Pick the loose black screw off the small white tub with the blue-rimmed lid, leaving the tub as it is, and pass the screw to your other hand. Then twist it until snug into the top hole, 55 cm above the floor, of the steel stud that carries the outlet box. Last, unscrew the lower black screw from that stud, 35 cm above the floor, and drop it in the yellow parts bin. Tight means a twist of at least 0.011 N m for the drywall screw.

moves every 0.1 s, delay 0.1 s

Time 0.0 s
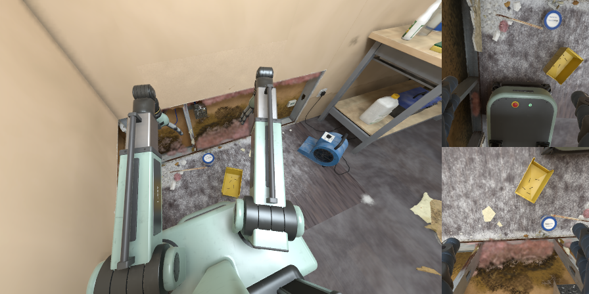C555 R549646399500600500407500464126t500425646i512574647m488574647e546590375 L436642361500600500593500536126t500575645i512426647m488426647e439587337

R500499500 L500499500
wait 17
R498500501500499500500t500501500i500499500m500499500 L499501501501502500500t500499500i500501500m500501500
R489502507500493500500t500512500i500488500m500488500 L496506507503510502500t500488500i500512500m500512500
R478504515500486500500 L492513515507520505500i500512500m500512500
R462508525500476500500t500510499i500490499m500490499 L486521525510534509500t500489500i500511500m500511500
R450511532500469500500t500507499i500490499m500490499 L482526533513545513500t500493500i500511500m500511500
R440513534500464500500t500506500i500489500m500489500 L480528536514553518500t500494500i500511500m500511500
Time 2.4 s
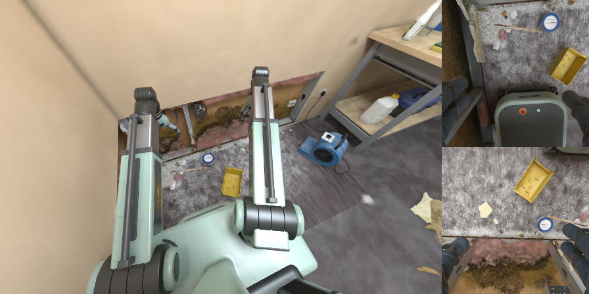C555 R542648404500600500414500449105t500438646i512560647m488560647e539591381 L433646366495600508599504513106t500562646i512439647m488439647e439592337

R435515534500463500500t500506500i500488500m500488500 L479527537514556521500t500495500i500511500m500511500
R432515531500463500500t500506500i500488498m500488498 L480524536512556524500t500494500i500511500m500511500
R431516528501463500500t500507500i500488494m500488494 L481522535511556527500t500493499i500511495m500511495
R430516525501464501500t500508500i500487488m500487488 L483519533509555530500t500492500i500511491m500511491
R430516522501464501500t500509499i500487486m500487486 L485516531508554532500t500491500i500513485m500513485
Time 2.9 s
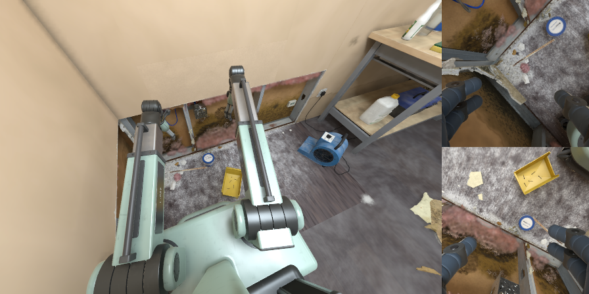C555 R516654417501600500449500414076t500448646i512541643m488541643e516596393 L425657381482593533577535446077t500552646i512458644m488458644e440604336

R429517519500465501500t500509496i500489490m500489490 L487513529506553535500t500491496i500511488m500511488
R429518516500466500500t500509492i500490495m500490495 L489511527505551537500t500491493i500510493m500510493
R432517512500468500500t500510489i500491499m500491499 L492509526504550539500t500491489i500510497m500510497
R438516509500471500500t500512488i500489500m500489500 L494507524504548541500t500488487i500512499m500512499
R449513506500476501500t500510492i500495500m500495500 L497505522503547543500t500490491i500505500m500505500
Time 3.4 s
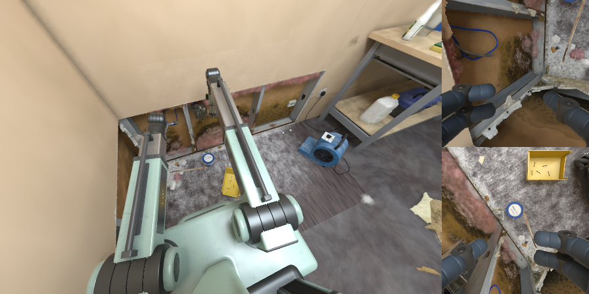C555 R488661424501600500494500400043t500463636i512524631m488524631e493602400 L420662393473578557501559419045t500537637i512475631m488475631e440615334

R460509504500482501500t500508496i500495500m500495500 L499503520503545544500t500492495i500505500m500505500
R475506502500488501500t500506499 L502501518502543546500t500494498i500504500m500504500
Rt500505500 L505500516502542548500t500495500
Rt500508500 L508499514502540550500t500491500i500502500m500502500
L510499512502538551500t500494500
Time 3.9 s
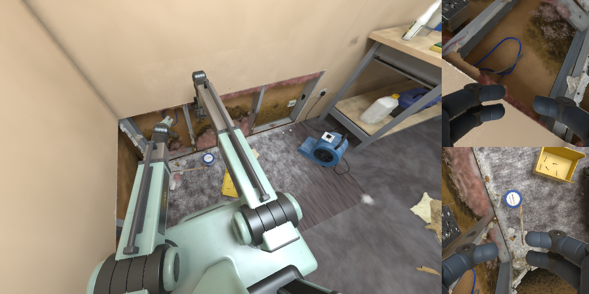C555 R476665425500600499515499401025t500475630i512518631m488518631e484605402 L420662402472557577425537445025t500525630i512483631m488483631e441625330

Rt500505500 L513498509503536552500t500495500
Rt500503497i500496498m500496498 L516497507504535553500t500500499i500502499m500502499
Rt500502500i500499500m500499500 L519496505505533554500t500495497i500505498m500505498
Rt500501500 L521496503506531555500t500498499i500502499m500502499
L523496500507529555500t500499501i500498501m500498501
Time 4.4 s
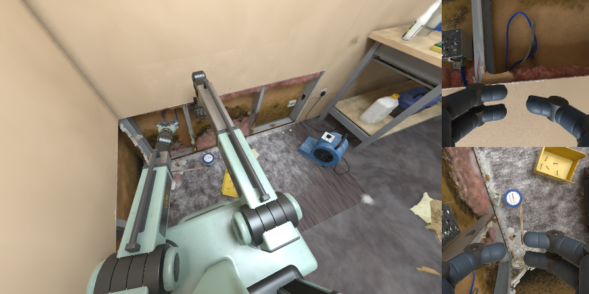C555 R475665425500600500515500401017t500482629i512516630m488516630e484605402 L426661406480535591404472489015t500518628i512486629m488486629e442635325

Ri500501500m500501500 L526496497508527555500
L528496494510525555500
L530496491512523555500
L530495489513520554500
L529496488513518550500
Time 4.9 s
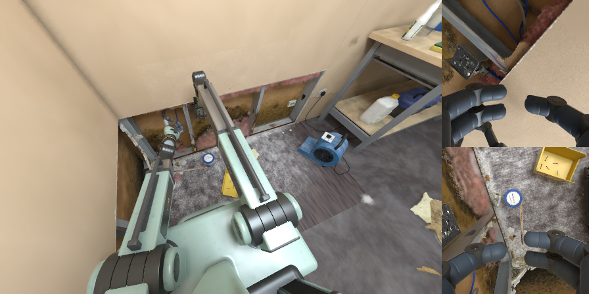C555 R475665425500600500515500401017t500482630i512517631m488517631e484605402 L437659404496513599450414510018t500518629i512483631m488483631e443643320

L525496488512514542500
L520497490510511532500
L513498493507507521500
hold
L503499498
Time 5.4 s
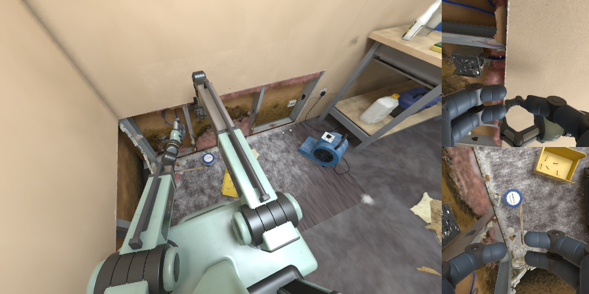C555 R475665425500600500515500401017t500482630i512517631m488517631e484605402 L446658400509501600498400501018t500518629i512483631m488483631e443648317

hold
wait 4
R500498500
hold
L500498500
hold
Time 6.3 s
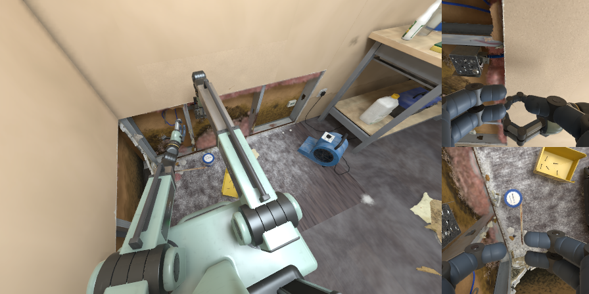C555 R475664425500600500515500401017t500482630i512517631m488517631e484604402 L446658400510500599500400500018t500518629i512483631m488483631e443648317

hold
hold
hold
R500501500 L500501500
R500504500e500505499 L500504500e500505500
R500509500e500510499 L500509500e499510500
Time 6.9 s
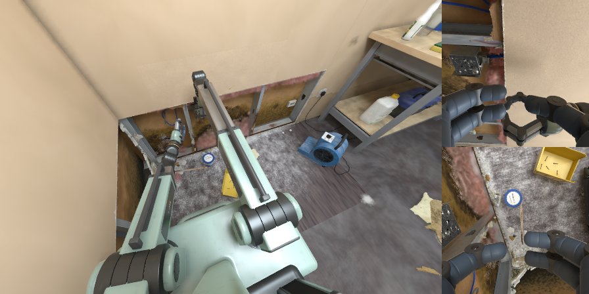C555 R475665425500600500515500401017t500482630i512517631m488517631e484605402 L446658400510500599500400500018t500518629i512483631m488483631e443648317

R500514500e500515499 L500514500e499515500
R500518500e500519499 L500519500e499520500
R500523500e500524499 L500523500e499524500
R500528500e500528499 L500528500e499529500
R500532499e500533499 L500532500e499533500
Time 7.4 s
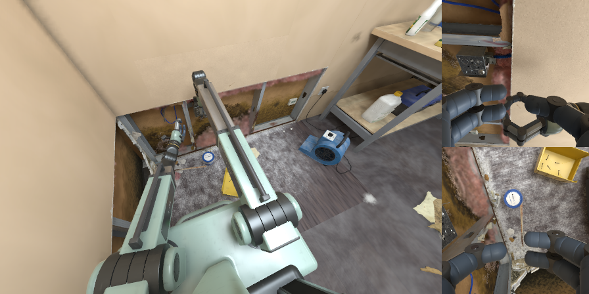C555 R474666429500600500515500401017t500482630i512517631m488517631e483607406 L445660403510500599500400500018t500518629i512483631m488483631e442650320

R500536499e500536499 L500536499e499536500
R500535499e500536499 L500536499e499536500
R500532500e500533499 L500533500e499533500
R500529500e500530499 L500529500e499530500
R500530500e500531499 L500530500e499530500
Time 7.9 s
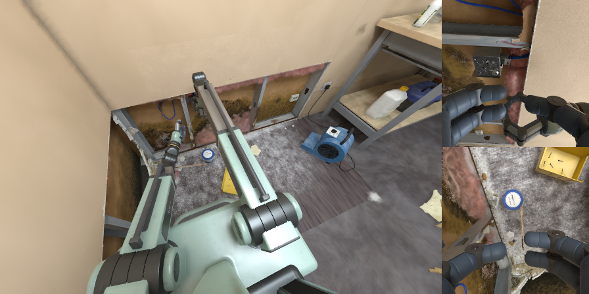C556 R473673427500600500515500401017t500482630i512517631m488517631e482613404 L443666402510500599500400500018t500518629i512483631m488483631e441656318

R500527500e500528499 L500527500e499528500
R500527500e500528499 L500527500e499528500
R500528500e500529499 L500527500e499529500
R500529500e500530499 L500529500e499530500
R500530500e500531499 L500530500e499531500
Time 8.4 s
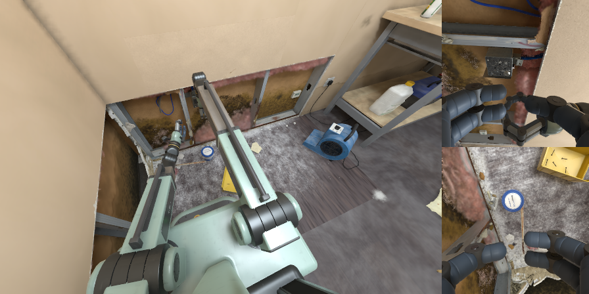C555 R473667428500600500515500401017t500482630i512517631m488517631e482607405 L444660403510500599500400500018t500518629i512483631m488483631e441650320

R500530500e500531499 L500531500e499532500
R500531500e500532499 L500531500e499532500
R500530500e500530499 L500530500e499531500
R500530500e500530499 L500530500e500531500
R500528500e500529499 L500528499e499529500
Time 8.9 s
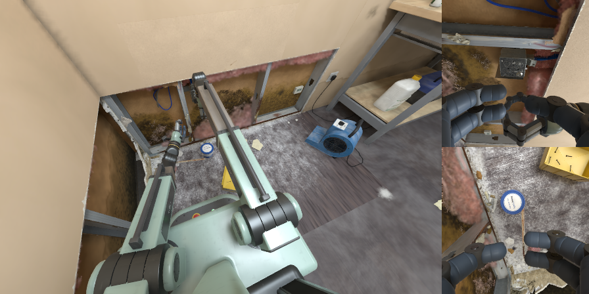C556 R472673426500600500515500401017t500482630i512517631m488517631e481613403 L442667401510500600500400500018t500518629i512483631m488483631e440656317

R500528500e500529499 L500528499e499529500
R500528500e500530499 L500528500e499530500
R500530500e500531499 L500531500e499531500
R500528499e500528499 L500528500e499529500
R500527499e500528499 L500527500e500528500
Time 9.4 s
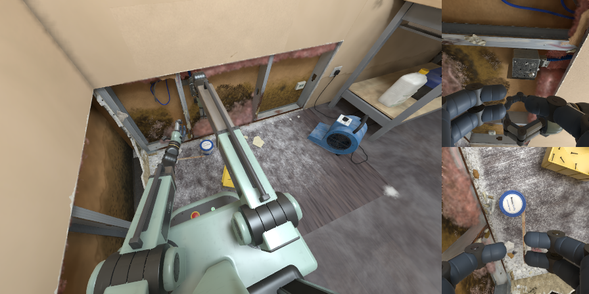C555 R469667426500600500515500401017t500482630i512517631m488517631e477607403 L439660401510500600500400500018t500518629i512483631m488483631e437650317

R500527500e500528499 L500527500e499528500
R500529500e500530499 L500528500e499530500
R500529500e500530499 L500529500e500530500
R500529500e500530499 L500529500e500530500
R500529500e500530499 L500530500e500531500
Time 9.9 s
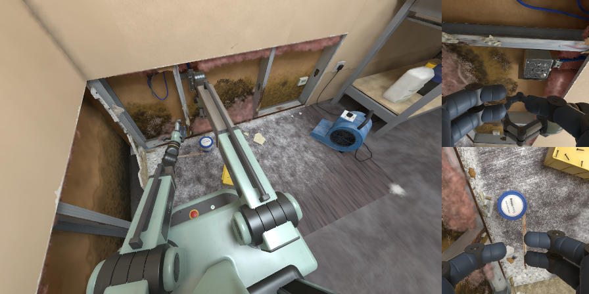C555 R471668428500600500515500401017t500482630i512517631m488517631e480608404 L441662402510500599500400500018t500518629i512483631m488483631e438651319

R500530500e500531499 L500530500e500531500
R500529500e500530499 L500529500e499530500
R500526500e500528499 L500526500e500528500
R500521500e500523499 L500521500e500523499
R500516500e499517499 L500516499e500518499
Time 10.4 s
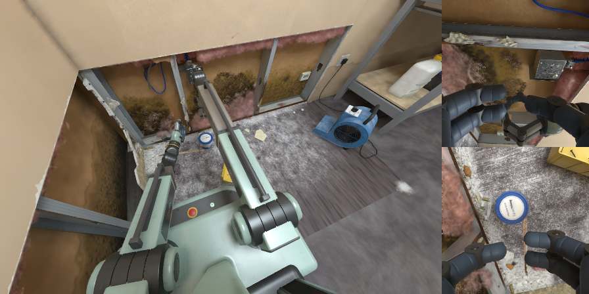C556 R475667427500600500515500401017t500482630i512517631m488517631e483607404 L445661402510500599500400500018t500518629i512483631m488483631e442651319

R500511500 L500511499
R500507500 L500507500
L500503500
hold
hold
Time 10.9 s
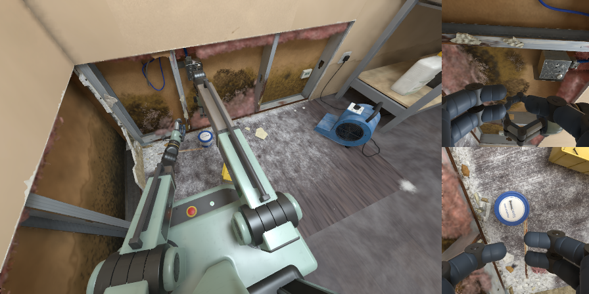C555 R473664426500600500514500401017t500482630i512517631m488517631e482604403 L443657401511500599500400500018t500518629i512483631m488483631e440647318

hold
R501512502501500500500
R501525504502500500500
R502544507503500501500
R503556508504500502500
R504566508505500502500
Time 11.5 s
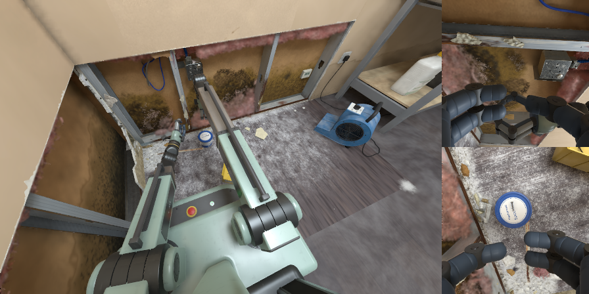C555 R474673428499600502514502401017t500482630i512517631m488517631e483614403 L443658401511500599500400500018t500518629i512483631m488483631e440647318

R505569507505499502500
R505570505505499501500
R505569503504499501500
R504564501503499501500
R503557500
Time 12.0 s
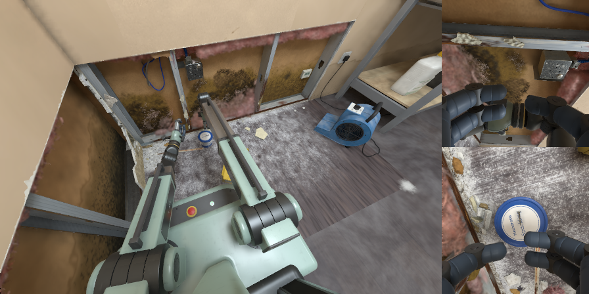C555 R475700430497600507515508401017t500482630i512517631m488517631e485637402 L443658401511500599500400500018t500518629i512483631m488483631e440647318

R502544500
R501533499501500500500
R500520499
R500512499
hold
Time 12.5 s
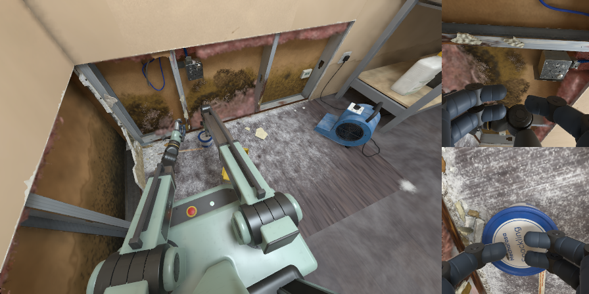C555 R476716430497600509515509402017t500482630i512517631m488517631e486649402 L443658401511500599500400500018t500518629i512483631m488483631e440647318

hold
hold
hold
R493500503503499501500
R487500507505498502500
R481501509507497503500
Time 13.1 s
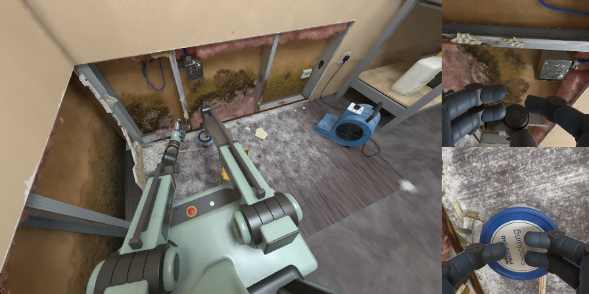C555 R475717431496599510516511402017t500482630i512517631m488517631e485650401 L443658401511500599500400500018t500518629i512483631m488483631e440648318

R481500510507497503500
R485500508506497502500
R490500505
hold
hold
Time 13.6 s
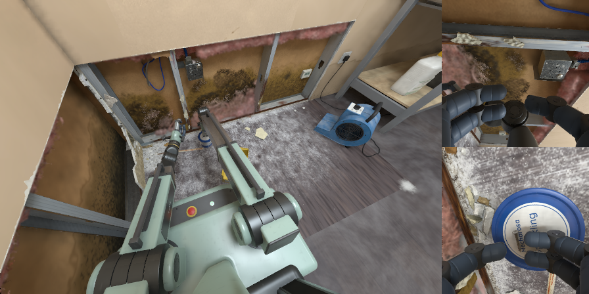C555 R469717434493598518519519404017t500482630i512517631m488517631e481651401 L443658401511500599500400500018t500518629i512483631m488483631e440648318

hold
hold
R499500500t500502499i500499499m500499499
R499502500t500506497i500495498m500495498
R498504499t500503499i500498499m500498499
R498506499t500506497i500495498m500495498
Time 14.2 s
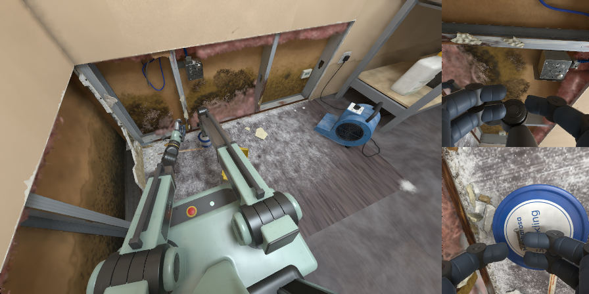C555 R468718434493598518519519404011t500486628i512514629m488514629e481651401 L443658401511500599500400500018t500518629i512483631m488483631e440648318

R497506499500499500500t500498502i500501502m500501502
R497506499i500501502m500501502
R497506499
R498506499i500501500m500501500
R498505499
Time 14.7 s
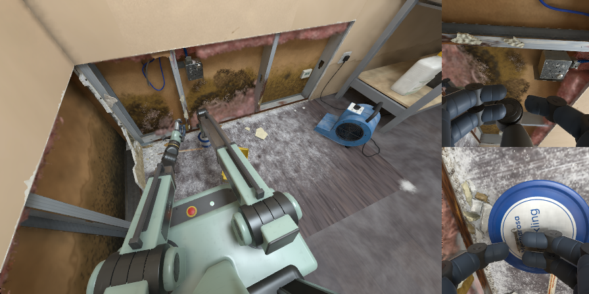C555 R467721434493598518520519404013t500484630i512514631m488514631e480654400 L443658401511500599500400500018t500518629i512483631m488483631e440648318

R498505499
R498505499
R498505499500499500500
R498505499
R500499500500500500500i500501501
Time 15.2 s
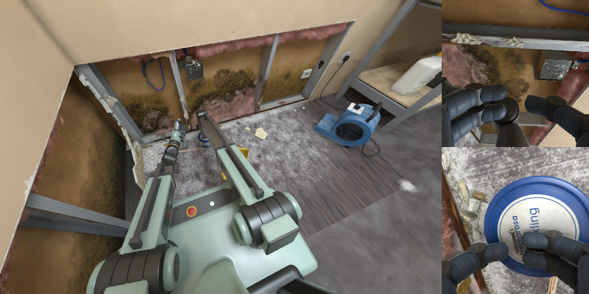C555 R467722433493598518521519404013t500484630i512514629m488514630e480655400 L443658401511500599500400500018t500518629i512483631m488483631e440648318

hold
Ri500502502m500501501
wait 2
Ri500502502
R500499500
hold
R500499500499499500500
R501499499
R501500499
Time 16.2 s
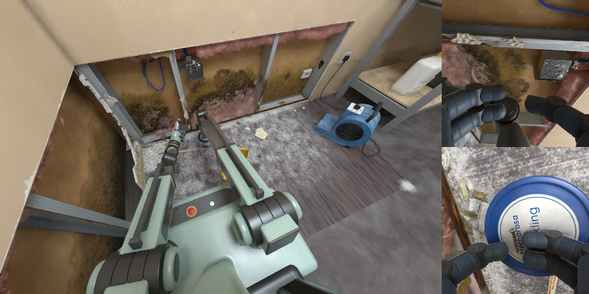C555 R467722433493598517521518404014t500484630i512515631m488515631e480655401 L443658401511500599500400500018t500518629i512483631m488483631e440648318

hold
hold
Rt500504500i500497501m500496500
R500501499t500505500i500495500m500495500
Rt500505500i500495500m500495500
Rt500504500i500494500m500495500
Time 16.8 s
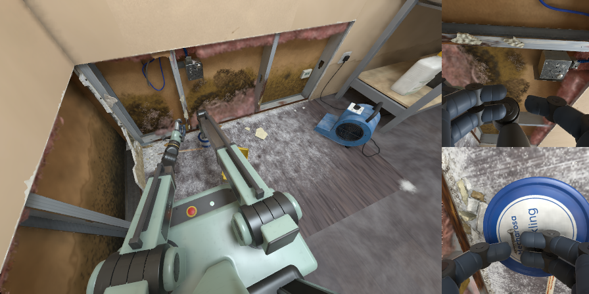C555 R467722433493598517521518404005t500488630i512511631m488511631e480655400 L443658401511500599500400500018t500518629i512483631m488483631e440648318

Rt500504500i500495500m500495500
Rt500504500i500495500m500495500
Rt500504500m500496500
Rt500500498i500499499m500499499
Rt500502497i500498498m500498498
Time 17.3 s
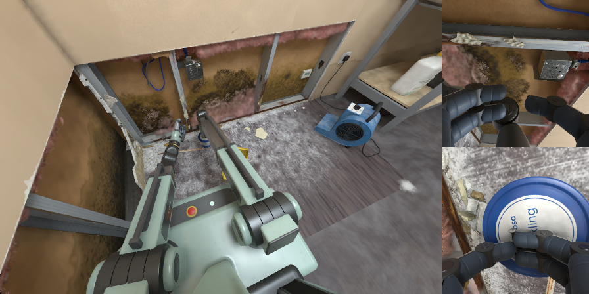C555 R467722433493598517521518404000t500491631i512506631m488507631e480655400 L443658401511500599500400500018t500518629i512483631m488483631e440648318

hold
Rt500504498i500498499m500497499
hold
hold
R500497501
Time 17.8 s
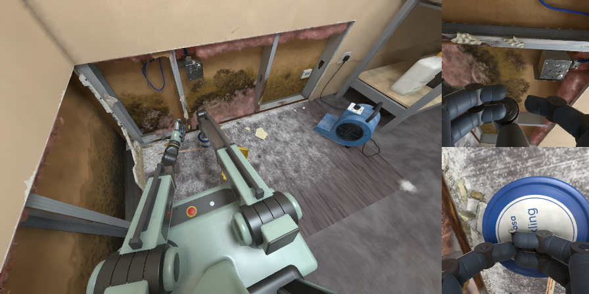C555 R467722433493598517521518404000t500491630i512506630m488506631e480655400 L443658401511500599500400500018t500518629i512483631m488483631e440648318

R500494501
R500490501
R500486501
R500482500
R500478500500501499500
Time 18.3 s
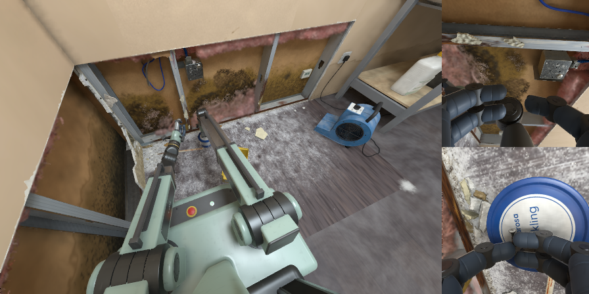C555 R467719433493598517521518404000t500491630i512506630m488506631e480652400 L443658401511500599500400500018t500518629i512483631m488483631e440648318

R500472500500502500500
R499464499499506500500
R499454495497520502500
R498445490495535504500
R498442485493548506500
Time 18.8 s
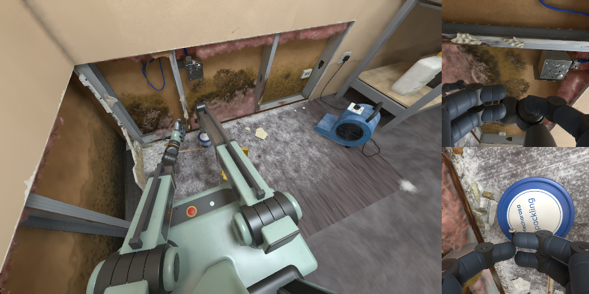C555 R467704432494599516504516401000t500491630i512506630m488506631e479639400 L443658401511500599500400500018t500518629i512483631m488483631e440648318

R498443483492555506500
R499446481492558506500
R499448480492559505500
R499450478493559504500
R500451477493560503500 L502499500
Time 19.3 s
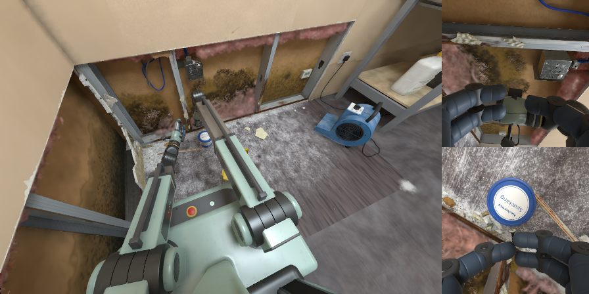C555 R466683425496599509433504426000t500491630i512506630m488506631e478621396 L443658401511500599500400500018t500518629i512483631m488483631e440648318

R501452476493560502500 L515499500500503500500
R502453476493559501500 L529499501500505500500
R502456477494556500500 L540499501500507500500
R502460478495551500500 L545499500500508500500
R502467481496543499500 L547499499500509500500
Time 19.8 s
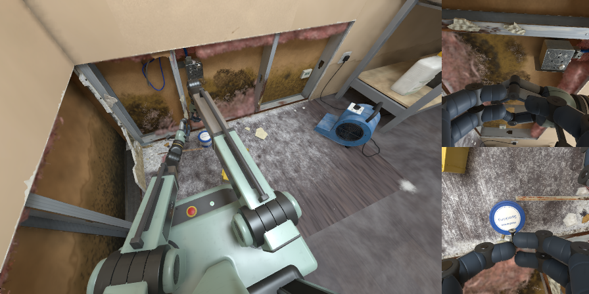C555 R467665415499600503400499495000t500491630i512506630m488506631e477605390 L454658401517500599500400500018t500518629i512483631m488483631e445648318

R502475485497533499500 L545499498500508500500
R501484490498521499500 L533499498500506500500
hold
R500497498499504500500
R500499500 L502500500
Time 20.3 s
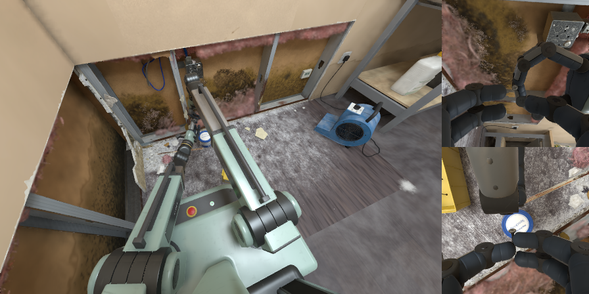C555 R467659411500600500403500525000t500491630i512506630m488506631e477600388 L466658401524500597500400500018t500518629i512483631m488483631e451647319

hold
hold
L502499507500497500500t500497499i500502499m500502499
L504499513500495500500t500492496i500506497m500506497
L506499519500494500500t500496498i500503498m500503498
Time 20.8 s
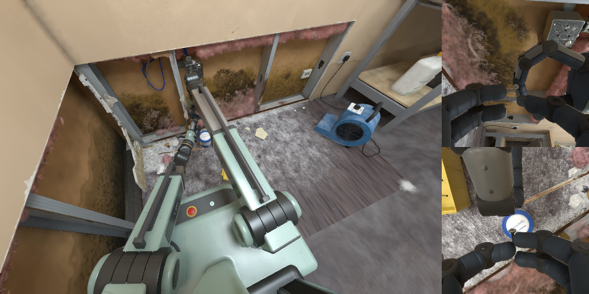C555 R467659411500600500403500525000t500491630i512506630m488506631e477600388 L467658402522500597500400500013t500515628i512485630m488485630e453648320

L506499520t500492496i500507497m500507497
L504499516t500500501i500501501m500501501
L503499511t500496499i500504499m500504499
Lt500505504i500496503m500496503
Lt500506504
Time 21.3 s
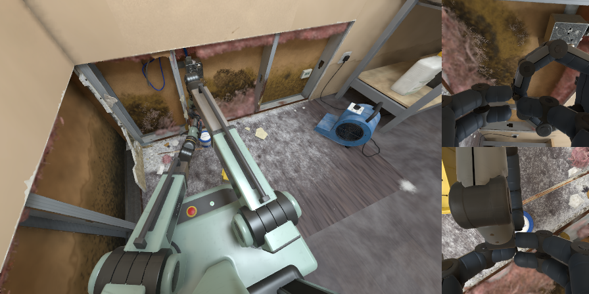C555 R467659411500600500403500525000t500493629i512505630m488504630e477600388 L468658408519500598500400500004t500510627i512489629m488489629e456648325

Ri500497499 L500499501t500507504
Lt500503501
hold
Lt500499500
Lt500494500i500505500m500505500
Ri500499500
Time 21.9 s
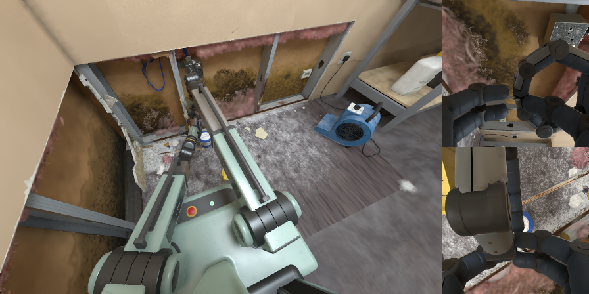C555 R467659411500600500403500525000t500493629i512505630m488504630e477600388 L468658408519500598500400500013t500516630i512485631m488485631e456648325

Li500505500m500505500
Lt500496500i500506500m500506500
Rt500501499 Lt500501500i500506500m500505500
Lt500500499i500501499m500501499
Lt500498497i500502497m500500498
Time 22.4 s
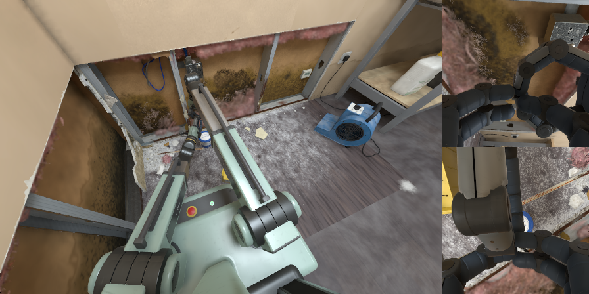C555 R467659411500600500403500525000t500493629i512505630m488504630e477600388 L468658408519500598500400500002t500512631i512492632m488493631e456648325

Lt500496497m500500498
Ri500498499 Lt500496498i500503498m500501499
Rt500502499 Li500503499
Lm500501500
Lt500498499
Li500503499
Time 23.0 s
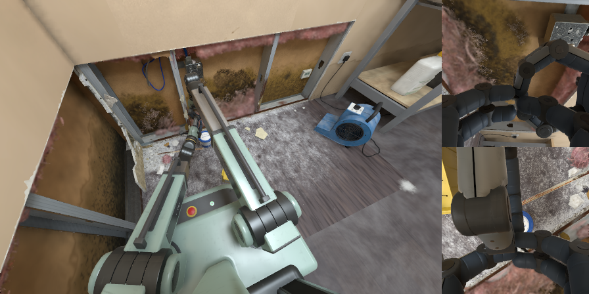C555 R467659411500600500403500525000t500493629i512505631m488504630e477600388 L468658408519500598500400500000t500510629i512491631m488494629e456648325

Lt500499500i500501500
Lt500501500i500499500m500498500
Lt500504500i500497500m500496500
Lt500506500i500495500m500494500
Lt500509501i500492500m500491501
Lt500508500i500494500
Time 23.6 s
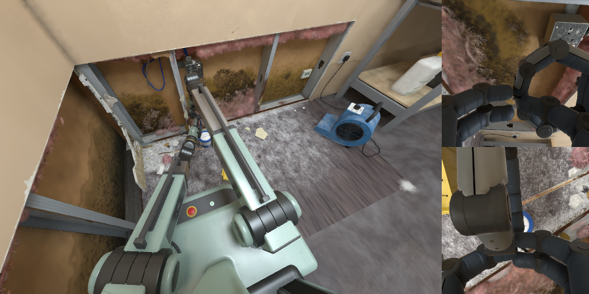C555 R467659411500600500403500525000t500493629i512505630m488504630e477600388 L468658408519500598500400500009t500515629i512488631m488490629e456648325

Rm500499500 Lt500503500m500495501
hold
Lt500498500
hold
hold
Ri500497499
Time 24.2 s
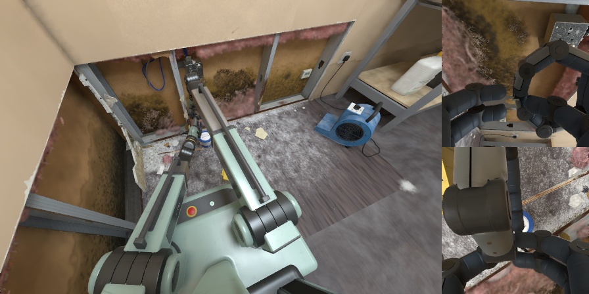C555 R467659411500600500403500525000t500493629i512505630m488504630e477600388 L468658408519500598500400500018t500518629i512483631m488484630e456648325

hold
L500499499
L499499496
L499499493
L498499488
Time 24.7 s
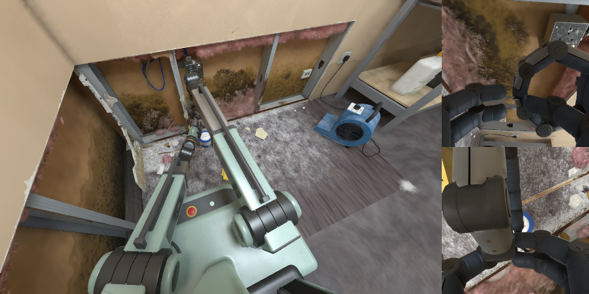C555 R467659411500600500403500525000t500493629i512504631m488504630e477600388 L468658407519500598500400500018t500518629i512483631m488484630e456648324

Ri500498499 L497499485
L497499483
L497499484
L498499488
hold
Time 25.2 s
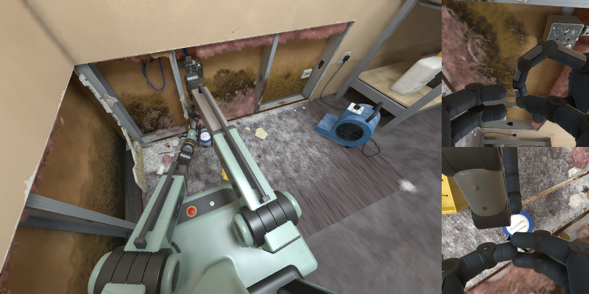C555 R467659411500600500403500525000t500493629i512504631m488504630e477600388 L467657402519500598500400500018t500518629i512483631m488484630e455647319

hold
hold
hold
L485500501500498500500
R500501501 L470500502500497500500
R502512505 L457500502500496500500
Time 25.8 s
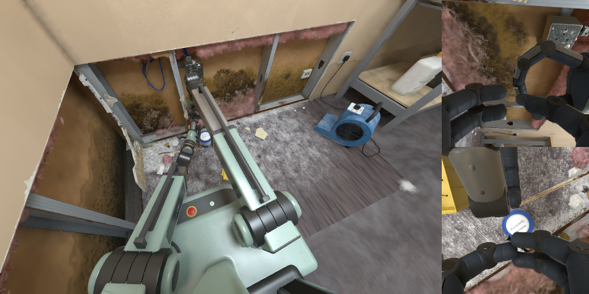C555 R467659411500600500403500525000t500493629i512504631m488504630e477600388 L465658401518500598500400500018t500518629i512483631m488484630e453647318

R503527511 L453499501500495500500
R506547518 L451500499500495500500
R508563522 L453500498500495500500
R511574523 L466500498
R512579522 L481500499
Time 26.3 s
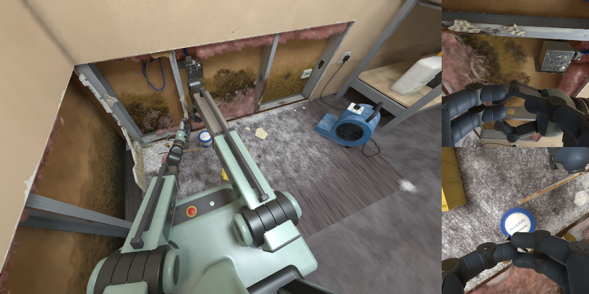C555 R469674417500600500403500525000t500493629i512504631m488504630e479615395 L447658401512500599500400500018t500518629i512483631m488484630e441648318

R512580519 L493499500
R511580515
R509574510
R507566505m500498499
R504552502t500503498i500497498
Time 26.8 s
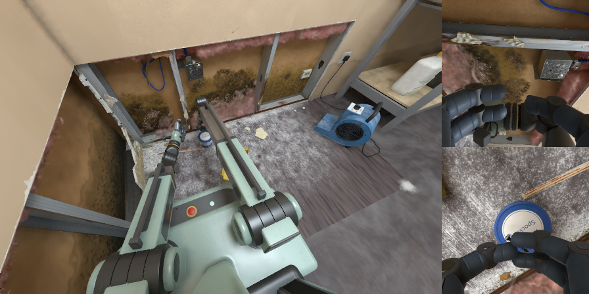C555 R473705423500600499403500525000t500493629i512504631m488504630e482641401 L444658401511500599500400500018t500518629i512483631m488484630e440648318

R502539500t500502499i500498499
R500524500m500499500
R500513499
R500506499
hold
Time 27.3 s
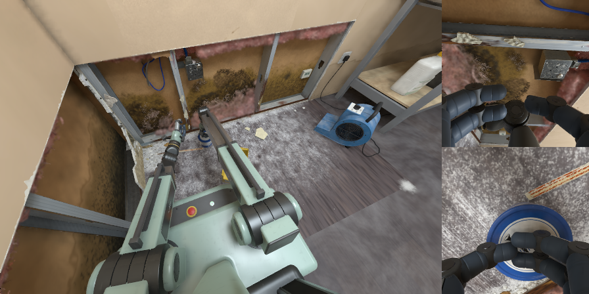C555 R474718423500600500403500525000t500493629i512504631m488503630e482651401 L444658401511500599500400500018t500518629i512483631m488484630e440648318

R500500500
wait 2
R500500500
R500502500
R500505500
R500506500
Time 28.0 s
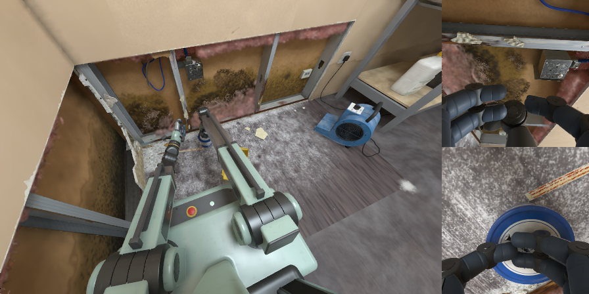C555 R474719423500600500403500525000t500493629i512504631m488503630e482652401 L444658401511500599500400500018t500518629i512483631m488484630e440648318

R500506500
R500505500
R500505500
R500505500
R500504500
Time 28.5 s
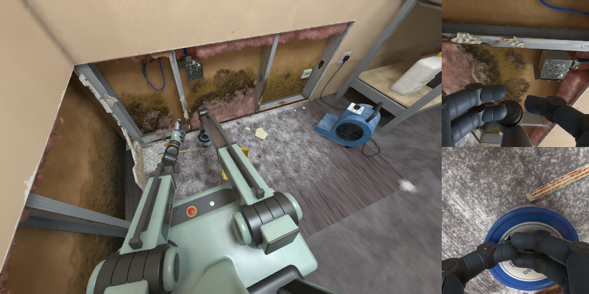C555 R474722423500600500403500525000t500493629i512504631m488503630e482654401 L444658401511500599500400500018t500518629i512483631m488484630e440648318

R500504500
R500504500
R500499500
hold
hold
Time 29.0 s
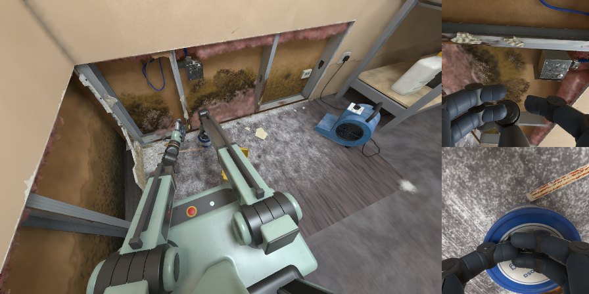C555 R474723424500600500403500525000t500493629i512504630m488503630e482654401 L444658401511500599500400500018t500518629i512483631m488484630e440648318

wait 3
Rt500501499
Rt500501500i500499500m500500499
Rt500499500i500501500m500501500
Rt500498500i500503500m500503500
Rt500495500i500505500m500504500
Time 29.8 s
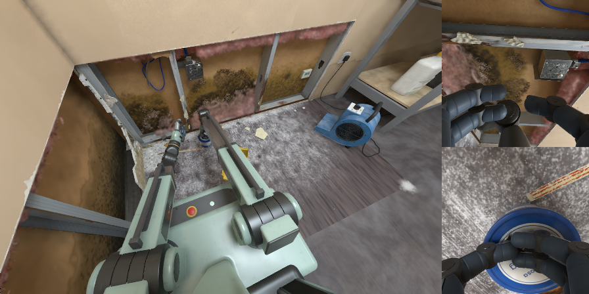C555 R474723423500600500403500525000t500493629i512504631m488504630e482654401 L444658401511500599500400500018t500518629i512483631m488484630e440648318

Rt500489500i500513500m500512500
Rt500491500i500511500m500512501
Rm500509501
Ri500503500
hold
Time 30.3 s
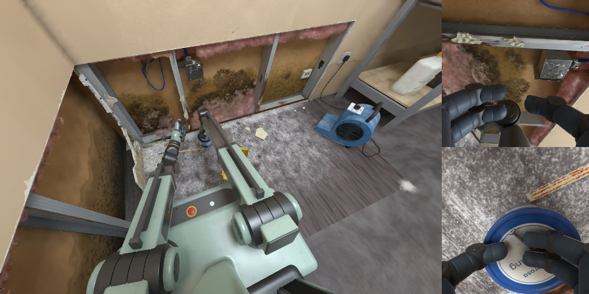C555 R474723423500600500403500525016t500483629i512517631m488516631e482654401 L444658401511500599500400500018t500518629i512483631m488484630e440648318

hold
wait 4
R500498500
R500496500
R500493500
R500489500
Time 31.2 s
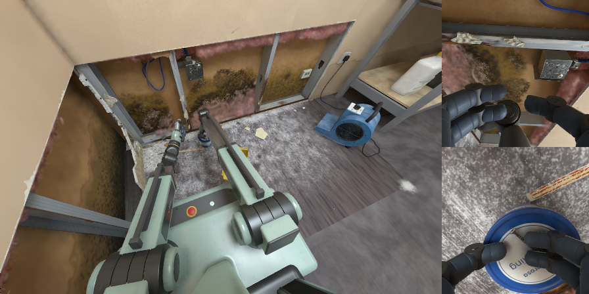C555 R474722423500600500403500525018t500482629i512517631m488517631e482654401 L444658401511500599500400500018t500518629i512483631m488484630e440648318

R500485499500493500500
R500483499500482500500
R499485498500469500500
R499490497500458500500
R499496496501451500500
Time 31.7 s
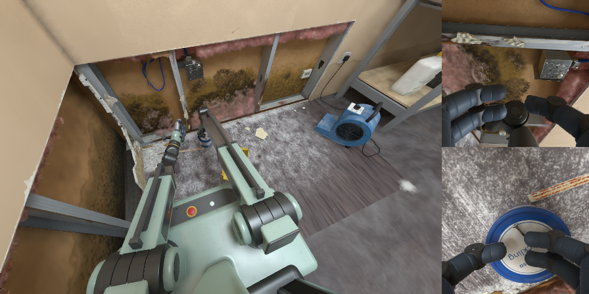C555 R474717423500600500400500505018t500482629i512517631m488517631e482649400 L444658401511500599500400500018t500518629i512483631m488484630e440648318

R500499496501447500500
R500500497501455500500
R500500498500468500500
R500499498500482500500
R500499499
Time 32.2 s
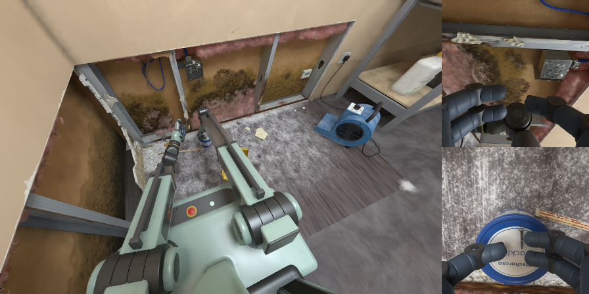C555 R474717422500600501414500448018t500482629i512517631m488517631e482649399 L444658401511500599500400500018t500518629i512483631m488484630e440648318

hold
hold
hold
R500500500500501500500
R498501500500503500500
R497503500500505500500
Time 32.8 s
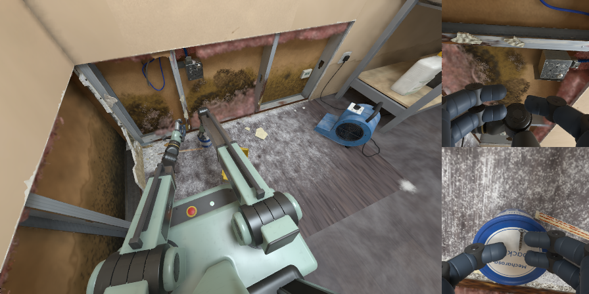C555 R474717422500600501417500445018t500482629i512517631m488517631e482649398 L444658401511500599500400500018t500518629i512483631m488484630e440648318

R496505500499506500500
R496506501499506500500
R496506501499507500500
R496505501500507500500
R496505501
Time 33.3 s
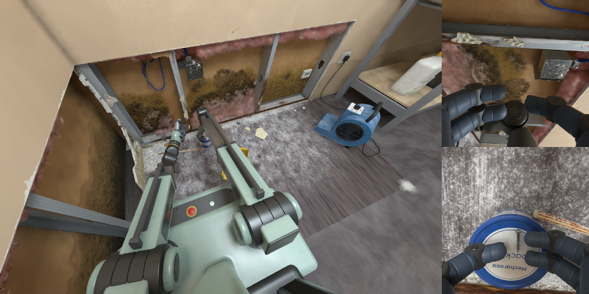C555 R472719422500600500412500452018t500482629i512517631m488517631e481651399 L444658401511500599500400500018t500518629i512483631m488484630e440648318

R497505501
R498505502
R499505502
R499505503
R499505502
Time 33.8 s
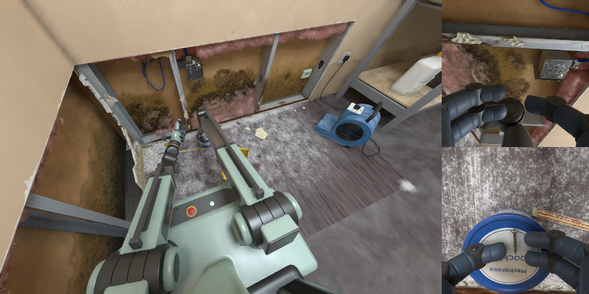C555 R471721422500600500411500455018t500482629i512517631m488517631e480653400 L444658401511500599500400500018t500518629i512483631m488484630e440648318

R499505502
R499505501
hold
R500499500
R500500499
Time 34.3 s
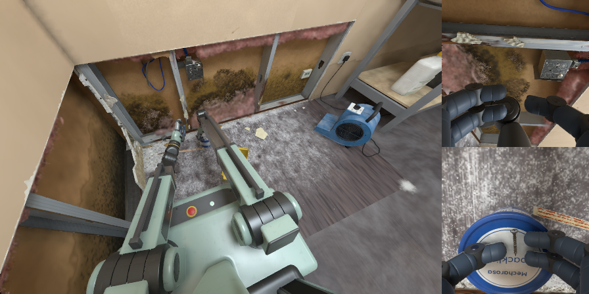C555 R471723423500600500411500455017t500482629i512517630m488517630e480655401 L444658401511500599500400500018t500518629i512483631m488484630e440648318

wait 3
R500500500t500499500
Rt500502500i500499500m500499500
R500501500t500506500i500495500m500495500
Rt500505500
R501500500t500504500i500495500m500495500
Rt500503500i500495500m500495500
R501500500m500495500
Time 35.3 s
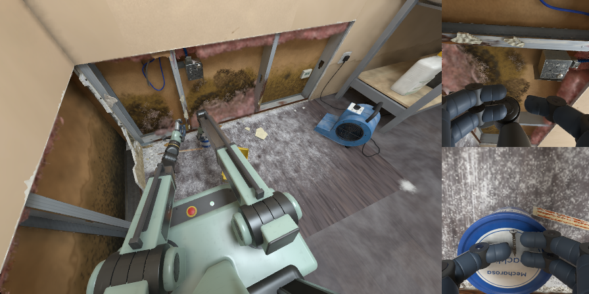C555 R471723423500600500411500455007t500487629i512512630m488512630e480655400 L444658401511500599500400500018t500518629i512483631m488484630e440648318

Rt500503500i500496500m500495500
Rt500503500i500496500m500496500
Rt500504500i500496500m500496500
Rt500504500i500496500
Rt500500499i500500499m500499499
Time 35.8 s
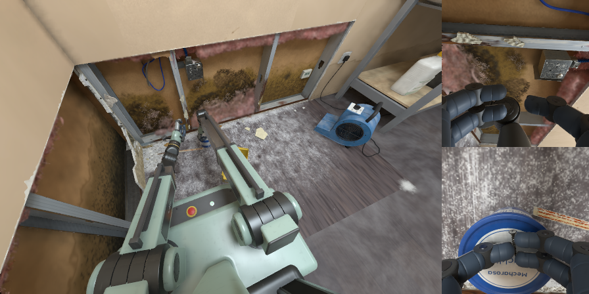C555 R471723423500600500411500455000t500491629i512507630m488506631e480655400 L444658401511500599500400500018t500518629i512483631m488484630e440648318

Rt500501498i500499498m500498498
R500500500
Rt500503499i500498500m500497499
hold
hold
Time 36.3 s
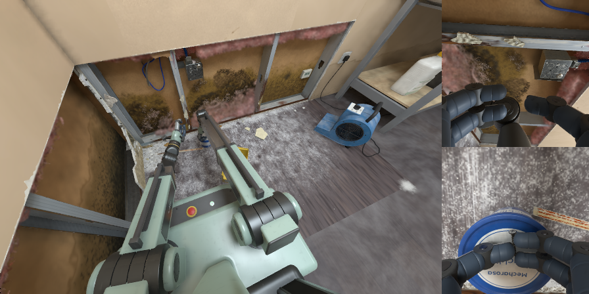C555 R471723423500600500411500455000t500491629i512506630m488506630e480655400 L444658401511500599500400500018t500518629i512483631m488484630e440648318

hold
R500497500
R500494500
R500490500
R500486500
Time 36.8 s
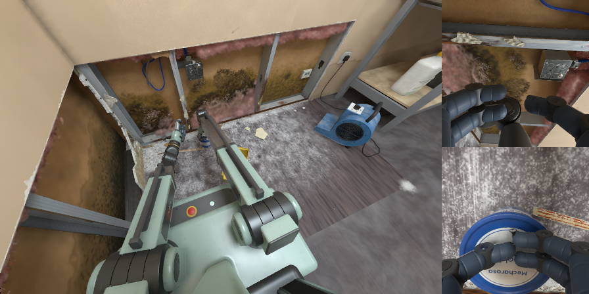C555 R471722423500600500411500455000t500491629i512506630m488506630e480653400 L444658401511500599500400500018t500518629i512483631m488484630e440648318

R500482500
R500478500
R500471500
R499463499500502500500
R497449498500508500500
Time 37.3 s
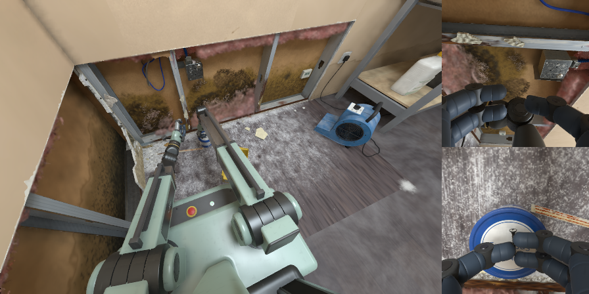C555 R471713423500600500411500455000t500491629i512506630m488506630e480646400 L444658401511500599500400500018t500518629i512483631m488484630e440648318

R495436495500516500500
R494427491500523500500
R493424487500528500500 L502499500
R493424484500531500500 L515499500500503500500
R494425481500532500500 L529499501500505500500
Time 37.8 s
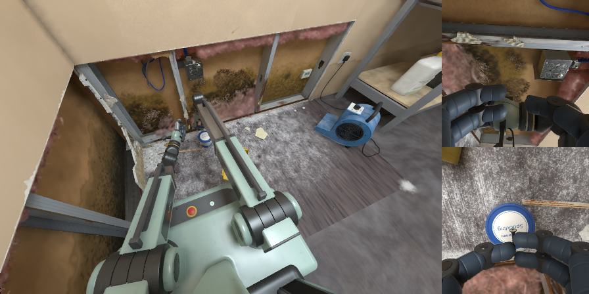C555 R469686419500600501401500483000t500491629i512506630m488506630e478623396 L445658401512500599500400500018t500518629i512483631m488484630e441648318

R495429480500531500500 L540499501500507500500
R497435480500529500500 L545499500500508500500
R498447482499524500500 L547499499500509500500
R499460486499518500500 L545499498500508500500
R499475491499511500500 L533499498500506500500
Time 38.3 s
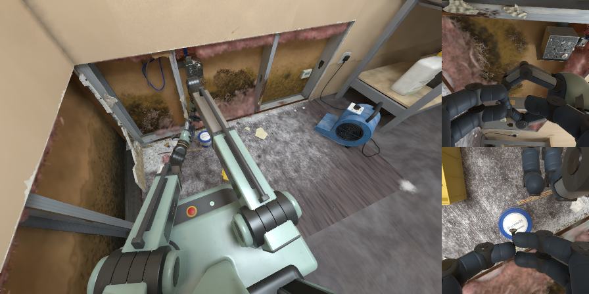C555 R467661412500600501402500520000t500491629i512506630m488506630e478602389 L462658401522500598500400500018t500518629i512483631m488484630e449648319

R499487495500506500500
hold
L502500500
hold
hold
L502499506500501500500t500499499i500501499m500501500
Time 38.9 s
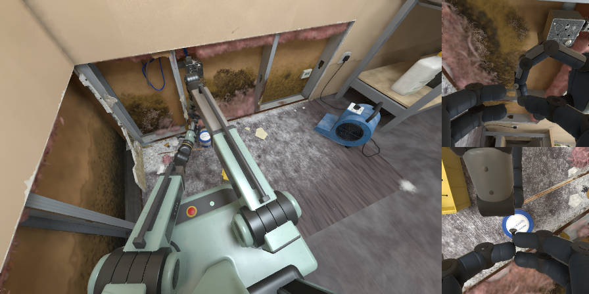C555 R467658411500600501403500525000t500491629i512506630m488506630e477600388 L467658401525500597500400500018t500518629i512483631m488484630e452648319

L503499513t500497499i500503499m500502500
L505499519t500499500i500501500m500501500
L505499520t500498499i500502499m500502499
L504499515t500501501i500500501m500500501
L503499510t500499500i500501500m500501500
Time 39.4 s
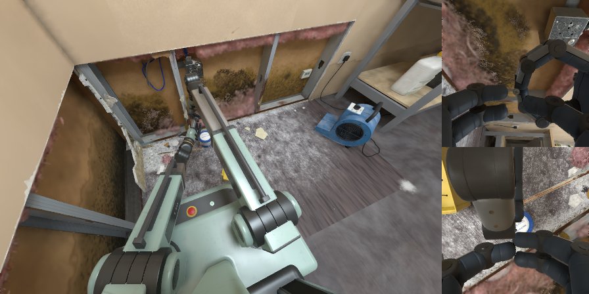C555 R467658411500600501403500525000t500491629i512506630m488506630e477600388 L468658406525500597500400500014t500516628i512485630m488485630e452648325

Lt500498499i500502499m500502499
Lt500500501i500501500m500501500
Lt500500501m500500501
Lm500499501
hold
hold
L499500500
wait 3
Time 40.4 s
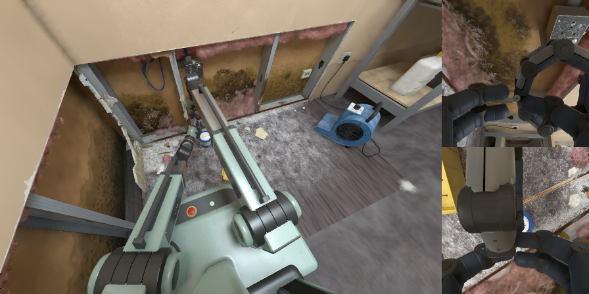C555 R467658411500600501403500525000t500491629i512506630m488506630e477600388 L468658408525500597500400500013t500516630i512486630m488486631e453648326

Lt500495500i500505500m500505500
hold
Lt500495500i500505500m500505500
Lt500496500i500505500m500505500
Lt500501500i500505500m500505500
Lt500501499i500500499m500500499
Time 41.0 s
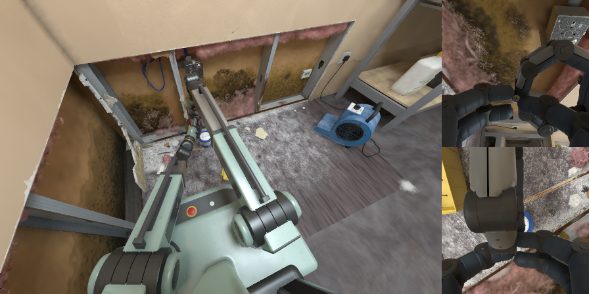C555 R467659411500600501403500525000t500491629i512506631m488506630e477600388 L468658408525500597500400500002t500511630i512491631m488492631e453648326

Lt500498498i500501499m500500499
Lm500500499
hold
Li500502499
Lm500501500
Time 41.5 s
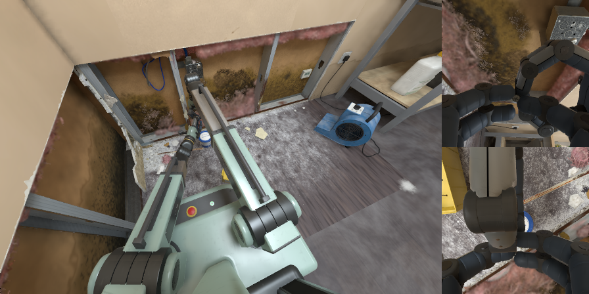C555 R467658411500600501403500525000t500491629i512506631m488506630e477600388 L468658408525500597500400500001t500510629i512491631m488494630e453648326

hold
Lt500498499
Li500503499
hold
Rt500502499m500498499
Rt500501500i500499500m500499500 Lm500501500
Rt500498500i500502500m500502500 Lt500497499
Rt500495500i500505500m500505500 Lt500498500
Rt500492500i500509500m500509500
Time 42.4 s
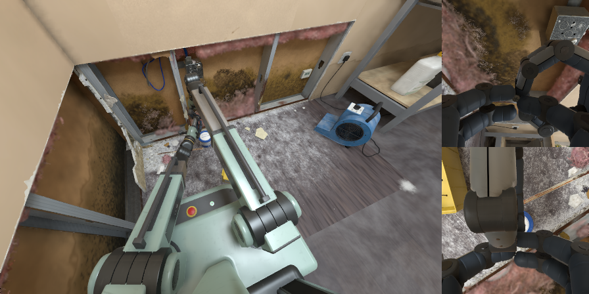C555 R467658411500600501403500525000t500490629i512507631m488507630e477600388 L468658408525500597500400500000t500510629i512492631m488495630e453649326

Rt500494500 Lm500499500
Rt500497500
hold
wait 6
R501499503
R502499506
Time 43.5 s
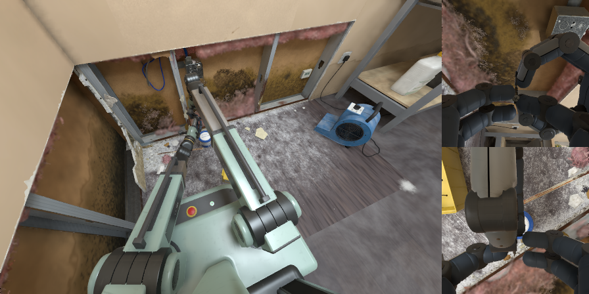C555 R467658411500600501403500525014t500484629i512515631m488515631e477600388 L468658408525500597500400500000t500510630i512492631m488494630e453649326

R503499511
R504499516
R506500524 L498496501499499494500
R509501531501501500500 L496490505499498483500
R517505541506506499500 L493481509498497468500
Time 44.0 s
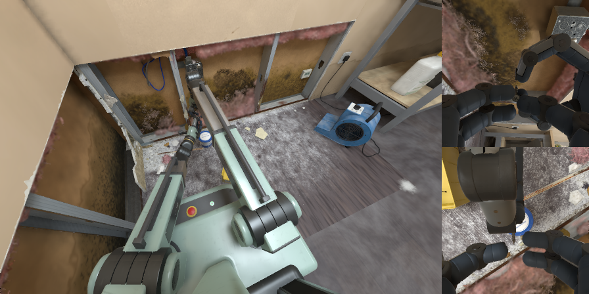C555 R469658417500600500403500525014t500484629i512515631m488515631e479600395 L468658408525500597497400500000t500510630i512492631m488494630e453648326

R527511549513513498500 L490472513497496453500
R537516555521520498500 L487467515497495443500
R545518557526523498500 L485465516498496437500
R551516555530525499500 L484465516499497434500
R557513552533525500500 L483466515500498433500i500503498m500501500
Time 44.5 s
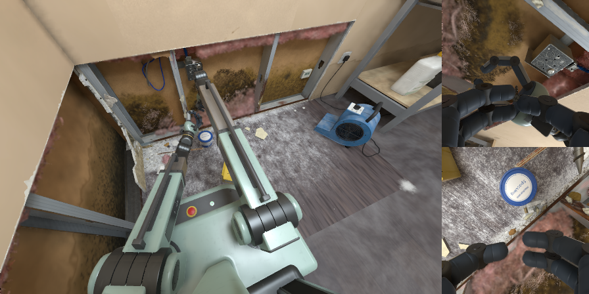C555 R481664437505598521410495544014t500484629i512515631m488515631e488606400 L464647414516490598435424503000t500510630i512492631m488494630e453644331

R559507544535524502500 L483466514501499433500t500498499i500504498
R560501532536522504500 L483468513502500433500
R557493522538519506500 L483470512503501433500t500497498m500501499
R553487517541516508500 L483472511504502432500
R544480513543511511500 L484473511505503432500
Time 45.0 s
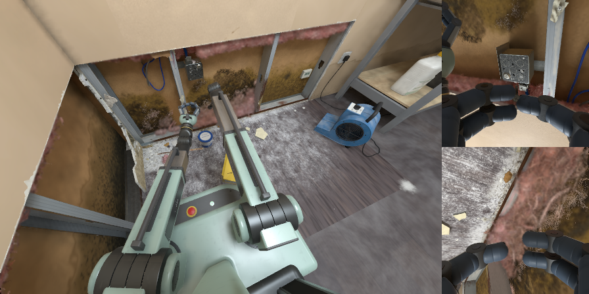C555 R504665453514578560428466561014t500484629i512515631m488515631e503618390 L457634419501481598400506502000t500510630i512492631m488495629e455638336

R531475508543505514500 L484474510507504432500i500504498m500501500
R512471501541498518500 L485476510508504433500
R493469494539490520500 L485478509509505433500
R480474488531485520500 L487482508509504440500
R475481486522485516500 L490486506508504453500
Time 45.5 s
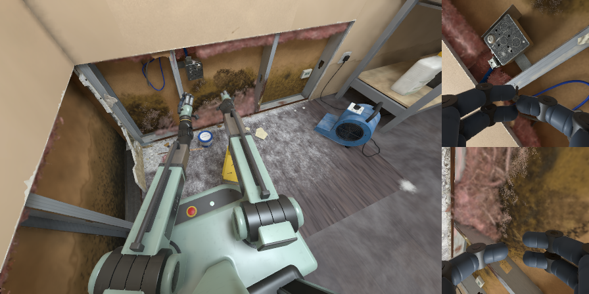C555 R513655456503536593442425532014t500484629i512515631m488515631e515630373 L450624423487478597445583511000t500510629i512492631m488496629e457632340

R476487487515486512500 L493490505506503465500
R477492489510488510500 L495492504505502473500
R477495490508488509500 L495492503504502476500t500499500m500499501
R476495489507488509500 L495492503505502476500i500503498
R465497487507482511500 L494491504507503466500
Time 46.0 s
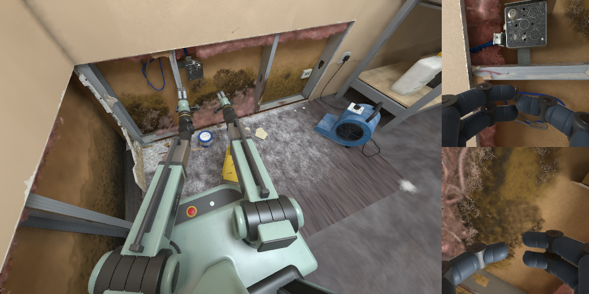C555 R502650451482517597453412506014t500484629i512515631m488515631e517635368 L447621425480479596489598519000t500510630i512492631m488495630e458629342

R451501482506475515500 L493489506510504453500
R439510479504468518500 L492487507512505442500
R433517477500464519500 L492486507514505436500
R437521472496464517500 L494487508515505434500
R446521467494466515500 L495488508516505434500t500498499
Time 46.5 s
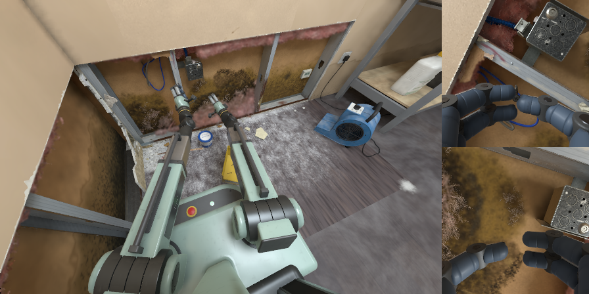C555 R481652444446503584474404487014t500484629i512515631m488515631e517644370 L444616428472482594554578531000t500510630i512492630m488495630e460624346

R460517465493472511500 L497488508517505434500i500504498m500500499
R472513468494479508500 L498489508517505434500t500497498m500501499
R484507477496487504500 L500489508517504434500
R492503487498493502500 L502490508517504434500
L503490507517503437500t500497499
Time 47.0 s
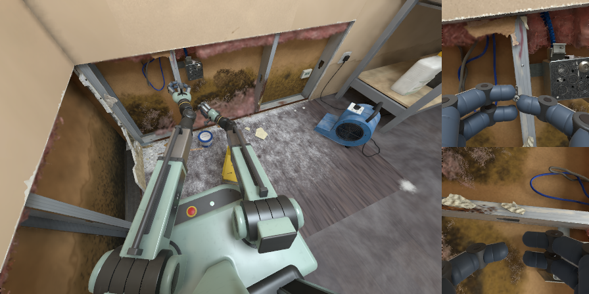C555 R467658432423500563491401489014t500484629i512515631m488515631e517650370 L443612431465491593594498534000t500510629i512492630m488496629e462616349

L504491507516503442500
L504493506513502451500
L504494505510501461500
L503496503506501475500
L502497501t500498499
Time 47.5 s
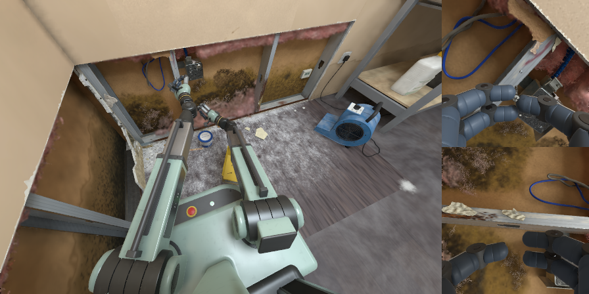C555 R466658431422500562492401489014t500484629i512515631m488515631e517650370 L444610433465499594568431525000t500509630i512492631m488496629e464610351

L501498500501500495500t500499499m500499500
hold
L500499500500500499500
Li500503498
hold
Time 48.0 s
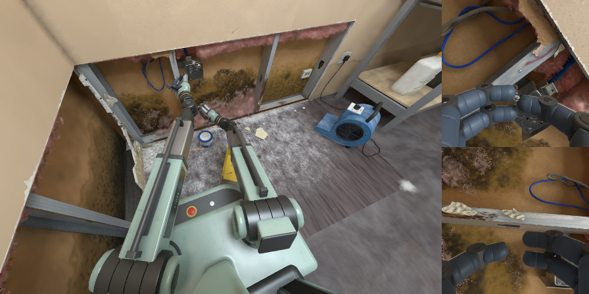C555 R466658431422500562492401489014t500484629i512515631m488515631e517650370 L445610434465500594563426524000t500510630i512492630m488495629e464610351

L499499501502500496500
L499498503506500486500
L498498506511500472500
L497497510517500456500
L496496513521500444500
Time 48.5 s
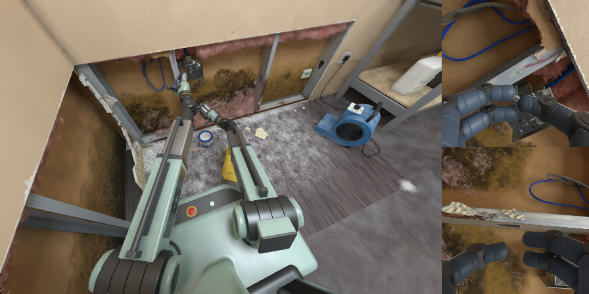C555 R466658431422500562492401489014t500484629i512515631m488515631e517650370 L444609435465500594543411516000t500510630i512492630m488495629e463610353

L495495515524500437500
L495495515525500434500
L495495515526500433500t500498499
L495496515526500432500t500497499i500504498m500501500
L495495515526500432500
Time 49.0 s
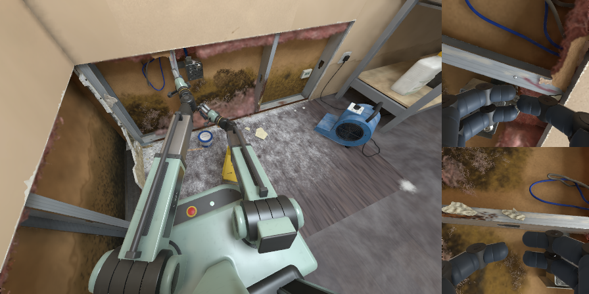C555 R466658431422500562492401489014t500484629i512515631m488515631e517650370 L443608441465500594457411484000t500510630i512492630m488495629e462608359

L495495515525500435500
L495495514522500441500
L496496512519500449500
L497497509515500460500t500497498
L498497506511500471500
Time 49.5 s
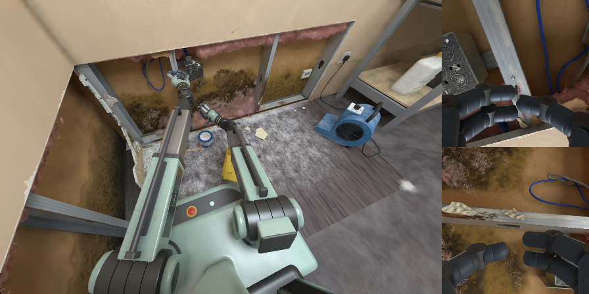C555 R466658431422500562492401489014t500484629i512515631m488515631e517650370 L441606446465501594410474466000t500510630i512492630m488496629e461607364

L498498503507500482500
L499498502504500490500t500499500i500503499m500499501
hold
L500499500
Lt500498499
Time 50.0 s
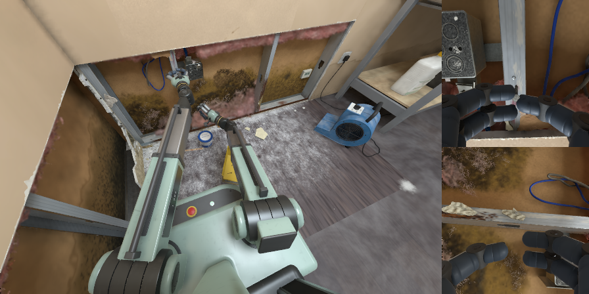C555 R466658431422500562492401489014t500484629i512515631m488515631e517650370 L441606447465500594407491465000t500510630i512492631m488495630e460607365

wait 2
L499499503500501501500
L498499507500501502500
L497500510500501503500
L497500511500501503500
L497500511500502503500
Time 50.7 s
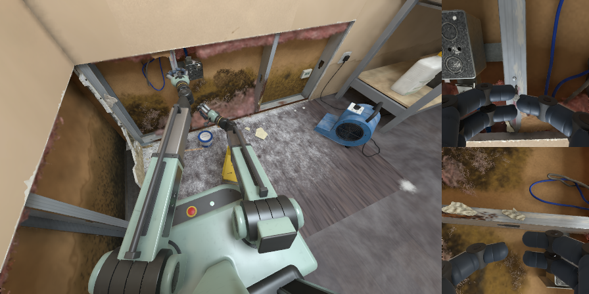C555 R466658431422500562492401489014t500484629i512515631m488515631e517650370 L440606450466500594406489466000t500510630i512492631m488495630e459607368

L497500511500502503500
L498500509
L498500507
L499499504500500501500
L499499502
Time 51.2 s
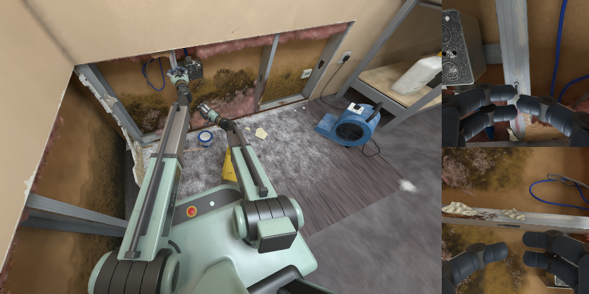C555 R466658431422500562492401489014t500484629i512515631m488515631e517650370 L439606453468499595406486468000t500510630i512492631m488495630e458608371

hold
hold
L500499501493500517500
L501500501487499534500
L502500501480499552500
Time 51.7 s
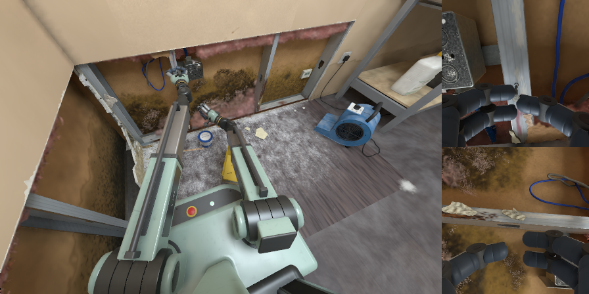C555 R466658431422500562492401489014t500484629i512515631m488515631e517650370 L439606454468499595409471469000t500510630i512492631m488495630e458608371

L502501501477498561500
L502501501475498566500
L502502501474498568500
L501502501474499569500i500504498
L500503500474499570500m500501499
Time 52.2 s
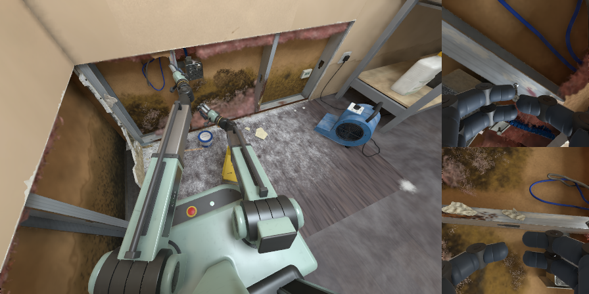C555 R466658431422500562492401489014t500484629i512515631m488515631e517650370 L440607454465501594468406489000t500510630i512492631m488495630e460608372

L500503500474500570500t500497498i500505497
L499503500474500570500
L498502500474500570500
L498502499474500570500
L497502499474500570500
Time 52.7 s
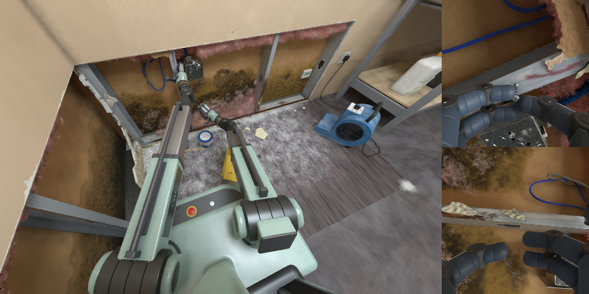C555 R466658431422500562492401489014t500484629i512515631m488515631e517650370 L440609454465500594558422521000t500510630i512492630m488496629e460609372

L497501498474500569500
L496500498474500569500
L496499498473500569500
L496499499473500570500
L496498499474500570500
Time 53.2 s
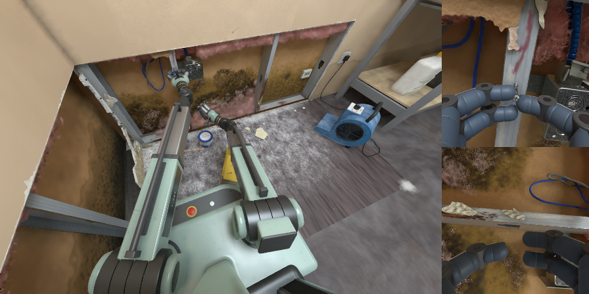C555 R466658431422500562492401489014t500484629i512515631m488515631e517650370 L439609454465500594593511534000t500510630i512492630m488496629e458610371

L497497499474500570500
L497497498474500570500
L498496499474500570500
L498496499474500569500
L499495499474500569500
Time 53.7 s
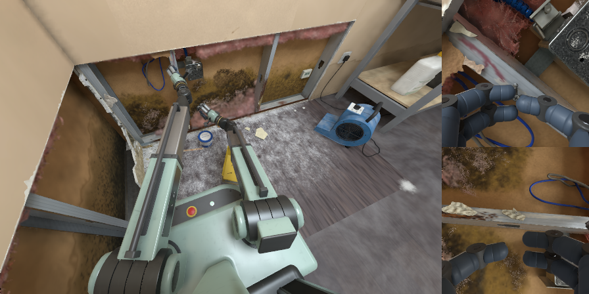C555 R466658431422500562492401489014t500484629i512515631m488515631e517650370 L437609453466500594540590515000t500510630i512492630m488496629e457609371

L500495499473500569500
L500495499473500570500
L501496500473500570500
L502496500474500570500
L502496500474500568500
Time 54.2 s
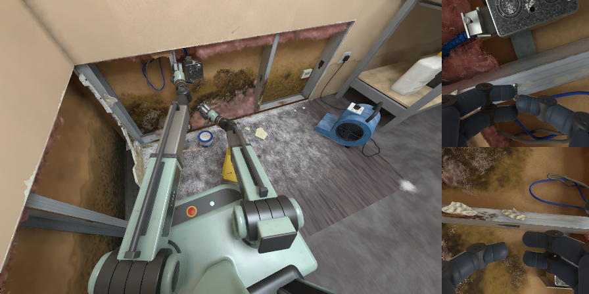C555 R466658431422500562492401489014t500484629i512515631m488515631e517650370 L438607454466500594449584481000t500510630i512492631m488496629e457608371

L502497500477500561500
L502497500481500551500
L502498500487500534500
hold
hold
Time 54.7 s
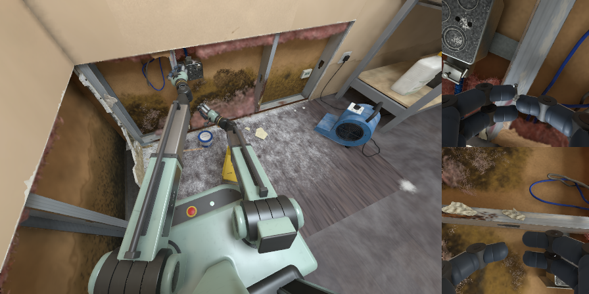C555 R466658431422500562492401489014t500484629i512515631m488515631e517650370 L438606454465500594411531467000t500510630i512492631m488496629e458607372

L500499499t500498499
Li500504498m500499500
hold
Lm500499501
L500499498
L501499497
L501499496
hold
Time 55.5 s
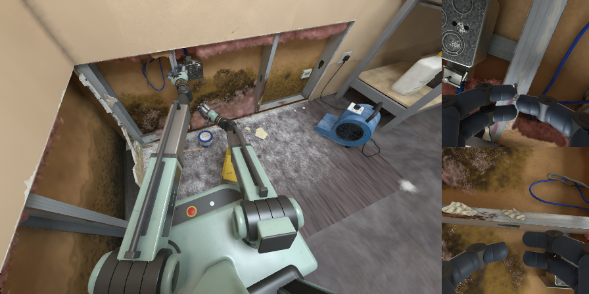C555 R466658431422500562492401489014t500484629i512515631m488515631e517650370 L438607453465500594410529467000t500510630i512492631m488495630e458607371

hold
hold
hold
Lt500499500i500503499
L499499500502500497500t500499500i500501500
L499499500507500483500t500501500i500499500m500499500
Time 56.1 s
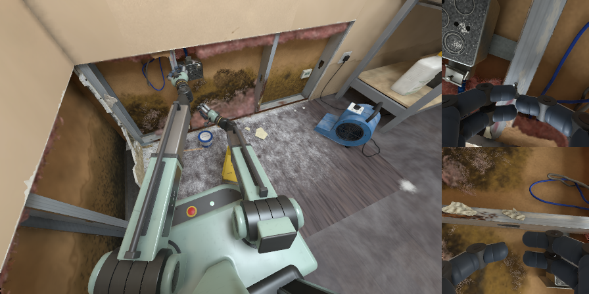C555 R466658431422500562492401489014t500484629i512515631m488515631e517650370 L439606453465500594411530467000t500509630i512492631m488495630e459607370

L498500500513500466500t500504500i500497500m500496500
L497501500519500450500t500505500i500495500m500495500
L497502500523500439500
L497502499525500434500m500496500
L498502499526500431500
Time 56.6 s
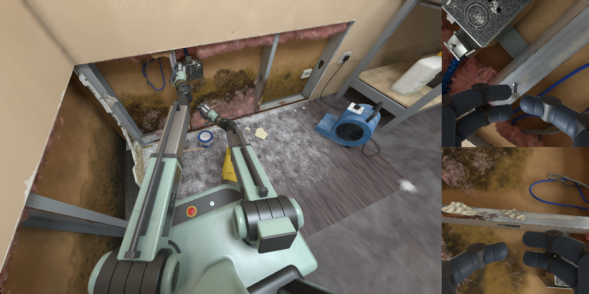C555 R466658431422500562492401489014t500484629i512515631m488515631e517650370 L438607453465500594448583481008t500514630i512487631m488490630e458608371

L499503500527500430500
L500503500527500430500m500498501
L501503501527500430500
L501503501527500430500
L502502501527500430500
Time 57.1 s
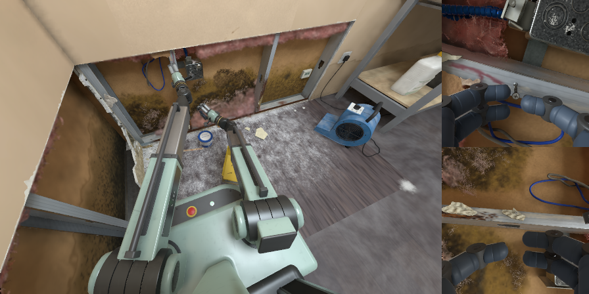C555 R466658431422500562492401489014t500484629i512515631m488515631e517650370 L438609453465500594539591515010t500514630i512487631m488487631e458609371

L502502501527500430500
L503501501527500430500
L503501502527500430500
L503500502527500430500
L503499502527500429500
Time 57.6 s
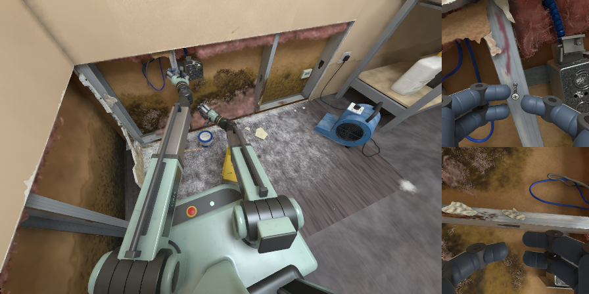C555 R466658431422500562492401489014t500484629i512515631m488515631e517650370 L439610454465500594593512535010t500514630i512487631m488487631e459610371

L503498502527500429500
L503497502527500429500
L502496501527500430500
L502496501527500430500
L501496501527500430500
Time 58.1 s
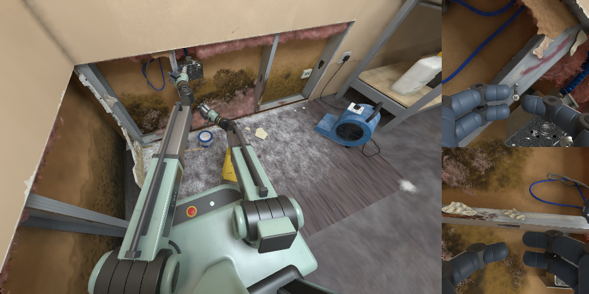C555 R466658431422500562492401489014t500484629i512515631m488515631e517650370 L440609454465500594558421522010t500514630i512487631m488487631e460609372

L501495501527500430500
L500495501527500430500
L500495500527500430500
L499496500527500430500
L498496500527500430500
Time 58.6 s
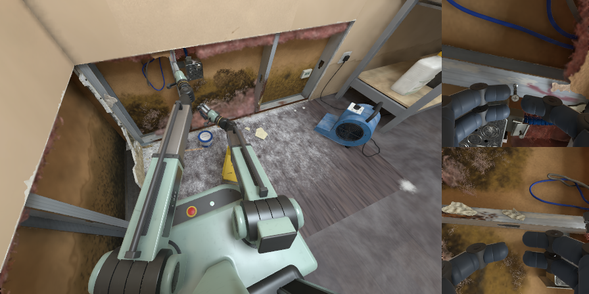C555 R466658431422500562492401489014t500484629i512515631m488515631e517650370 L440607455465500594467406488010t500514630i512487631m488487631e460608372

L497496500527500430500
L497496499526501431500
L497497499523501438500
L497498499519500449500
L498499499513500466500
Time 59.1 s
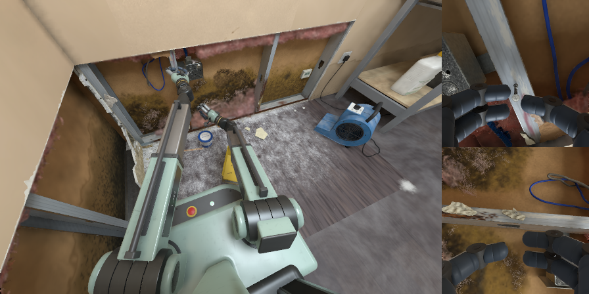C555 R466658431422500562492401489014t500484629i512515631m488515631e517650370 L439606454466500594409474467010t500514630i512487631m488487631e459607372

hold
hold
L499499500
hold
hold
hold
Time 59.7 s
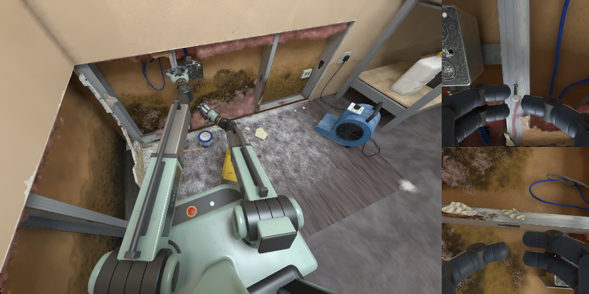C555 R466658431422500562492401489014t500484629i512515631m488515631e517650370 L439606454465500594407490466010t500514630i512487631m488487631e458607372

Lt500494500i500505500m500505500
L500499500499500501500
L500499500499500502500i500505500m500506500
L501499500498500505500t500501500i500500499m500506500
L501499500494500517500t500500499i500502499m500501499
L502500500488500532500t500498497i500503498m500501498
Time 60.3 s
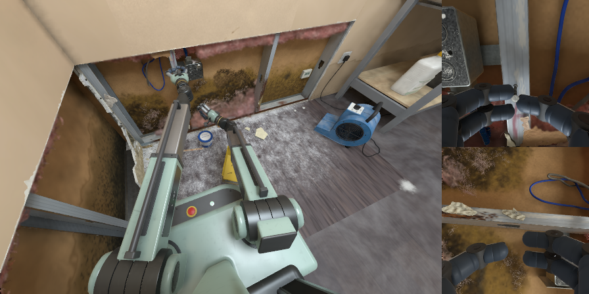C555 R466658431422500562492401489014t500484629i512515631m488515631e517650370 L439606454465500594407487466001t500510630i512490631m488494631e459607372

L502500501482500549500t500495497i500505498m500501498
L502501501477500560500
L502501501475500566500m500502499
L502502501474500569500t500496498i500505497
L502503500474500570500
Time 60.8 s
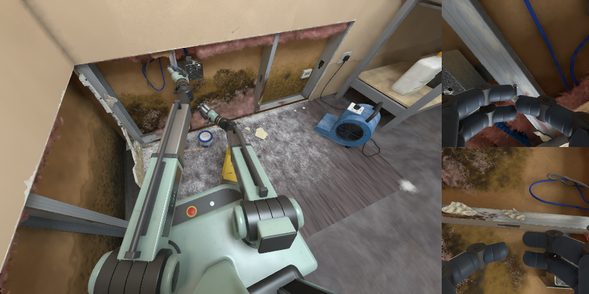C555 R466658431422500562492401489014t500484629i512515631m488515631e517650370 L440607455465500594440423478000t500509629i512491631m488495629e459608373

L501503500473500570500
L500503500473500570500
L499503500473500570500
L498503499474500570500
L498502499474500570500
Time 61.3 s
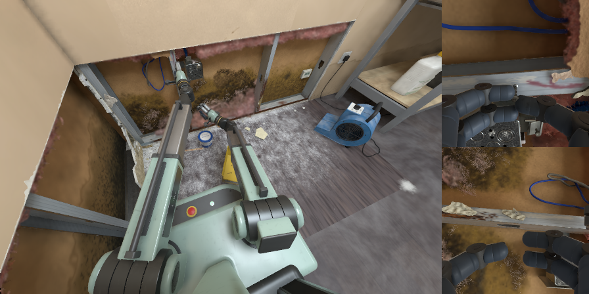C555 R466658431422500562492401489014t500484629i512515631m488515631e517650370 L440608455465500594530405512000t500508629i512491630m488496629e460609373

L497502499474500570500
L497501499473500570500
L496500498473500571500
L496499498473500571500
L496499498474500570500
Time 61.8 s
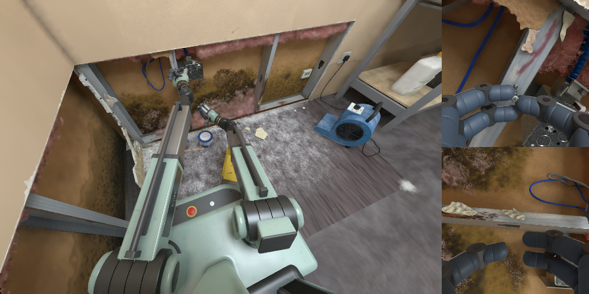C555 R466658431422500562492401489014t500484629i512515631m488515631e517650370 L439609455465500594592479534000t500508629i512491630m488496629e459610373

L496498498474500570500
L496497499474500570500
L497496499473500570500
L497496499473500570500
L498495499473500570500
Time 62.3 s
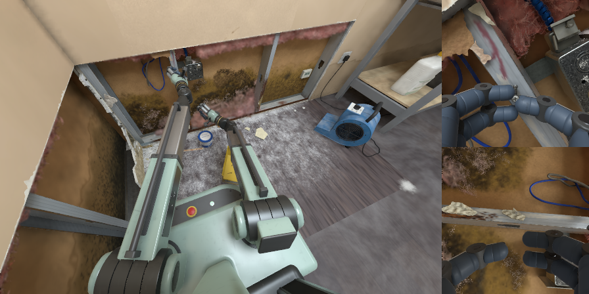C555 R466658431422500562492401489014t500484629i512515631m488515631e517650370 L437609454465500594565572524000t500508629i512491630m488496629e457609372

L499495499473500570500
L500495500473500570500
L500495500473500570500
L501495500473500570500
L502495500473500570500
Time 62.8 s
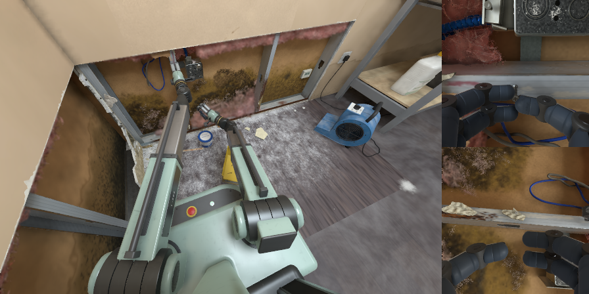C555 R466658431422500562492401489014t500484629i512515631m488515631e517650370 L437608454465500594476597491000t500508629i512491630m488496629e457608372

L502496501474500569500
L502497501476500562500
L502497501480500551500
L502498500487500534500
hold
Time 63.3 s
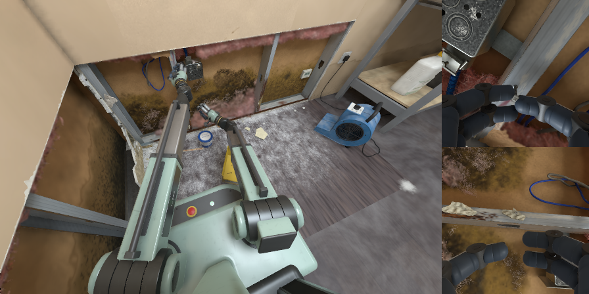C555 R466658431422500562492401489014t500484629i512515631m488515631e517650370 L438606455465500594414539468000t500508629i512491630m488496629e458607373

hold
L500499500499500502500
hold
hold
hold
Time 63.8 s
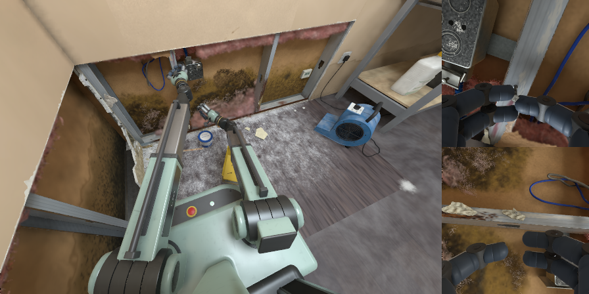C555 R466658431422500562492401489014t500484629i512515631m488515631e517650370 L438606455465500594410529467000t500508629i512491630m488496629e458607373

hold
Lt500498500i500503499
L500499499502500496500t500501500i500501500
L499499499507500482500t500502500i500498500m500498500
L498500499513500466500t500504499i500496499m500495500
L497501499519500450500
L497502499523500440500i500497500
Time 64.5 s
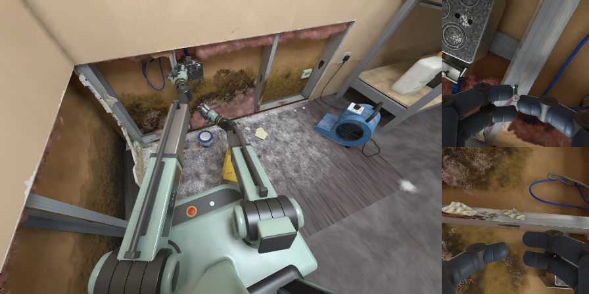C555 R466658431422500562492401489014t500484629i512515631m488515631e517650370 L438606455465500594419550470004t500512629i512489630m488493629e458607372

L498502499525500434500t500501501i500499501m500496501
L499503499526500431500t500501501
L499503499527500430500m500497501
L500503500527500430500m500498501
L500503500527500430500
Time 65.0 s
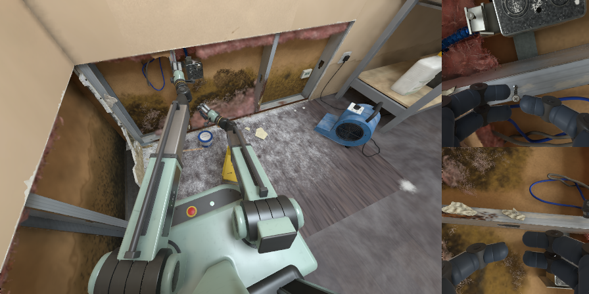C555 R466658431422500562492401489014t500484629i512515631m488515631e517650370 L437608454465500594492600497009t500513629i512487631m488488629e457609372

L501502501527500430500m500499501
L502502501527500429500
L503502501527500429500
L503501501527500430500
L503501501527500430500
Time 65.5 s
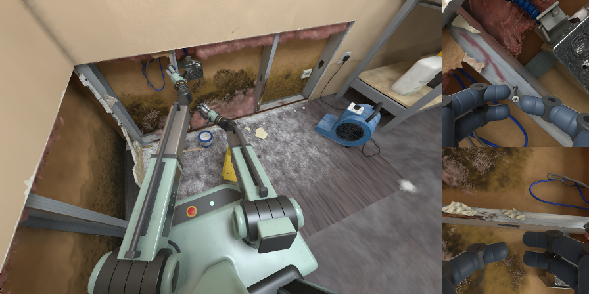C555 R466658431422500562492401489014t500484629i512515631m488515631e517650370 L438609455465500594576559528009t500514629i512487631m488487630e458610373

L503500501527500430500
L503499501527500430500
L503498501527500430500
L503497501527500430500
L503496501527500429500
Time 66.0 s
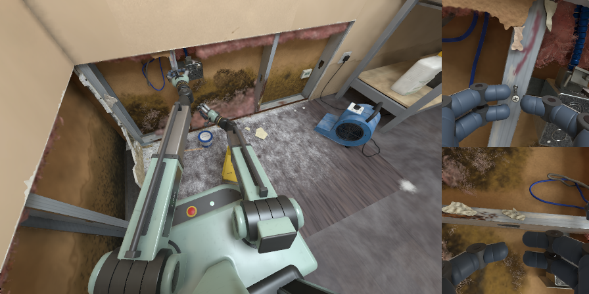C555 R466658431422500562492401489014t500484629i512515631m488515631e517650370 L439609455465500594587462532009t500514629i512487631m488487630e459610373

L502496500527500429500
L502496500527500430500
L501495500527500430500
L501495500527500430500
L500495500526500430500
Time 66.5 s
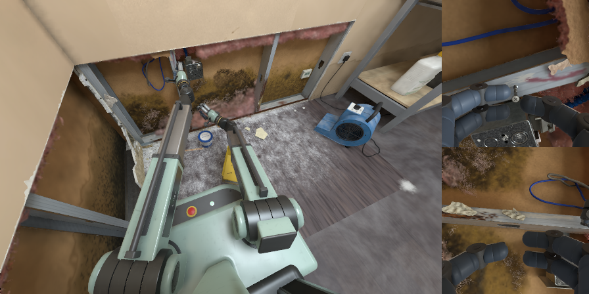C555 R466658431422500562492401489014t500484629i512515631m488515631e517650370 L440608455465500594514401505009t500514629i512487631m488487630e460608373

L499496500526500430500
L498496499527500430500
L497496499527500430500
L497496499527500431500
L497497499524500438500
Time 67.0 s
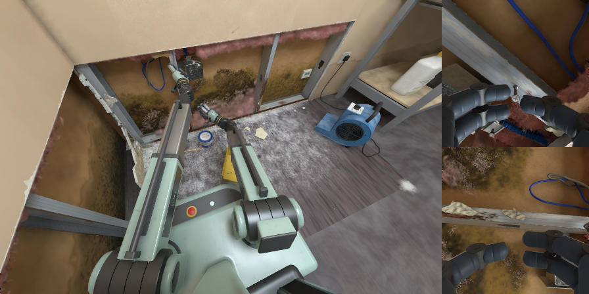C555 R466658431422500562492401489014t500484629i512515631m488515631e517650370 L439607455465500594428435473009t500514629i512487631m488487630e459607373

L497498499520500449500
L498499499513500466500
hold
hold
hold
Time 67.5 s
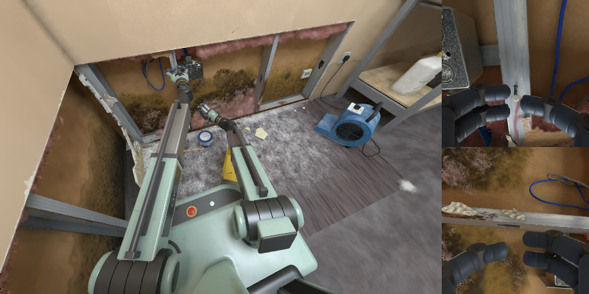C555 R466658431422500562492401489014t500484629i512515631m488515631e517650370 L439606455465500594407490465009t500514629i512487631m488487630e459607373

hold
hold
Lt500495500i500505500m500505500
L500499500499500501500
L500499500499500502500i500506500m500505500
L500499500498500505500t500501500i500506499m500505500
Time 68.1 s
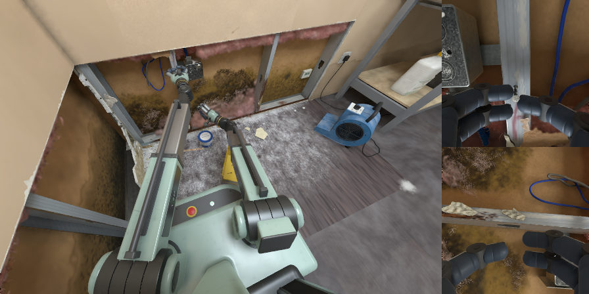C555 R466658431422500562492401489014t500484629i512515631m488515631e517650370 L438606455465501594407490465002t500510630i512491631m488492631e459607373

L501499500494500517500t500500499i500501498m500500499
L501499500488500532500t500498498i500502498m500501499
L502500500481500549500t500496498i500502498
L502500501477500560500t500498499i500502499
L502501501475500566500i500503499
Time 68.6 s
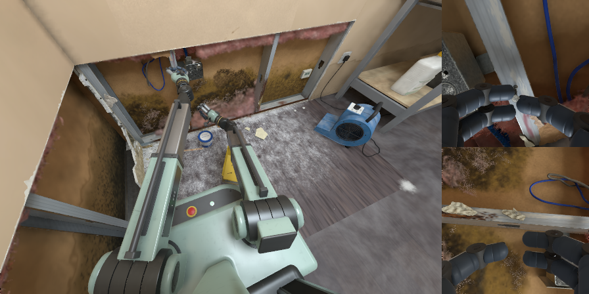C555 R466658431422500562492401489014t500484629i512515631m488515631e517650370 L439607455465500594422445471000t500510629i512491631m488494630e459607373

L502502501474500569500t500498499i500503498
L501502500473500570500i500504498m500501499
L501503500473500570500t500497498
L500503500473500570500i500505498m500502499
L499503500473500570500t500496498i500505497
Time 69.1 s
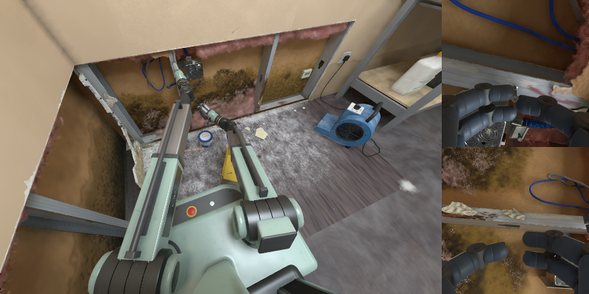C555 R466658431422500562492401489014t500484629i512515631m488515631e517650370 L440608456465500594502400501000t500509629i512491631m488494629e460608374

L499503499473500570500
L498502499473500570500i500505497
L497502499473500570500m500501500
L497501499473500570500i500506497
L496500498473501570500t500496498
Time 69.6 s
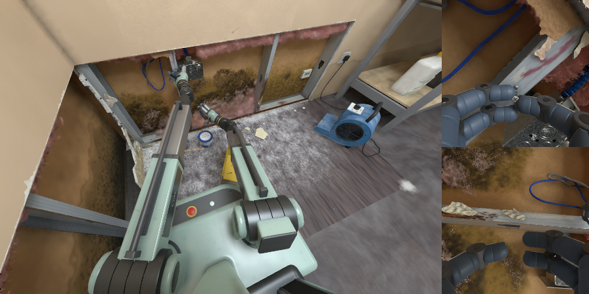C555 R466658431422500562492401489014t500484629i512515631m488515631e517650370 L439609456465500594581450531000t500509629i512491631m488496629e459609374

L496499498473501570500
L496499498474501570500
L496498498474500570500
L496497499474500570500
L497496499473500570500
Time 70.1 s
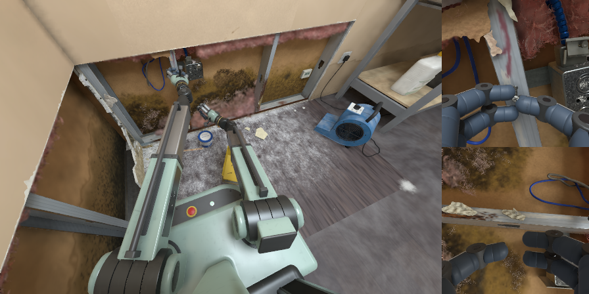C555 R466658431422500562492401489014t500484629i512515631m488515631e517650370 L437609455465500594582548531000t500509629i512492631m488496629e458610373

L497496499473500570500
L498495499473500571500
L499495499473500571500
L499495500473500570500
L500495500473500570500
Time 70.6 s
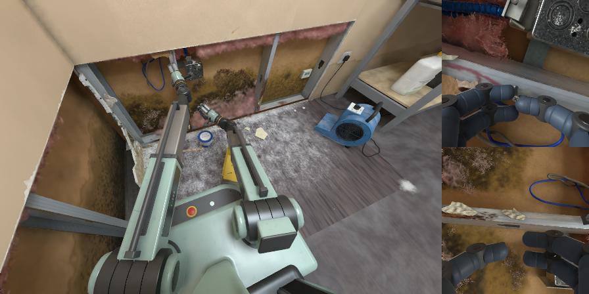C555 R466658431422500562492401489014t500484629i512515631m488515631e517650370 L437608455465500594504600501000t500509629i512492631m488496629e457608373

L501495500473500570500
L502495500473500570500
L502496501474500569500
L502497501477501561500
L502497501480501551500
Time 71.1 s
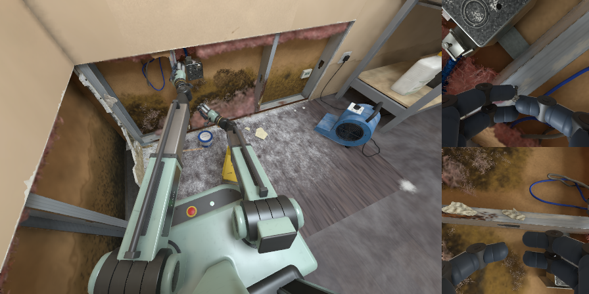C555 R466658431422500562492401489014t500484629i512515631m488515631e517650370 L437607455465500594423558472000t500509629i512492631m488496629e457607373

L501498500487500534500
L501498500
hold
L500499500499500502500t500499500i500504499m500499501
Lm500498501
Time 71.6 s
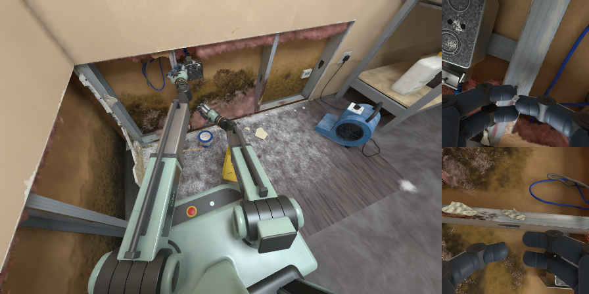C555 R466658431422500562492401489014t500484629i512515631m488515631e517650370 L438606455465500594410529467000t500509629i512491631m488496629e458607373

hold
hold
Lt500499500i500502499m500501500
L499499500502500496500t500500499i500500499
L499499499507500482500t500502500i500498500m500498500
L498500499513500466500t500504500i500496500m500496500
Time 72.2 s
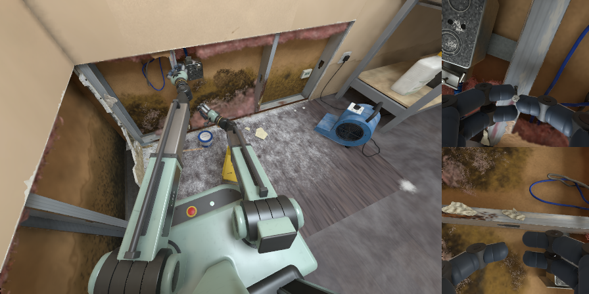C555 R466658431422500562492401489014t500484629i512515631m488515631e517650370 L438606455465500594412534467000t500510629i512490631m488495629e458607373

L498501499519500450500t500505500i500496500m500495500
L498502499523500439500t500503500
L498502499525500434500m500496501
L498502499526500431500i500500499
L499503499527500430500m500497501
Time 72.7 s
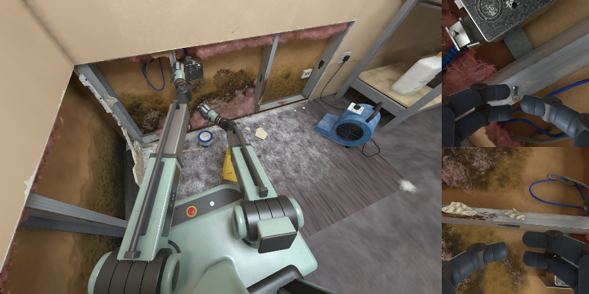C555 R466658431422500562492401489014t500484629i512515631m488515631e517650370 L437607455465500594464592487009t500514629i512487631m488489630e457608373

L500503500527500430500
L500503500527500430500
L501503500527500430500
L502502500527500430500
L503502501527500430500
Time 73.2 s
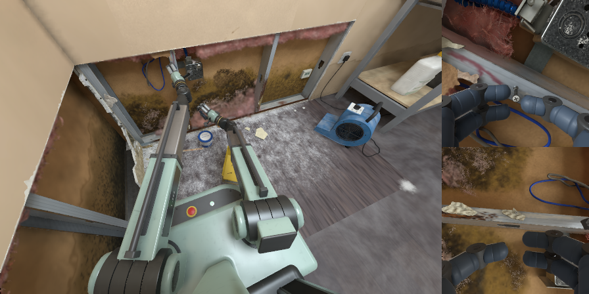C555 R466658431422500562492401489014t500484629i512515631m488515631e517650370 L437609455465500594555581521010t500514630i512487631m488487630e457609373

L503501501527500429500
L503500501527500429500
L503499501527500429500
L503499501527500430500
L503498501527500430500
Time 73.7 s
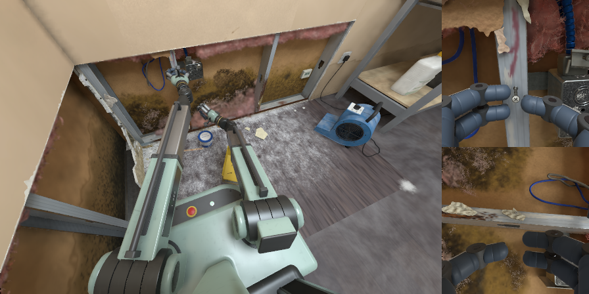C555 R466658431422500562492401489014t500484629i512515631m488515631e517650370 L438609456465500594593491535010t500514630i512487631m488487630e458610373

L503498501527500430500
L503497501527500430500
L502496501527500430500
L502495501527500430500
L501495500526500430500
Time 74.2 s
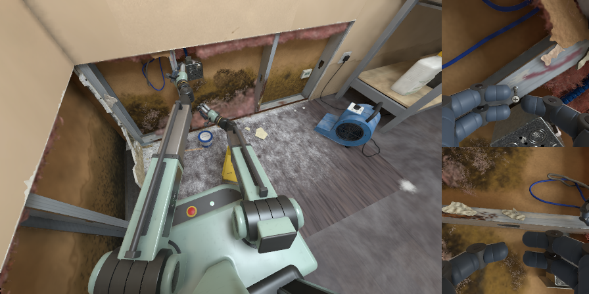C555 R466658431422500562492401489014t500484629i512515631m488515631e517650370 L439609456465500594542410515010t500514630i512487631m488487630e459609374

L501495500526500430500
L500495500527500430500
L499496500527500430500
L498496499527500430500
L497496499527500430500
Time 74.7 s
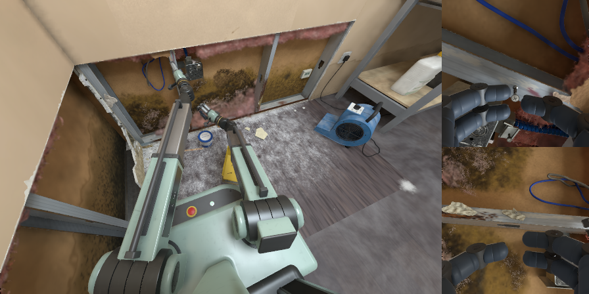C555 R466658431422500562492401489014t500484629i512515631m488515631e517650370 L439607456465500594450415481010t500514630i512487631m488487630e459608374

L497496498526500431500
L497497499524500438500
L497498499520500448500
L498499499513500466500
hold
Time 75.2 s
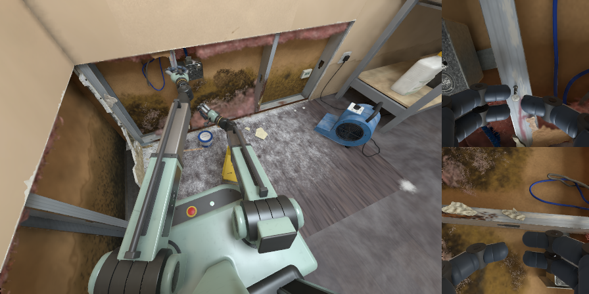C555 R466658431422500562492401489014t500484629i512515631m488515631e517650370 L438606456465500594407484466010t500514630i512487631m488487630e458607374

hold
L500499500501500498500
hold
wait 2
Lt500495500i500505500m500505500
L500499500499500501500
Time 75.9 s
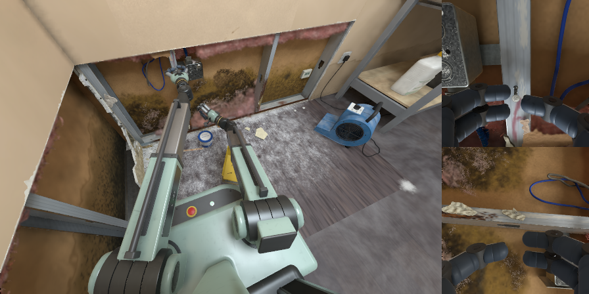C555 R466658431422500562492401489014t500484629i512515631m488515631e517650370 L438606456465500594407491465010t500514630i512487631m488488630e458607374

L500499500499500502500t500495500i500505500m500505500
L500499500498500505500t500498500i500502500m500505500
L500499500494500517500t500500499i500501499m500500499
L501499500488500533500t500498498i500503498m500501499
L502500501481500549500t500496497i500504497m500501498
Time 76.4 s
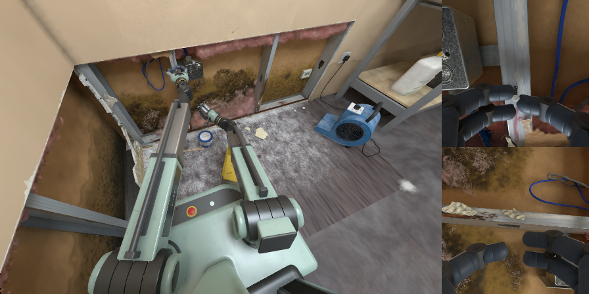C555 R466658431422500562492401489014t500484629i512515631m488515631e517650370 L438606456465500594408480466001t500510630i512491631m488493630e458607374

L502501501477500560500
L502501501475500566500t500496498i500505498m500503499
L502502500474500569500
L502503500473500570500
L501503500473500570500i500506497
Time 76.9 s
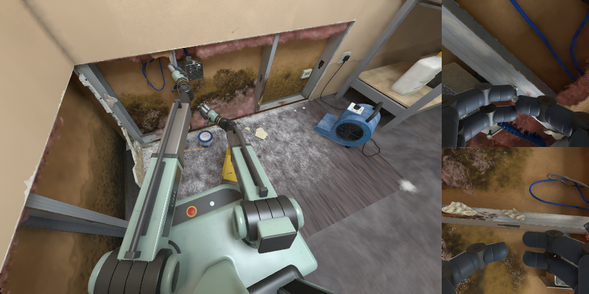C555 R466658431422500562492401489014t500484629i512515631m488515631e517650370 L439607456465500594456412484000t500508629i512491631m488496629e459608374

L500503500473500570500
L499503500473500570500i500506497m500501500
L498503499474500570500
L498502499474500570500
L497502499473500570500
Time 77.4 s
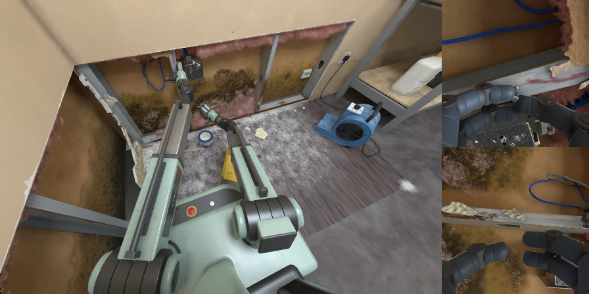C555 R466658431422500562492401489014t500484629i512515631m488515631e517650370 L439609456465500594548414518000t500509629i512491631m488497629e459609374

L496501499473500570500
L496500498473500570500
L496499498473500570500
L496498498473500570500
L496498499473500570500
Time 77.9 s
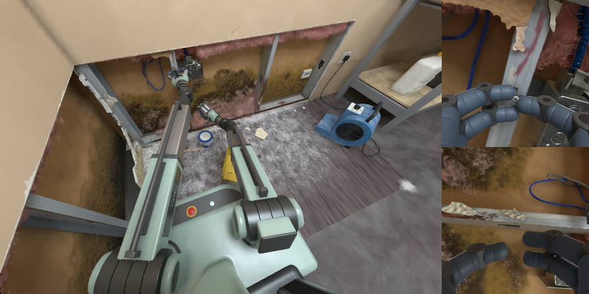C555 R466658431422500562492401489014t500484629i512515631m488515631e517650370 L438609456465500594594499535000t500509629i512492631m488497629e458610374

L496497499473501570500
L497496499473501570500
L497496499474501570500
L498495499474500570500
L499495499474500570500
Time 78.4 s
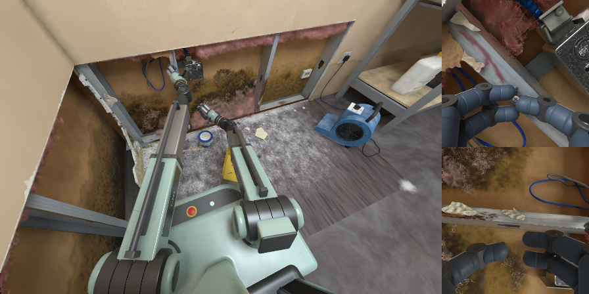C555 R466658431422500562492401489014t500484629i512515631m488515631e517650370 L437609456465500594550585518000t500509629i512492631m488497629e457609373

L500495500473500570500
L500495500473500570500
L501495500473500570500
L502495500473500571500
L502496501474500569500
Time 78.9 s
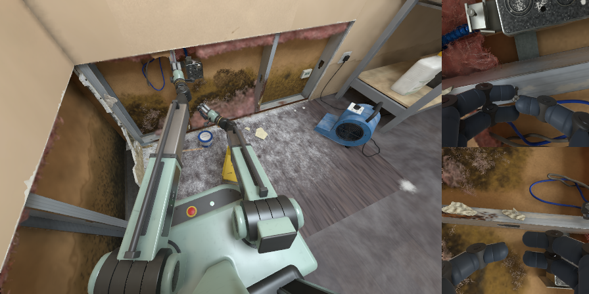C555 R466658431422500562492401489014t500484629i512515631m488515631e517650370 L437607456465500594458589484000t500509629i512492631m488497629e457608373

L502497501476500562500
L502498501480500551500
L501498500487500534500
hold
hold
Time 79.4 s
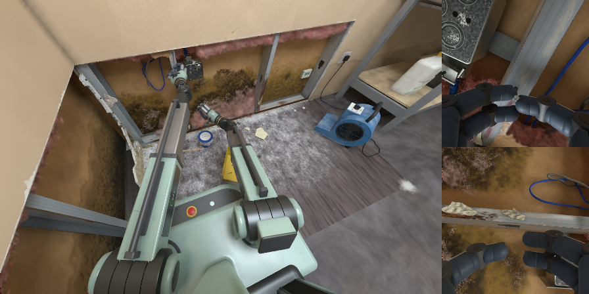C555 R466658431422500562492401489014t500484629i512515631m488515631e517650370 L437606456465500594411532467000t500509629i512492631m488497629e457607374

hold
hold
hold
Lt500498499i500503498
L500499500501500496500t500501500i500501500
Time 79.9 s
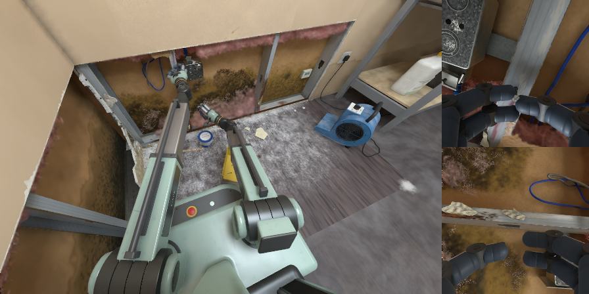C555 R466658431422500562492401489014t500484629i512515631m488515631e517650370 L437606456465500594410529467000t500509629i512491631m488497629e457607374

L499499499507500483500t500502500i500498500m500498500
L498500499513500466500t500504500i500496500m500495500
L498501499519500450500t500504500m500495500
L498502499523500439500i500497500
L498502499525500434500t500501500i500499500m500495501
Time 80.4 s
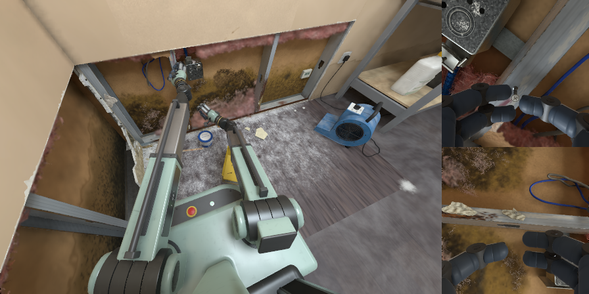C555 R466658431422500562492401489014t500484629i512515631m488515631e517650370 L437607456465500594433570475007t500514629i512487631m488492629e457607374

L498502499526500431500
L499503499527500430500m500496501
L500503500527500430500
L501503500527500430500m500498501
L501503501527500430500
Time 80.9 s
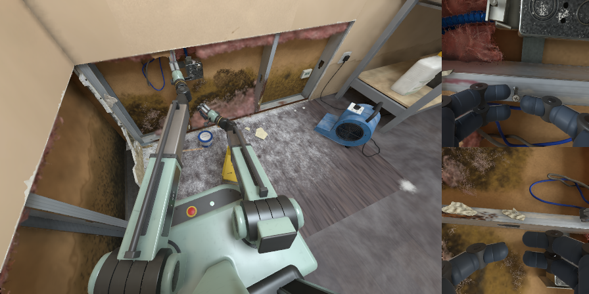C555 R466658431422500562491401489014t500484629i512515631m488515631e517650370 L436608456465500594520598508009t500514629i512487631m488488630e457609373

L502502501527500430500
L502502501527500430500
L503501501527500430500
L503500501527500429500
L504500501527500429500
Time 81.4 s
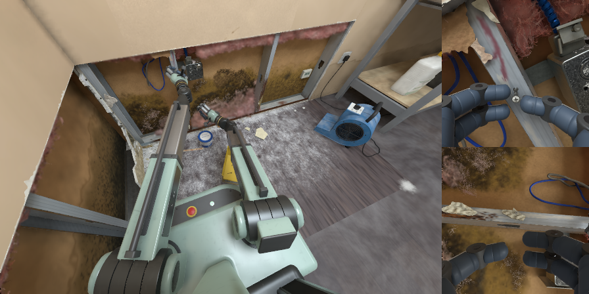C555 R466658431422500562492401489014t500484629i512515631m488515631e517650370 L437609456465500594589532533010t500514629i512487631m488487630e458610374

L504499501527500429500
L503498501527500430500
L503497501527500430500
L502496501527500430500
L502496500527500430500
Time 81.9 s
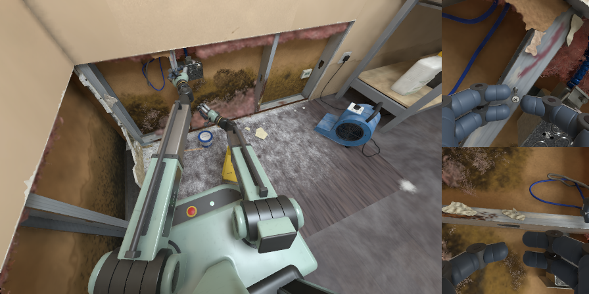C555 R466658431422500562492401489014t500484629i512515631m488515631e517650370 L439609457465500594572435527010t500514629i512487631m488487630e459609375

L501496500527500430500
L501496500527500430500
L500495500526500430500
L500495500526500430500
L499495499527500430500
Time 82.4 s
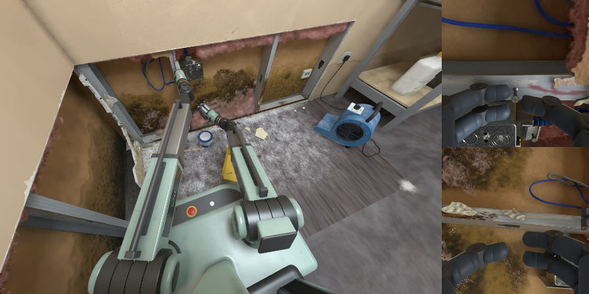C555 R466658431422500562492401489014t500484629i512515631m488515631e517650370 L439608457465500594486401495010t500514629i512487631m488487630e459608375

L498496499527500430500
L497496499527500430500
L497497499526500431500
L497497499524500438500
L498498499520500448500
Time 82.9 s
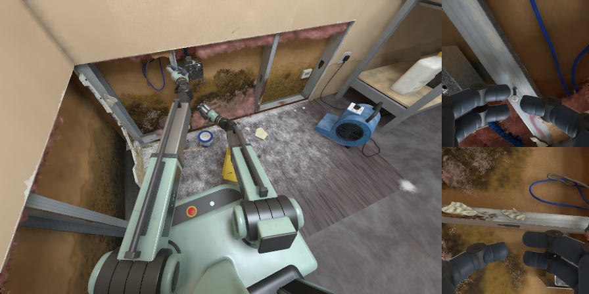C555 R466658431422500562492401489014t500484629i512515631m488515631e517650370 L438606456465500594414460468010t500514629i512487631m488487630e458607374

L498498499513500466500
hold
hold
L500499500501500498500
hold
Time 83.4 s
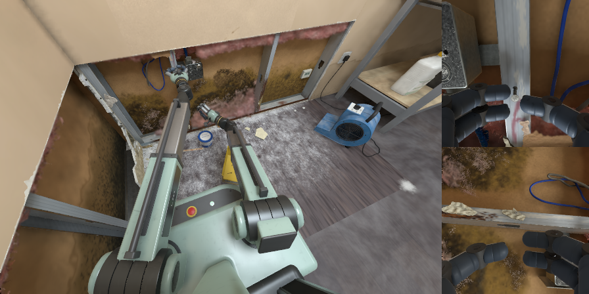C555 R466658431422500562492401489014t500484629i512515631m488515631e517650370 L438606456465500594407490465010t500514629i512487631m488487630e458607374

hold
hold
Lt500495500i500505499m500505500
L500499500499500501500
L500499500499500502500i500505500m500505500
L500499500498500505500t500501500i500499500m500505500
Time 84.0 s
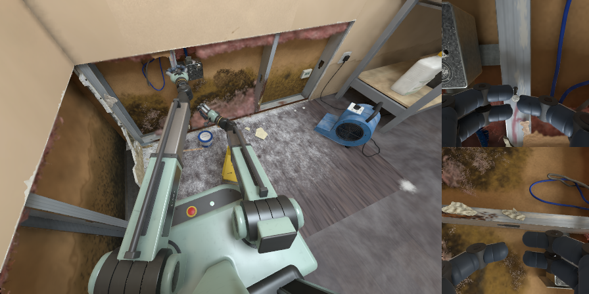C555 R466658431422500562492401489014t500484629i512515631m488515631e517650370 L438606456465500594407490465002t500510629i512490631m488491630e458607374

L501499500494500517500t500501500i500501500m500500499
L501500500488500533500t500499499i500502498m500500499
L502501501481500549500t500496498i500504498m500501499
L502501501477500560500m500502499
L502502501475500566500t500498499
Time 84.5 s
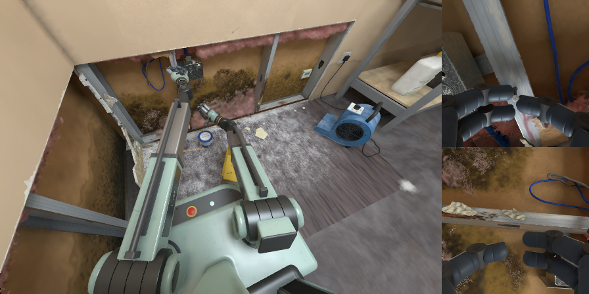C555 R466658431422500562492401489014t500484629i512515631m488515631e517650370 L439607457465500594422445471000t500509629i512490630m488494629e459607375

L502502501474500569500
L502503500473500570500t500498498i500504498
L501503500473500570500t500497498
L500503500473500570500t500496498i500505498m500502499
L499503500473500570500
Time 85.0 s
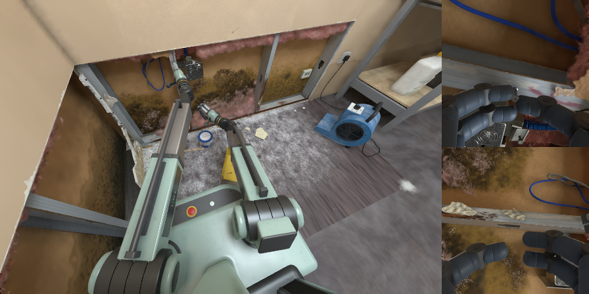C555 R466658431422500562492401489014t500484629i512515631m488515631e517650370 L439608457465500594502400501000t500509628i512491630m488495629e459608375

L498503499474500570500
L497502499474500570500m500501500
L497502499474500570500i500505498
L496501499473500570500
L496500498473500570500
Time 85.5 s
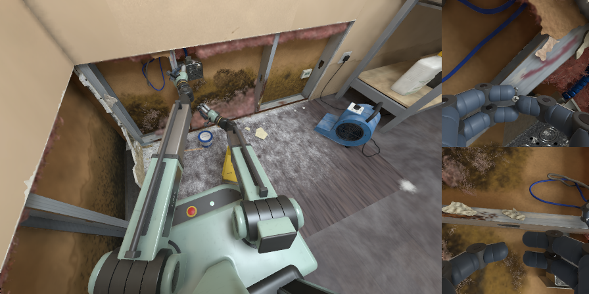C555 R466658431422500562492401489014t500484629i512515631m488515631e517650370 L438609457465500594581450530000t500509629i512491631m488496628e459610375

L496499498473500570500
L496498498473500570500
L496498499473500570500
L496497499473500570500
L497496499474500570500
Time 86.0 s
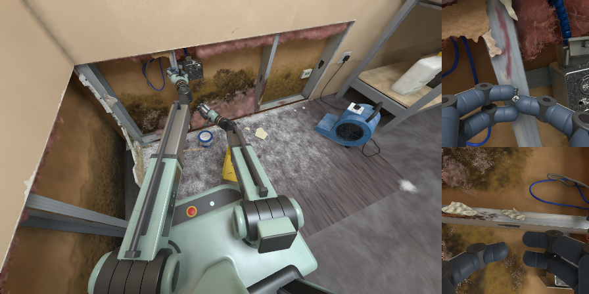C555 R466658431422500562492401489014t500484629i512515631m488515631e517650370 L437609456465500594582548531000t500509629i512491631m488496628e457610374

L497496499474501570500
L498495499473501570500
L499495499473500570500
L500495500473500570500
L500495500473500570500
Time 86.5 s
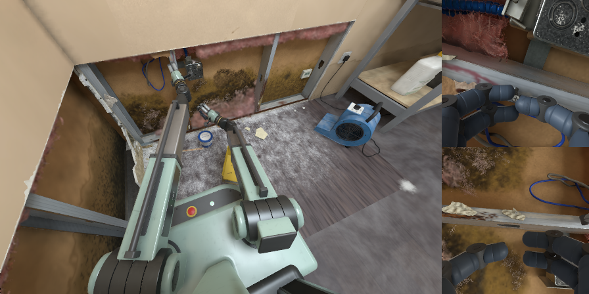C555 R466658431422500562492401489014t500484629i512515631m488515631e517650370 L436608456465500594504600502000t500509629i512491631m488496628e456609374

L501495501473500570500
L502496501473500571500
L502496501474500569500
L502497501477500562500
L502497501480500551500
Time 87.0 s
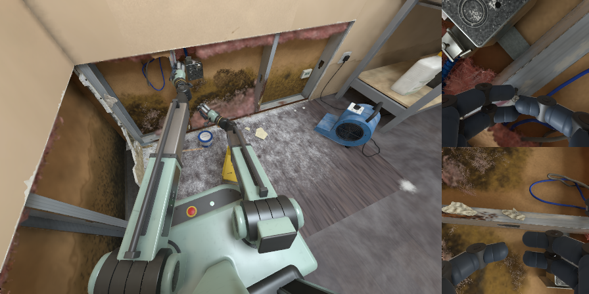C555 R466658431422500562492401489014t500484629i512515631m488515631e517650370 L437607457465500594423558472000t500509629i512491631m488496628e457607374

L502498500487500534500
hold
hold
L500499500499500502500
hold
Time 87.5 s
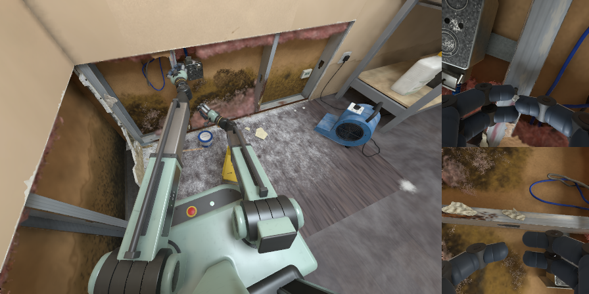C555 R466658431422500562492401489014t500484629i512515631m488515631e517650370 L437606457465500594410529467000t500509629i512491631m488496628e457607374

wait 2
Li500506497
Lt500498499i500503498
L500499500501500499500t500499500i500501500
L499499499504500490500t500502500i500498500m500498500
L499500499510500475500t500504500i500496500m500495500
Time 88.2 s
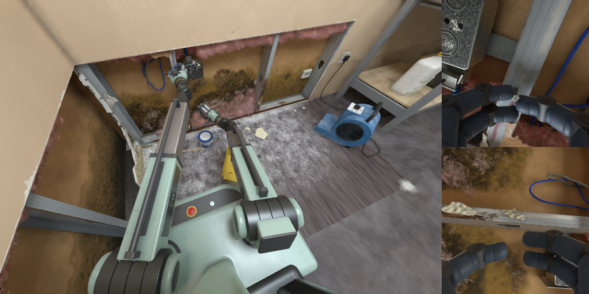C555 R466658431422500562492401489014t500484629i512515631m488515631e517650370 L437606457465500594411531467000t500509629i512490631m488496628e457607374

L498501499516500457500t500504499
L497502499521500444500t500503500i500497500
L497502499524500436500i500499500m500496501
L498502499526500432500m500496502
L499502499527500430500
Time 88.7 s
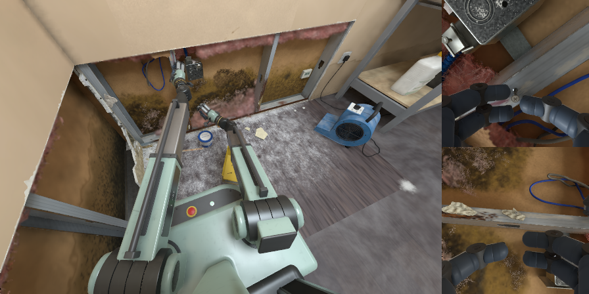C555 R466658431422500562492401489014t500484629i512515631m488515631e517650370 L436607456465500594456588483008t500513629i512487631m488490629e457608374

L499503500527500430500m500497501
L500503500527500430500
L500503500527500430500
L501503500527500430500
L502502501527500430500
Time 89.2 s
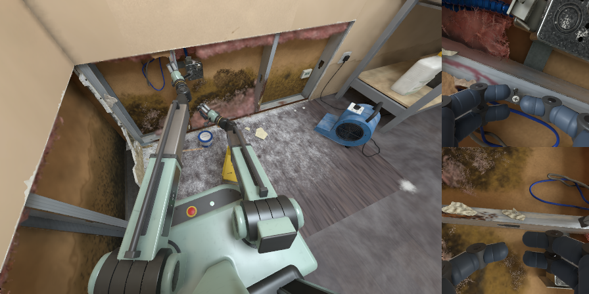C555 R466658431422500562492401489014t500484629i512515631m488515631e517650370 L436609456465500594547586518010t500514629i512487631m488487630e457609374

L503501501527500430500
L504500501527500429500
L504500501527500429500
L504500501527500430500
L503499501527500430500
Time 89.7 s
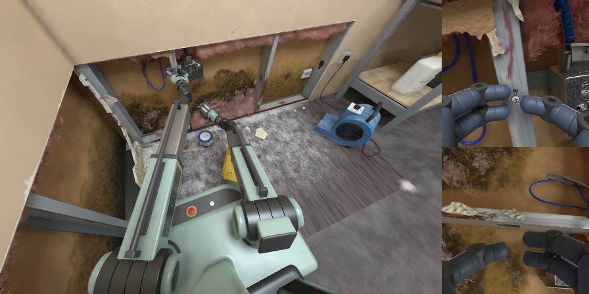C555 R466658431422500562492401489014t500484629i512515631m488515631e517650370 L438609457465500594594501535010t500514629i512487631m488487630e458610375

L503498501527500430500
L503497501527500430500
L502496501527500430500
L502496501527500430500
L501495500527500430500
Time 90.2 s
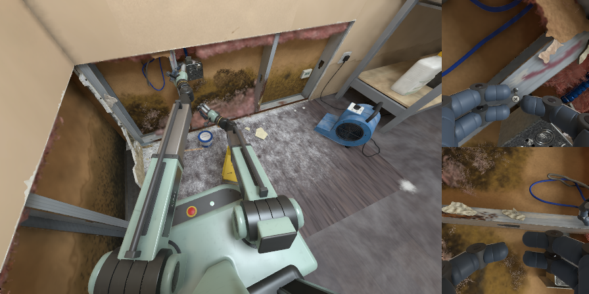C555 R466658431422500562492401489014t500484629i512515631m488515631e517650370 L439609457465500594550415519010t500514629i512487631m488487630e459609375

L501495500527501430500
L500495500527501430500
L499495500527500430500
L498496499526500429500
L498496499526500429500
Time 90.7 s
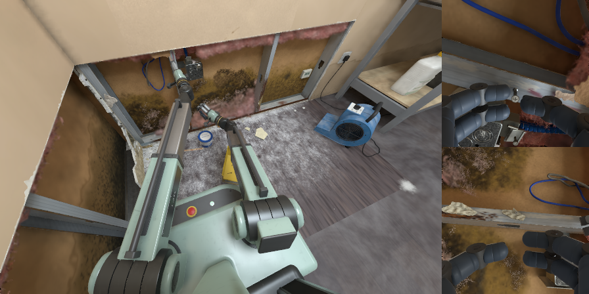C555 R466658431422500562492401489014t500484629i512515631m488515631e517650370 L439607457465500594458410484010t500514629i512487631m488487630e459608375

L497496499527500430500
L497497499525500435500
L497498499522500443500
L498498499516500457500
L499499499510500474500
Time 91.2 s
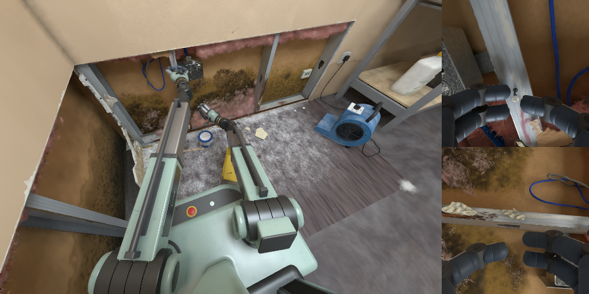C555 R466658431422500562492401489014t500484629i512515631m488515631e517650370 L438606457465500594408479466010t500514629i512487631m488487630e458607375

L499499499
hold
hold
hold
Lt500495501i500505500m500505501
L500499500499500501500
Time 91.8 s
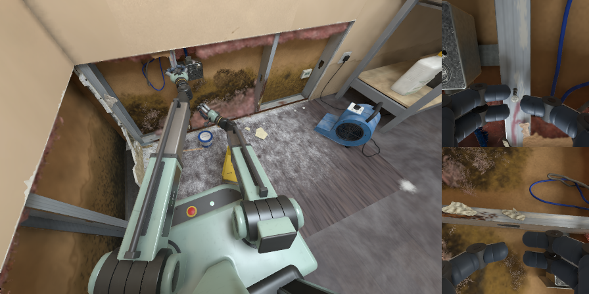C555 R466658431422500562492401489014t500484629i512515631m488515631e517650370 L438606457465500594407491465008t500513629i512488631m488488631e458607375

L500499500499500502500i500505499m500505500
L500499500498500505500t500501500i500501500m500506500
L501499500494500517500t500500499i500502499m500501499
L502499501488500533500t500497497i500503498m500502498
L502500501481500549500t500495497i500505498m500502498
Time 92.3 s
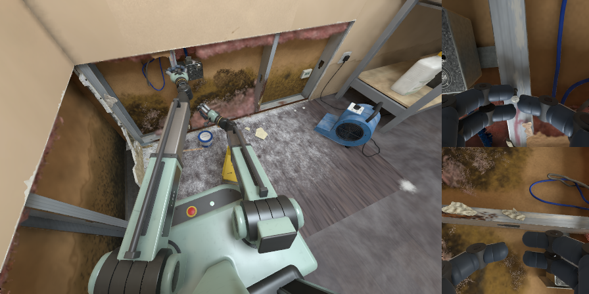C555 R466658431422500562492401489014t500484629i512515631m488515631e517650370 L438606457465500594409475466001t500510629i512491631m488494630e458607375

L503500501477500560500t500497498i500503498m500500499
L503501500475500566500i500503498
L503502500474500569500i500504498m500500499
L502503500473500570500t500497498
L501503500473500570500i500505497m500501499
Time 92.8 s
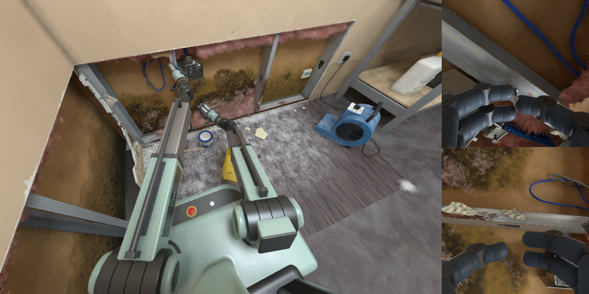C555 R466658431422500562492401489014t500484629i512515631m488515631e517650370 L439607457465500594465407487000t500509629i512491631m488494629e459608375

L500503500473500570500t500496498m500501500
L499503500473500570500i500505497m500502500
L498503499474500570500
L498502499474500570500t500496498
L497502498474500570500i500506497m500501500
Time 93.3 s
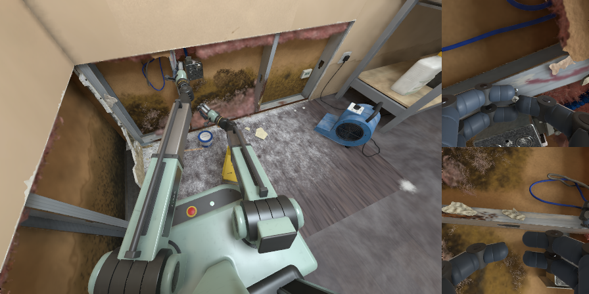C555 R466658431422500562492401489014t500484629i512515631m488515631e517650370 L439609458465500594556420521000t500509629i512491631m488496628e459609375

L497501498473500570500t500495498
L496500498473500570500
L496499498473500570500
L496499498473500570500
L496498498474500570500
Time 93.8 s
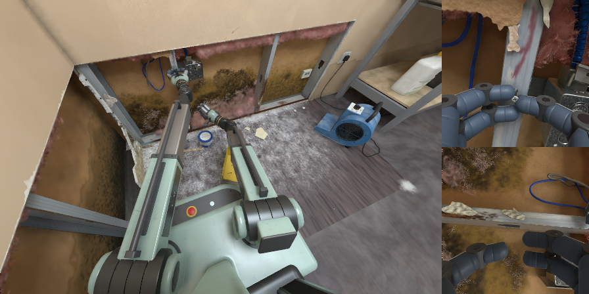C555 R466658431422500562492401489014t500484629i512515631m488515631e517650370 L437609457465500594593509535000t500508629i512491631m488496629e458610375

L496497498474500570500
L497496498473500571500
L497496499473500570500
L498495499473500570500
L499495499473500570500
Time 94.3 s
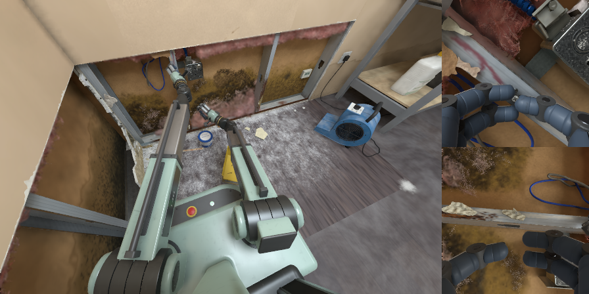C555 R466658431422500562492401489014t500484629i512515631m488515631e517650370 L436609457465500594541590516000t500508629i512491631m488496629e457609375

L499494499473500570500
L500495500473500570500
L501495500473501570500
L502495500473501570500
L502495500474500569500
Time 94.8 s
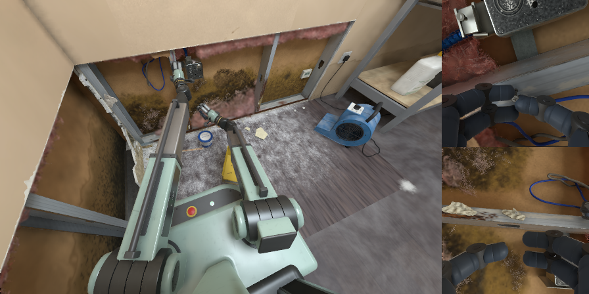C555 R466658431422500562492401489014t500484629i512515631m488515631e517650370 L436607457465500594450584481000t500508629i512491631m488496629e456608375

L503496500477500562500
L503498501480500552500
L502499500487500534500
hold
L500500500497500507500
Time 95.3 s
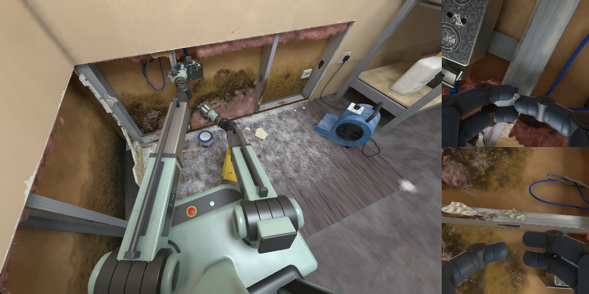C555 R466658431422500562492401489014t500484629i512515631m488515631e517650370 L437606457465500594411531467000t500508629i512491631m488496629e457607375

L500500500
hold
hold
hold
L500500500501500499500t500498499i500504499
L500500500502500496500t500499500i500501500
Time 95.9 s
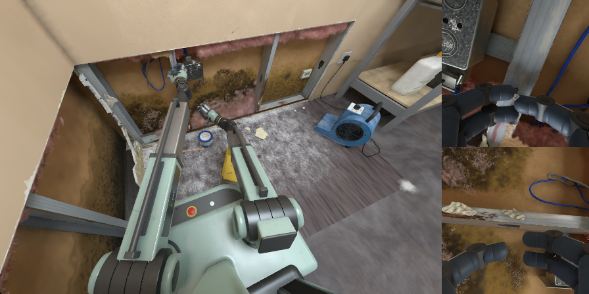C555 R466658431422500562492401489014t500484629i512515631m488515631e517650370 L437606457465500594410529467000t500508629i512491631m488496629e457607375

L499500499507500482500t500502500i500498500m500498500
L498500499513500465500t500504500i500496499m500495500
L498501499520500449500t500505499i500496499m500495500
L498502499524500438500m500496500
L498502498526500432500t500502500i500499500m500496501
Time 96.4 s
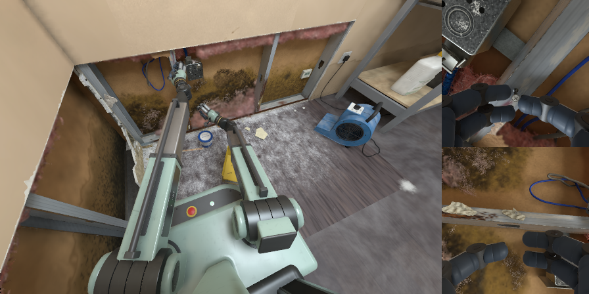C555 R466658431422500562492401489014t500484629i512515631m488515631e517650370 L437607457465500594434571476006t500513629i512487631m488492628e457608375

L498502498527500429500m500496501
L499502499527500429500
L500503499527500429500t500501500m500498501
L501503499527500429500
L501503500527500428500m500499501
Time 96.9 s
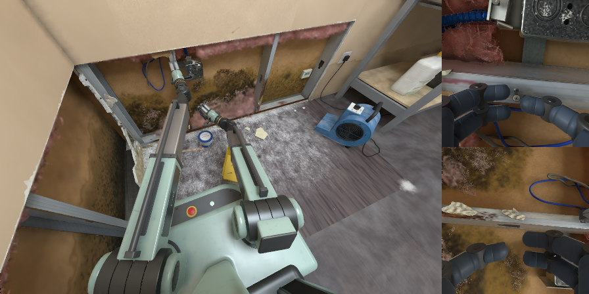C555 R466658431422500562492401489014t500484629i512515631m488515631e517650370 L436608456465500594523597509010t500514629i512486631m488488630e456609374

L502502500527500428500
L503502500528500428500
L504501500528500428500
L504501501527500430500
L503499501524500437500
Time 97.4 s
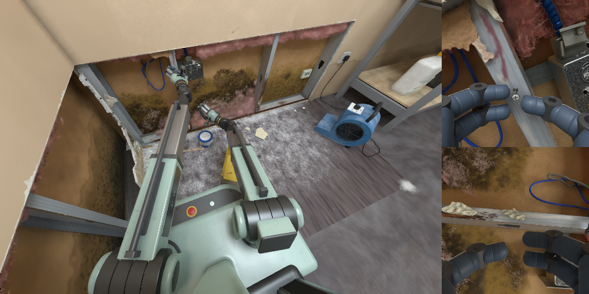C555 R466658431422500562492401489014t500484629i512515631m488515631e517650370 L437609457465500594590527534010t500514629i512486631m488488630e458610374

L502499501520500448500
L502499500513500465500
L501499500507500481500
hold
hold
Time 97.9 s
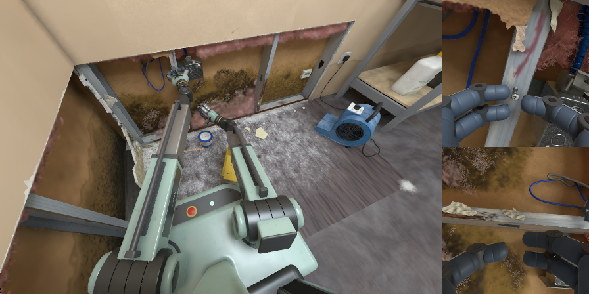C555 R466658431422500562492401489014t500484629i512515631m488515631e517650370 L438609457465500594591476534010t500514629i512486631m488488630e458610375

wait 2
Lt500495500i500505500m500505500
hold
Li500505500m500505500
Lt500496500i500505500m500505500
Lt500500499i500501499m500500499
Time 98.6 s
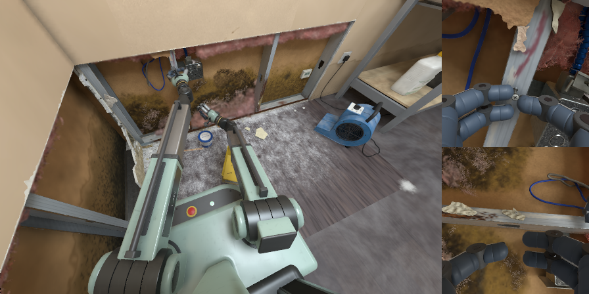C555 R466658431422500562492401489014t500484629i512515631m488515631e517650370 L438609457465500594591476534002t500510629i512490631m488492630e458610375

Lt500498497i500503497m500502498
Lt500495496i500506496m500503498
Lm500504498
Lt500494498i500507497
Lm500503499
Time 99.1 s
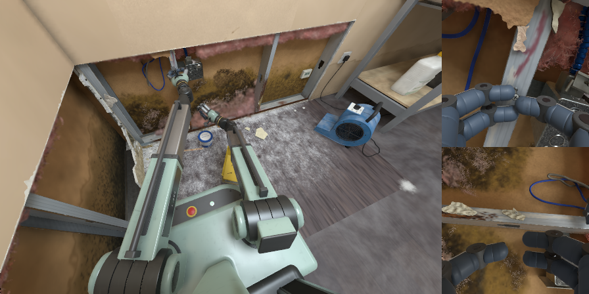C555 R466658431422500562492401489014t500484629i512515631m488515631e517650370 L438609457465500594591476534000t500507627i512491631m488497628e458610375

Li500508496
hold
Lt500495498m500502499
hold
Lt500491495i500504501
hold
Li500505500
Li500507497
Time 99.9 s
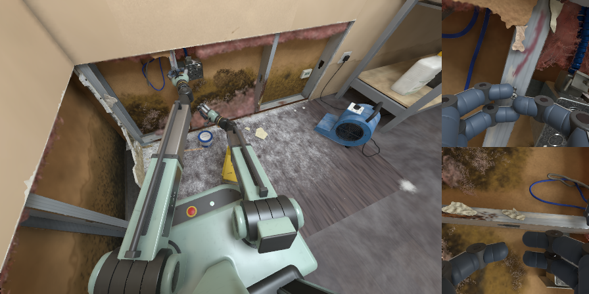C555 R466658431422500562492401489014t500484629i512515631m488515631e517650370 L439609457465500594591476534000t500506628i512489635m488497628e458610374

Lt500493496i500507498
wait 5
L497499500494500517500
L496499499487500535500
L495499499480500553500
L494498499476500563500
L494497499474500569500
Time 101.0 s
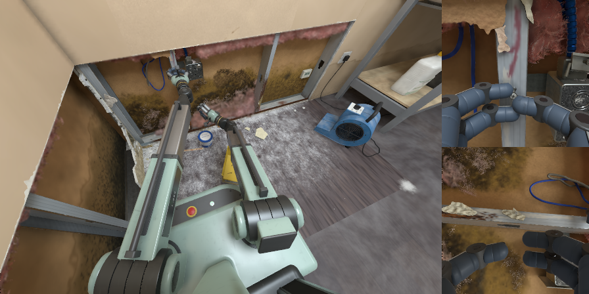C555 R466658431422500562492401489014t500484629i512515631m488515631e517650370 L438610456465500594591524534000t500506628i512489635m488497628e458610374

L494496499473500571500
L495495499473500572500
L495494499473500572500
L496494499473500573500
L497493500473500573500
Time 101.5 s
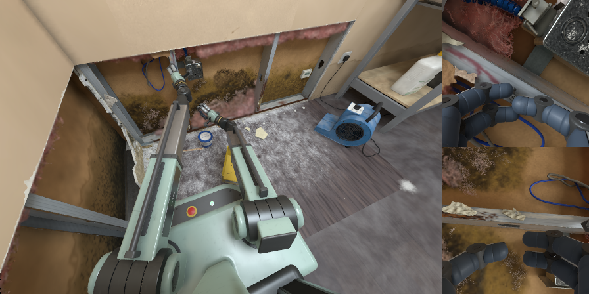C555 R466658431422500562492401489014t500484629i512515631m488515631e517650370 L437609456466500594527596510000t500506628i512490635m488497628e457609373

L498493500473499573500i500506498
L499493501473499572500
L500493501472500572500i500506499
L502493502473500571500
L503495502475500563500
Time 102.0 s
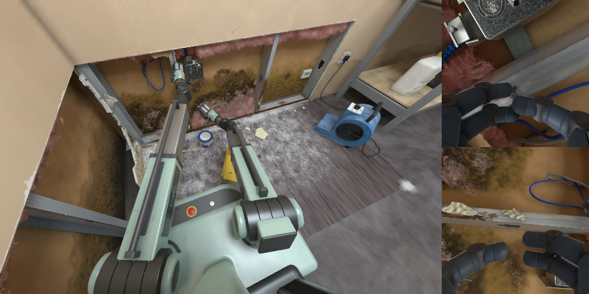C555 R466658431422500562492401489014t500484629i512515631m488515631e517650370 L436607456465500594436573476000t500505627i512489636m488497628e457608373

L503497502480500553500t500495497i500506498
L503499502486500535500
hold
L502500501497500508500
hold
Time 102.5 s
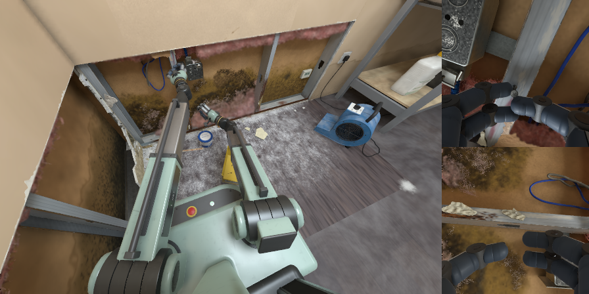C555 R466658431422500562492401489014t500484629i512515631m488515631e517650370 L437606456465500594411530467000t500504627i512489637m488497628e457607374

hold
L501501501
hold
Lt500498499i500503499m500501500
L501501501500500499500t500500501i500501500m500501500
L500501501504500490500t500502500i500498500m500498500
L499502501510500474500t500504500i500495499m500496500
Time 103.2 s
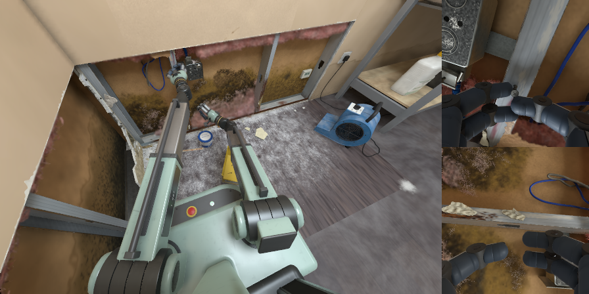C555 R466658431422500562492401489014t500484629i512515631m488515631e517650370 L437606456465500594410529467000t500505627i512489637m488497629e457607374

L498502500516500457500t500509501i500491497m500493500
L498503500522501443500t500511502i500496496m500493501
L498503499525500435500t500510503i500500496m500494502
L498503499526500431500t500502502i500503497
L499503500527500429500t500499501i500503498
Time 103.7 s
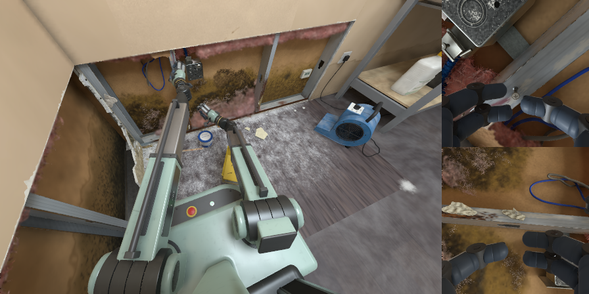C555 R466658431422500562492401489014t500484629i512515631m488515631e517650370 L436607456465500594448583481013t500516629i512484633m488488630e457608374

L499503500527500429500
L500503500527500429500
L501503500527500429500i500501499
L502502500527500429500
L503502501527500429500
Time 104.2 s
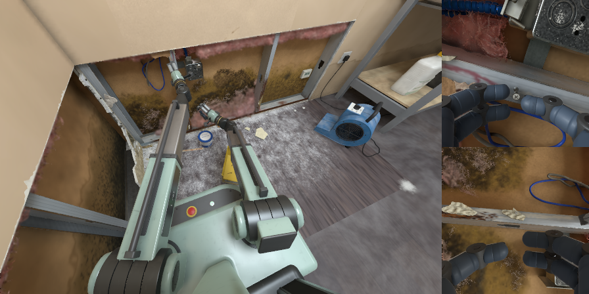C555 R466658431422500562492401489014t500484629i512515631m488515631e517650370 L436609456465500594540590515011t500515630i512486631m488487630e457609374

L503501501527500429500
L503501501527500429500
L503500501527500429500
L503499501527500429500
L504498502527500429500
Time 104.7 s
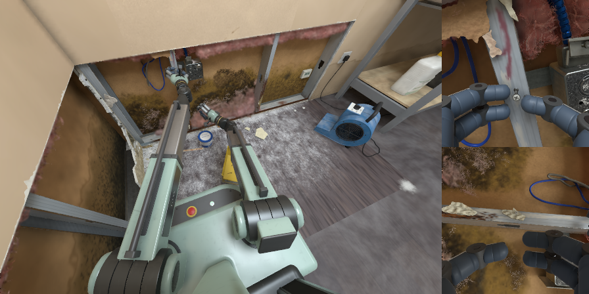C555 R466658431422500562492401489014t500484629i512515631m488515631e517650370 L437609457465500594593509534010t500515630i512487631m488487630e458610374

L503498502527500429500
L503497501526499434500
L502497501522499442500
L502497500517500457500
L500498500510500474500
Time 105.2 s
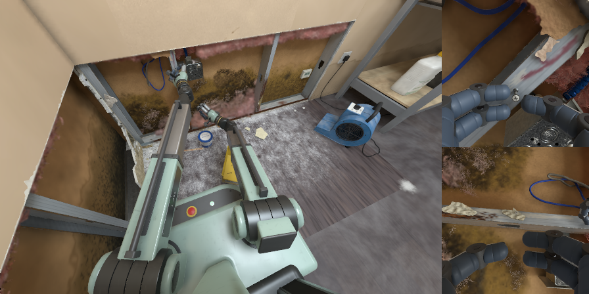C555 R466658431422500562492401489014t500484629i512515631m488515631e517650370 L439609457465500594561424523010t500515630i512487631m488487630e459609375

hold
hold
hold
L500499500
Lt500495500i500505500m500505500
hold
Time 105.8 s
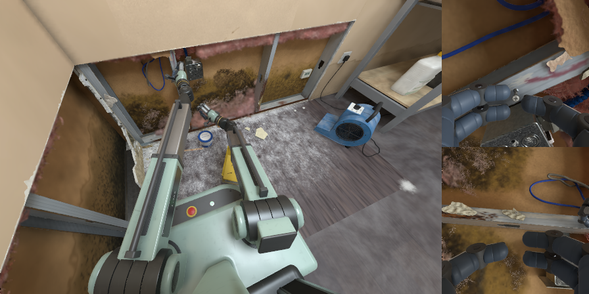C555 R466658431422500562492401489014t500484629i512515631m488515631e517650370 L439609457465500594548414518010t500514630i512487631m488488630e459609375

Lt500495500i500505500m500505500
Lt500498500i500505500m500505500
Lt500500499i500501499m500501500
Lt500497496i500503497m500502498
Lt500494495i500505496m500503497
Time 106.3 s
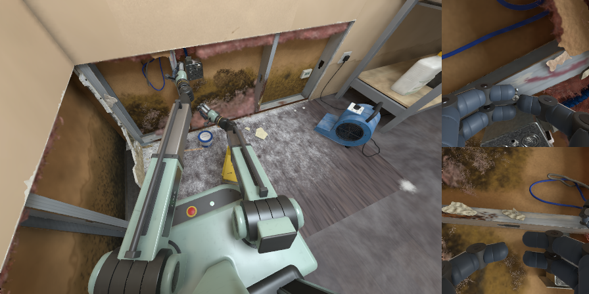C555 R466658431422500562492401489014t500484629i512515631m488515631e517650370 L439609457465500594548414518001t500511630i512491631m488494630e459609375

Lt500493496
Li500506497m500503498
Li500507497
Lm500502500
Lt500495498m500502500
Li500508496
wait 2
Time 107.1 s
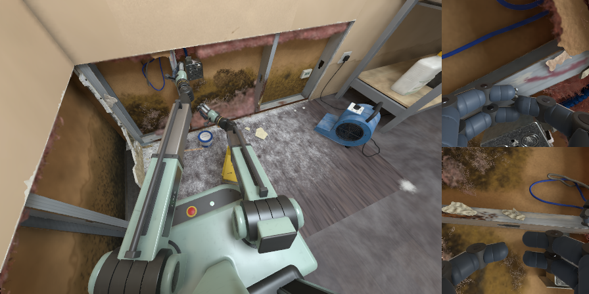C555 R466658431422500562492401489014t500484629i512515631m488515631e517650370 L439609457465500594548414518000t500508628i512492631m488498628e459609375

Lt500491495i500504501
hold
Li500505500
Li500507497
Lt500493496i500507497m500502499
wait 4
L498500500494500517500
L497501500487500535500
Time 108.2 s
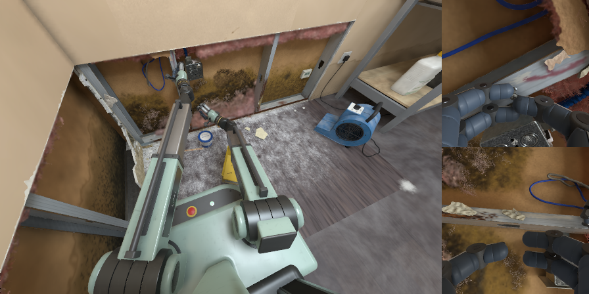C555 R466658431422500562492401489014t500484629i512515631m488515631e517650370 L439608457465500594548414518000t500506628i512490634m488498628e459609375

L496502500480500553500
L495502499476500563500
L495501499474500568500
L494501499473500570500
L494500499473500571500
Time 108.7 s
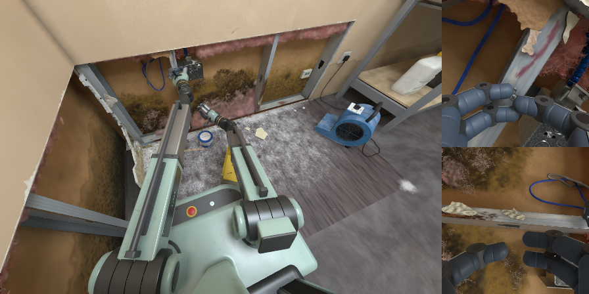C555 R466658431422500562492401489014t500484629i512515631m488515631e517650370 L438609457465500594591475533000t500506628i512490634m488497628e458610375

L494499499473500571500
L494498499473500571500
L494497500473500571500
L494495500473500572500
L495495500473500572500
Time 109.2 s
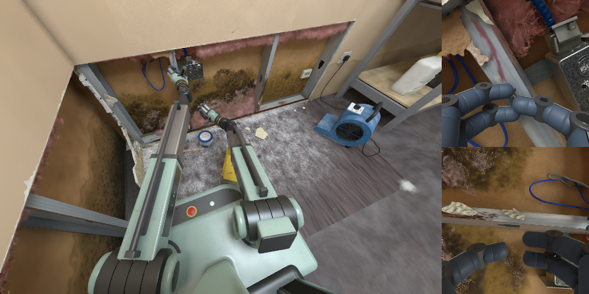C555 R466658431422500562492401489014t500484629i512515631m488515631e517650370 L437609456466500594567570524000t500506627i512490634m488497628e457609374

L495494500473500572500
L496493500473500572500
L497493501473500572500i500506498
L498492501473500571500i500505499
L499492502473500571500t500496498
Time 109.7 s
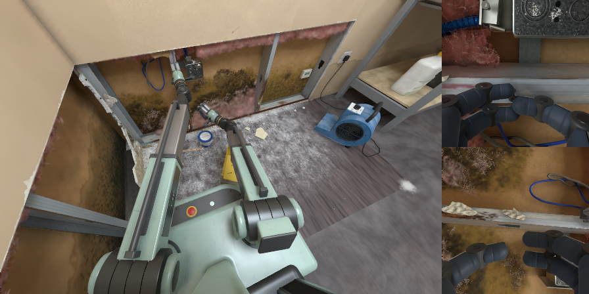C555 R466658431422500562492401489014t500484629i512515631m488515631e517650370 L437608456466500594477597491000t500506627i512490634m488497628e457608373

L501493502474500570500
L502494503477500563500
L502496503480500553500
L502497503487500535500
hold
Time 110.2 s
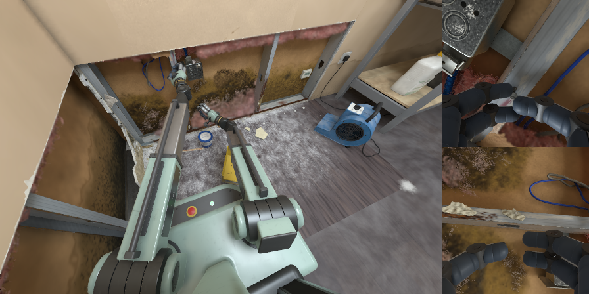C555 R466658431422500562492401489014t500484629i512515631m488515631e517650370 L437607456465500594414540468000t500506627i512489635m488498628e457607374

L501499502497500508500
hold
hold
hold
hold
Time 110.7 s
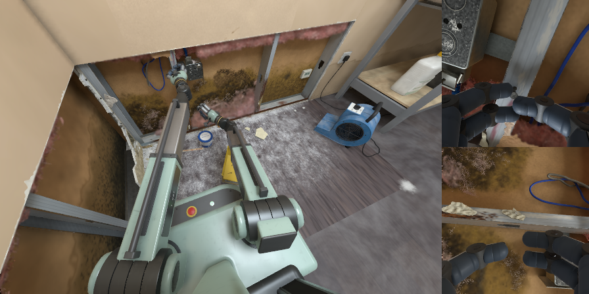C555 R466658431422500562492401489014t500484629i512515631m488515631e517650370 L437606456465500594410528467000t500506627i512489635m488498628e457607374

Rt500498500i500502500m500502500 Lt500498499i500503499m500501500
Lt500499500i500501500m500501500
Lt500502500i500498500m500498500
Lt500504500i500496499m500495500
Lt500511501i500489497m500488501
Lt500514502i500492497m500488502
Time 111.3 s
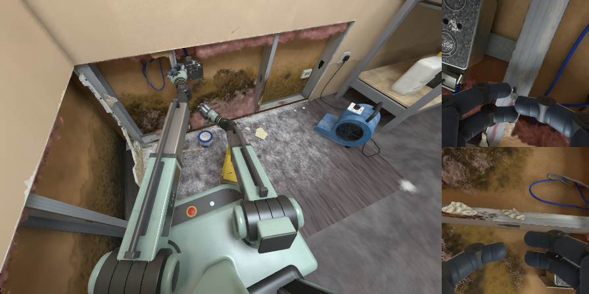C555 R466658431422500562492401489018t500482629i512517631m488517631e517650370 L437606457465500594410528467005t500511627i512485634m488493628e457607374

Lt500509502i500496497
Lt500502501i500501498m500495501
hold
Li500502499
R498496502497501505500
R495490506491503513500
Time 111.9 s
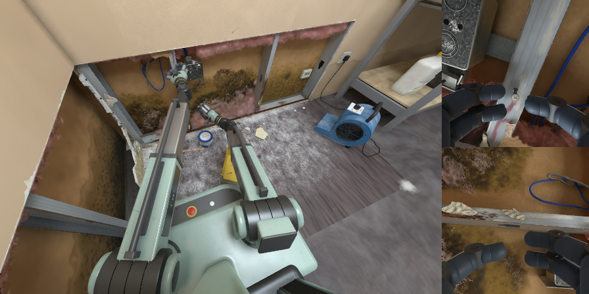C555 R466658431422500562492401489018t500482629i512517631m488517631e517650370 L437606457465500594410528467018t500518629i512482631m488483630e457607374

R491482512482505525500 L501499498
R488476518474506537500 L501499496
R487473521468506546500 L503499493
R487474522464505551500 L503499491
R488477522463504554500 L505499488
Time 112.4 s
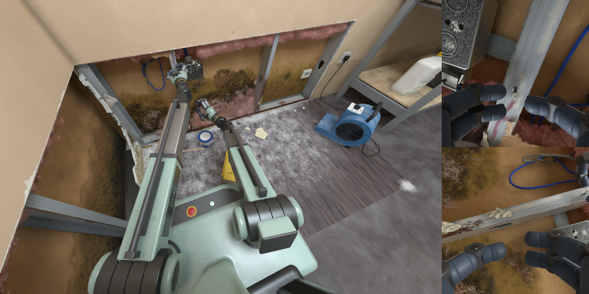C555 R463651437429488569533407517018t500482629i512517631m488517631e510650372 L438606455465500594410528467018t500518629i512483631m488483630e458607373

R488481520463503555500 L505499487
R488486519463502556500 L505498478500500499500
R488490518463500556500 L505496465501500498500
R487495516463499557500 L501492452501500496500
R486498515463498558500 L494488445502500494500
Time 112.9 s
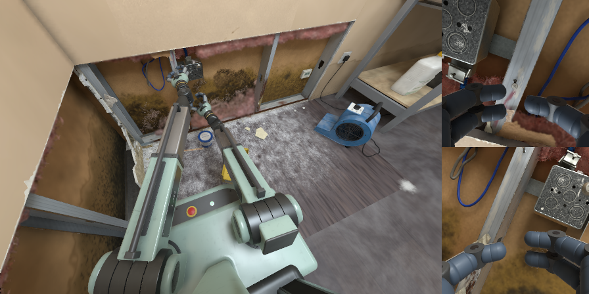C555 R459644446445477580583472549018t500482629i512517631m488517631e498650374 L440606447465500594410530467018t500518629i512483631m488483630e459607363

R484503512463498558500 L486485443503500493500
R482507511464497559500 L481484443504500491500
R480511509464497559500 L483487453503500492500
R477513507465496559500 L489491470
R474516504465496559500
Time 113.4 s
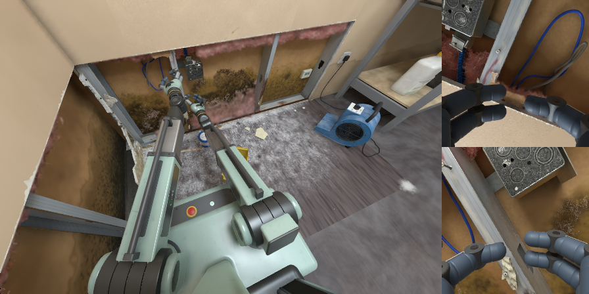C555 R452646451459481589566562543018t500482629i512517631m488517631e485650374 L434601426466500594414540468018t500518629i512483631m488483630e454603343

R472518501465497559500
R471519499466497557500
R471518497469497551500
R475515497474498543500
R479512496480498533500
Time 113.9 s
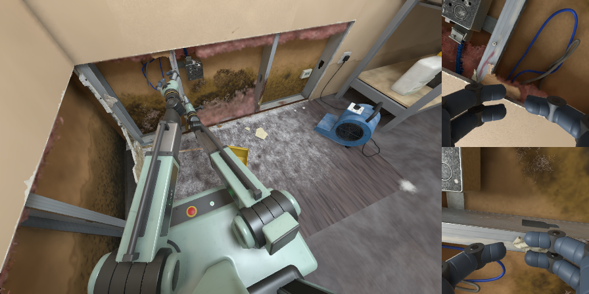C555 R441654451465494594497600505018t500482629i512517631m488517631e473650373 L433600424466500594414541469018t500518629i512483631m488483630e454602342

R485508497486499523500
R490505498492499514500
R495502499496500507500
hold
hold
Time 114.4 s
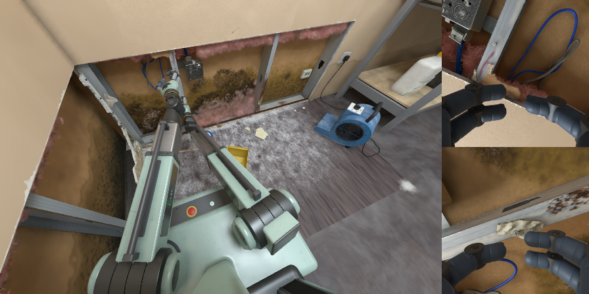C555 R436657450465499594470595489018t500482629i512517631m488517631e470650373 L434600424466500594414541468018t500518629i512483631m488483630e454602342

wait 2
R500499501t500502499i500499499m500499499
R499499503t500504499i500497499m500497499 L500499499
R499499505t500502500i500499500m500499500
R498499507t500502499i500498499m500498499
R498499507t500502499i500498499
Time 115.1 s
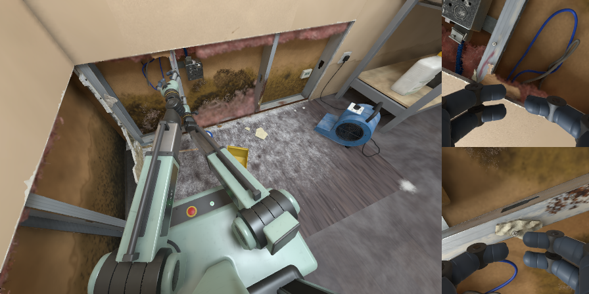C555 R436657451465500594470595489014t500485629i512516630m488515630e469650374 L434600424466500594414541469018t500518629i512483631m488483630e454602341

R497499508
R497499507t500499501i500500501m500500501
R497499507t500501500i500499500m500499500
R498499506t500499501i500500501m500501501
R498499506t500499501m500500501
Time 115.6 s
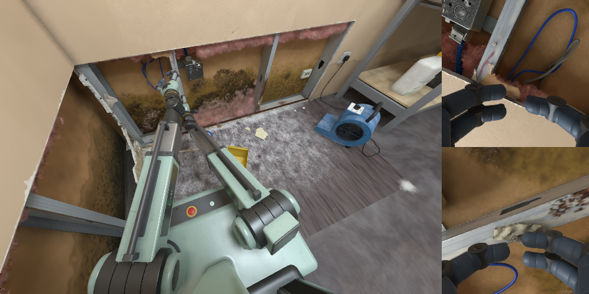C555 R435657454465499594470595489011t500486628i512514630m488514630e468650377 L434600424466500594414541469018t500518629i512483631m488483630e454602341

R498499505
R498499504
R499499503
R499499502
R499499502
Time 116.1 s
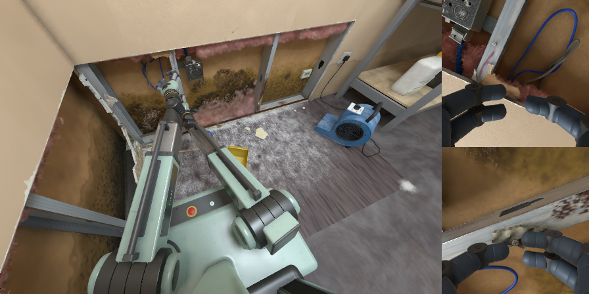C555 R434657456465499594470595489012t500485629i512514631m488515631e468650378 L434600424466500594414541468018t500518629i512483631m488483630e454602341

R499499502
hold
hold
R500499500
hold
Ri500500501
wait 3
Rt500505500i500495500m500495500
hold
Ri500495500m500495500
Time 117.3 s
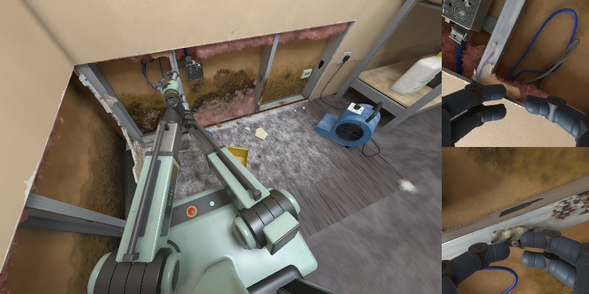C555 R434657456465500594470595489006t500488629i512511630m488511631e468650378 L434600424466500594414541468018t500518629i512483631m488483630e454602341

Rt500504500i500495500m500495500
Ri500495500m500495500
Rt500499500i500499500m500499500
Rt500501498i500498498m500499498
hold
Rt500503499i500497499m500498499
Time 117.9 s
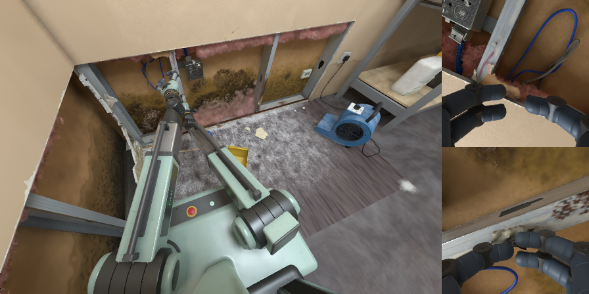C555 R434657456465499594470595489000t500491629i512508630m488506629e468650378 L434600424466500594414541468018t500518629i512483631m488483630e454602341

R500499500
hold
hold
Rt500509496i500496501
Rt500509495
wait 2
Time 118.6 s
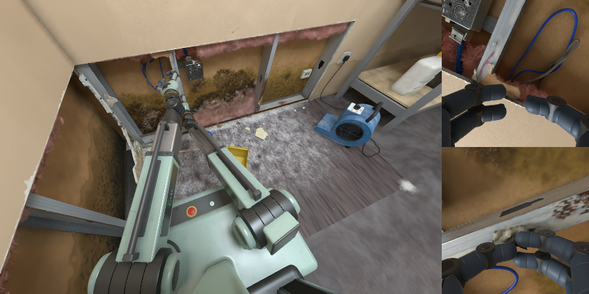C555 R434657456465500594470595489000t500493629i512509632m488505629e468650378 L434600424466500594414541469018t500518629i512483631m488483630e454602342

Ri500495499
hold
Rt500506496
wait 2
R499501501506500483500
R499502501513500465500
R499503501520500447500
R500504501524500437500
R500504502526500432500
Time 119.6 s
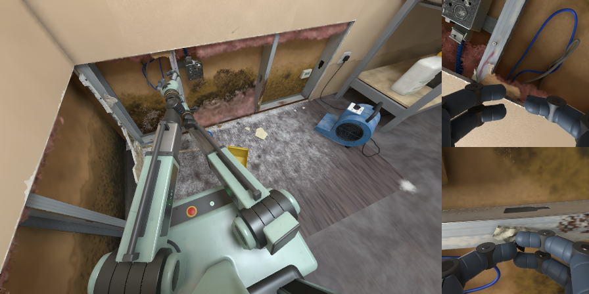C555 R434658456465500594515599506000t500493629i512508632m488505629e468651378 L434600424466500594414541469018t500518629i512483631m488483630e454602342

R501504502526500430500
R502504503526500429500
R503503503526500429500
R504502503527500429500
R504502503527500429500
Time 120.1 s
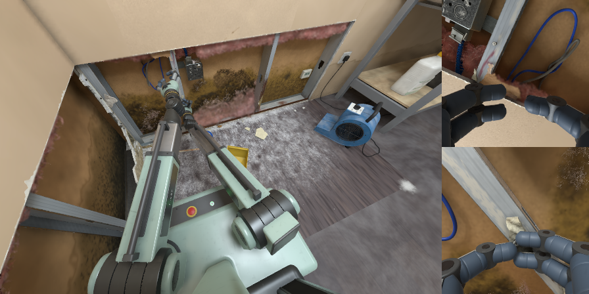C555 R435659456465501594587538532000t500493629i512509632m488505629e468651378 L434600424466500594414541469018t500518629i512483631m488483630e454602342

R504501504527500429500
R504500504527500429500
R504499504527500429500
R504498504526500429500
R503497503526500430500
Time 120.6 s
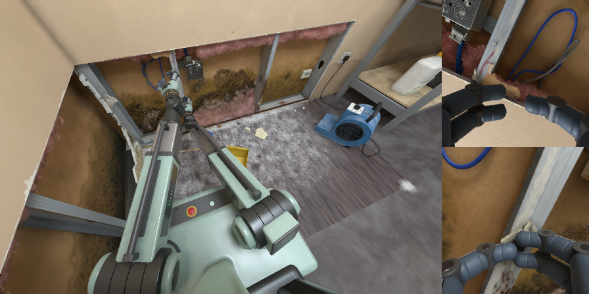C555 R436659457466500594575441528000t500493629i512509632m488505629e469652378 L434600424466500594414541469018t500518629i512483631m488483630e454602342

R503496503526500430500
R502495503527500429500
R501495503527500429500
R500495502527500429500
R500495502527500429500
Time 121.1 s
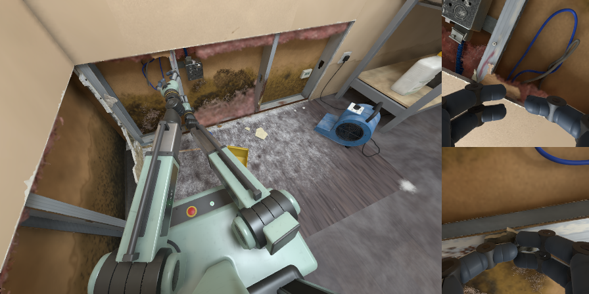C555 R437658457466500594492400497000t500493628i512509632m488505629e470651378 L434600424466500594414541469018t500518629i512483631m488483630e454602341

R499495502527500429500
R498495502527500429500
R497496501527500429500
R496496501527500429500
R495497501527500429500
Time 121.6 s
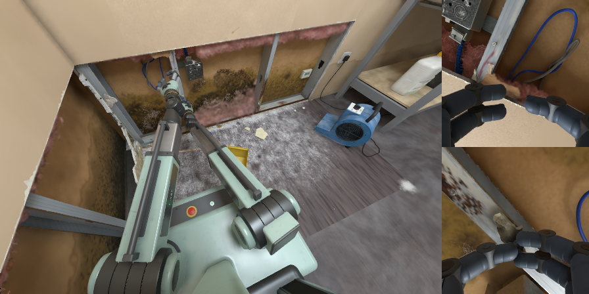C555 R437657457465500594416456469000t500494628i512509632m488505629e469650378 L433600424466500594414541468018t500518629i512483631m488483630e454602341

R495498500527500429500
R495499500527500430500
R495500500527500431500
R495501501524500438500
R496501501520500448500
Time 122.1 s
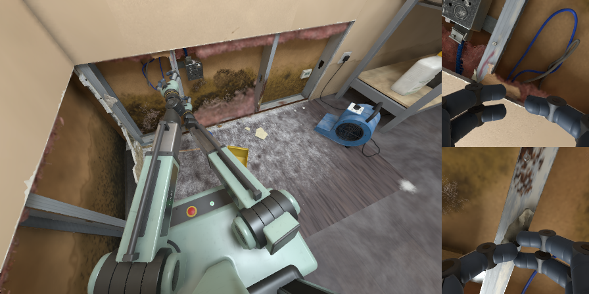C555 R435656456465499594420551470000t500494628i512509633m488505629e469650378 L433600424466500594414541468018t500518629i512483631m488483630e454602341

R496501501513500465500
R497501502
hold
R498501502
hold
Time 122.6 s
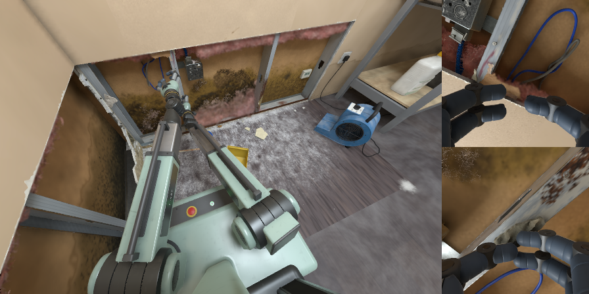C555 R435657456465500594439576477000t500494628i512509633m488505629e468650378 L434600424466500594414541469018t500518629i512483631m488483630e454602342

hold
Rt500503499i500497499
R498501502499500504500t500501500i500499500
R499500502493500517500t500498500i500502500m500502500
R499499503487500534500t500496500i500504500m500505500
R501499503481500550500t500495500i500505500m500506500
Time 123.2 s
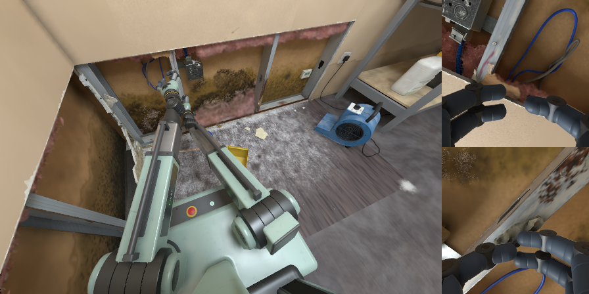C555 R435657456465500594429566474000t500492627i512510632m488507629e468650378 L434600424466500594414541469018t500518629i512483631m488483630e454602342

R502498503477500561500
R502499502475500567500t500497500i500505501
R502499502474500570500t500499500i500506502
R503500502473500571500
R503500502473500571500t500501500i500505503
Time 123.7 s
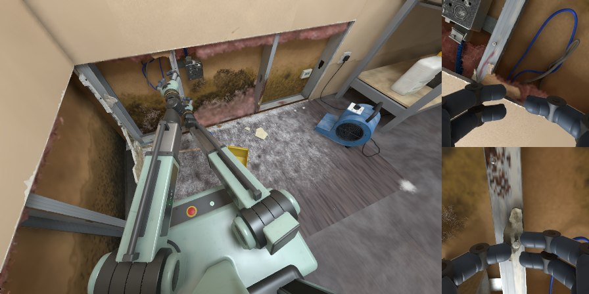C555 R436657457465500594408478466008t500487628i512514631m488511630e469650379 L434600424466500594414541469018t500518629i512483631m488483630e454602341

R503501502473500571500i500505503
R502501502473500571500
R502502501473500571500i500505504
R501502501473500571500i500503502m500501500
R501503500473500570500t500499501i500497498
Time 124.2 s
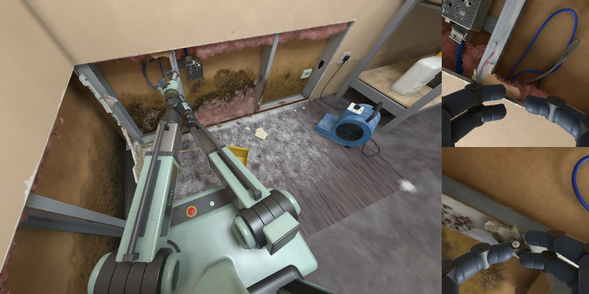C555 R437657457466500594470405489009t500488628i512519634m488511630e470650379 L434600424466500594414541469018t500518629i512483631m488483630e454602341

R500503500473500570500t500498501i500495497m500501501
R499503500473500570500t500498501m500501501
R501503500473501570500i500495497
R502504501473501571500i500495497
R503505501473501571500i500495497 L500500500
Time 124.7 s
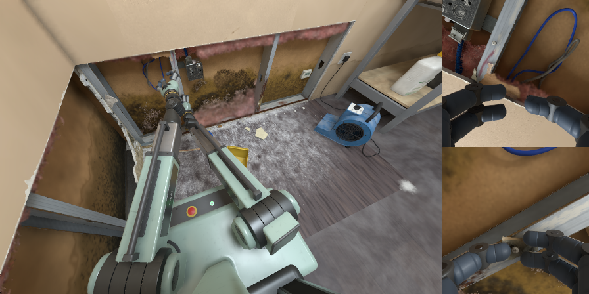C555 R435657457465500594560423522010t500486629i512515632m488512630e468650379 L434600424466500594414541469018t500518629i512483631m488483630e454602342

R504508501472500571500
R504511501472500571500
R504513501472500572500t500500501
R496498499474500571500i500502501
R496497498473500571500i500502501 L500498500
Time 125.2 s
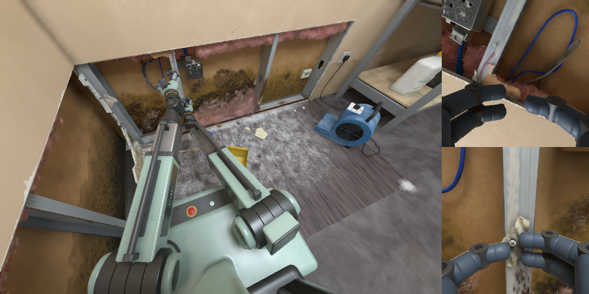C555 R436660457465500594593515534008t500487629i512511629m488513630e468652379 L434600424466500594414541469018t500518629i512483631m488483630e454602341

R496496499473500571500t500499500
R497496499473500571500
R497496499473500571500
R498496499474500570500 L500499500
R499495500474500569500
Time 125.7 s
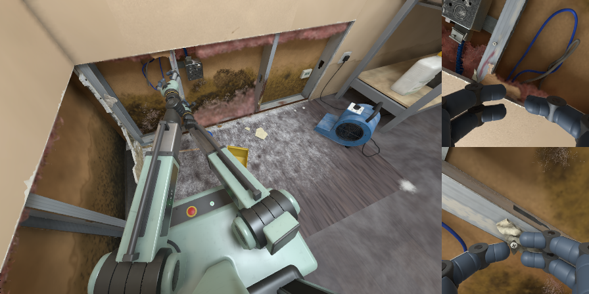C555 R434659456465500594536592513010t500486629i512513630m488513630e468651378 L434600424466500594414541468018t500518629i512483631m488483630e454602341

R500496500477500562500
R500496500480500551500
R500497500487500534500i500501501
R500498500
hold
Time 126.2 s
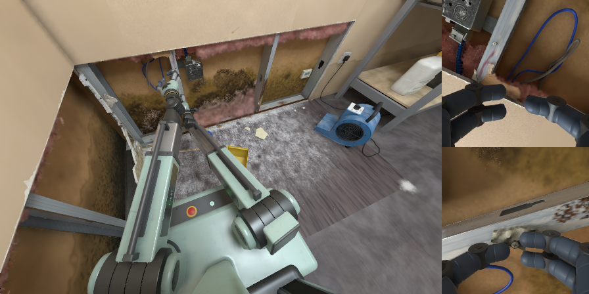C555 R434657456465500594473596490010t500486629i512513630m488513630e468650378 L434600424466500594414541469018t500518629i512483631m488483630e454602342

hold
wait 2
Rt500505500i500495500m500495500
R500499500500500499500
R500499500501500498500i500495500m500495500
R500499500502500495500t500499500i500495500m500495500
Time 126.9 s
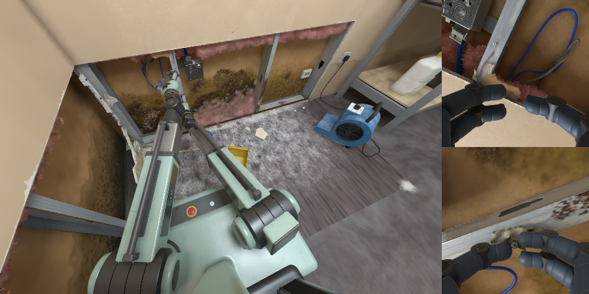C555 R434657456465500594471595489003t500489629i512509631m488509631e468650378 L434600424466500594414541469018t500518629i512483631m488483630e454602342

R500500500507500483500t500499500i500499500m500500499
R500501501512500468500t500502499i500498499m500499499
R500502501519500451500t500505497i500498498m500499498
R500502501523500440500t500503499i500499499m500500499
R501503501525500434500i500498499m500499500
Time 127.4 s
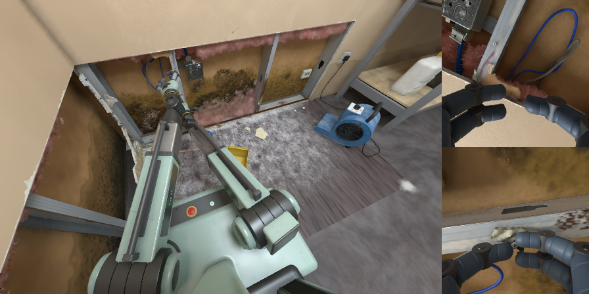C555 R434658456465500594507600503000t500490629i512508630m488506629e468651378 L434600424466500594414541469018t500518629i512483631m488483630e454602342

R502503501526500431500t500502499
R503502501526500430500t500503499i500497499m500499500
R503502501527500430500t500504498
R503501501527500430500i500497498m500498499
R503500501527500430500i500496498
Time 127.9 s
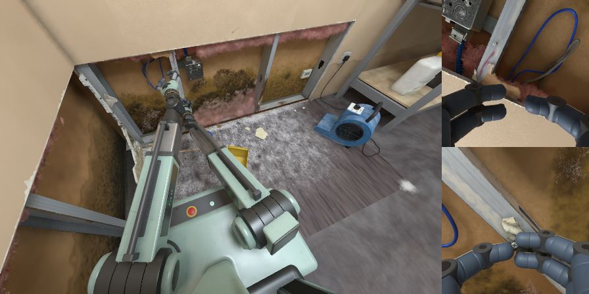C555 R435659456465500594583547531000t500490629i512508630m488506629e468652378 L434600424466500594414541469018t500518629i512483631m488483630e454602342

R504499501527500430500t500504498
R504499501527500430500
R504498502527500430500t500504498m500499500
R503497502526500430500i500495498
R502496501526500429500
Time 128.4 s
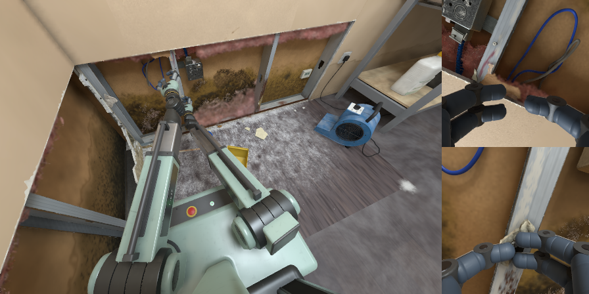C555 R437659457465500594581449530000t500491629i512508630m488504629e469652379 L434600424466500594414541469018t500518629i512483631m488483630e454602342

R501496500526500429500
R501496500527500430500
R500496500527500430500
R500496500527500430500
R499496500527500430500
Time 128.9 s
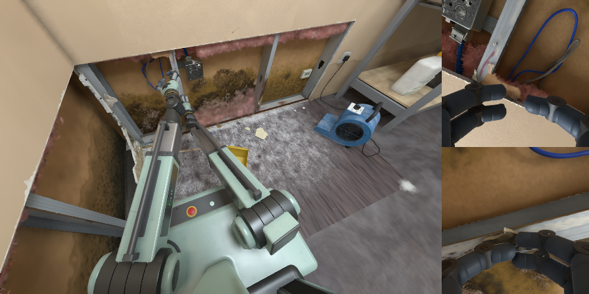C555 R437658457466500594501400500000t500491628i512508631m488504629e470651379 L434600424466500594414541469018t500518629i512483631m488483630e454602342

R498496500527500430500
R498496500527500430500
R498497499526500429500
R497497499526500429500
R497498499527500430500
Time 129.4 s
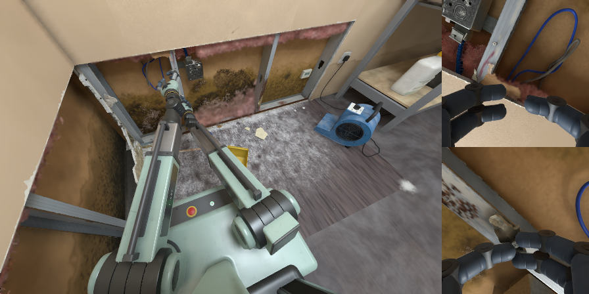C555 R436657457465500594421447470000t500491628i512508631m488504629e469649378 L434600424466500594414541468018t500518629i512483631m488483630e454602342

R496499499527500430500
R496500499527500430500
R497500499526500431500
R497501499524500438500
R498501499520500449500
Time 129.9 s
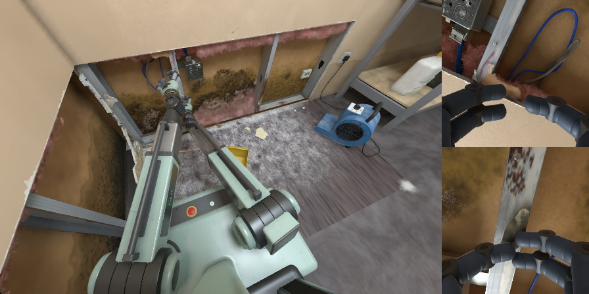C555 R435657456465500594416544469000t500491628i512508631m488504629e468649378 L434600424466500594414541469018t500518629i512483631m488483630e454602342

R499501500513500466500
hold
Rt500503499i500494497
R500500500501500498500
hold
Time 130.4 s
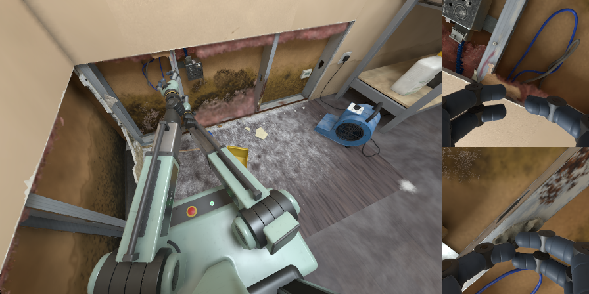C555 R435657456465500594439576477000t500491629i512508631m488504629e468650378 L434600424466500594414541469018t500518629i512483631m488483630e454602342

hold
R500499501t500502499i500497498
R500499501499500504500t500500499i500500501
R501499501493500518500t500498500i500502500m500502500
R501498501487500534500t500496500i500504500m500505500
R502498501481500550500t500496500i500504499
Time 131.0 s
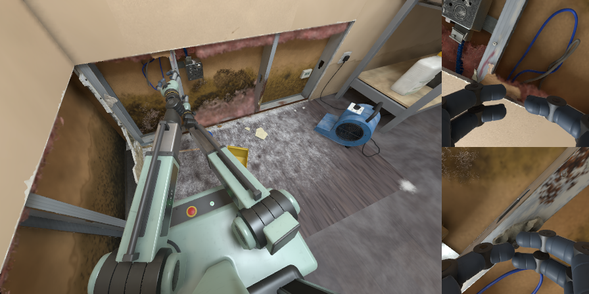C555 R435657456465500594433569475000t500489629i512510631m488504629e468650378 L434600424466500594414541469018t500518629i512483631m488483630e454602342

R502497501477500560500
R503498501475500566500t500499500m500504501
R504498501474500569500m500504501
R504499501474500570500m500504501
R503500501473500570500t500500501m500503501
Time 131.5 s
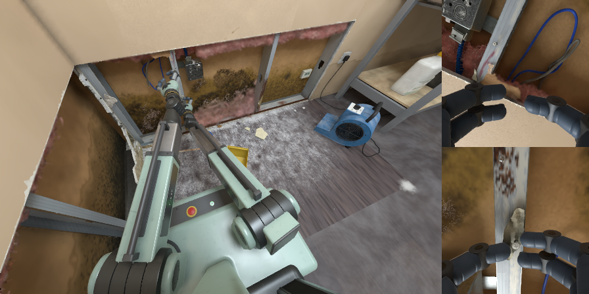C555 R436656457465500594407488465008t500486629i512513630m488511629e469650378 L434600424466500594414541468018t500518629i512483631m488483630e454602342

R503501501473500570500
R502502501473500570500
R502502501473500571500
R502503501473500571500
R501503500473500570500
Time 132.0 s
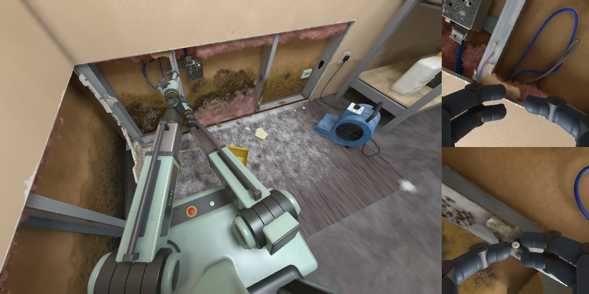C555 R437657457466500594461409486009t500486630i512513630m488513630e470650379 L434600424466500594414541468018t500518629i512483631m488483630e454602342

R500503500474500570500
R499503499474500570500
R498502499473500570500
R498502499473500570500
R497501499473500570500
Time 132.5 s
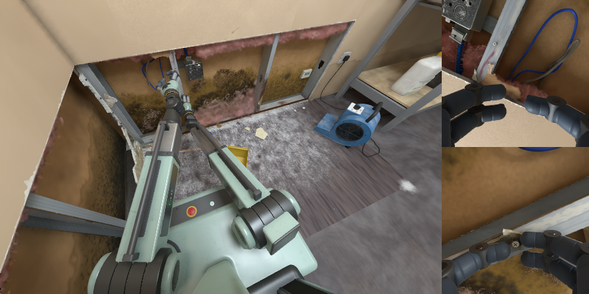C555 R437659457465500594553417520009t500486630i512513630m488513630e470651379 L434600424466500594414541468018t500518629i512483631m488483630e454602342

R497501499473500570500
R497500499473500570500
R497500499473500570500
R496499498473500570500
R496498498473501570500
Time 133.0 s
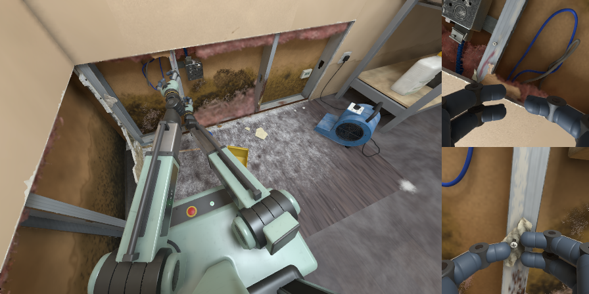C555 R436659457465501594594505535009t500486630i512513630m488513630e469651379 L434600424466500594414541469018t500518629i512483631m488483630e454602342

R496497498473501571500
R497496499474501571500
R498496499474500570500
R499496500474500570500
R499495500474500569500
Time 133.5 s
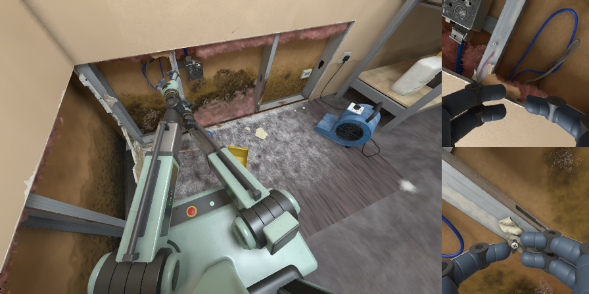C555 R434659456465500594545588517009t500486630i512513630m488513630e468651378 L434600424466500594414541469018t500518629i512483631m488483630e454602342

R500496500476500562500
R500496500480500551500
R500497500487500534500
R501498500
hold
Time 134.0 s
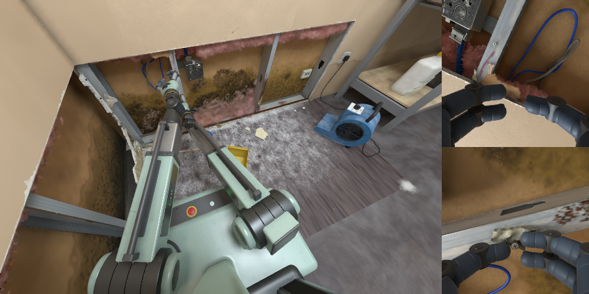C555 R434657456465500594474596490009t500486630i512513630m488513630e468650378 L434600424466500594414541469018t500518629i512483631m488483630e454602342

hold
hold
hold
Rt500505500i500495500m500496500
R500499500501500499500
R499499500501500498500t500505500i500495500m500496500
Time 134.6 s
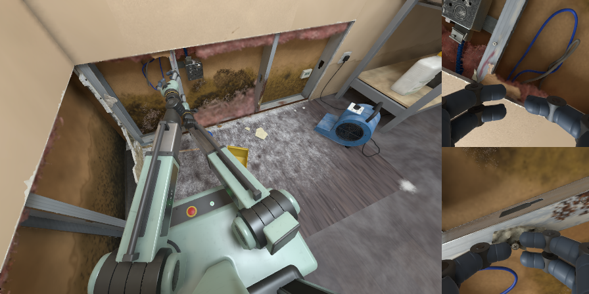C555 R435657456465500594471595489004t500489630i512510631m488510630e468650378 L434600424466500594414541469018t500518629i512483631m488483630e454602342

R499500500502500495500t500499499i500495500m500496500
R499501500506500483500i500501500m500496501
R500501500512500467500t500500499i500499499m500498500
R500502500519500451500t500503499i500499499m500500499
R501502500523500440500t500505498i500496498m500499498
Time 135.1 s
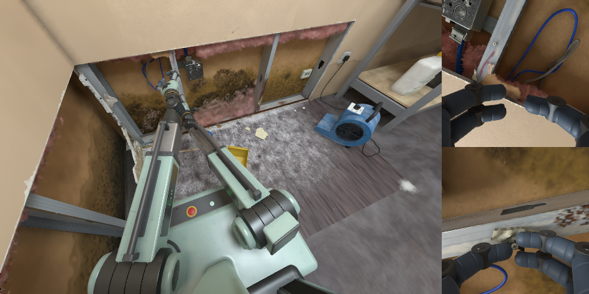C555 R434658456465500594499600500001t500489629i512509631m488506630e468650378 L434600424466500594414541468018t500518629i512483631m488483630e454602342

R501503500525500434500t500506497
R502503500526500431500i500496498
R502503500526500430500i500496498m500499499
R503502501527500430500i500495498
R504501501527500430500t500504498m500499500
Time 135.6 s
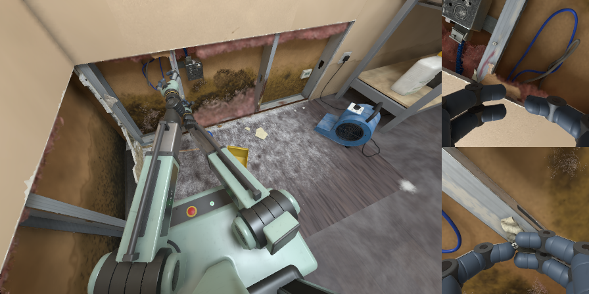C555 R435659456465501594578556529000t500491629i512508630m488505628e468651378 L434600424466500594414541469018t500518629i512483631m488483630e454602342

R504500501527500430500
R504500501527500430500
R504499501526500430500
R504498501526500430500
R503497501526500430500
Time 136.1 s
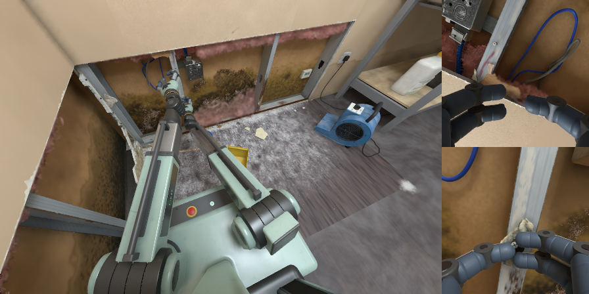C555 R437659457466501594585458531000t500491629i512508631m488505629e469652378 L434600424466500594414541469018t500518629i512483631m488483630e454602342

R502496501527500430500
R502496501527500430500
R501496500527500429500
R500496500527500429500
R500496500526500429500
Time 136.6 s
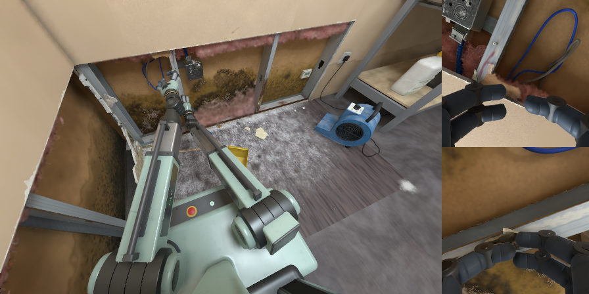C555 R437658457466500594511401504000t500492629i512509631m488505629e470651378 L434600424466500594414541469018t500518629i512483631m488483630e454602342

R499496500526500430500i500494497m500499500
R499496499526500430500
R498496499527500430500
R497497499527500430500
R497497499527500430500
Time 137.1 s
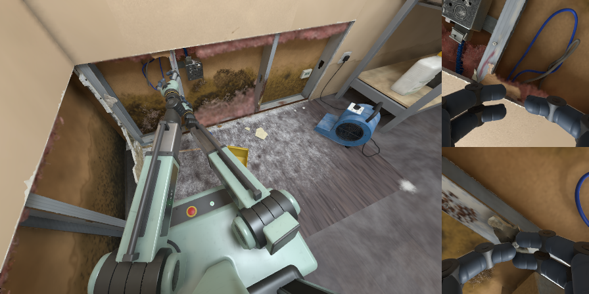C555 R437657457466500594426439473000t500492629i512509631m488504629e469650378 L434600424466500594414541469018t500518629i512483631m488483630e454602342

R497498499527500430500
R496499498527500430500
R496500499527500429500
R497501499526500431500
R497501499523500438500
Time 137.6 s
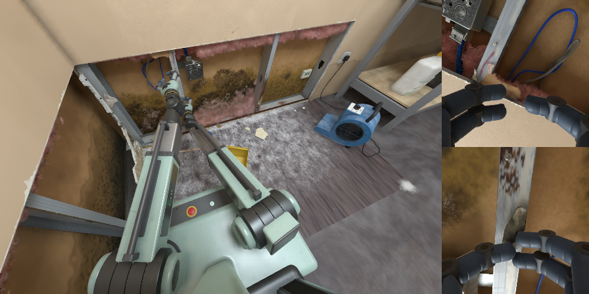C555 R435656456465499594412535467000t500492629i512509631m488504629e469650378 L434600424466500594414541469018t500518629i512483631m488483630e454602342

R498501499519500449500
R498501499513500466500t500503499i500493496
hold
R500500500
hold
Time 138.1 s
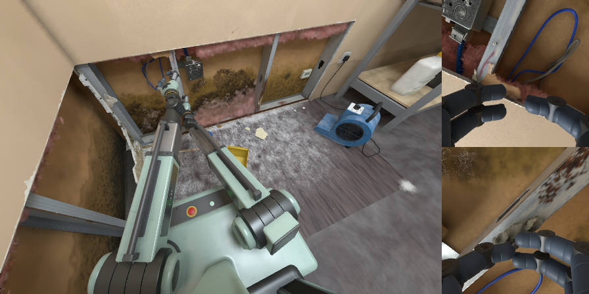C555 R435657456465500594439576477000t500491629i512508630m488504629e468650378 L434600424466500594414541469018t500518629i512483631m488483630e454602342

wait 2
Rt500502499i500497498
R500499500499500504500t500499500i500499500
R501499501494500517500t500498500i500502500m500502500
R501498501487500534500t500496500i500504500m500505500
R502498501481500550500t500496500i500504500m500505500
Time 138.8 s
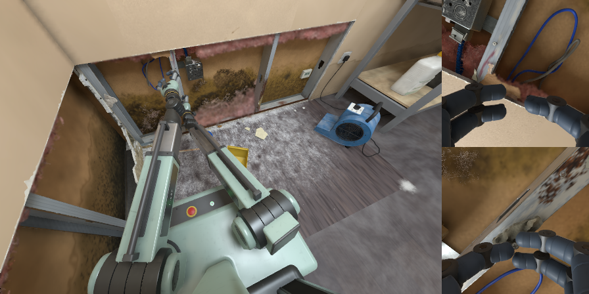C555 R435657456465500594433570475001t500489630i512509631m488505629e468650378 L434600424466500594414541469018t500518629i512483631m488483630e454602342

R503497501477500561500i500503500
R503498501475500566500t500499500m500504501
R504498501474500569500m500504501
R503499501473500570500m500503501
R503500501473500570500m500502501
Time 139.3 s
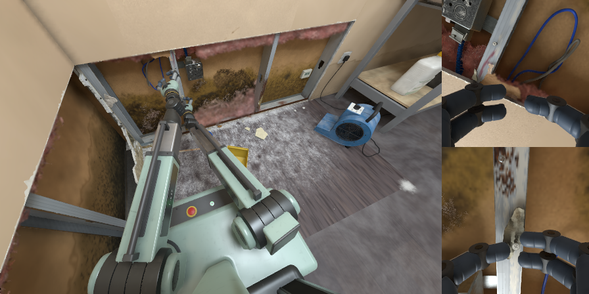C555 R436656456465499594407488465009t500486630i512513631m488511629e469650378 L434600424466500594414541468018t500518629i512483631m488483630e454602342

R503501501473500570500
R503502501473500570500m500501501
R502503501473500570500
R501503501473500570500
R501503500474500570500
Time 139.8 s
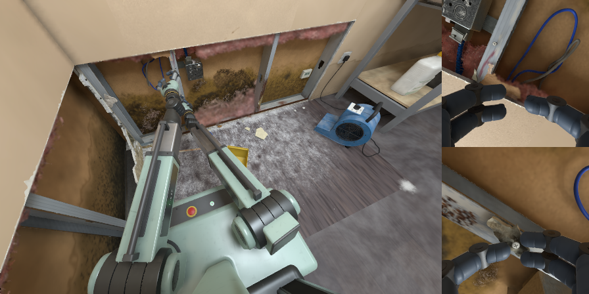C555 R437657457466500594461409486009t500486630i512513631m488513631e470650378 L434600424466500594414541468018t500518629i512483631m488483630e454602342

R500503500474500571500
R500502500474500571500
R499502499473500570500
R498502499473500570500
R497502499473500570500
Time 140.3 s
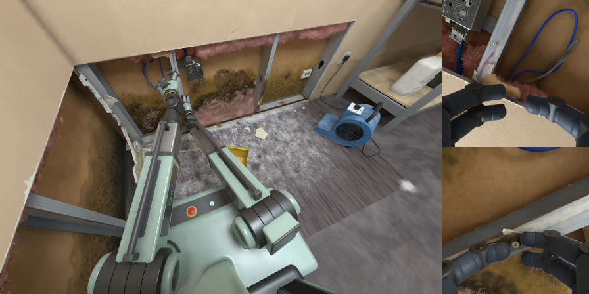C555 R437659457466500594553417520009t500486630i512513631m488513631e470651378 L434600424466500594414541469018t500518629i512483631m488483630e454602342

R496501499473500570500
R496500499473500570500
R496499498473500570500
R496498498473500570500
R497498498474500570500
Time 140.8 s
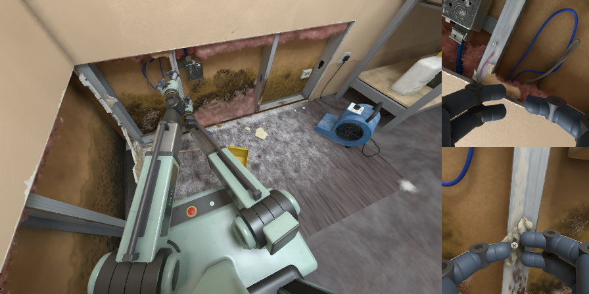C555 R436659456465501594594505535009t500486630i512513631m488513631e469651378 L434600424466500594414541468018t500518629i512483631m488483630e454602342

R497497499474500571500
R498497499473500571500
R498496499473500570500
R498495499473500570500
R499495500474500569500
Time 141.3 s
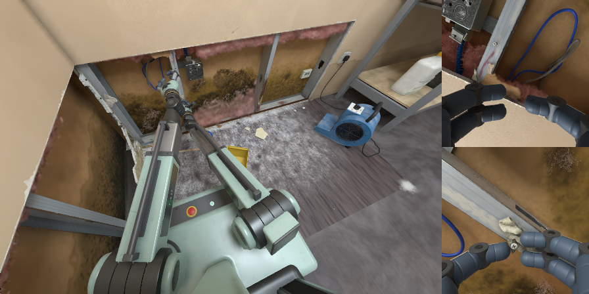C555 R435659456465500593544588517009t500486630i512513631m488513631e468651378 L434600424466500594414541469018t500518629i512483631m488483630e454602342

R500496500476500562500
R500497500480500551500
R500498500487500534500
R500498500
hold
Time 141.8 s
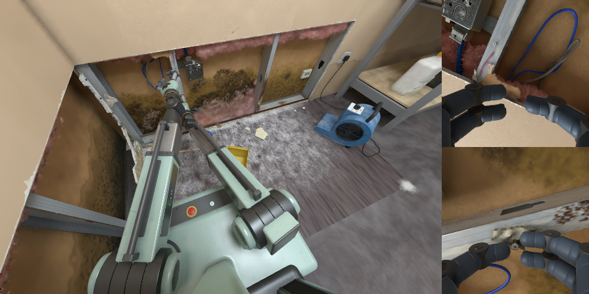C555 R434657456465500594474596490009t500486630i512513631m488513631e468650378 L434600424466500594414541469018t500518629i512483631m488483630e454602342

hold
hold
hold
Rt500505500i500495500m500495500
R500499500500500499500
R500500500501500498500t500505500i500495500m500495500
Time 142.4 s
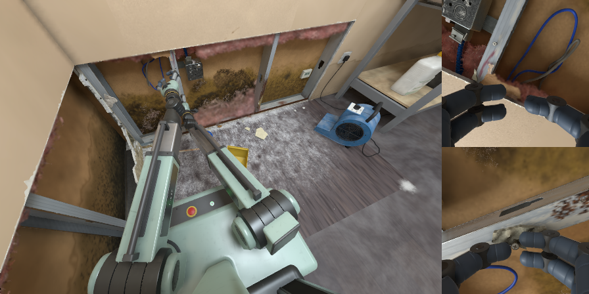C555 R435657456465500594471595489003t500489630i512510631m488510631e468650378 L434600424466500594414541469018t500518629i512483631m488483630e454602342

R500500500502500495500t500499500m500495500
R500501500507500482500t500500499i500498499m500499500
R500501500512500467500t500503498i500497498m500499499
R500502500518500451500t500505496i500496497m500498497
R501502500523500440500t500505497m500498498
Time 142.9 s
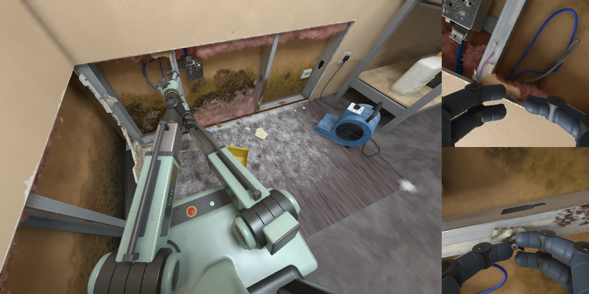C555 R434658456465500594500600500000t500490629i512508631m488506630e468650378 L434600424466500594414541469018t500518629i512483631m488483630e454602342

R501503500525500434500t500505497i500496498m500498499
R502503500526500431500
R503503500527500431500
R503502500527500430500t500504498
R504501501527500430500
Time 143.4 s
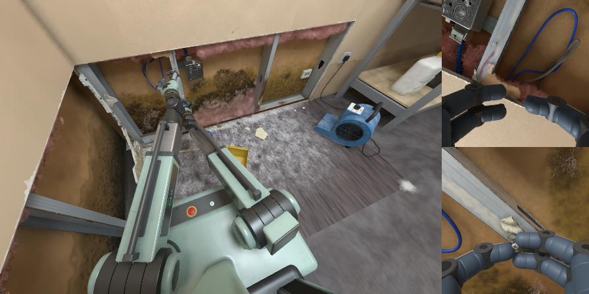C555 R435659456465500594578556529000t500491629i512508630m488504629e468651378 L434600424466500594414541469018t500518629i512483631m488483630e454602342

R504500501527500430500i500496498
R504500501527500430500
R504499501527500430500
R504498501527500430500
R503497500527500430500
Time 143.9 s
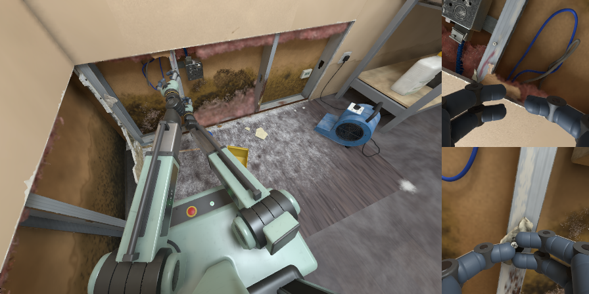C555 R437659456465500594585458531000t500491629i512508631m488504629e469652378 L434600424466500594414541469018t500518629i512483631m488483630e454602342

R503496500527500430500
R502496500527500429500
R501495500526500429500i500494497m500499500
R501495500526500430500
R500496499526500430500
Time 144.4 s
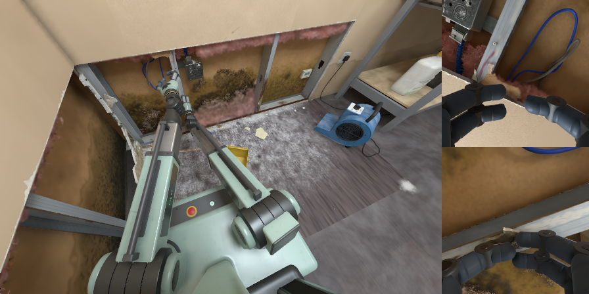C555 R437658456466500594511401504000t500492629i512509631m488504629e470651378 L434600424466500594414541468018t500518629i512483631m488483630e454602342

R499496499527500430500
R498496499527500430500
R498497499527500430500
R498497498527500430500
R497498498527500429500
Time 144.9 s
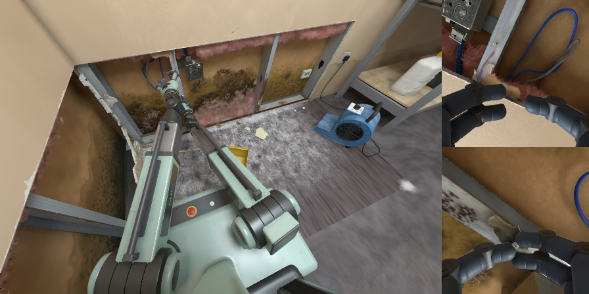C555 R437657456465499594426438472000t500492629i512509631m488503629e470650378 L434600424466500594414541469018t500518629i512483631m488483630e454602342

R497498498527500429500
R497499498527500430500
R497500498527500430500
R497500498526500431500
R497501498523500438500
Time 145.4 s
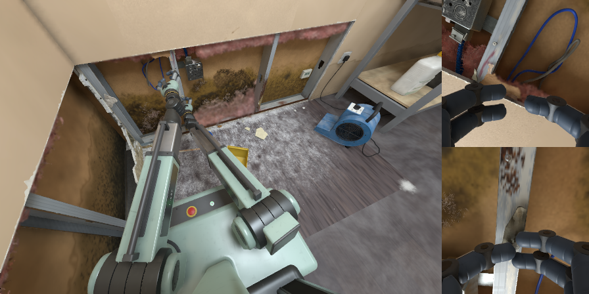C555 R436656455465499594412535467000t500492629i512509631m488503629e469650377 L434600424466500594414541469018t500518629i512483631m488483630e454602342

R498501499519500449500
R499501499513500466500
hold
hold
hold
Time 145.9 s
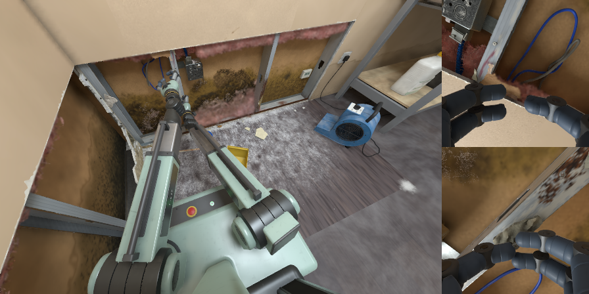C555 R435657455465500594439576477000t500491629i512508631m488503629e468650377 L434600424466500594414541469018t500518629i512483631m488483630e454602342

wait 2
Rt500502499i500497498
R501499500499500504500t500501500i500499500
R501499500494500518500t500498500i500502500m500502500
R502498501487500534500t500496500i500504500m500505500
R502498501481500550500t500496499i500504499m500505500
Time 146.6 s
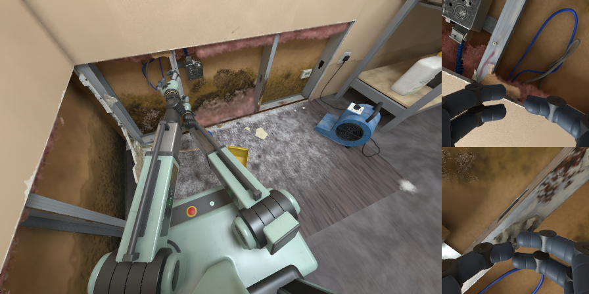C555 R435657455465500594429565474002t500489629i512510631m488505629e469650377 L434600424466500594414541469018t500518629i512483631m488483630e454602342

R503497501477500561500
R503498501475500567500t500499500m500505501
R503498501474500569500
R503499501473500570500m500504501
R503500501473500570500m500502501
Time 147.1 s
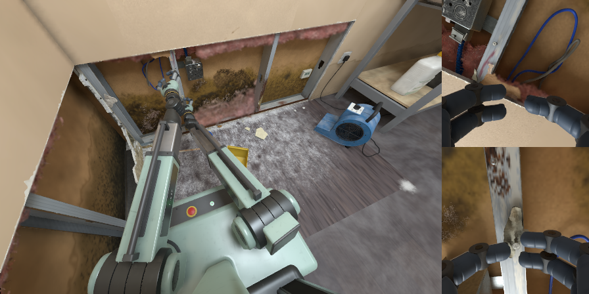C555 R436657456465499594409478466009t500486629i512513630m488511630e469650377 L434600424466500594414541468018t500518629i512483631m488483630e454602342

R503501501473500570500
R503502501473500570500m500501501
R502503501473500570500t500499500
R502503501473500570500
R501503500474500570500
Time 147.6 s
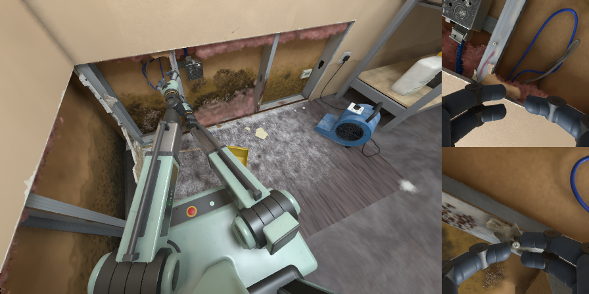C555 R437658456466500594470405489010t500486629i512513630m488513631e470650378 L434600424466500594414541468018t500518629i512483631m488483630e454602342

R500503500474500570500
R499502500474500570500
R498502499473500570500
R498501499473500571500
R497502499473500571500
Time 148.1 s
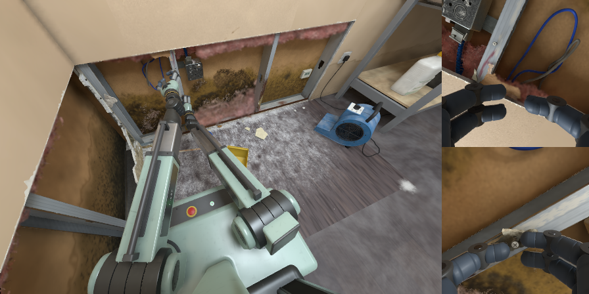C555 R437659456465500594560423523010t500486629i512513630m488513631e470651378 L434600424466500594414541468018t500518629i512483631m488483630e454602342

R497501499473500570500
R496500499473500570500
R496499498473500570500
R496499498473500570500
R497498498474500570500
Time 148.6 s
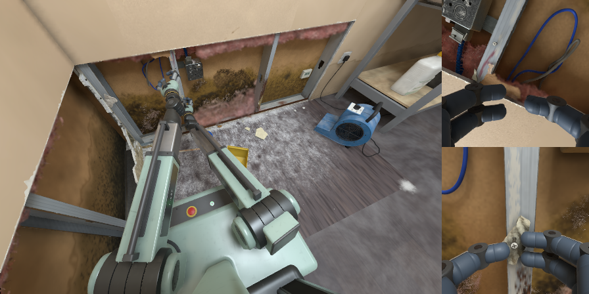C555 R436659455465501594593515535010t500486629i512513630m488513631e469651377 L434600424466500594414541468018t500518629i512483631m488483630e454602342

R497497499474500570500
R498497499473500570500
R498496499473500570500
R499496499473500570500
R499495500474500569500
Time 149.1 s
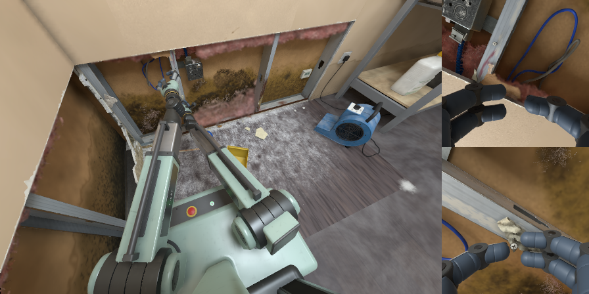C555 R435659455464500593536592513010t500486629i512513630m488513631e468651377 L434600424466500594414541469018t500518629i512483631m488483630e454602342

R500496500476500562500
R500496500480500552500
R500497500487500534500
R500498500
R500499500497500507500
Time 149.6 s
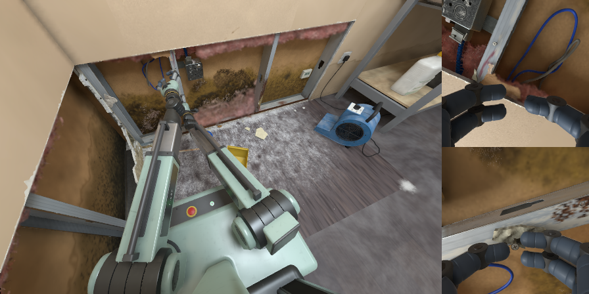C555 R435657455465500593473596490010t500486629i512513630m488513631e468650377 L434600424466500594414541469018t500518629i512483631m488483630e454602342

hold
hold
hold
Rt500505500i500495500m500495500
R500499500501500499500
R500499500501500498500i500495500m500495500
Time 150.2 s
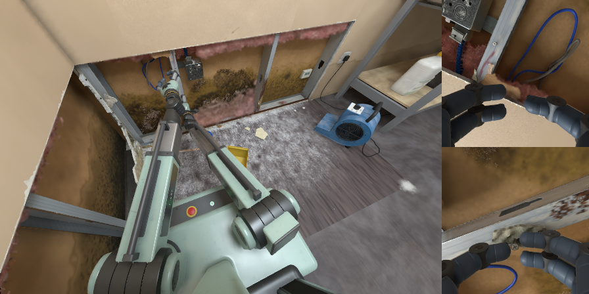C555 R435657455465500593471595489004t500489629i512510631m488510631e468650377 L434600424466500594414541469018t500518629i512483631m488483630e454602342

R500500500502500495500t500499500i500495500m500495500
R500500500507500482500t500499500i500499500m500500499
R500501500513500467500t500502499i500499499m500499499
R500502500519500451500t500504498i500499498
R500502500523500440500t500502499i500500499
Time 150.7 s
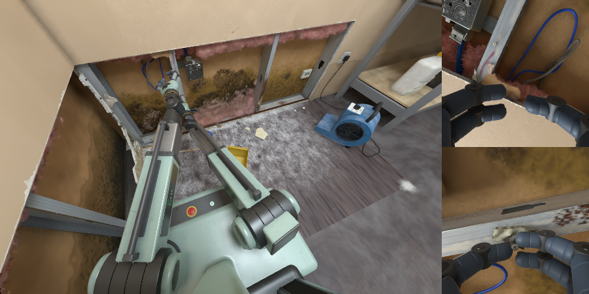C555 R435658455464500593500600500001t500489629i512508630m488507630e468651377 L434600424466500594414541468018t500518629i512483631m488483630e454602342

R501503500525500434500i500499499
R502503500526500431500t500502499
R502503500527500430500i500498499m500499499
R503502500527500430500t500503498
R503501501527500430500t500504498i500497499m500498499
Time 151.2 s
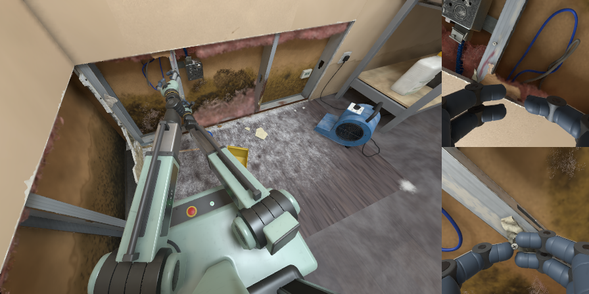C555 R435659455465501594578555529001t500490629i512508630m488506629e469651377 L434600424466500594414541469018t500518629i512483631m488483630e454602342

R504500501527500430500
R504499501527500430500t500504498i500496498m500498499
R504499501527500430500t500504498
R504498501527500430500
R503497501527500430500m500499500
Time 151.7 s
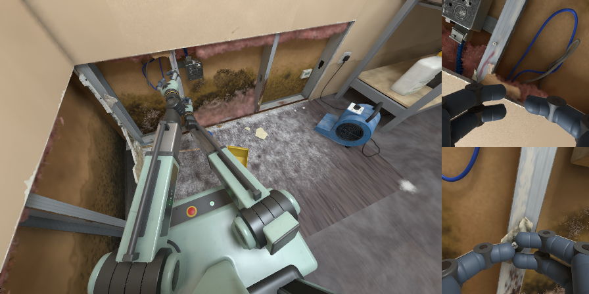C555 R437659456465500594585458532000t500491629i512508630m488504628e470651377 L434600424466500594414541469018t500518629i512483631m488483630e454602342

R503496500527500430500i500495498
R502496500527500430500
R501496500527500430500
R501496500527500430500
R500496499526500430500
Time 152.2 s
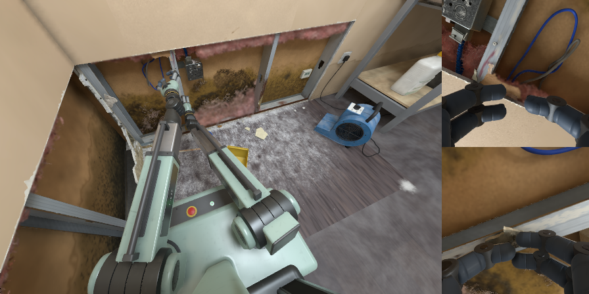C555 R438658456466500594511401504000t500491628i512509631m488503628e470651377 L434600424466500594414541469018t500518629i512483631m488483630e454602342

R499496499526500430500
R498496499526500430500
R498496499527500429500
R498497498527500429500
R497498498527500430500
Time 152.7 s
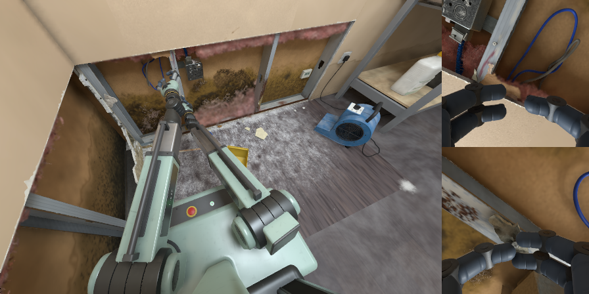C555 R437657455465500594426439473000t500491628i512509631m488503628e470650377 L434600424466500594414541469018t500518629i512483631m488483630e454602342

R497499498527500430500
R497499498527500430500t500503499i500493496m500499500
R497500498527500430500
R497500498526500431500
R497501499524500438500
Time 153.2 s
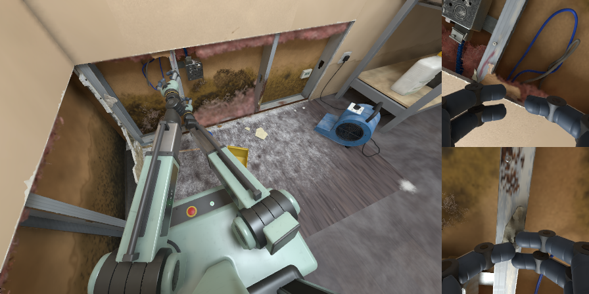C555 R436657455465500594412535467000t500491629i512508631m488503629e469649377 L434600424466500594414541469018t500518629i512483631m488483630e454602342

R498501499520500448500
R499501500513500466500
R500500500507500482500
hold
hold
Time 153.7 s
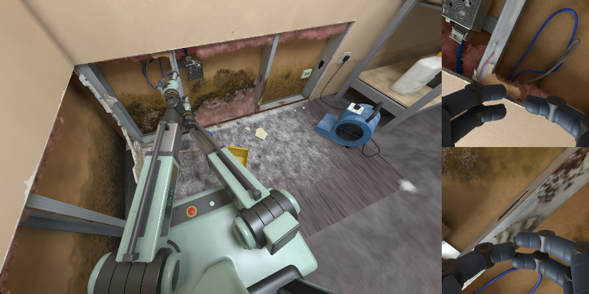C555 R435657454465500594439576477000t500491629i512508631m488503629e469650377 L434600424466500594414541469018t500518629i512483631m488483630e454602342

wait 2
Rt500502499i500497499
R500499500499500504500t500499500i500499500
R501499500493500518500t500498500i500502500m500502500
R501498500487500534500t500496500i500504500m500505500
R502497501481500550500t500496499i500504499m500505500
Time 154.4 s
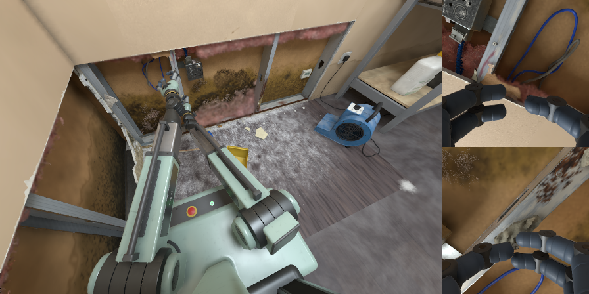C555 R436657454465500594429565473001t500489629i512510631m488504628e469650377 L434600424466500594414541469018t500518629i512483631m488483630e454602342

R502497501477500560500t500497500
R503498501475500566500t500499500m500505501
R503499501474500569500i500501500m500505501
R504500501473500570500m500504501
R503500501473500570500m500503501
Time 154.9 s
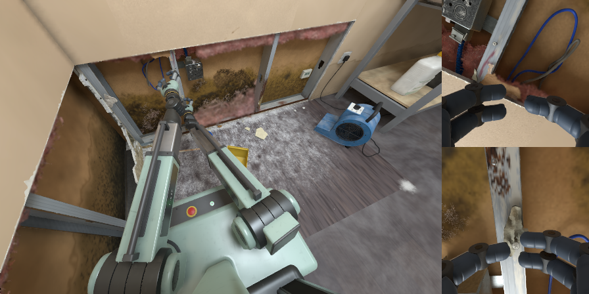C555 R437657455465500594409478466009t500486629i512513630m488511629e470650377 L434600424466500594414541468018t500518629i512483631m488483630e454602342

R503501501473500570500
R502502501473500570500m500501501
R502502501473500570500
R502503501473500570500
R501503500474500571500
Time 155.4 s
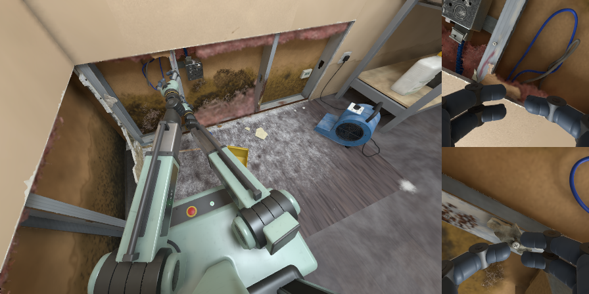C555 R438657455465500594470405489010t500486629i512513630m488513631e470650377 L434600424466500594414541468018t500518629i512483631m488483630e454602342

R500503500474500571500
R499503499474500570500
R498502499473500570500
R498502499473500570500
R498501499473500570500
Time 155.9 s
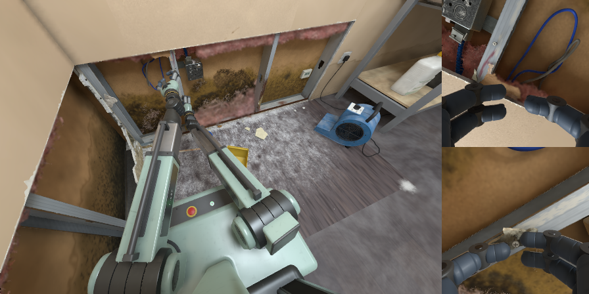C555 R437659455465500594560424523010t500486629i512513630m488513631e470651377 L434600424466500594414541468018t500518629i512483631m488483630e454602342

R497501499473500570500
R497500499473500570500
R496499499473500570500
R496499498473500570500
R496498498473500570500
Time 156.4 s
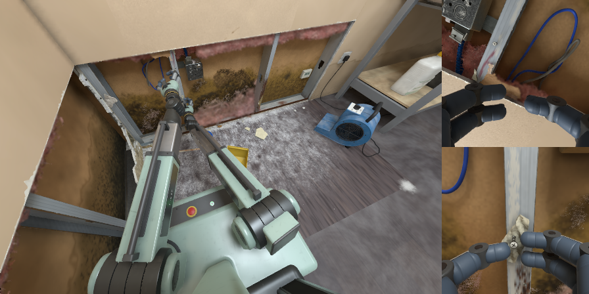C555 R436659455465501594593515535010t500486629i512513630m488513631e469651377 L434600424466500594414541468018t500518629i512483631m488483630e454602342

R497497498473500571500
R497496499473501571500
R498496499474501570500
R498496500474500570500
R499496500474500569500
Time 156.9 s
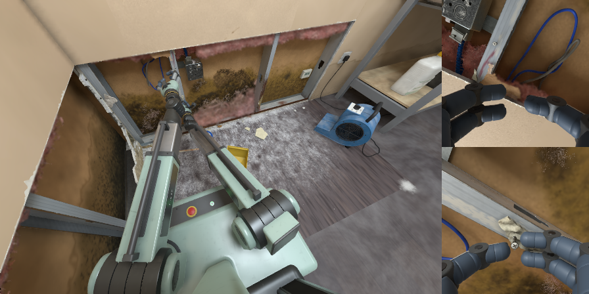C555 R435659454465500594536592513010t500486629i512513630m488513631e468651376 L434600424466500594414541469018t500518629i512483631m488483630e454602342

R500496500477500562500
R501496500480500551500
R501497500487500534500
hold
hold
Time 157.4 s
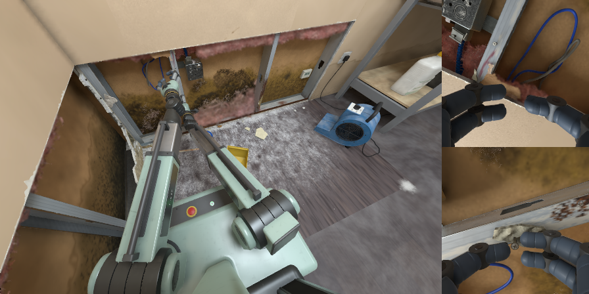C555 R435657454465500594472596490010t500486629i512513630m488513631e469650376 L434600424466500594414541469018t500518629i512483631m488483630e454602342

R500499500
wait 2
Rt500505500i500495500m500495500
R500499500500500499500
R500499500501500498500m500495500
R500500500502500495500t500498500i500495500m500495500
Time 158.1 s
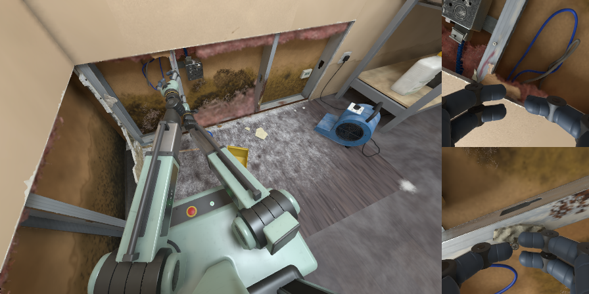C555 R435657454465500594471595489003t500490629i512510630m488509631e469650376 L434600424466500594414541469018t500518629i512483631m488483630e454602342

R500501500507500482500t500499500i500499500m500500499
R500501500512500467500t500502499i500499499m500499499
R500501500519500451500t500504498
R500502500523500440500t500503499
R500503500525500434500t500502499i500499499
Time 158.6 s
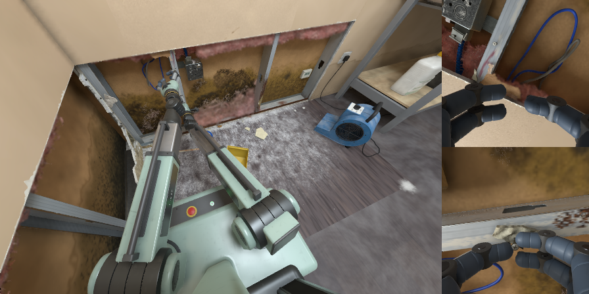C555 R435658454465500594508600503001t500490629i512509630m488507630e469651377 L434600424466500594414541469018t500518629i512483631m488483630e454602342

R501503500526500431500i500498499
R502503500526500430500t500503498m500499499
R503502500527500430500
R503502501527500430500t500504498i500497499m500498499
R504501501527500430500i500497498
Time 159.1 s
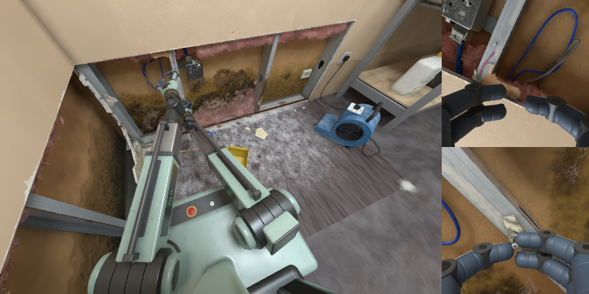C555 R436659454465501594583547531000t500490629i512509630m488506629e469651377 L434600424466500594414541469018t500518629i512483631m488483630e454602342

R504500501527500430500t500504498i500496498m500498499
R504499501527500430500t500504498
R504498501526500430500i500495498
R503497501526500430500m500499500
R502496501526500430500
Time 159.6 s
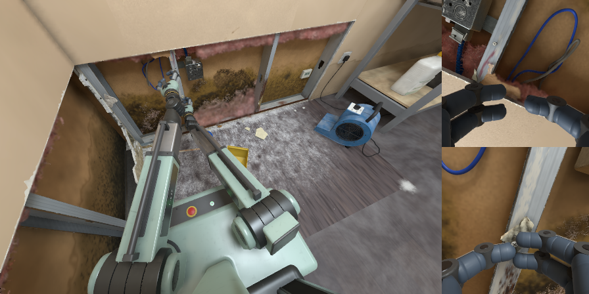C555 R437659455466500594581449530000t500492628i512509630m488504628e470651377 L434600424466500594414541469018t500518629i512483631m488483630e454602342

R502496501527500430500
R501495500527500430500
R500495500527500430500
R500495500527500430500
R499496499527500429500
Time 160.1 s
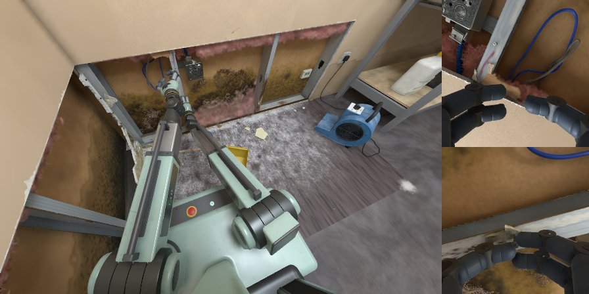C555 R438658455466500594501400500000t500492628i512509631m488504628e470650377 L434600424466500594414541469018t500518629i512483631m488483630e454602342

R498496499527500429500
R498497499526500429500
R497497499526500430500
R497497499526500430500t500503499i500494497
R497498499527500430500
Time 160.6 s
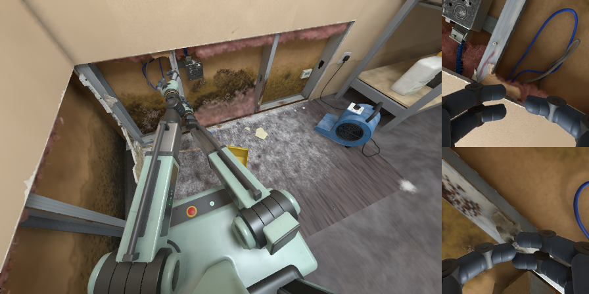C555 R437657455465500594420447471000t500492628i512509631m488504628e470649377 L434600424466500594414541468018t500518629i512483631m488483630e454602342

R496499499527500430500
R496500499527500430500
R496501499526500431500
R497501499524500438500
R498501499520500448500
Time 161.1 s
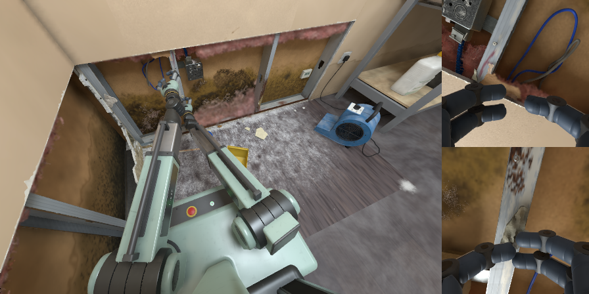C555 R436656454465500594416544469000t500492629i512509631m488504628e469649376 L434600424466500594414541469018t500518629i512483631m488483630e454602342

R499501499513500466500
R500500500507500482500
R500500500
hold
hold
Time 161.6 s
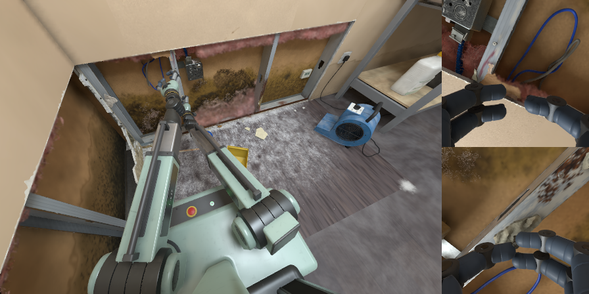C555 R435657454465500594439576477000t500492629i512509631m488504628e469650376 L434600424466500594414541469018t500518629i512483631m488483630e454602342

hold
Rt500502499i500497498
R500499501499500504500t500500499i500499500
R501499501493500518500t500498500i500502500m500502500
R502498501487500534500t500496500i500504500m500505500
R502498501481500550500t500496500i500504500
R502498501477500560500
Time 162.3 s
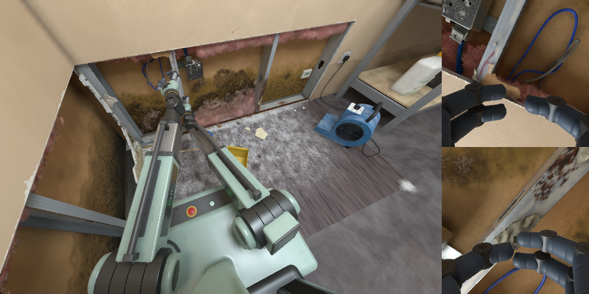C555 R436657454465500594425560472003t500488629i512511631m488506628e469650376 L434600424466500594414541469018t500518629i512483631m488483630e454602342

R503498501475500566500i500501500m500504501
R504498501474500569500m500504502
R504499501473500570500
R503500501473500570500m500503501
R503501501473500570500t500500501
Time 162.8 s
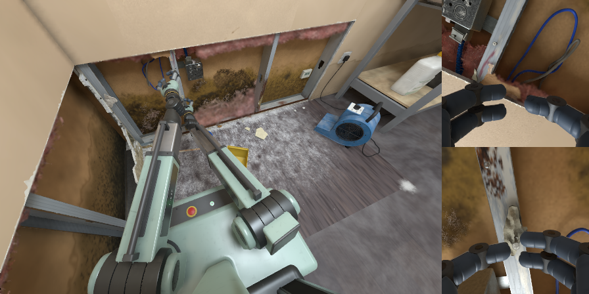C555 R437657455465500594411468467009t500486629i512513631m488511630e470649376 L434600424466500594414541468018t500518629i512483631m488483630e454602342

R502502501473500570500
R502503501473500571500
R501503501473500571500
R501503500474500570500
R500502500474500570500
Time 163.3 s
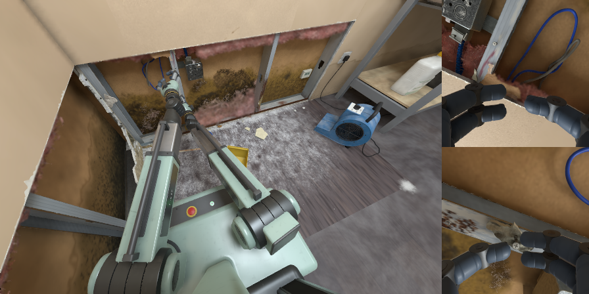C555 R438658455465500594480402493009t500486630i512513631m488513630e471650377 L434600424466500594414541469018t500518629i512483631m488483630e454602342

R500502499473500570500
R499502499473500570500
R498502499473500570500
R497502499473500570500
R496501499473500570500
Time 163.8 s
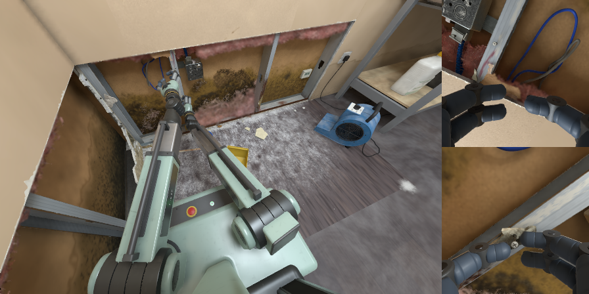C555 R438659455465500594567431525009t500486630i512513631m488513630e470651377 L434600424466500594414541468018t500518629i512483631m488483630e454602342

R496500499473500570500
R496499499473500570500
R496499498473500570500
R497498498473501570500
R497497498473501570500
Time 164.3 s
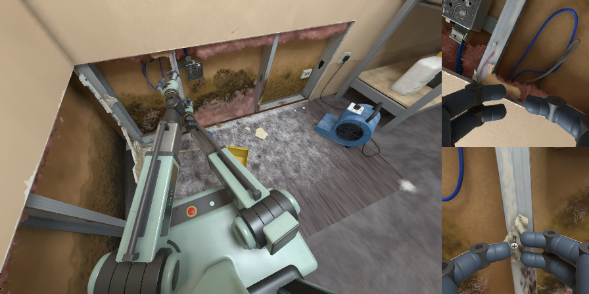C555 R436659454465501594591525534009t500486630i512513631m488513630e469651376 L434600424466500594414541469018t500518629i512483631m488483630e454602342

R498496499473501571500
R498496499474500571500
R499496500474500570500
R499496500474500569500
R500496500477500562500
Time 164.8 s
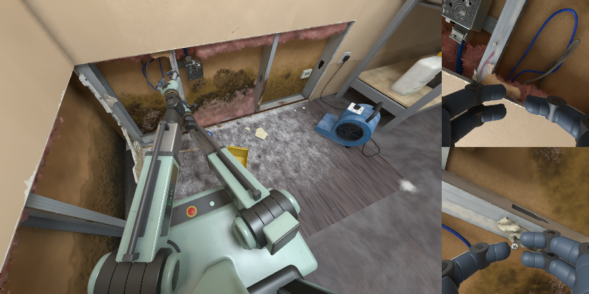C555 R435658454465500594527596510009t500486630i512513631m488513630e469651376 L434600424466500594414541469018t500518629i512483631m488483630e454602342

R500496500480500551500
R500497500487500534500
hold
hold
hold
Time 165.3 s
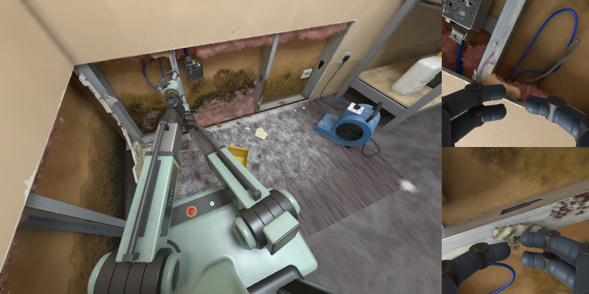C555 R435657454465500594471595489009t500486630i512513631m488513630e469650376 L434600424466500594414541469018t500518629i512483631m488483630e454602342

hold
hold
Rt500505500i500495500m500495501
R500499500501500499500
R500499500501500498500t500505500i500495500m500495500
R500500500502500495500t500499500m500494500
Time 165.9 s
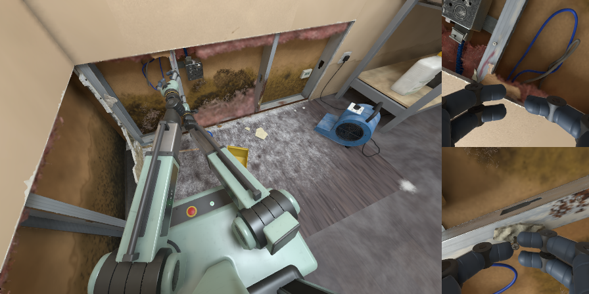C555 R435657454465500594471595490002t500490630i512509631m488509631e469650376 L434600424466500594414541469018t500518629i512483631m488483630e454602342

R500501500506500483500t500500499i500498499m500499499
R500501500512500467500t500503497i500497498m500499498
R500502500519500451500t500506496i500496497m500498497
R500502499523500440500
R501503499525500434500i500496498
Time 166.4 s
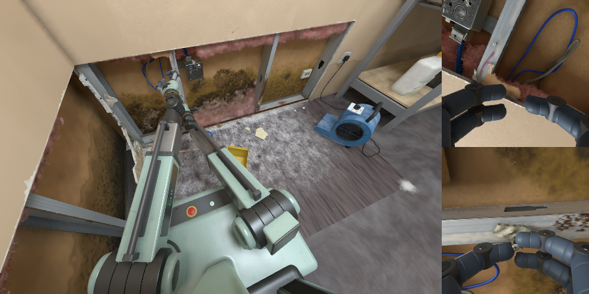C555 R435658454465500594516598506000t500491629i512508630m488505628e469651376 L434600424466500594414541469018t500518629i512483631m488483630e454602342

R502503500526500431500t500504498m500499500
R503503500527500430500
R503502501527500430500
R504501501527500430500
R504501501527500430500t500505498i500495498m500499500
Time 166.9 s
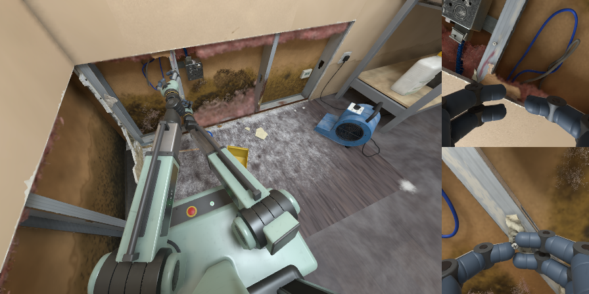C555 R436659454465500594587538532000t500491629i512508631m488504628e469651376 L434600424466500594414541469018t500518629i512483631m488483630e454602342

R504500501527500430500
R504499501527500430500
R504498501527500430500
R503496500527500430500
R502496500526500430500
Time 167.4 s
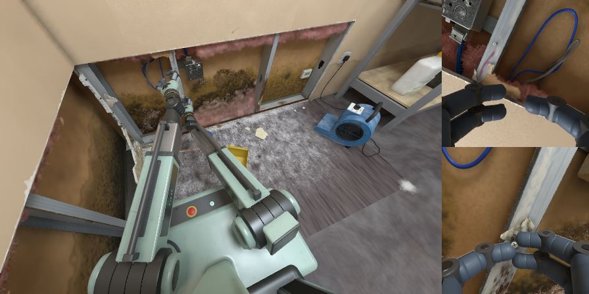C555 R438659455465500594575440528000t500492629i512508631m488504628e470652377 L434600424466500594414541469018t500518629i512483631m488483630e454602342

R502496500526500430500
R501496500527500430500
R501495500527500430500
R500495499527500429500
R499495499527500429500
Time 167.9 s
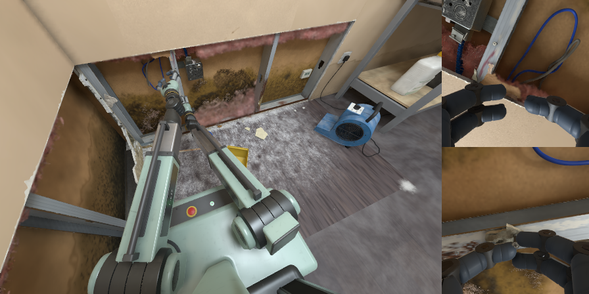C555 R438658455466500594492400497000t500492629i512509631m488504628e471650376 L434600424466500594414541468018t500518629i512483631m488483630e454602342

R498496498527500430500t500503498i500494496
R498497498527500430500
R497497498527500430500
R497498498526500430500
R497498498526500430500
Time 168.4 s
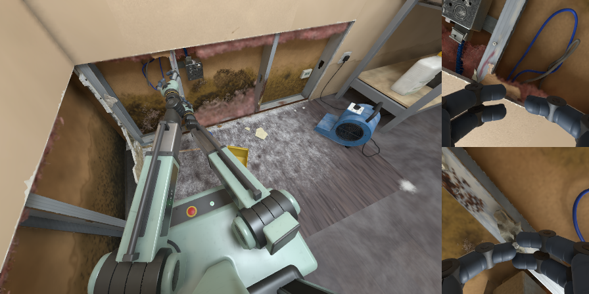C555 R437657454465499594416456468000t500492629i512509631m488504628e470650376 L434600424466500594414541468018t500518629i512483631m488483630e454602342

R497499498527500430500
R496500498527500430500
R497501498527500431500
R497501498524501438500
R498501499520500448500
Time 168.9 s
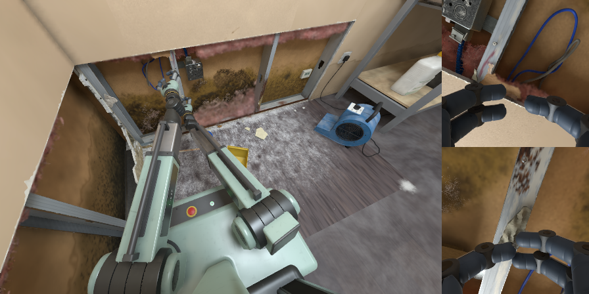C555 R436656454465499594420552470000t500492629i512509631m488504628e469650376 L434600424466500594414541469018t500518629i512483631m488483630e454602342

R499501499513500466500
hold
hold
hold
hold
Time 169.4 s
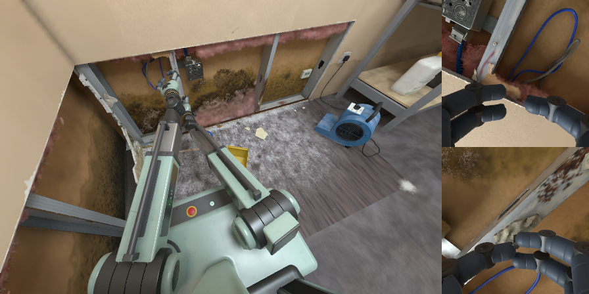C555 R436657453465500593439576477000t500492629i512509631m488504628e469650376 L434600424466500594414541469018t500518629i512483631m488483630e454602342

hold
Rt500502499i500497498
R501500500498500504500t500501500i500499500
R501499500493500518500t500498500i500502500m500502500
R502498501487500534500t500496500i500504500m500505500
R503498501481501551500t500496499i500504499m500505500
R503498501477501561500i500503500
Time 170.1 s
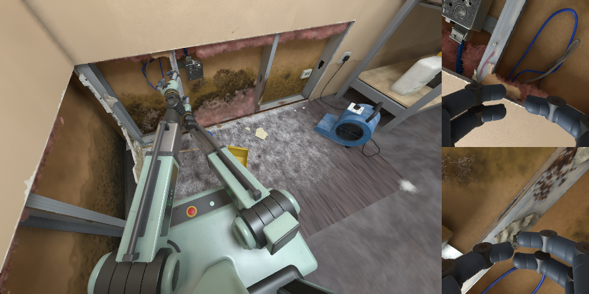C555 R436657453465500594425560472003t500488630i512511631m488506628e469650376 L434600424466500594414541469018t500518629i512483631m488483630e454602342

R503498501475500567500m500504501
R503498501474500569500t500499500m500504501
R504499502474500570500m500504502
R503500501473500570500
R503501501473500570500
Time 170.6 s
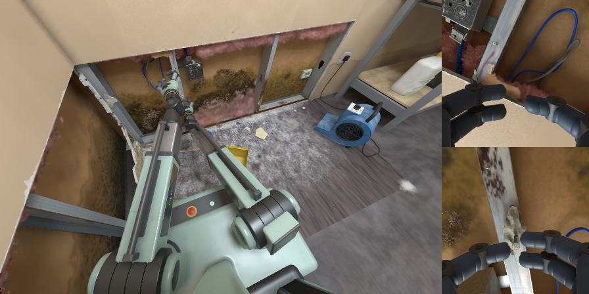C555 R437657454466499594411468467009t500486629i512513631m488512630e470650376 L434600424466500594414541468018t500518629i512483631m488483630e454602342

R502502501473500570500
R502502501474500570500
R501503501474500570500
R501503500474500570500
R500503500473500570500
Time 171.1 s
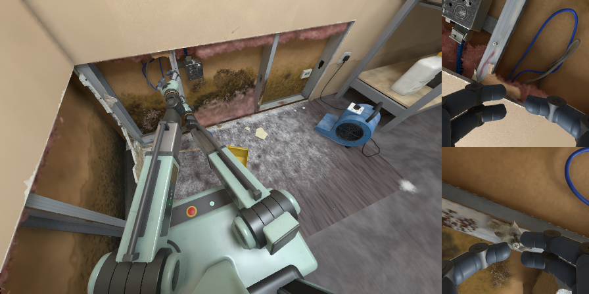C555 R438658454466500594479402492010t500486629i512513631m488513630e471650376 L434600424466500594414541469018t500518629i512483631m488483630e454602342

R500502499473500570500
R499502499473500571500
R498502499474500571500
R497502499474500570500
R497501499474500570500
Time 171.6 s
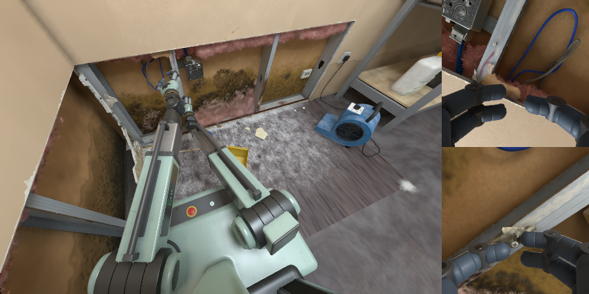C555 R438659454466500594568431525010t500486629i512513631m488513630e470651376 L434600424466500594414541468018t500518629i512483631m488483630e454602342

R496500499473500570500
R496499498473500570500
R496499498473500570500
R497498498473500570500
R497497499473500571500
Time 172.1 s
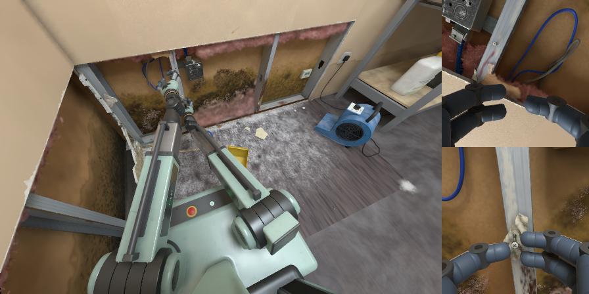C555 R436659454465501594591525534010t500486629i512513631m488513630e469651376 L434600424466500594414541468018t500518629i512483631m488483630e454602342

R497496499474500571500
R498496499474500570500
R499496500474500570500
R499495500474500569500
R500495500476500562500
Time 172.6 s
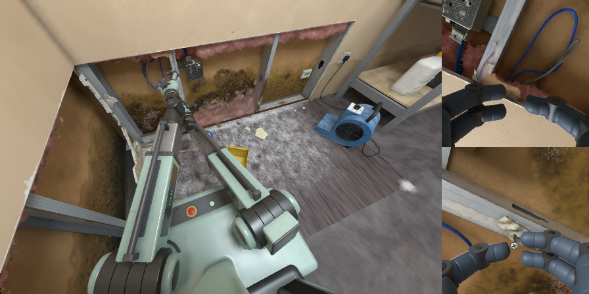C555 R435658453465500594527596510010t500486629i512513631m488513630e469651375 L434600424466500594414541469018t500518629i512483631m488483630e454602342

R500496500480500551500
R500497500487500534500
hold
R500499500
R500499500499500502500
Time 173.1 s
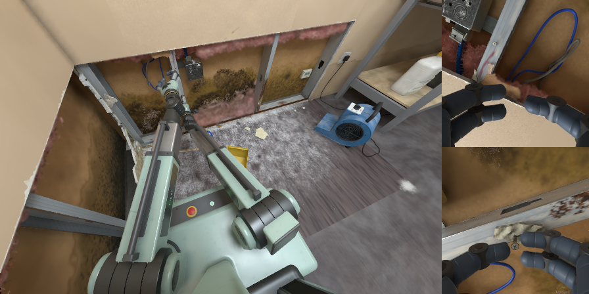C555 R435657453465500594471595490010t500486629i512513631m488513630e469650375 L434600424466500594414541469018t500518629i512483631m488483630e454602342

hold
hold
hold
R500499500500500499500t500505500i500495500m500495500
hold
R500500500501500498500t500505500i500495500m500495500
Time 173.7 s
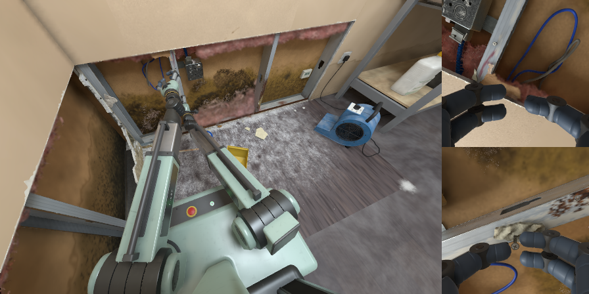C555 R435657453465500594471595489003t500489629i512510631m488510631e469650375 L434600424466500594414541469018t500518629i512483631m488483630e454602342

R500500500502500495500t500499500i500494499m500495500
R500501499507500483500t500500499i500499499m500500499
R500501499513500467500t500502498i500498498m500499499
R500502500519500451500t500504498
R501502500523500440500m500499499
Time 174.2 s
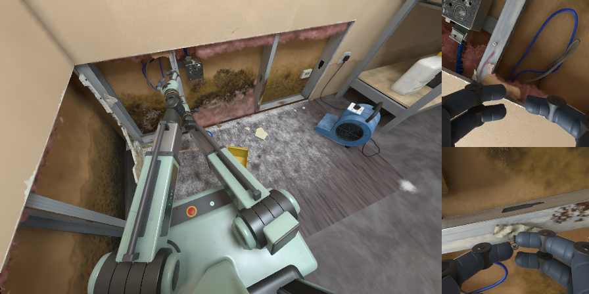C555 R435658453465500594500600500001t500490629i512509631m488507630e469651375 L434600424466500594414541469018t500518629i512483631m488483630e454602342

R501503500525500434500t500504498i500497498m500498499
R502503500526500432500
R503503500526500431500i500497499
R504502501526500430500
R504501501527500430500
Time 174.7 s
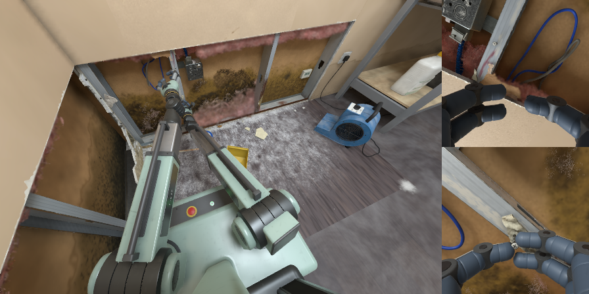C555 R436659453465501594578556529000t500490629i512508631m488505629e469651376 L434600424466500594414541469018t500518629i512483631m488483630e454602342

R504500501527500430500
R504499501527500430500
R504499501527500430500
R504498501527500430500i500497498
R503497501527500430500
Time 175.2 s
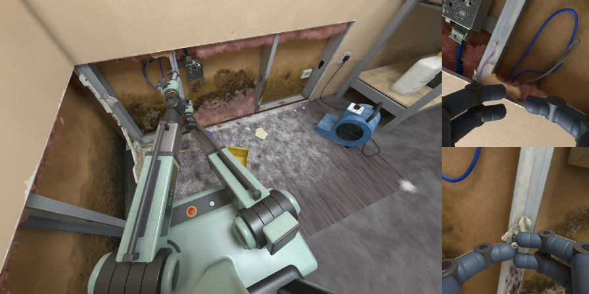C555 R438659454465500594585458532000t500491629i512508631m488505629e470652376 L434600424466500594414541469018t500518629i512483631m488483630e454602342

R502496500526500430500
R502496500526500430500
R501496500526500430500
R501496500527500430500
R500495499527500430500
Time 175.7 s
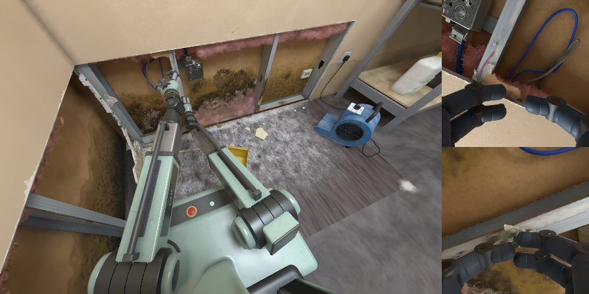C555 R438658454466500594512401504000t500491628i512509631m488505629e471650376 L434600424466500594414541469018t500518629i512483631m488483630e454602342

R499495499527500430500
R499496499526500430500
R498496499526500430500
R498497498526500430500
R497498498527500430500t500502499i500495497
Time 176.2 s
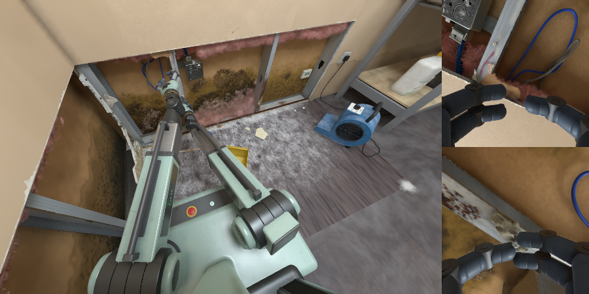C555 R438657454466500594427438473000t500491628i512509631m488505629e471649376 L434600424466500594414541468018t500518629i512483631m488483630e454602342

R497498498527500430500
R497499498526500431500
R497500498523500438500
R497500499519500449500
R498500499513500466500
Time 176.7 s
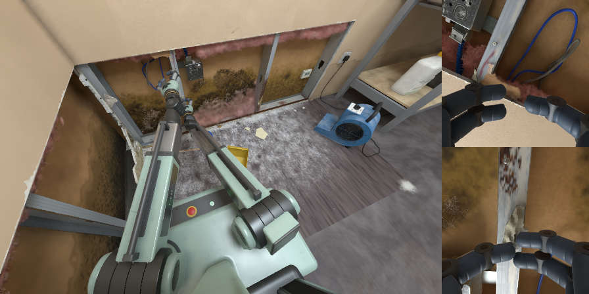C555 R437656453465500594410527467000t500491629i512509631m488505629e470649375 L434600424466500594414541469018t500518629i512483631m488483630e454602342

hold
hold
R500500500501500498500
hold
hold
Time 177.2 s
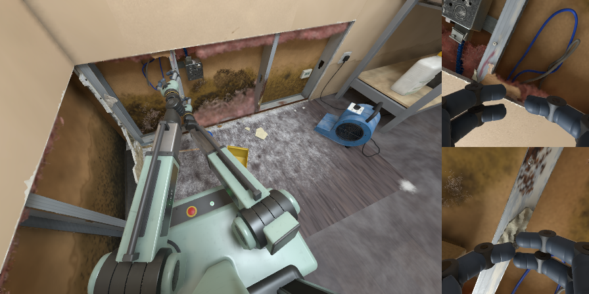C555 R436657453465500594415543469000t500491629i512509630m488505629e469649375 L434600424466500594414541469018t500518629i512483631m488483630e454602342

Rt500501499i500498499
R501499500499500504500t500501500i500500501
R501499500493500517500t500498500i500502500m500502500
R502499500487500534500t500496500i500504500m500505500
R503499501481500550500
R503499501477500561500m500503500
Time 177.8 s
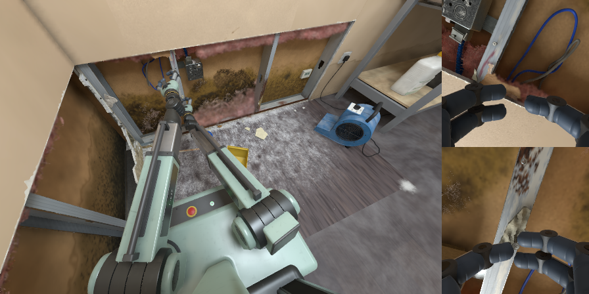C555 R437657453465500594408522466004t500488629i512512631m488508629e470649375 L434600424466500594414541469018t500518629i512483631m488483630e454602342

R504499501475500566500m500503501
R503500501474500569500m500503501
R503501501474500570500t500499501
R502502501474500570500m500502501
R502502501474500570500
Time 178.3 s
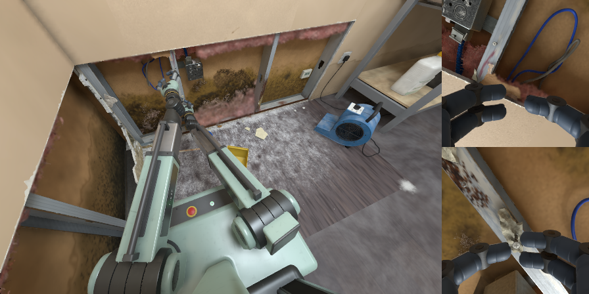C555 R438657454466500594431432475009t500486629i512513631m488512630e471650375 L434600424466500594414541469018t500518629i512483631m488483630e454602342

R502502500473500570500m500501501
R501502500473500570500
R500503500473500570500
R499503500473500570500
R498503499474500570500
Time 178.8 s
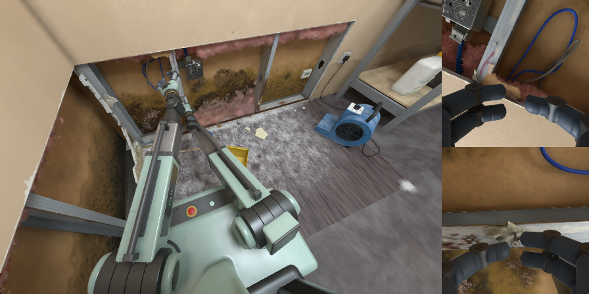C555 R439658454466500594518402507010t500486630i512513631m488513631e471651375 L434600424466500594414541469018t500518629i512483631m488483630e454602342

R498502499474500570500
R497501498474500570500
R497501498473500570500
R497500498473500570500
R497500498473500570500
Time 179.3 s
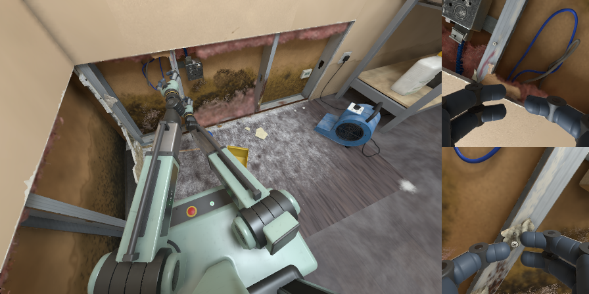C555 R438659453465501594588465533010t500486630i512513631m488513631e470651375 L434600424466500594414541469018t500518629i512483631m488483630e454602342

R496499499473500570500
R496498499474500570500
R497497499474500570500
R498496499474500570500
R498496499473500570500
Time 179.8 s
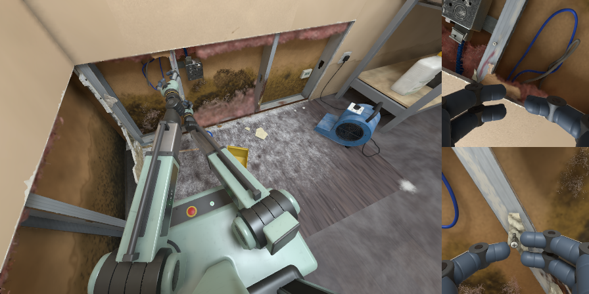C555 R436659453465500594574562528010t500486630i512513631m488513631e470651375 L434600424466500594414541469018t500518629i512483631m488483630e454602342

R498495499473500570500
R499495499473500569500
R500496499476500562500
R500497500481500551500
R500498500487500534500
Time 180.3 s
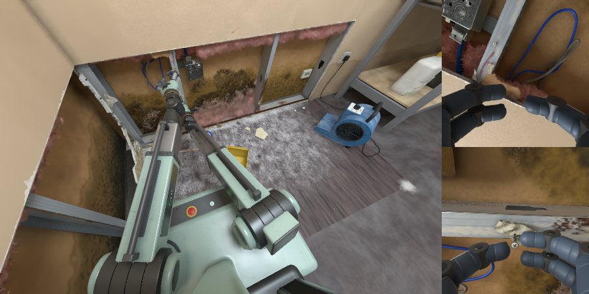C555 R436658452465500594493600497010t500486630i512513631m488513631e469650375 L434600424466500594414541469018t500518629i512483631m488483630e454602342

hold
hold
hold
hold
hold
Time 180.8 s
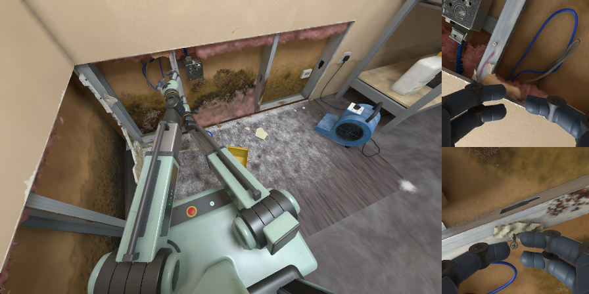C555 R436658452465500594471595489010t500486630i512513631m488513631e469650375 L434600424466500594414541468018t500518629i512483631m488483630e454602342

Rt500505500i500495500m500495500
R500499500501500499500
R500499500501500498500t500505500i500495500m500495500
Rt500499500i500495500m500495500
R500500500501500497500t500500499i500499499m500500499
R500500500502500495500t500503497i500498498m500499499
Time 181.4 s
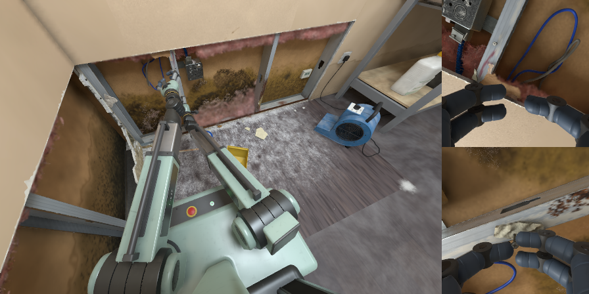C555 R436658452465500594473596490002t500488630i512508631m488506631e469650375 L434600424466500594414541469018t500518629i512483631m488483630e454602342

R500500500506500483500t500503498i500499498m500501499
R500501500512500469500m500499500
R501502500518500453500
R501502500523500441500
R502502500525500434500
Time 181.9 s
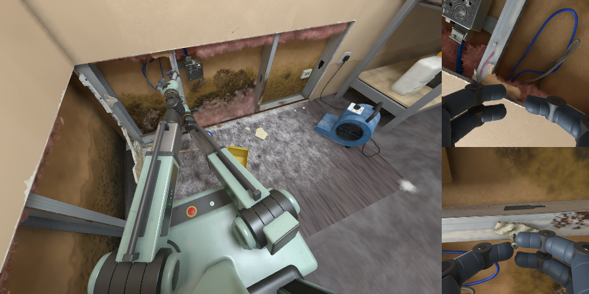C555 R436658452465500593516599506001t500489629i512508630m488506630e469651375 L434600424466500594414541469018t500518629i512483631m488483630e454602342

R502502500526500431500
R503502501527500430500t500503499
R503502501527500430500i500497499
R504501501527500430500m500499499
R504500501527500430500t500503498
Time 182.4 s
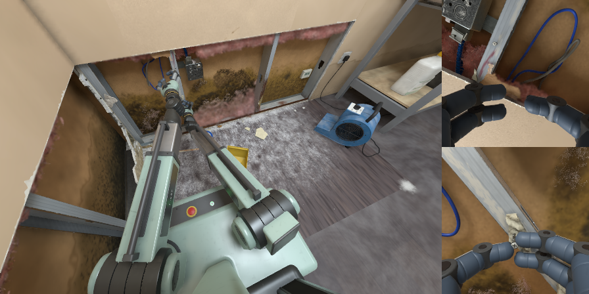C555 R437659453465501594587538532000t500490629i512508630m488506630e470651375 L434600424466500594414541469018t500518629i512483631m488483630e454602342

R504500501527500430500
R504499501527500430500
R503498501527500430500
R503497501527500430500
R502496501527500430500t500503499
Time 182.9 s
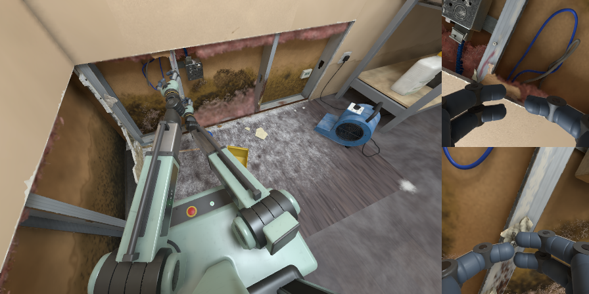C555 R438659453466500594575441528000t500490629i512508631m488505629e471651375 L434600424466500594414541469018t500518629i512483631m488483630e454602342

R502496500526500430500
R501496500526500430500
R500495500526500430500
R500495500527500429500
R499495500527500429500
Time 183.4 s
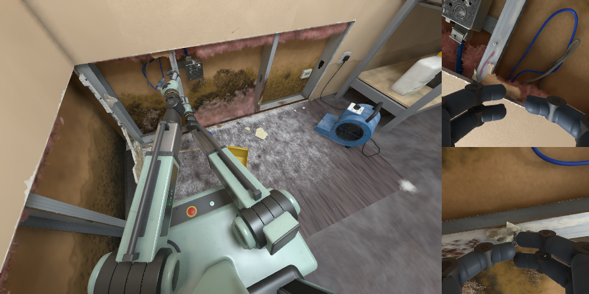C555 R439658453466500594492400497000t500491629i512509631m488505629e471650375 L434600424466500594414541468018t500518629i512483631m488483630e454602342

R499496499527500430500
R498496499527500430500
R497497499527500430500
R497497499527500430500i500495497
R497498498527500430500
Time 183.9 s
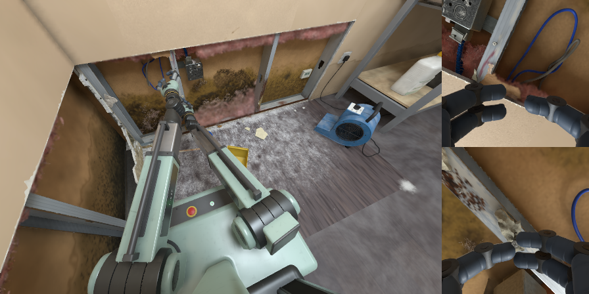C555 R438657453465499594416456469000t500491629i512509631m488505629e471650375 L434600424466500594414541469018t500518629i512483631m488483630e454602342

R497499498527500430500
R497500498527500429500
R497500499526500431500
R497501499523500438500
R498501499519500449500
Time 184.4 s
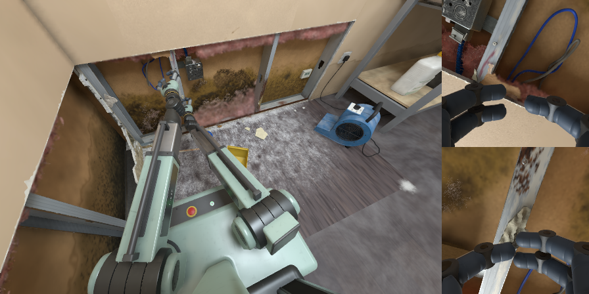C555 R437657452465500594420552470000t500491629i512509631m488505629e470649374 L434600424466500594414541469018t500518629i512483631m488483630e454602342

R499500499513500466500
R500500498
R501500498t500501499i500496498
R501499497t500500501i500497498m500501500
R501499498
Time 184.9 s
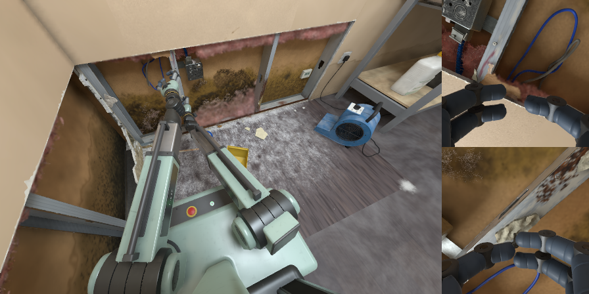C555 R436657452465500594439576477000t500491629i512509631m488505629e470650374 L434600424466500594414541469018t500518629i512483631m488483630e454602342

Rt500501500m500501501
Ri500497499
hold
hold
R501499498
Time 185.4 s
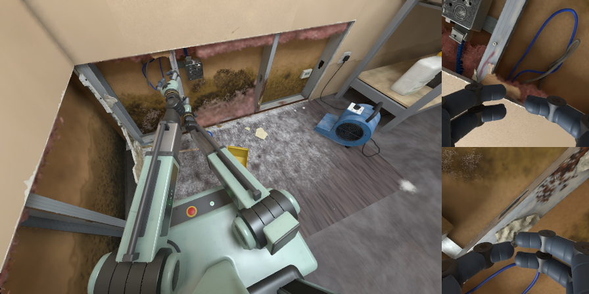C555 R436657451465500594439576477000t500490630i512508631m488506630e470650374 L434600424466500594414541468018t500518629i512483631m488483630e454602342

R501499497
R502499495
R502499494
R503499492
R504499489500500501500
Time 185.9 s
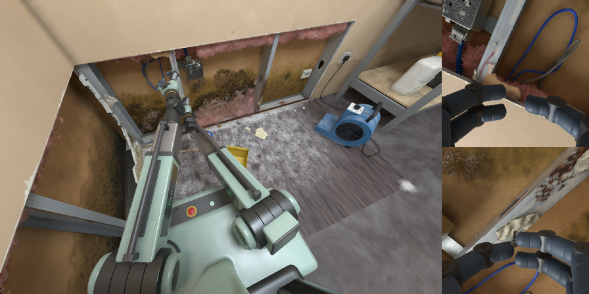C555 R437657450465500594439576477000t500490630i512508631m488506630e471649372 L434600424466500594414541469018t500518629i512483631m488483630e454602342

R508499481497500509500
R513500473492500516500
R523509469483498517500
R532519469475496512500
R542529472469494503500
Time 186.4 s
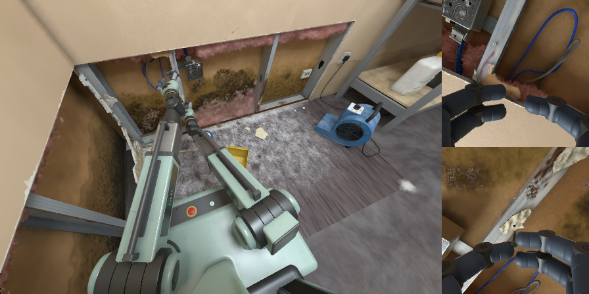C555 R443659440463507592429562466000t500490630i512508631m488506630e478647363 L434600424466500594414541469018t500518629i512483631m488483630e454602342

R547534473467494495500
R552535473467495490500
R555535471469496488500t500502498
R557533469470497487500t500503498m500499499
R557530467471499487500i500496498
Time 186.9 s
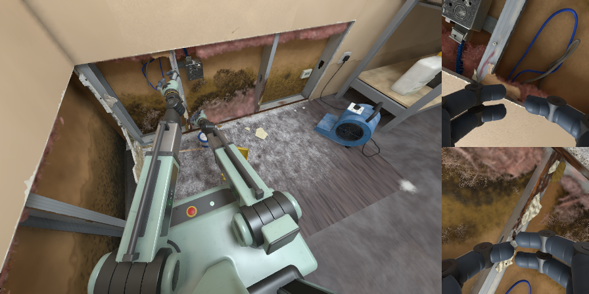C555 R463674428460549578437547438000t500490629i512509631m488506630e496638358 L434600424466500594414541469018t500518629i512483631m488483630e454602342

R556527464472500487500m500498499
R556524462474501487500
R556521460475502488500m500499500
R556519459475503488500
R555517457476504489500
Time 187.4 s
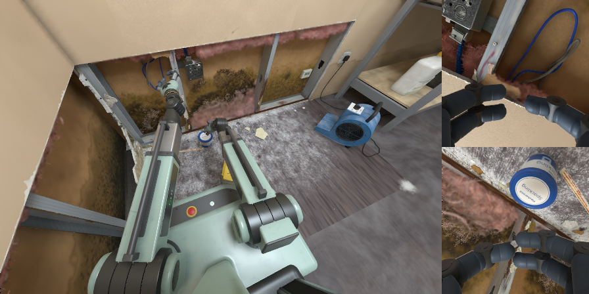C555 R485685413471578555443532424000t500491629i512508631m488505629e509632355 L434600424466500594414541469018t500518629i512483631m488483630e454602342

R554515456476505489500
R552514454477505489500
R551513453477506489500
R550513451477506490500
R549513450478507490500
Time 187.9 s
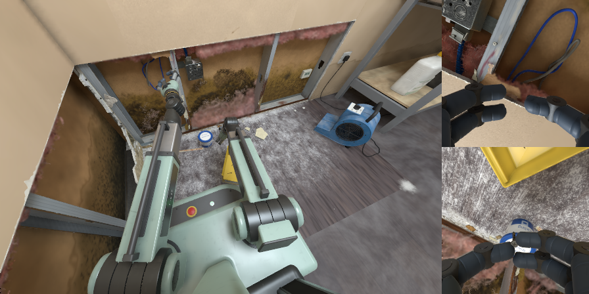C555 R506691394486595529441515421000t500491629i512508631m488505629e519629352 L434600424466500594414541469018t500518629i512483631m488483630e454602342

R547515449478507490500
R544520450479507491500
R536533456482506492500
R526546465487505494500
R515555474492503496500
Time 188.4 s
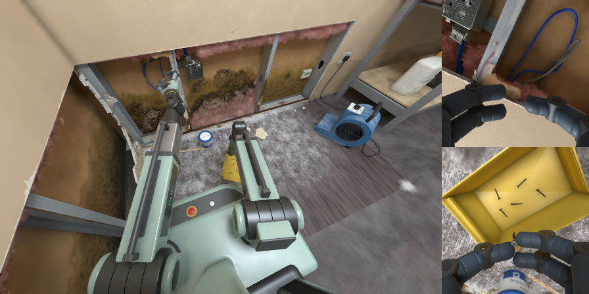C555 R523702374498600504435502424000t500491629i512508631m488505629e526634348 L434600424466500594414541469018t500518629i512483631m488483630e454602342

R507556482
R503549487
R501538491
R500523494
R500511497
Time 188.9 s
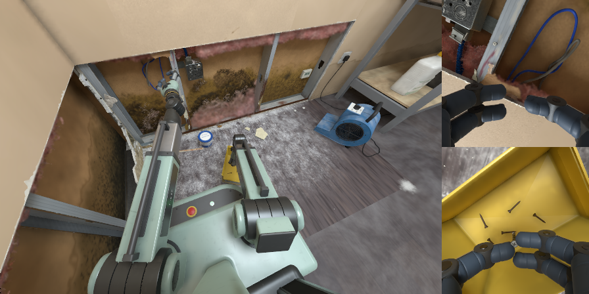C555 R525720369500600500434500425000t500491629i512508631m488505629e526648346 L434600424466500594414541469018t500518629i512483631m488483630e454602342

hold
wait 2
Rt500502499i500497498
R500498501t500501500i500499500
R500497501t500499500i500501500m500501500
R500496501t500497500i500503500m500504500
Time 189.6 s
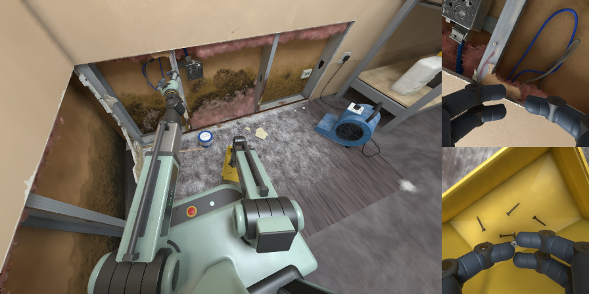C555 R525721368500600500434500425000t500490630i512509631m488505629e526649346 L434600424466500594414541469018t500518629i512483631m488483630e454602342

Rt500494499i500505499m500506500
R500494501t500488500i500511499m500512501
R500481504t500492500i500508500m500511501
R499465507m500508501
R499450508
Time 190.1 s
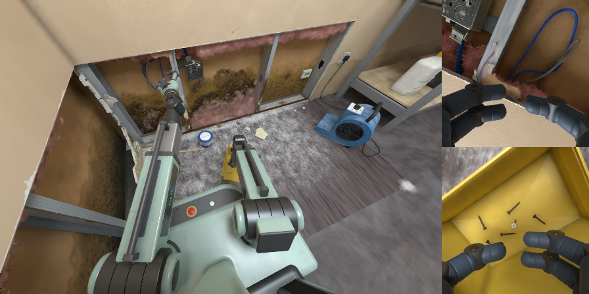C555 R525718369500600500434500425020t500480629i512519631m488516630e526645346 L434600424466500594414541469018t500518629i512483631m488483630e454602342

R499442507
R500439505
R500441503
R500457502
R500475501
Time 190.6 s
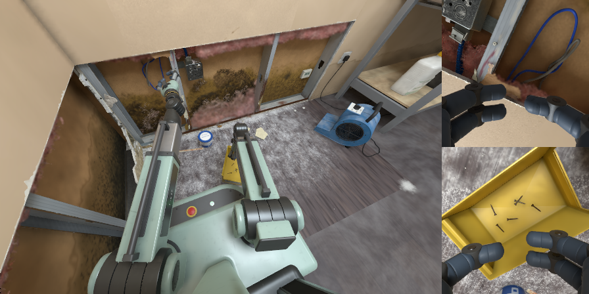C555 R525695372500600501434500425022t500480629i512519631m488518630e526628347 L434600424466500594414541469018t500518629i512483631m488483630e454602342

hold
hold
hold
hold
hold
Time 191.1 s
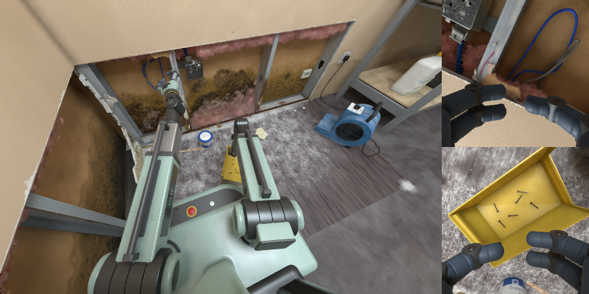C555 R525692372500600500434500425022t500480629i512519631m488518630e526626347 L434600424466500594414541469018t500518629i512483631m488483630e454602342

hold
hold
hold
hold
hold
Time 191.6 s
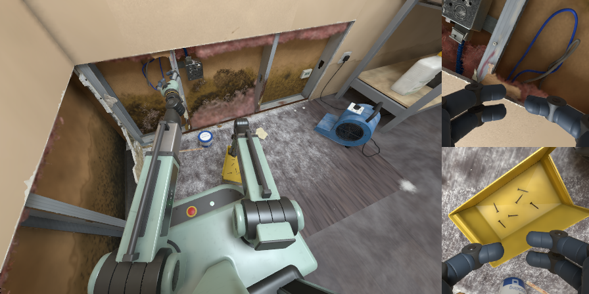C555 R525692372500600500434500425022t500480629i512519631m488518630e526626347 L434600424466500594414541469018t500518629i512483631m488483630e454602342

hold
hold
hold
hold
hold
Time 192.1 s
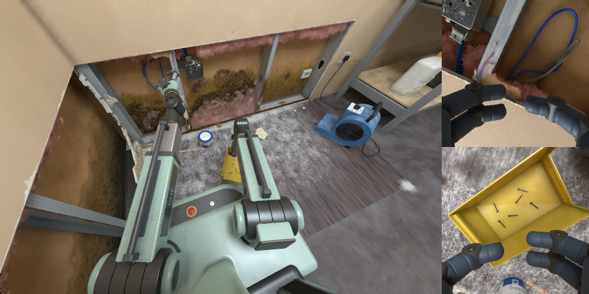C555 R525692372500600500434500425022t500480629i512519631m488518630e526626347 L434600424466500594414541469018t500518629i512483631m488483630e454602342

hold
hold
hold
hold
hold
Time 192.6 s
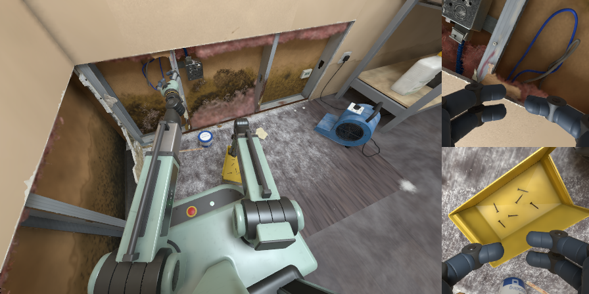C555 R525692372500600500434500425022t500480629i512519631m488518630e526626347 L434600424466500594414541469018t500518629i512483631m488483630e454602342

done
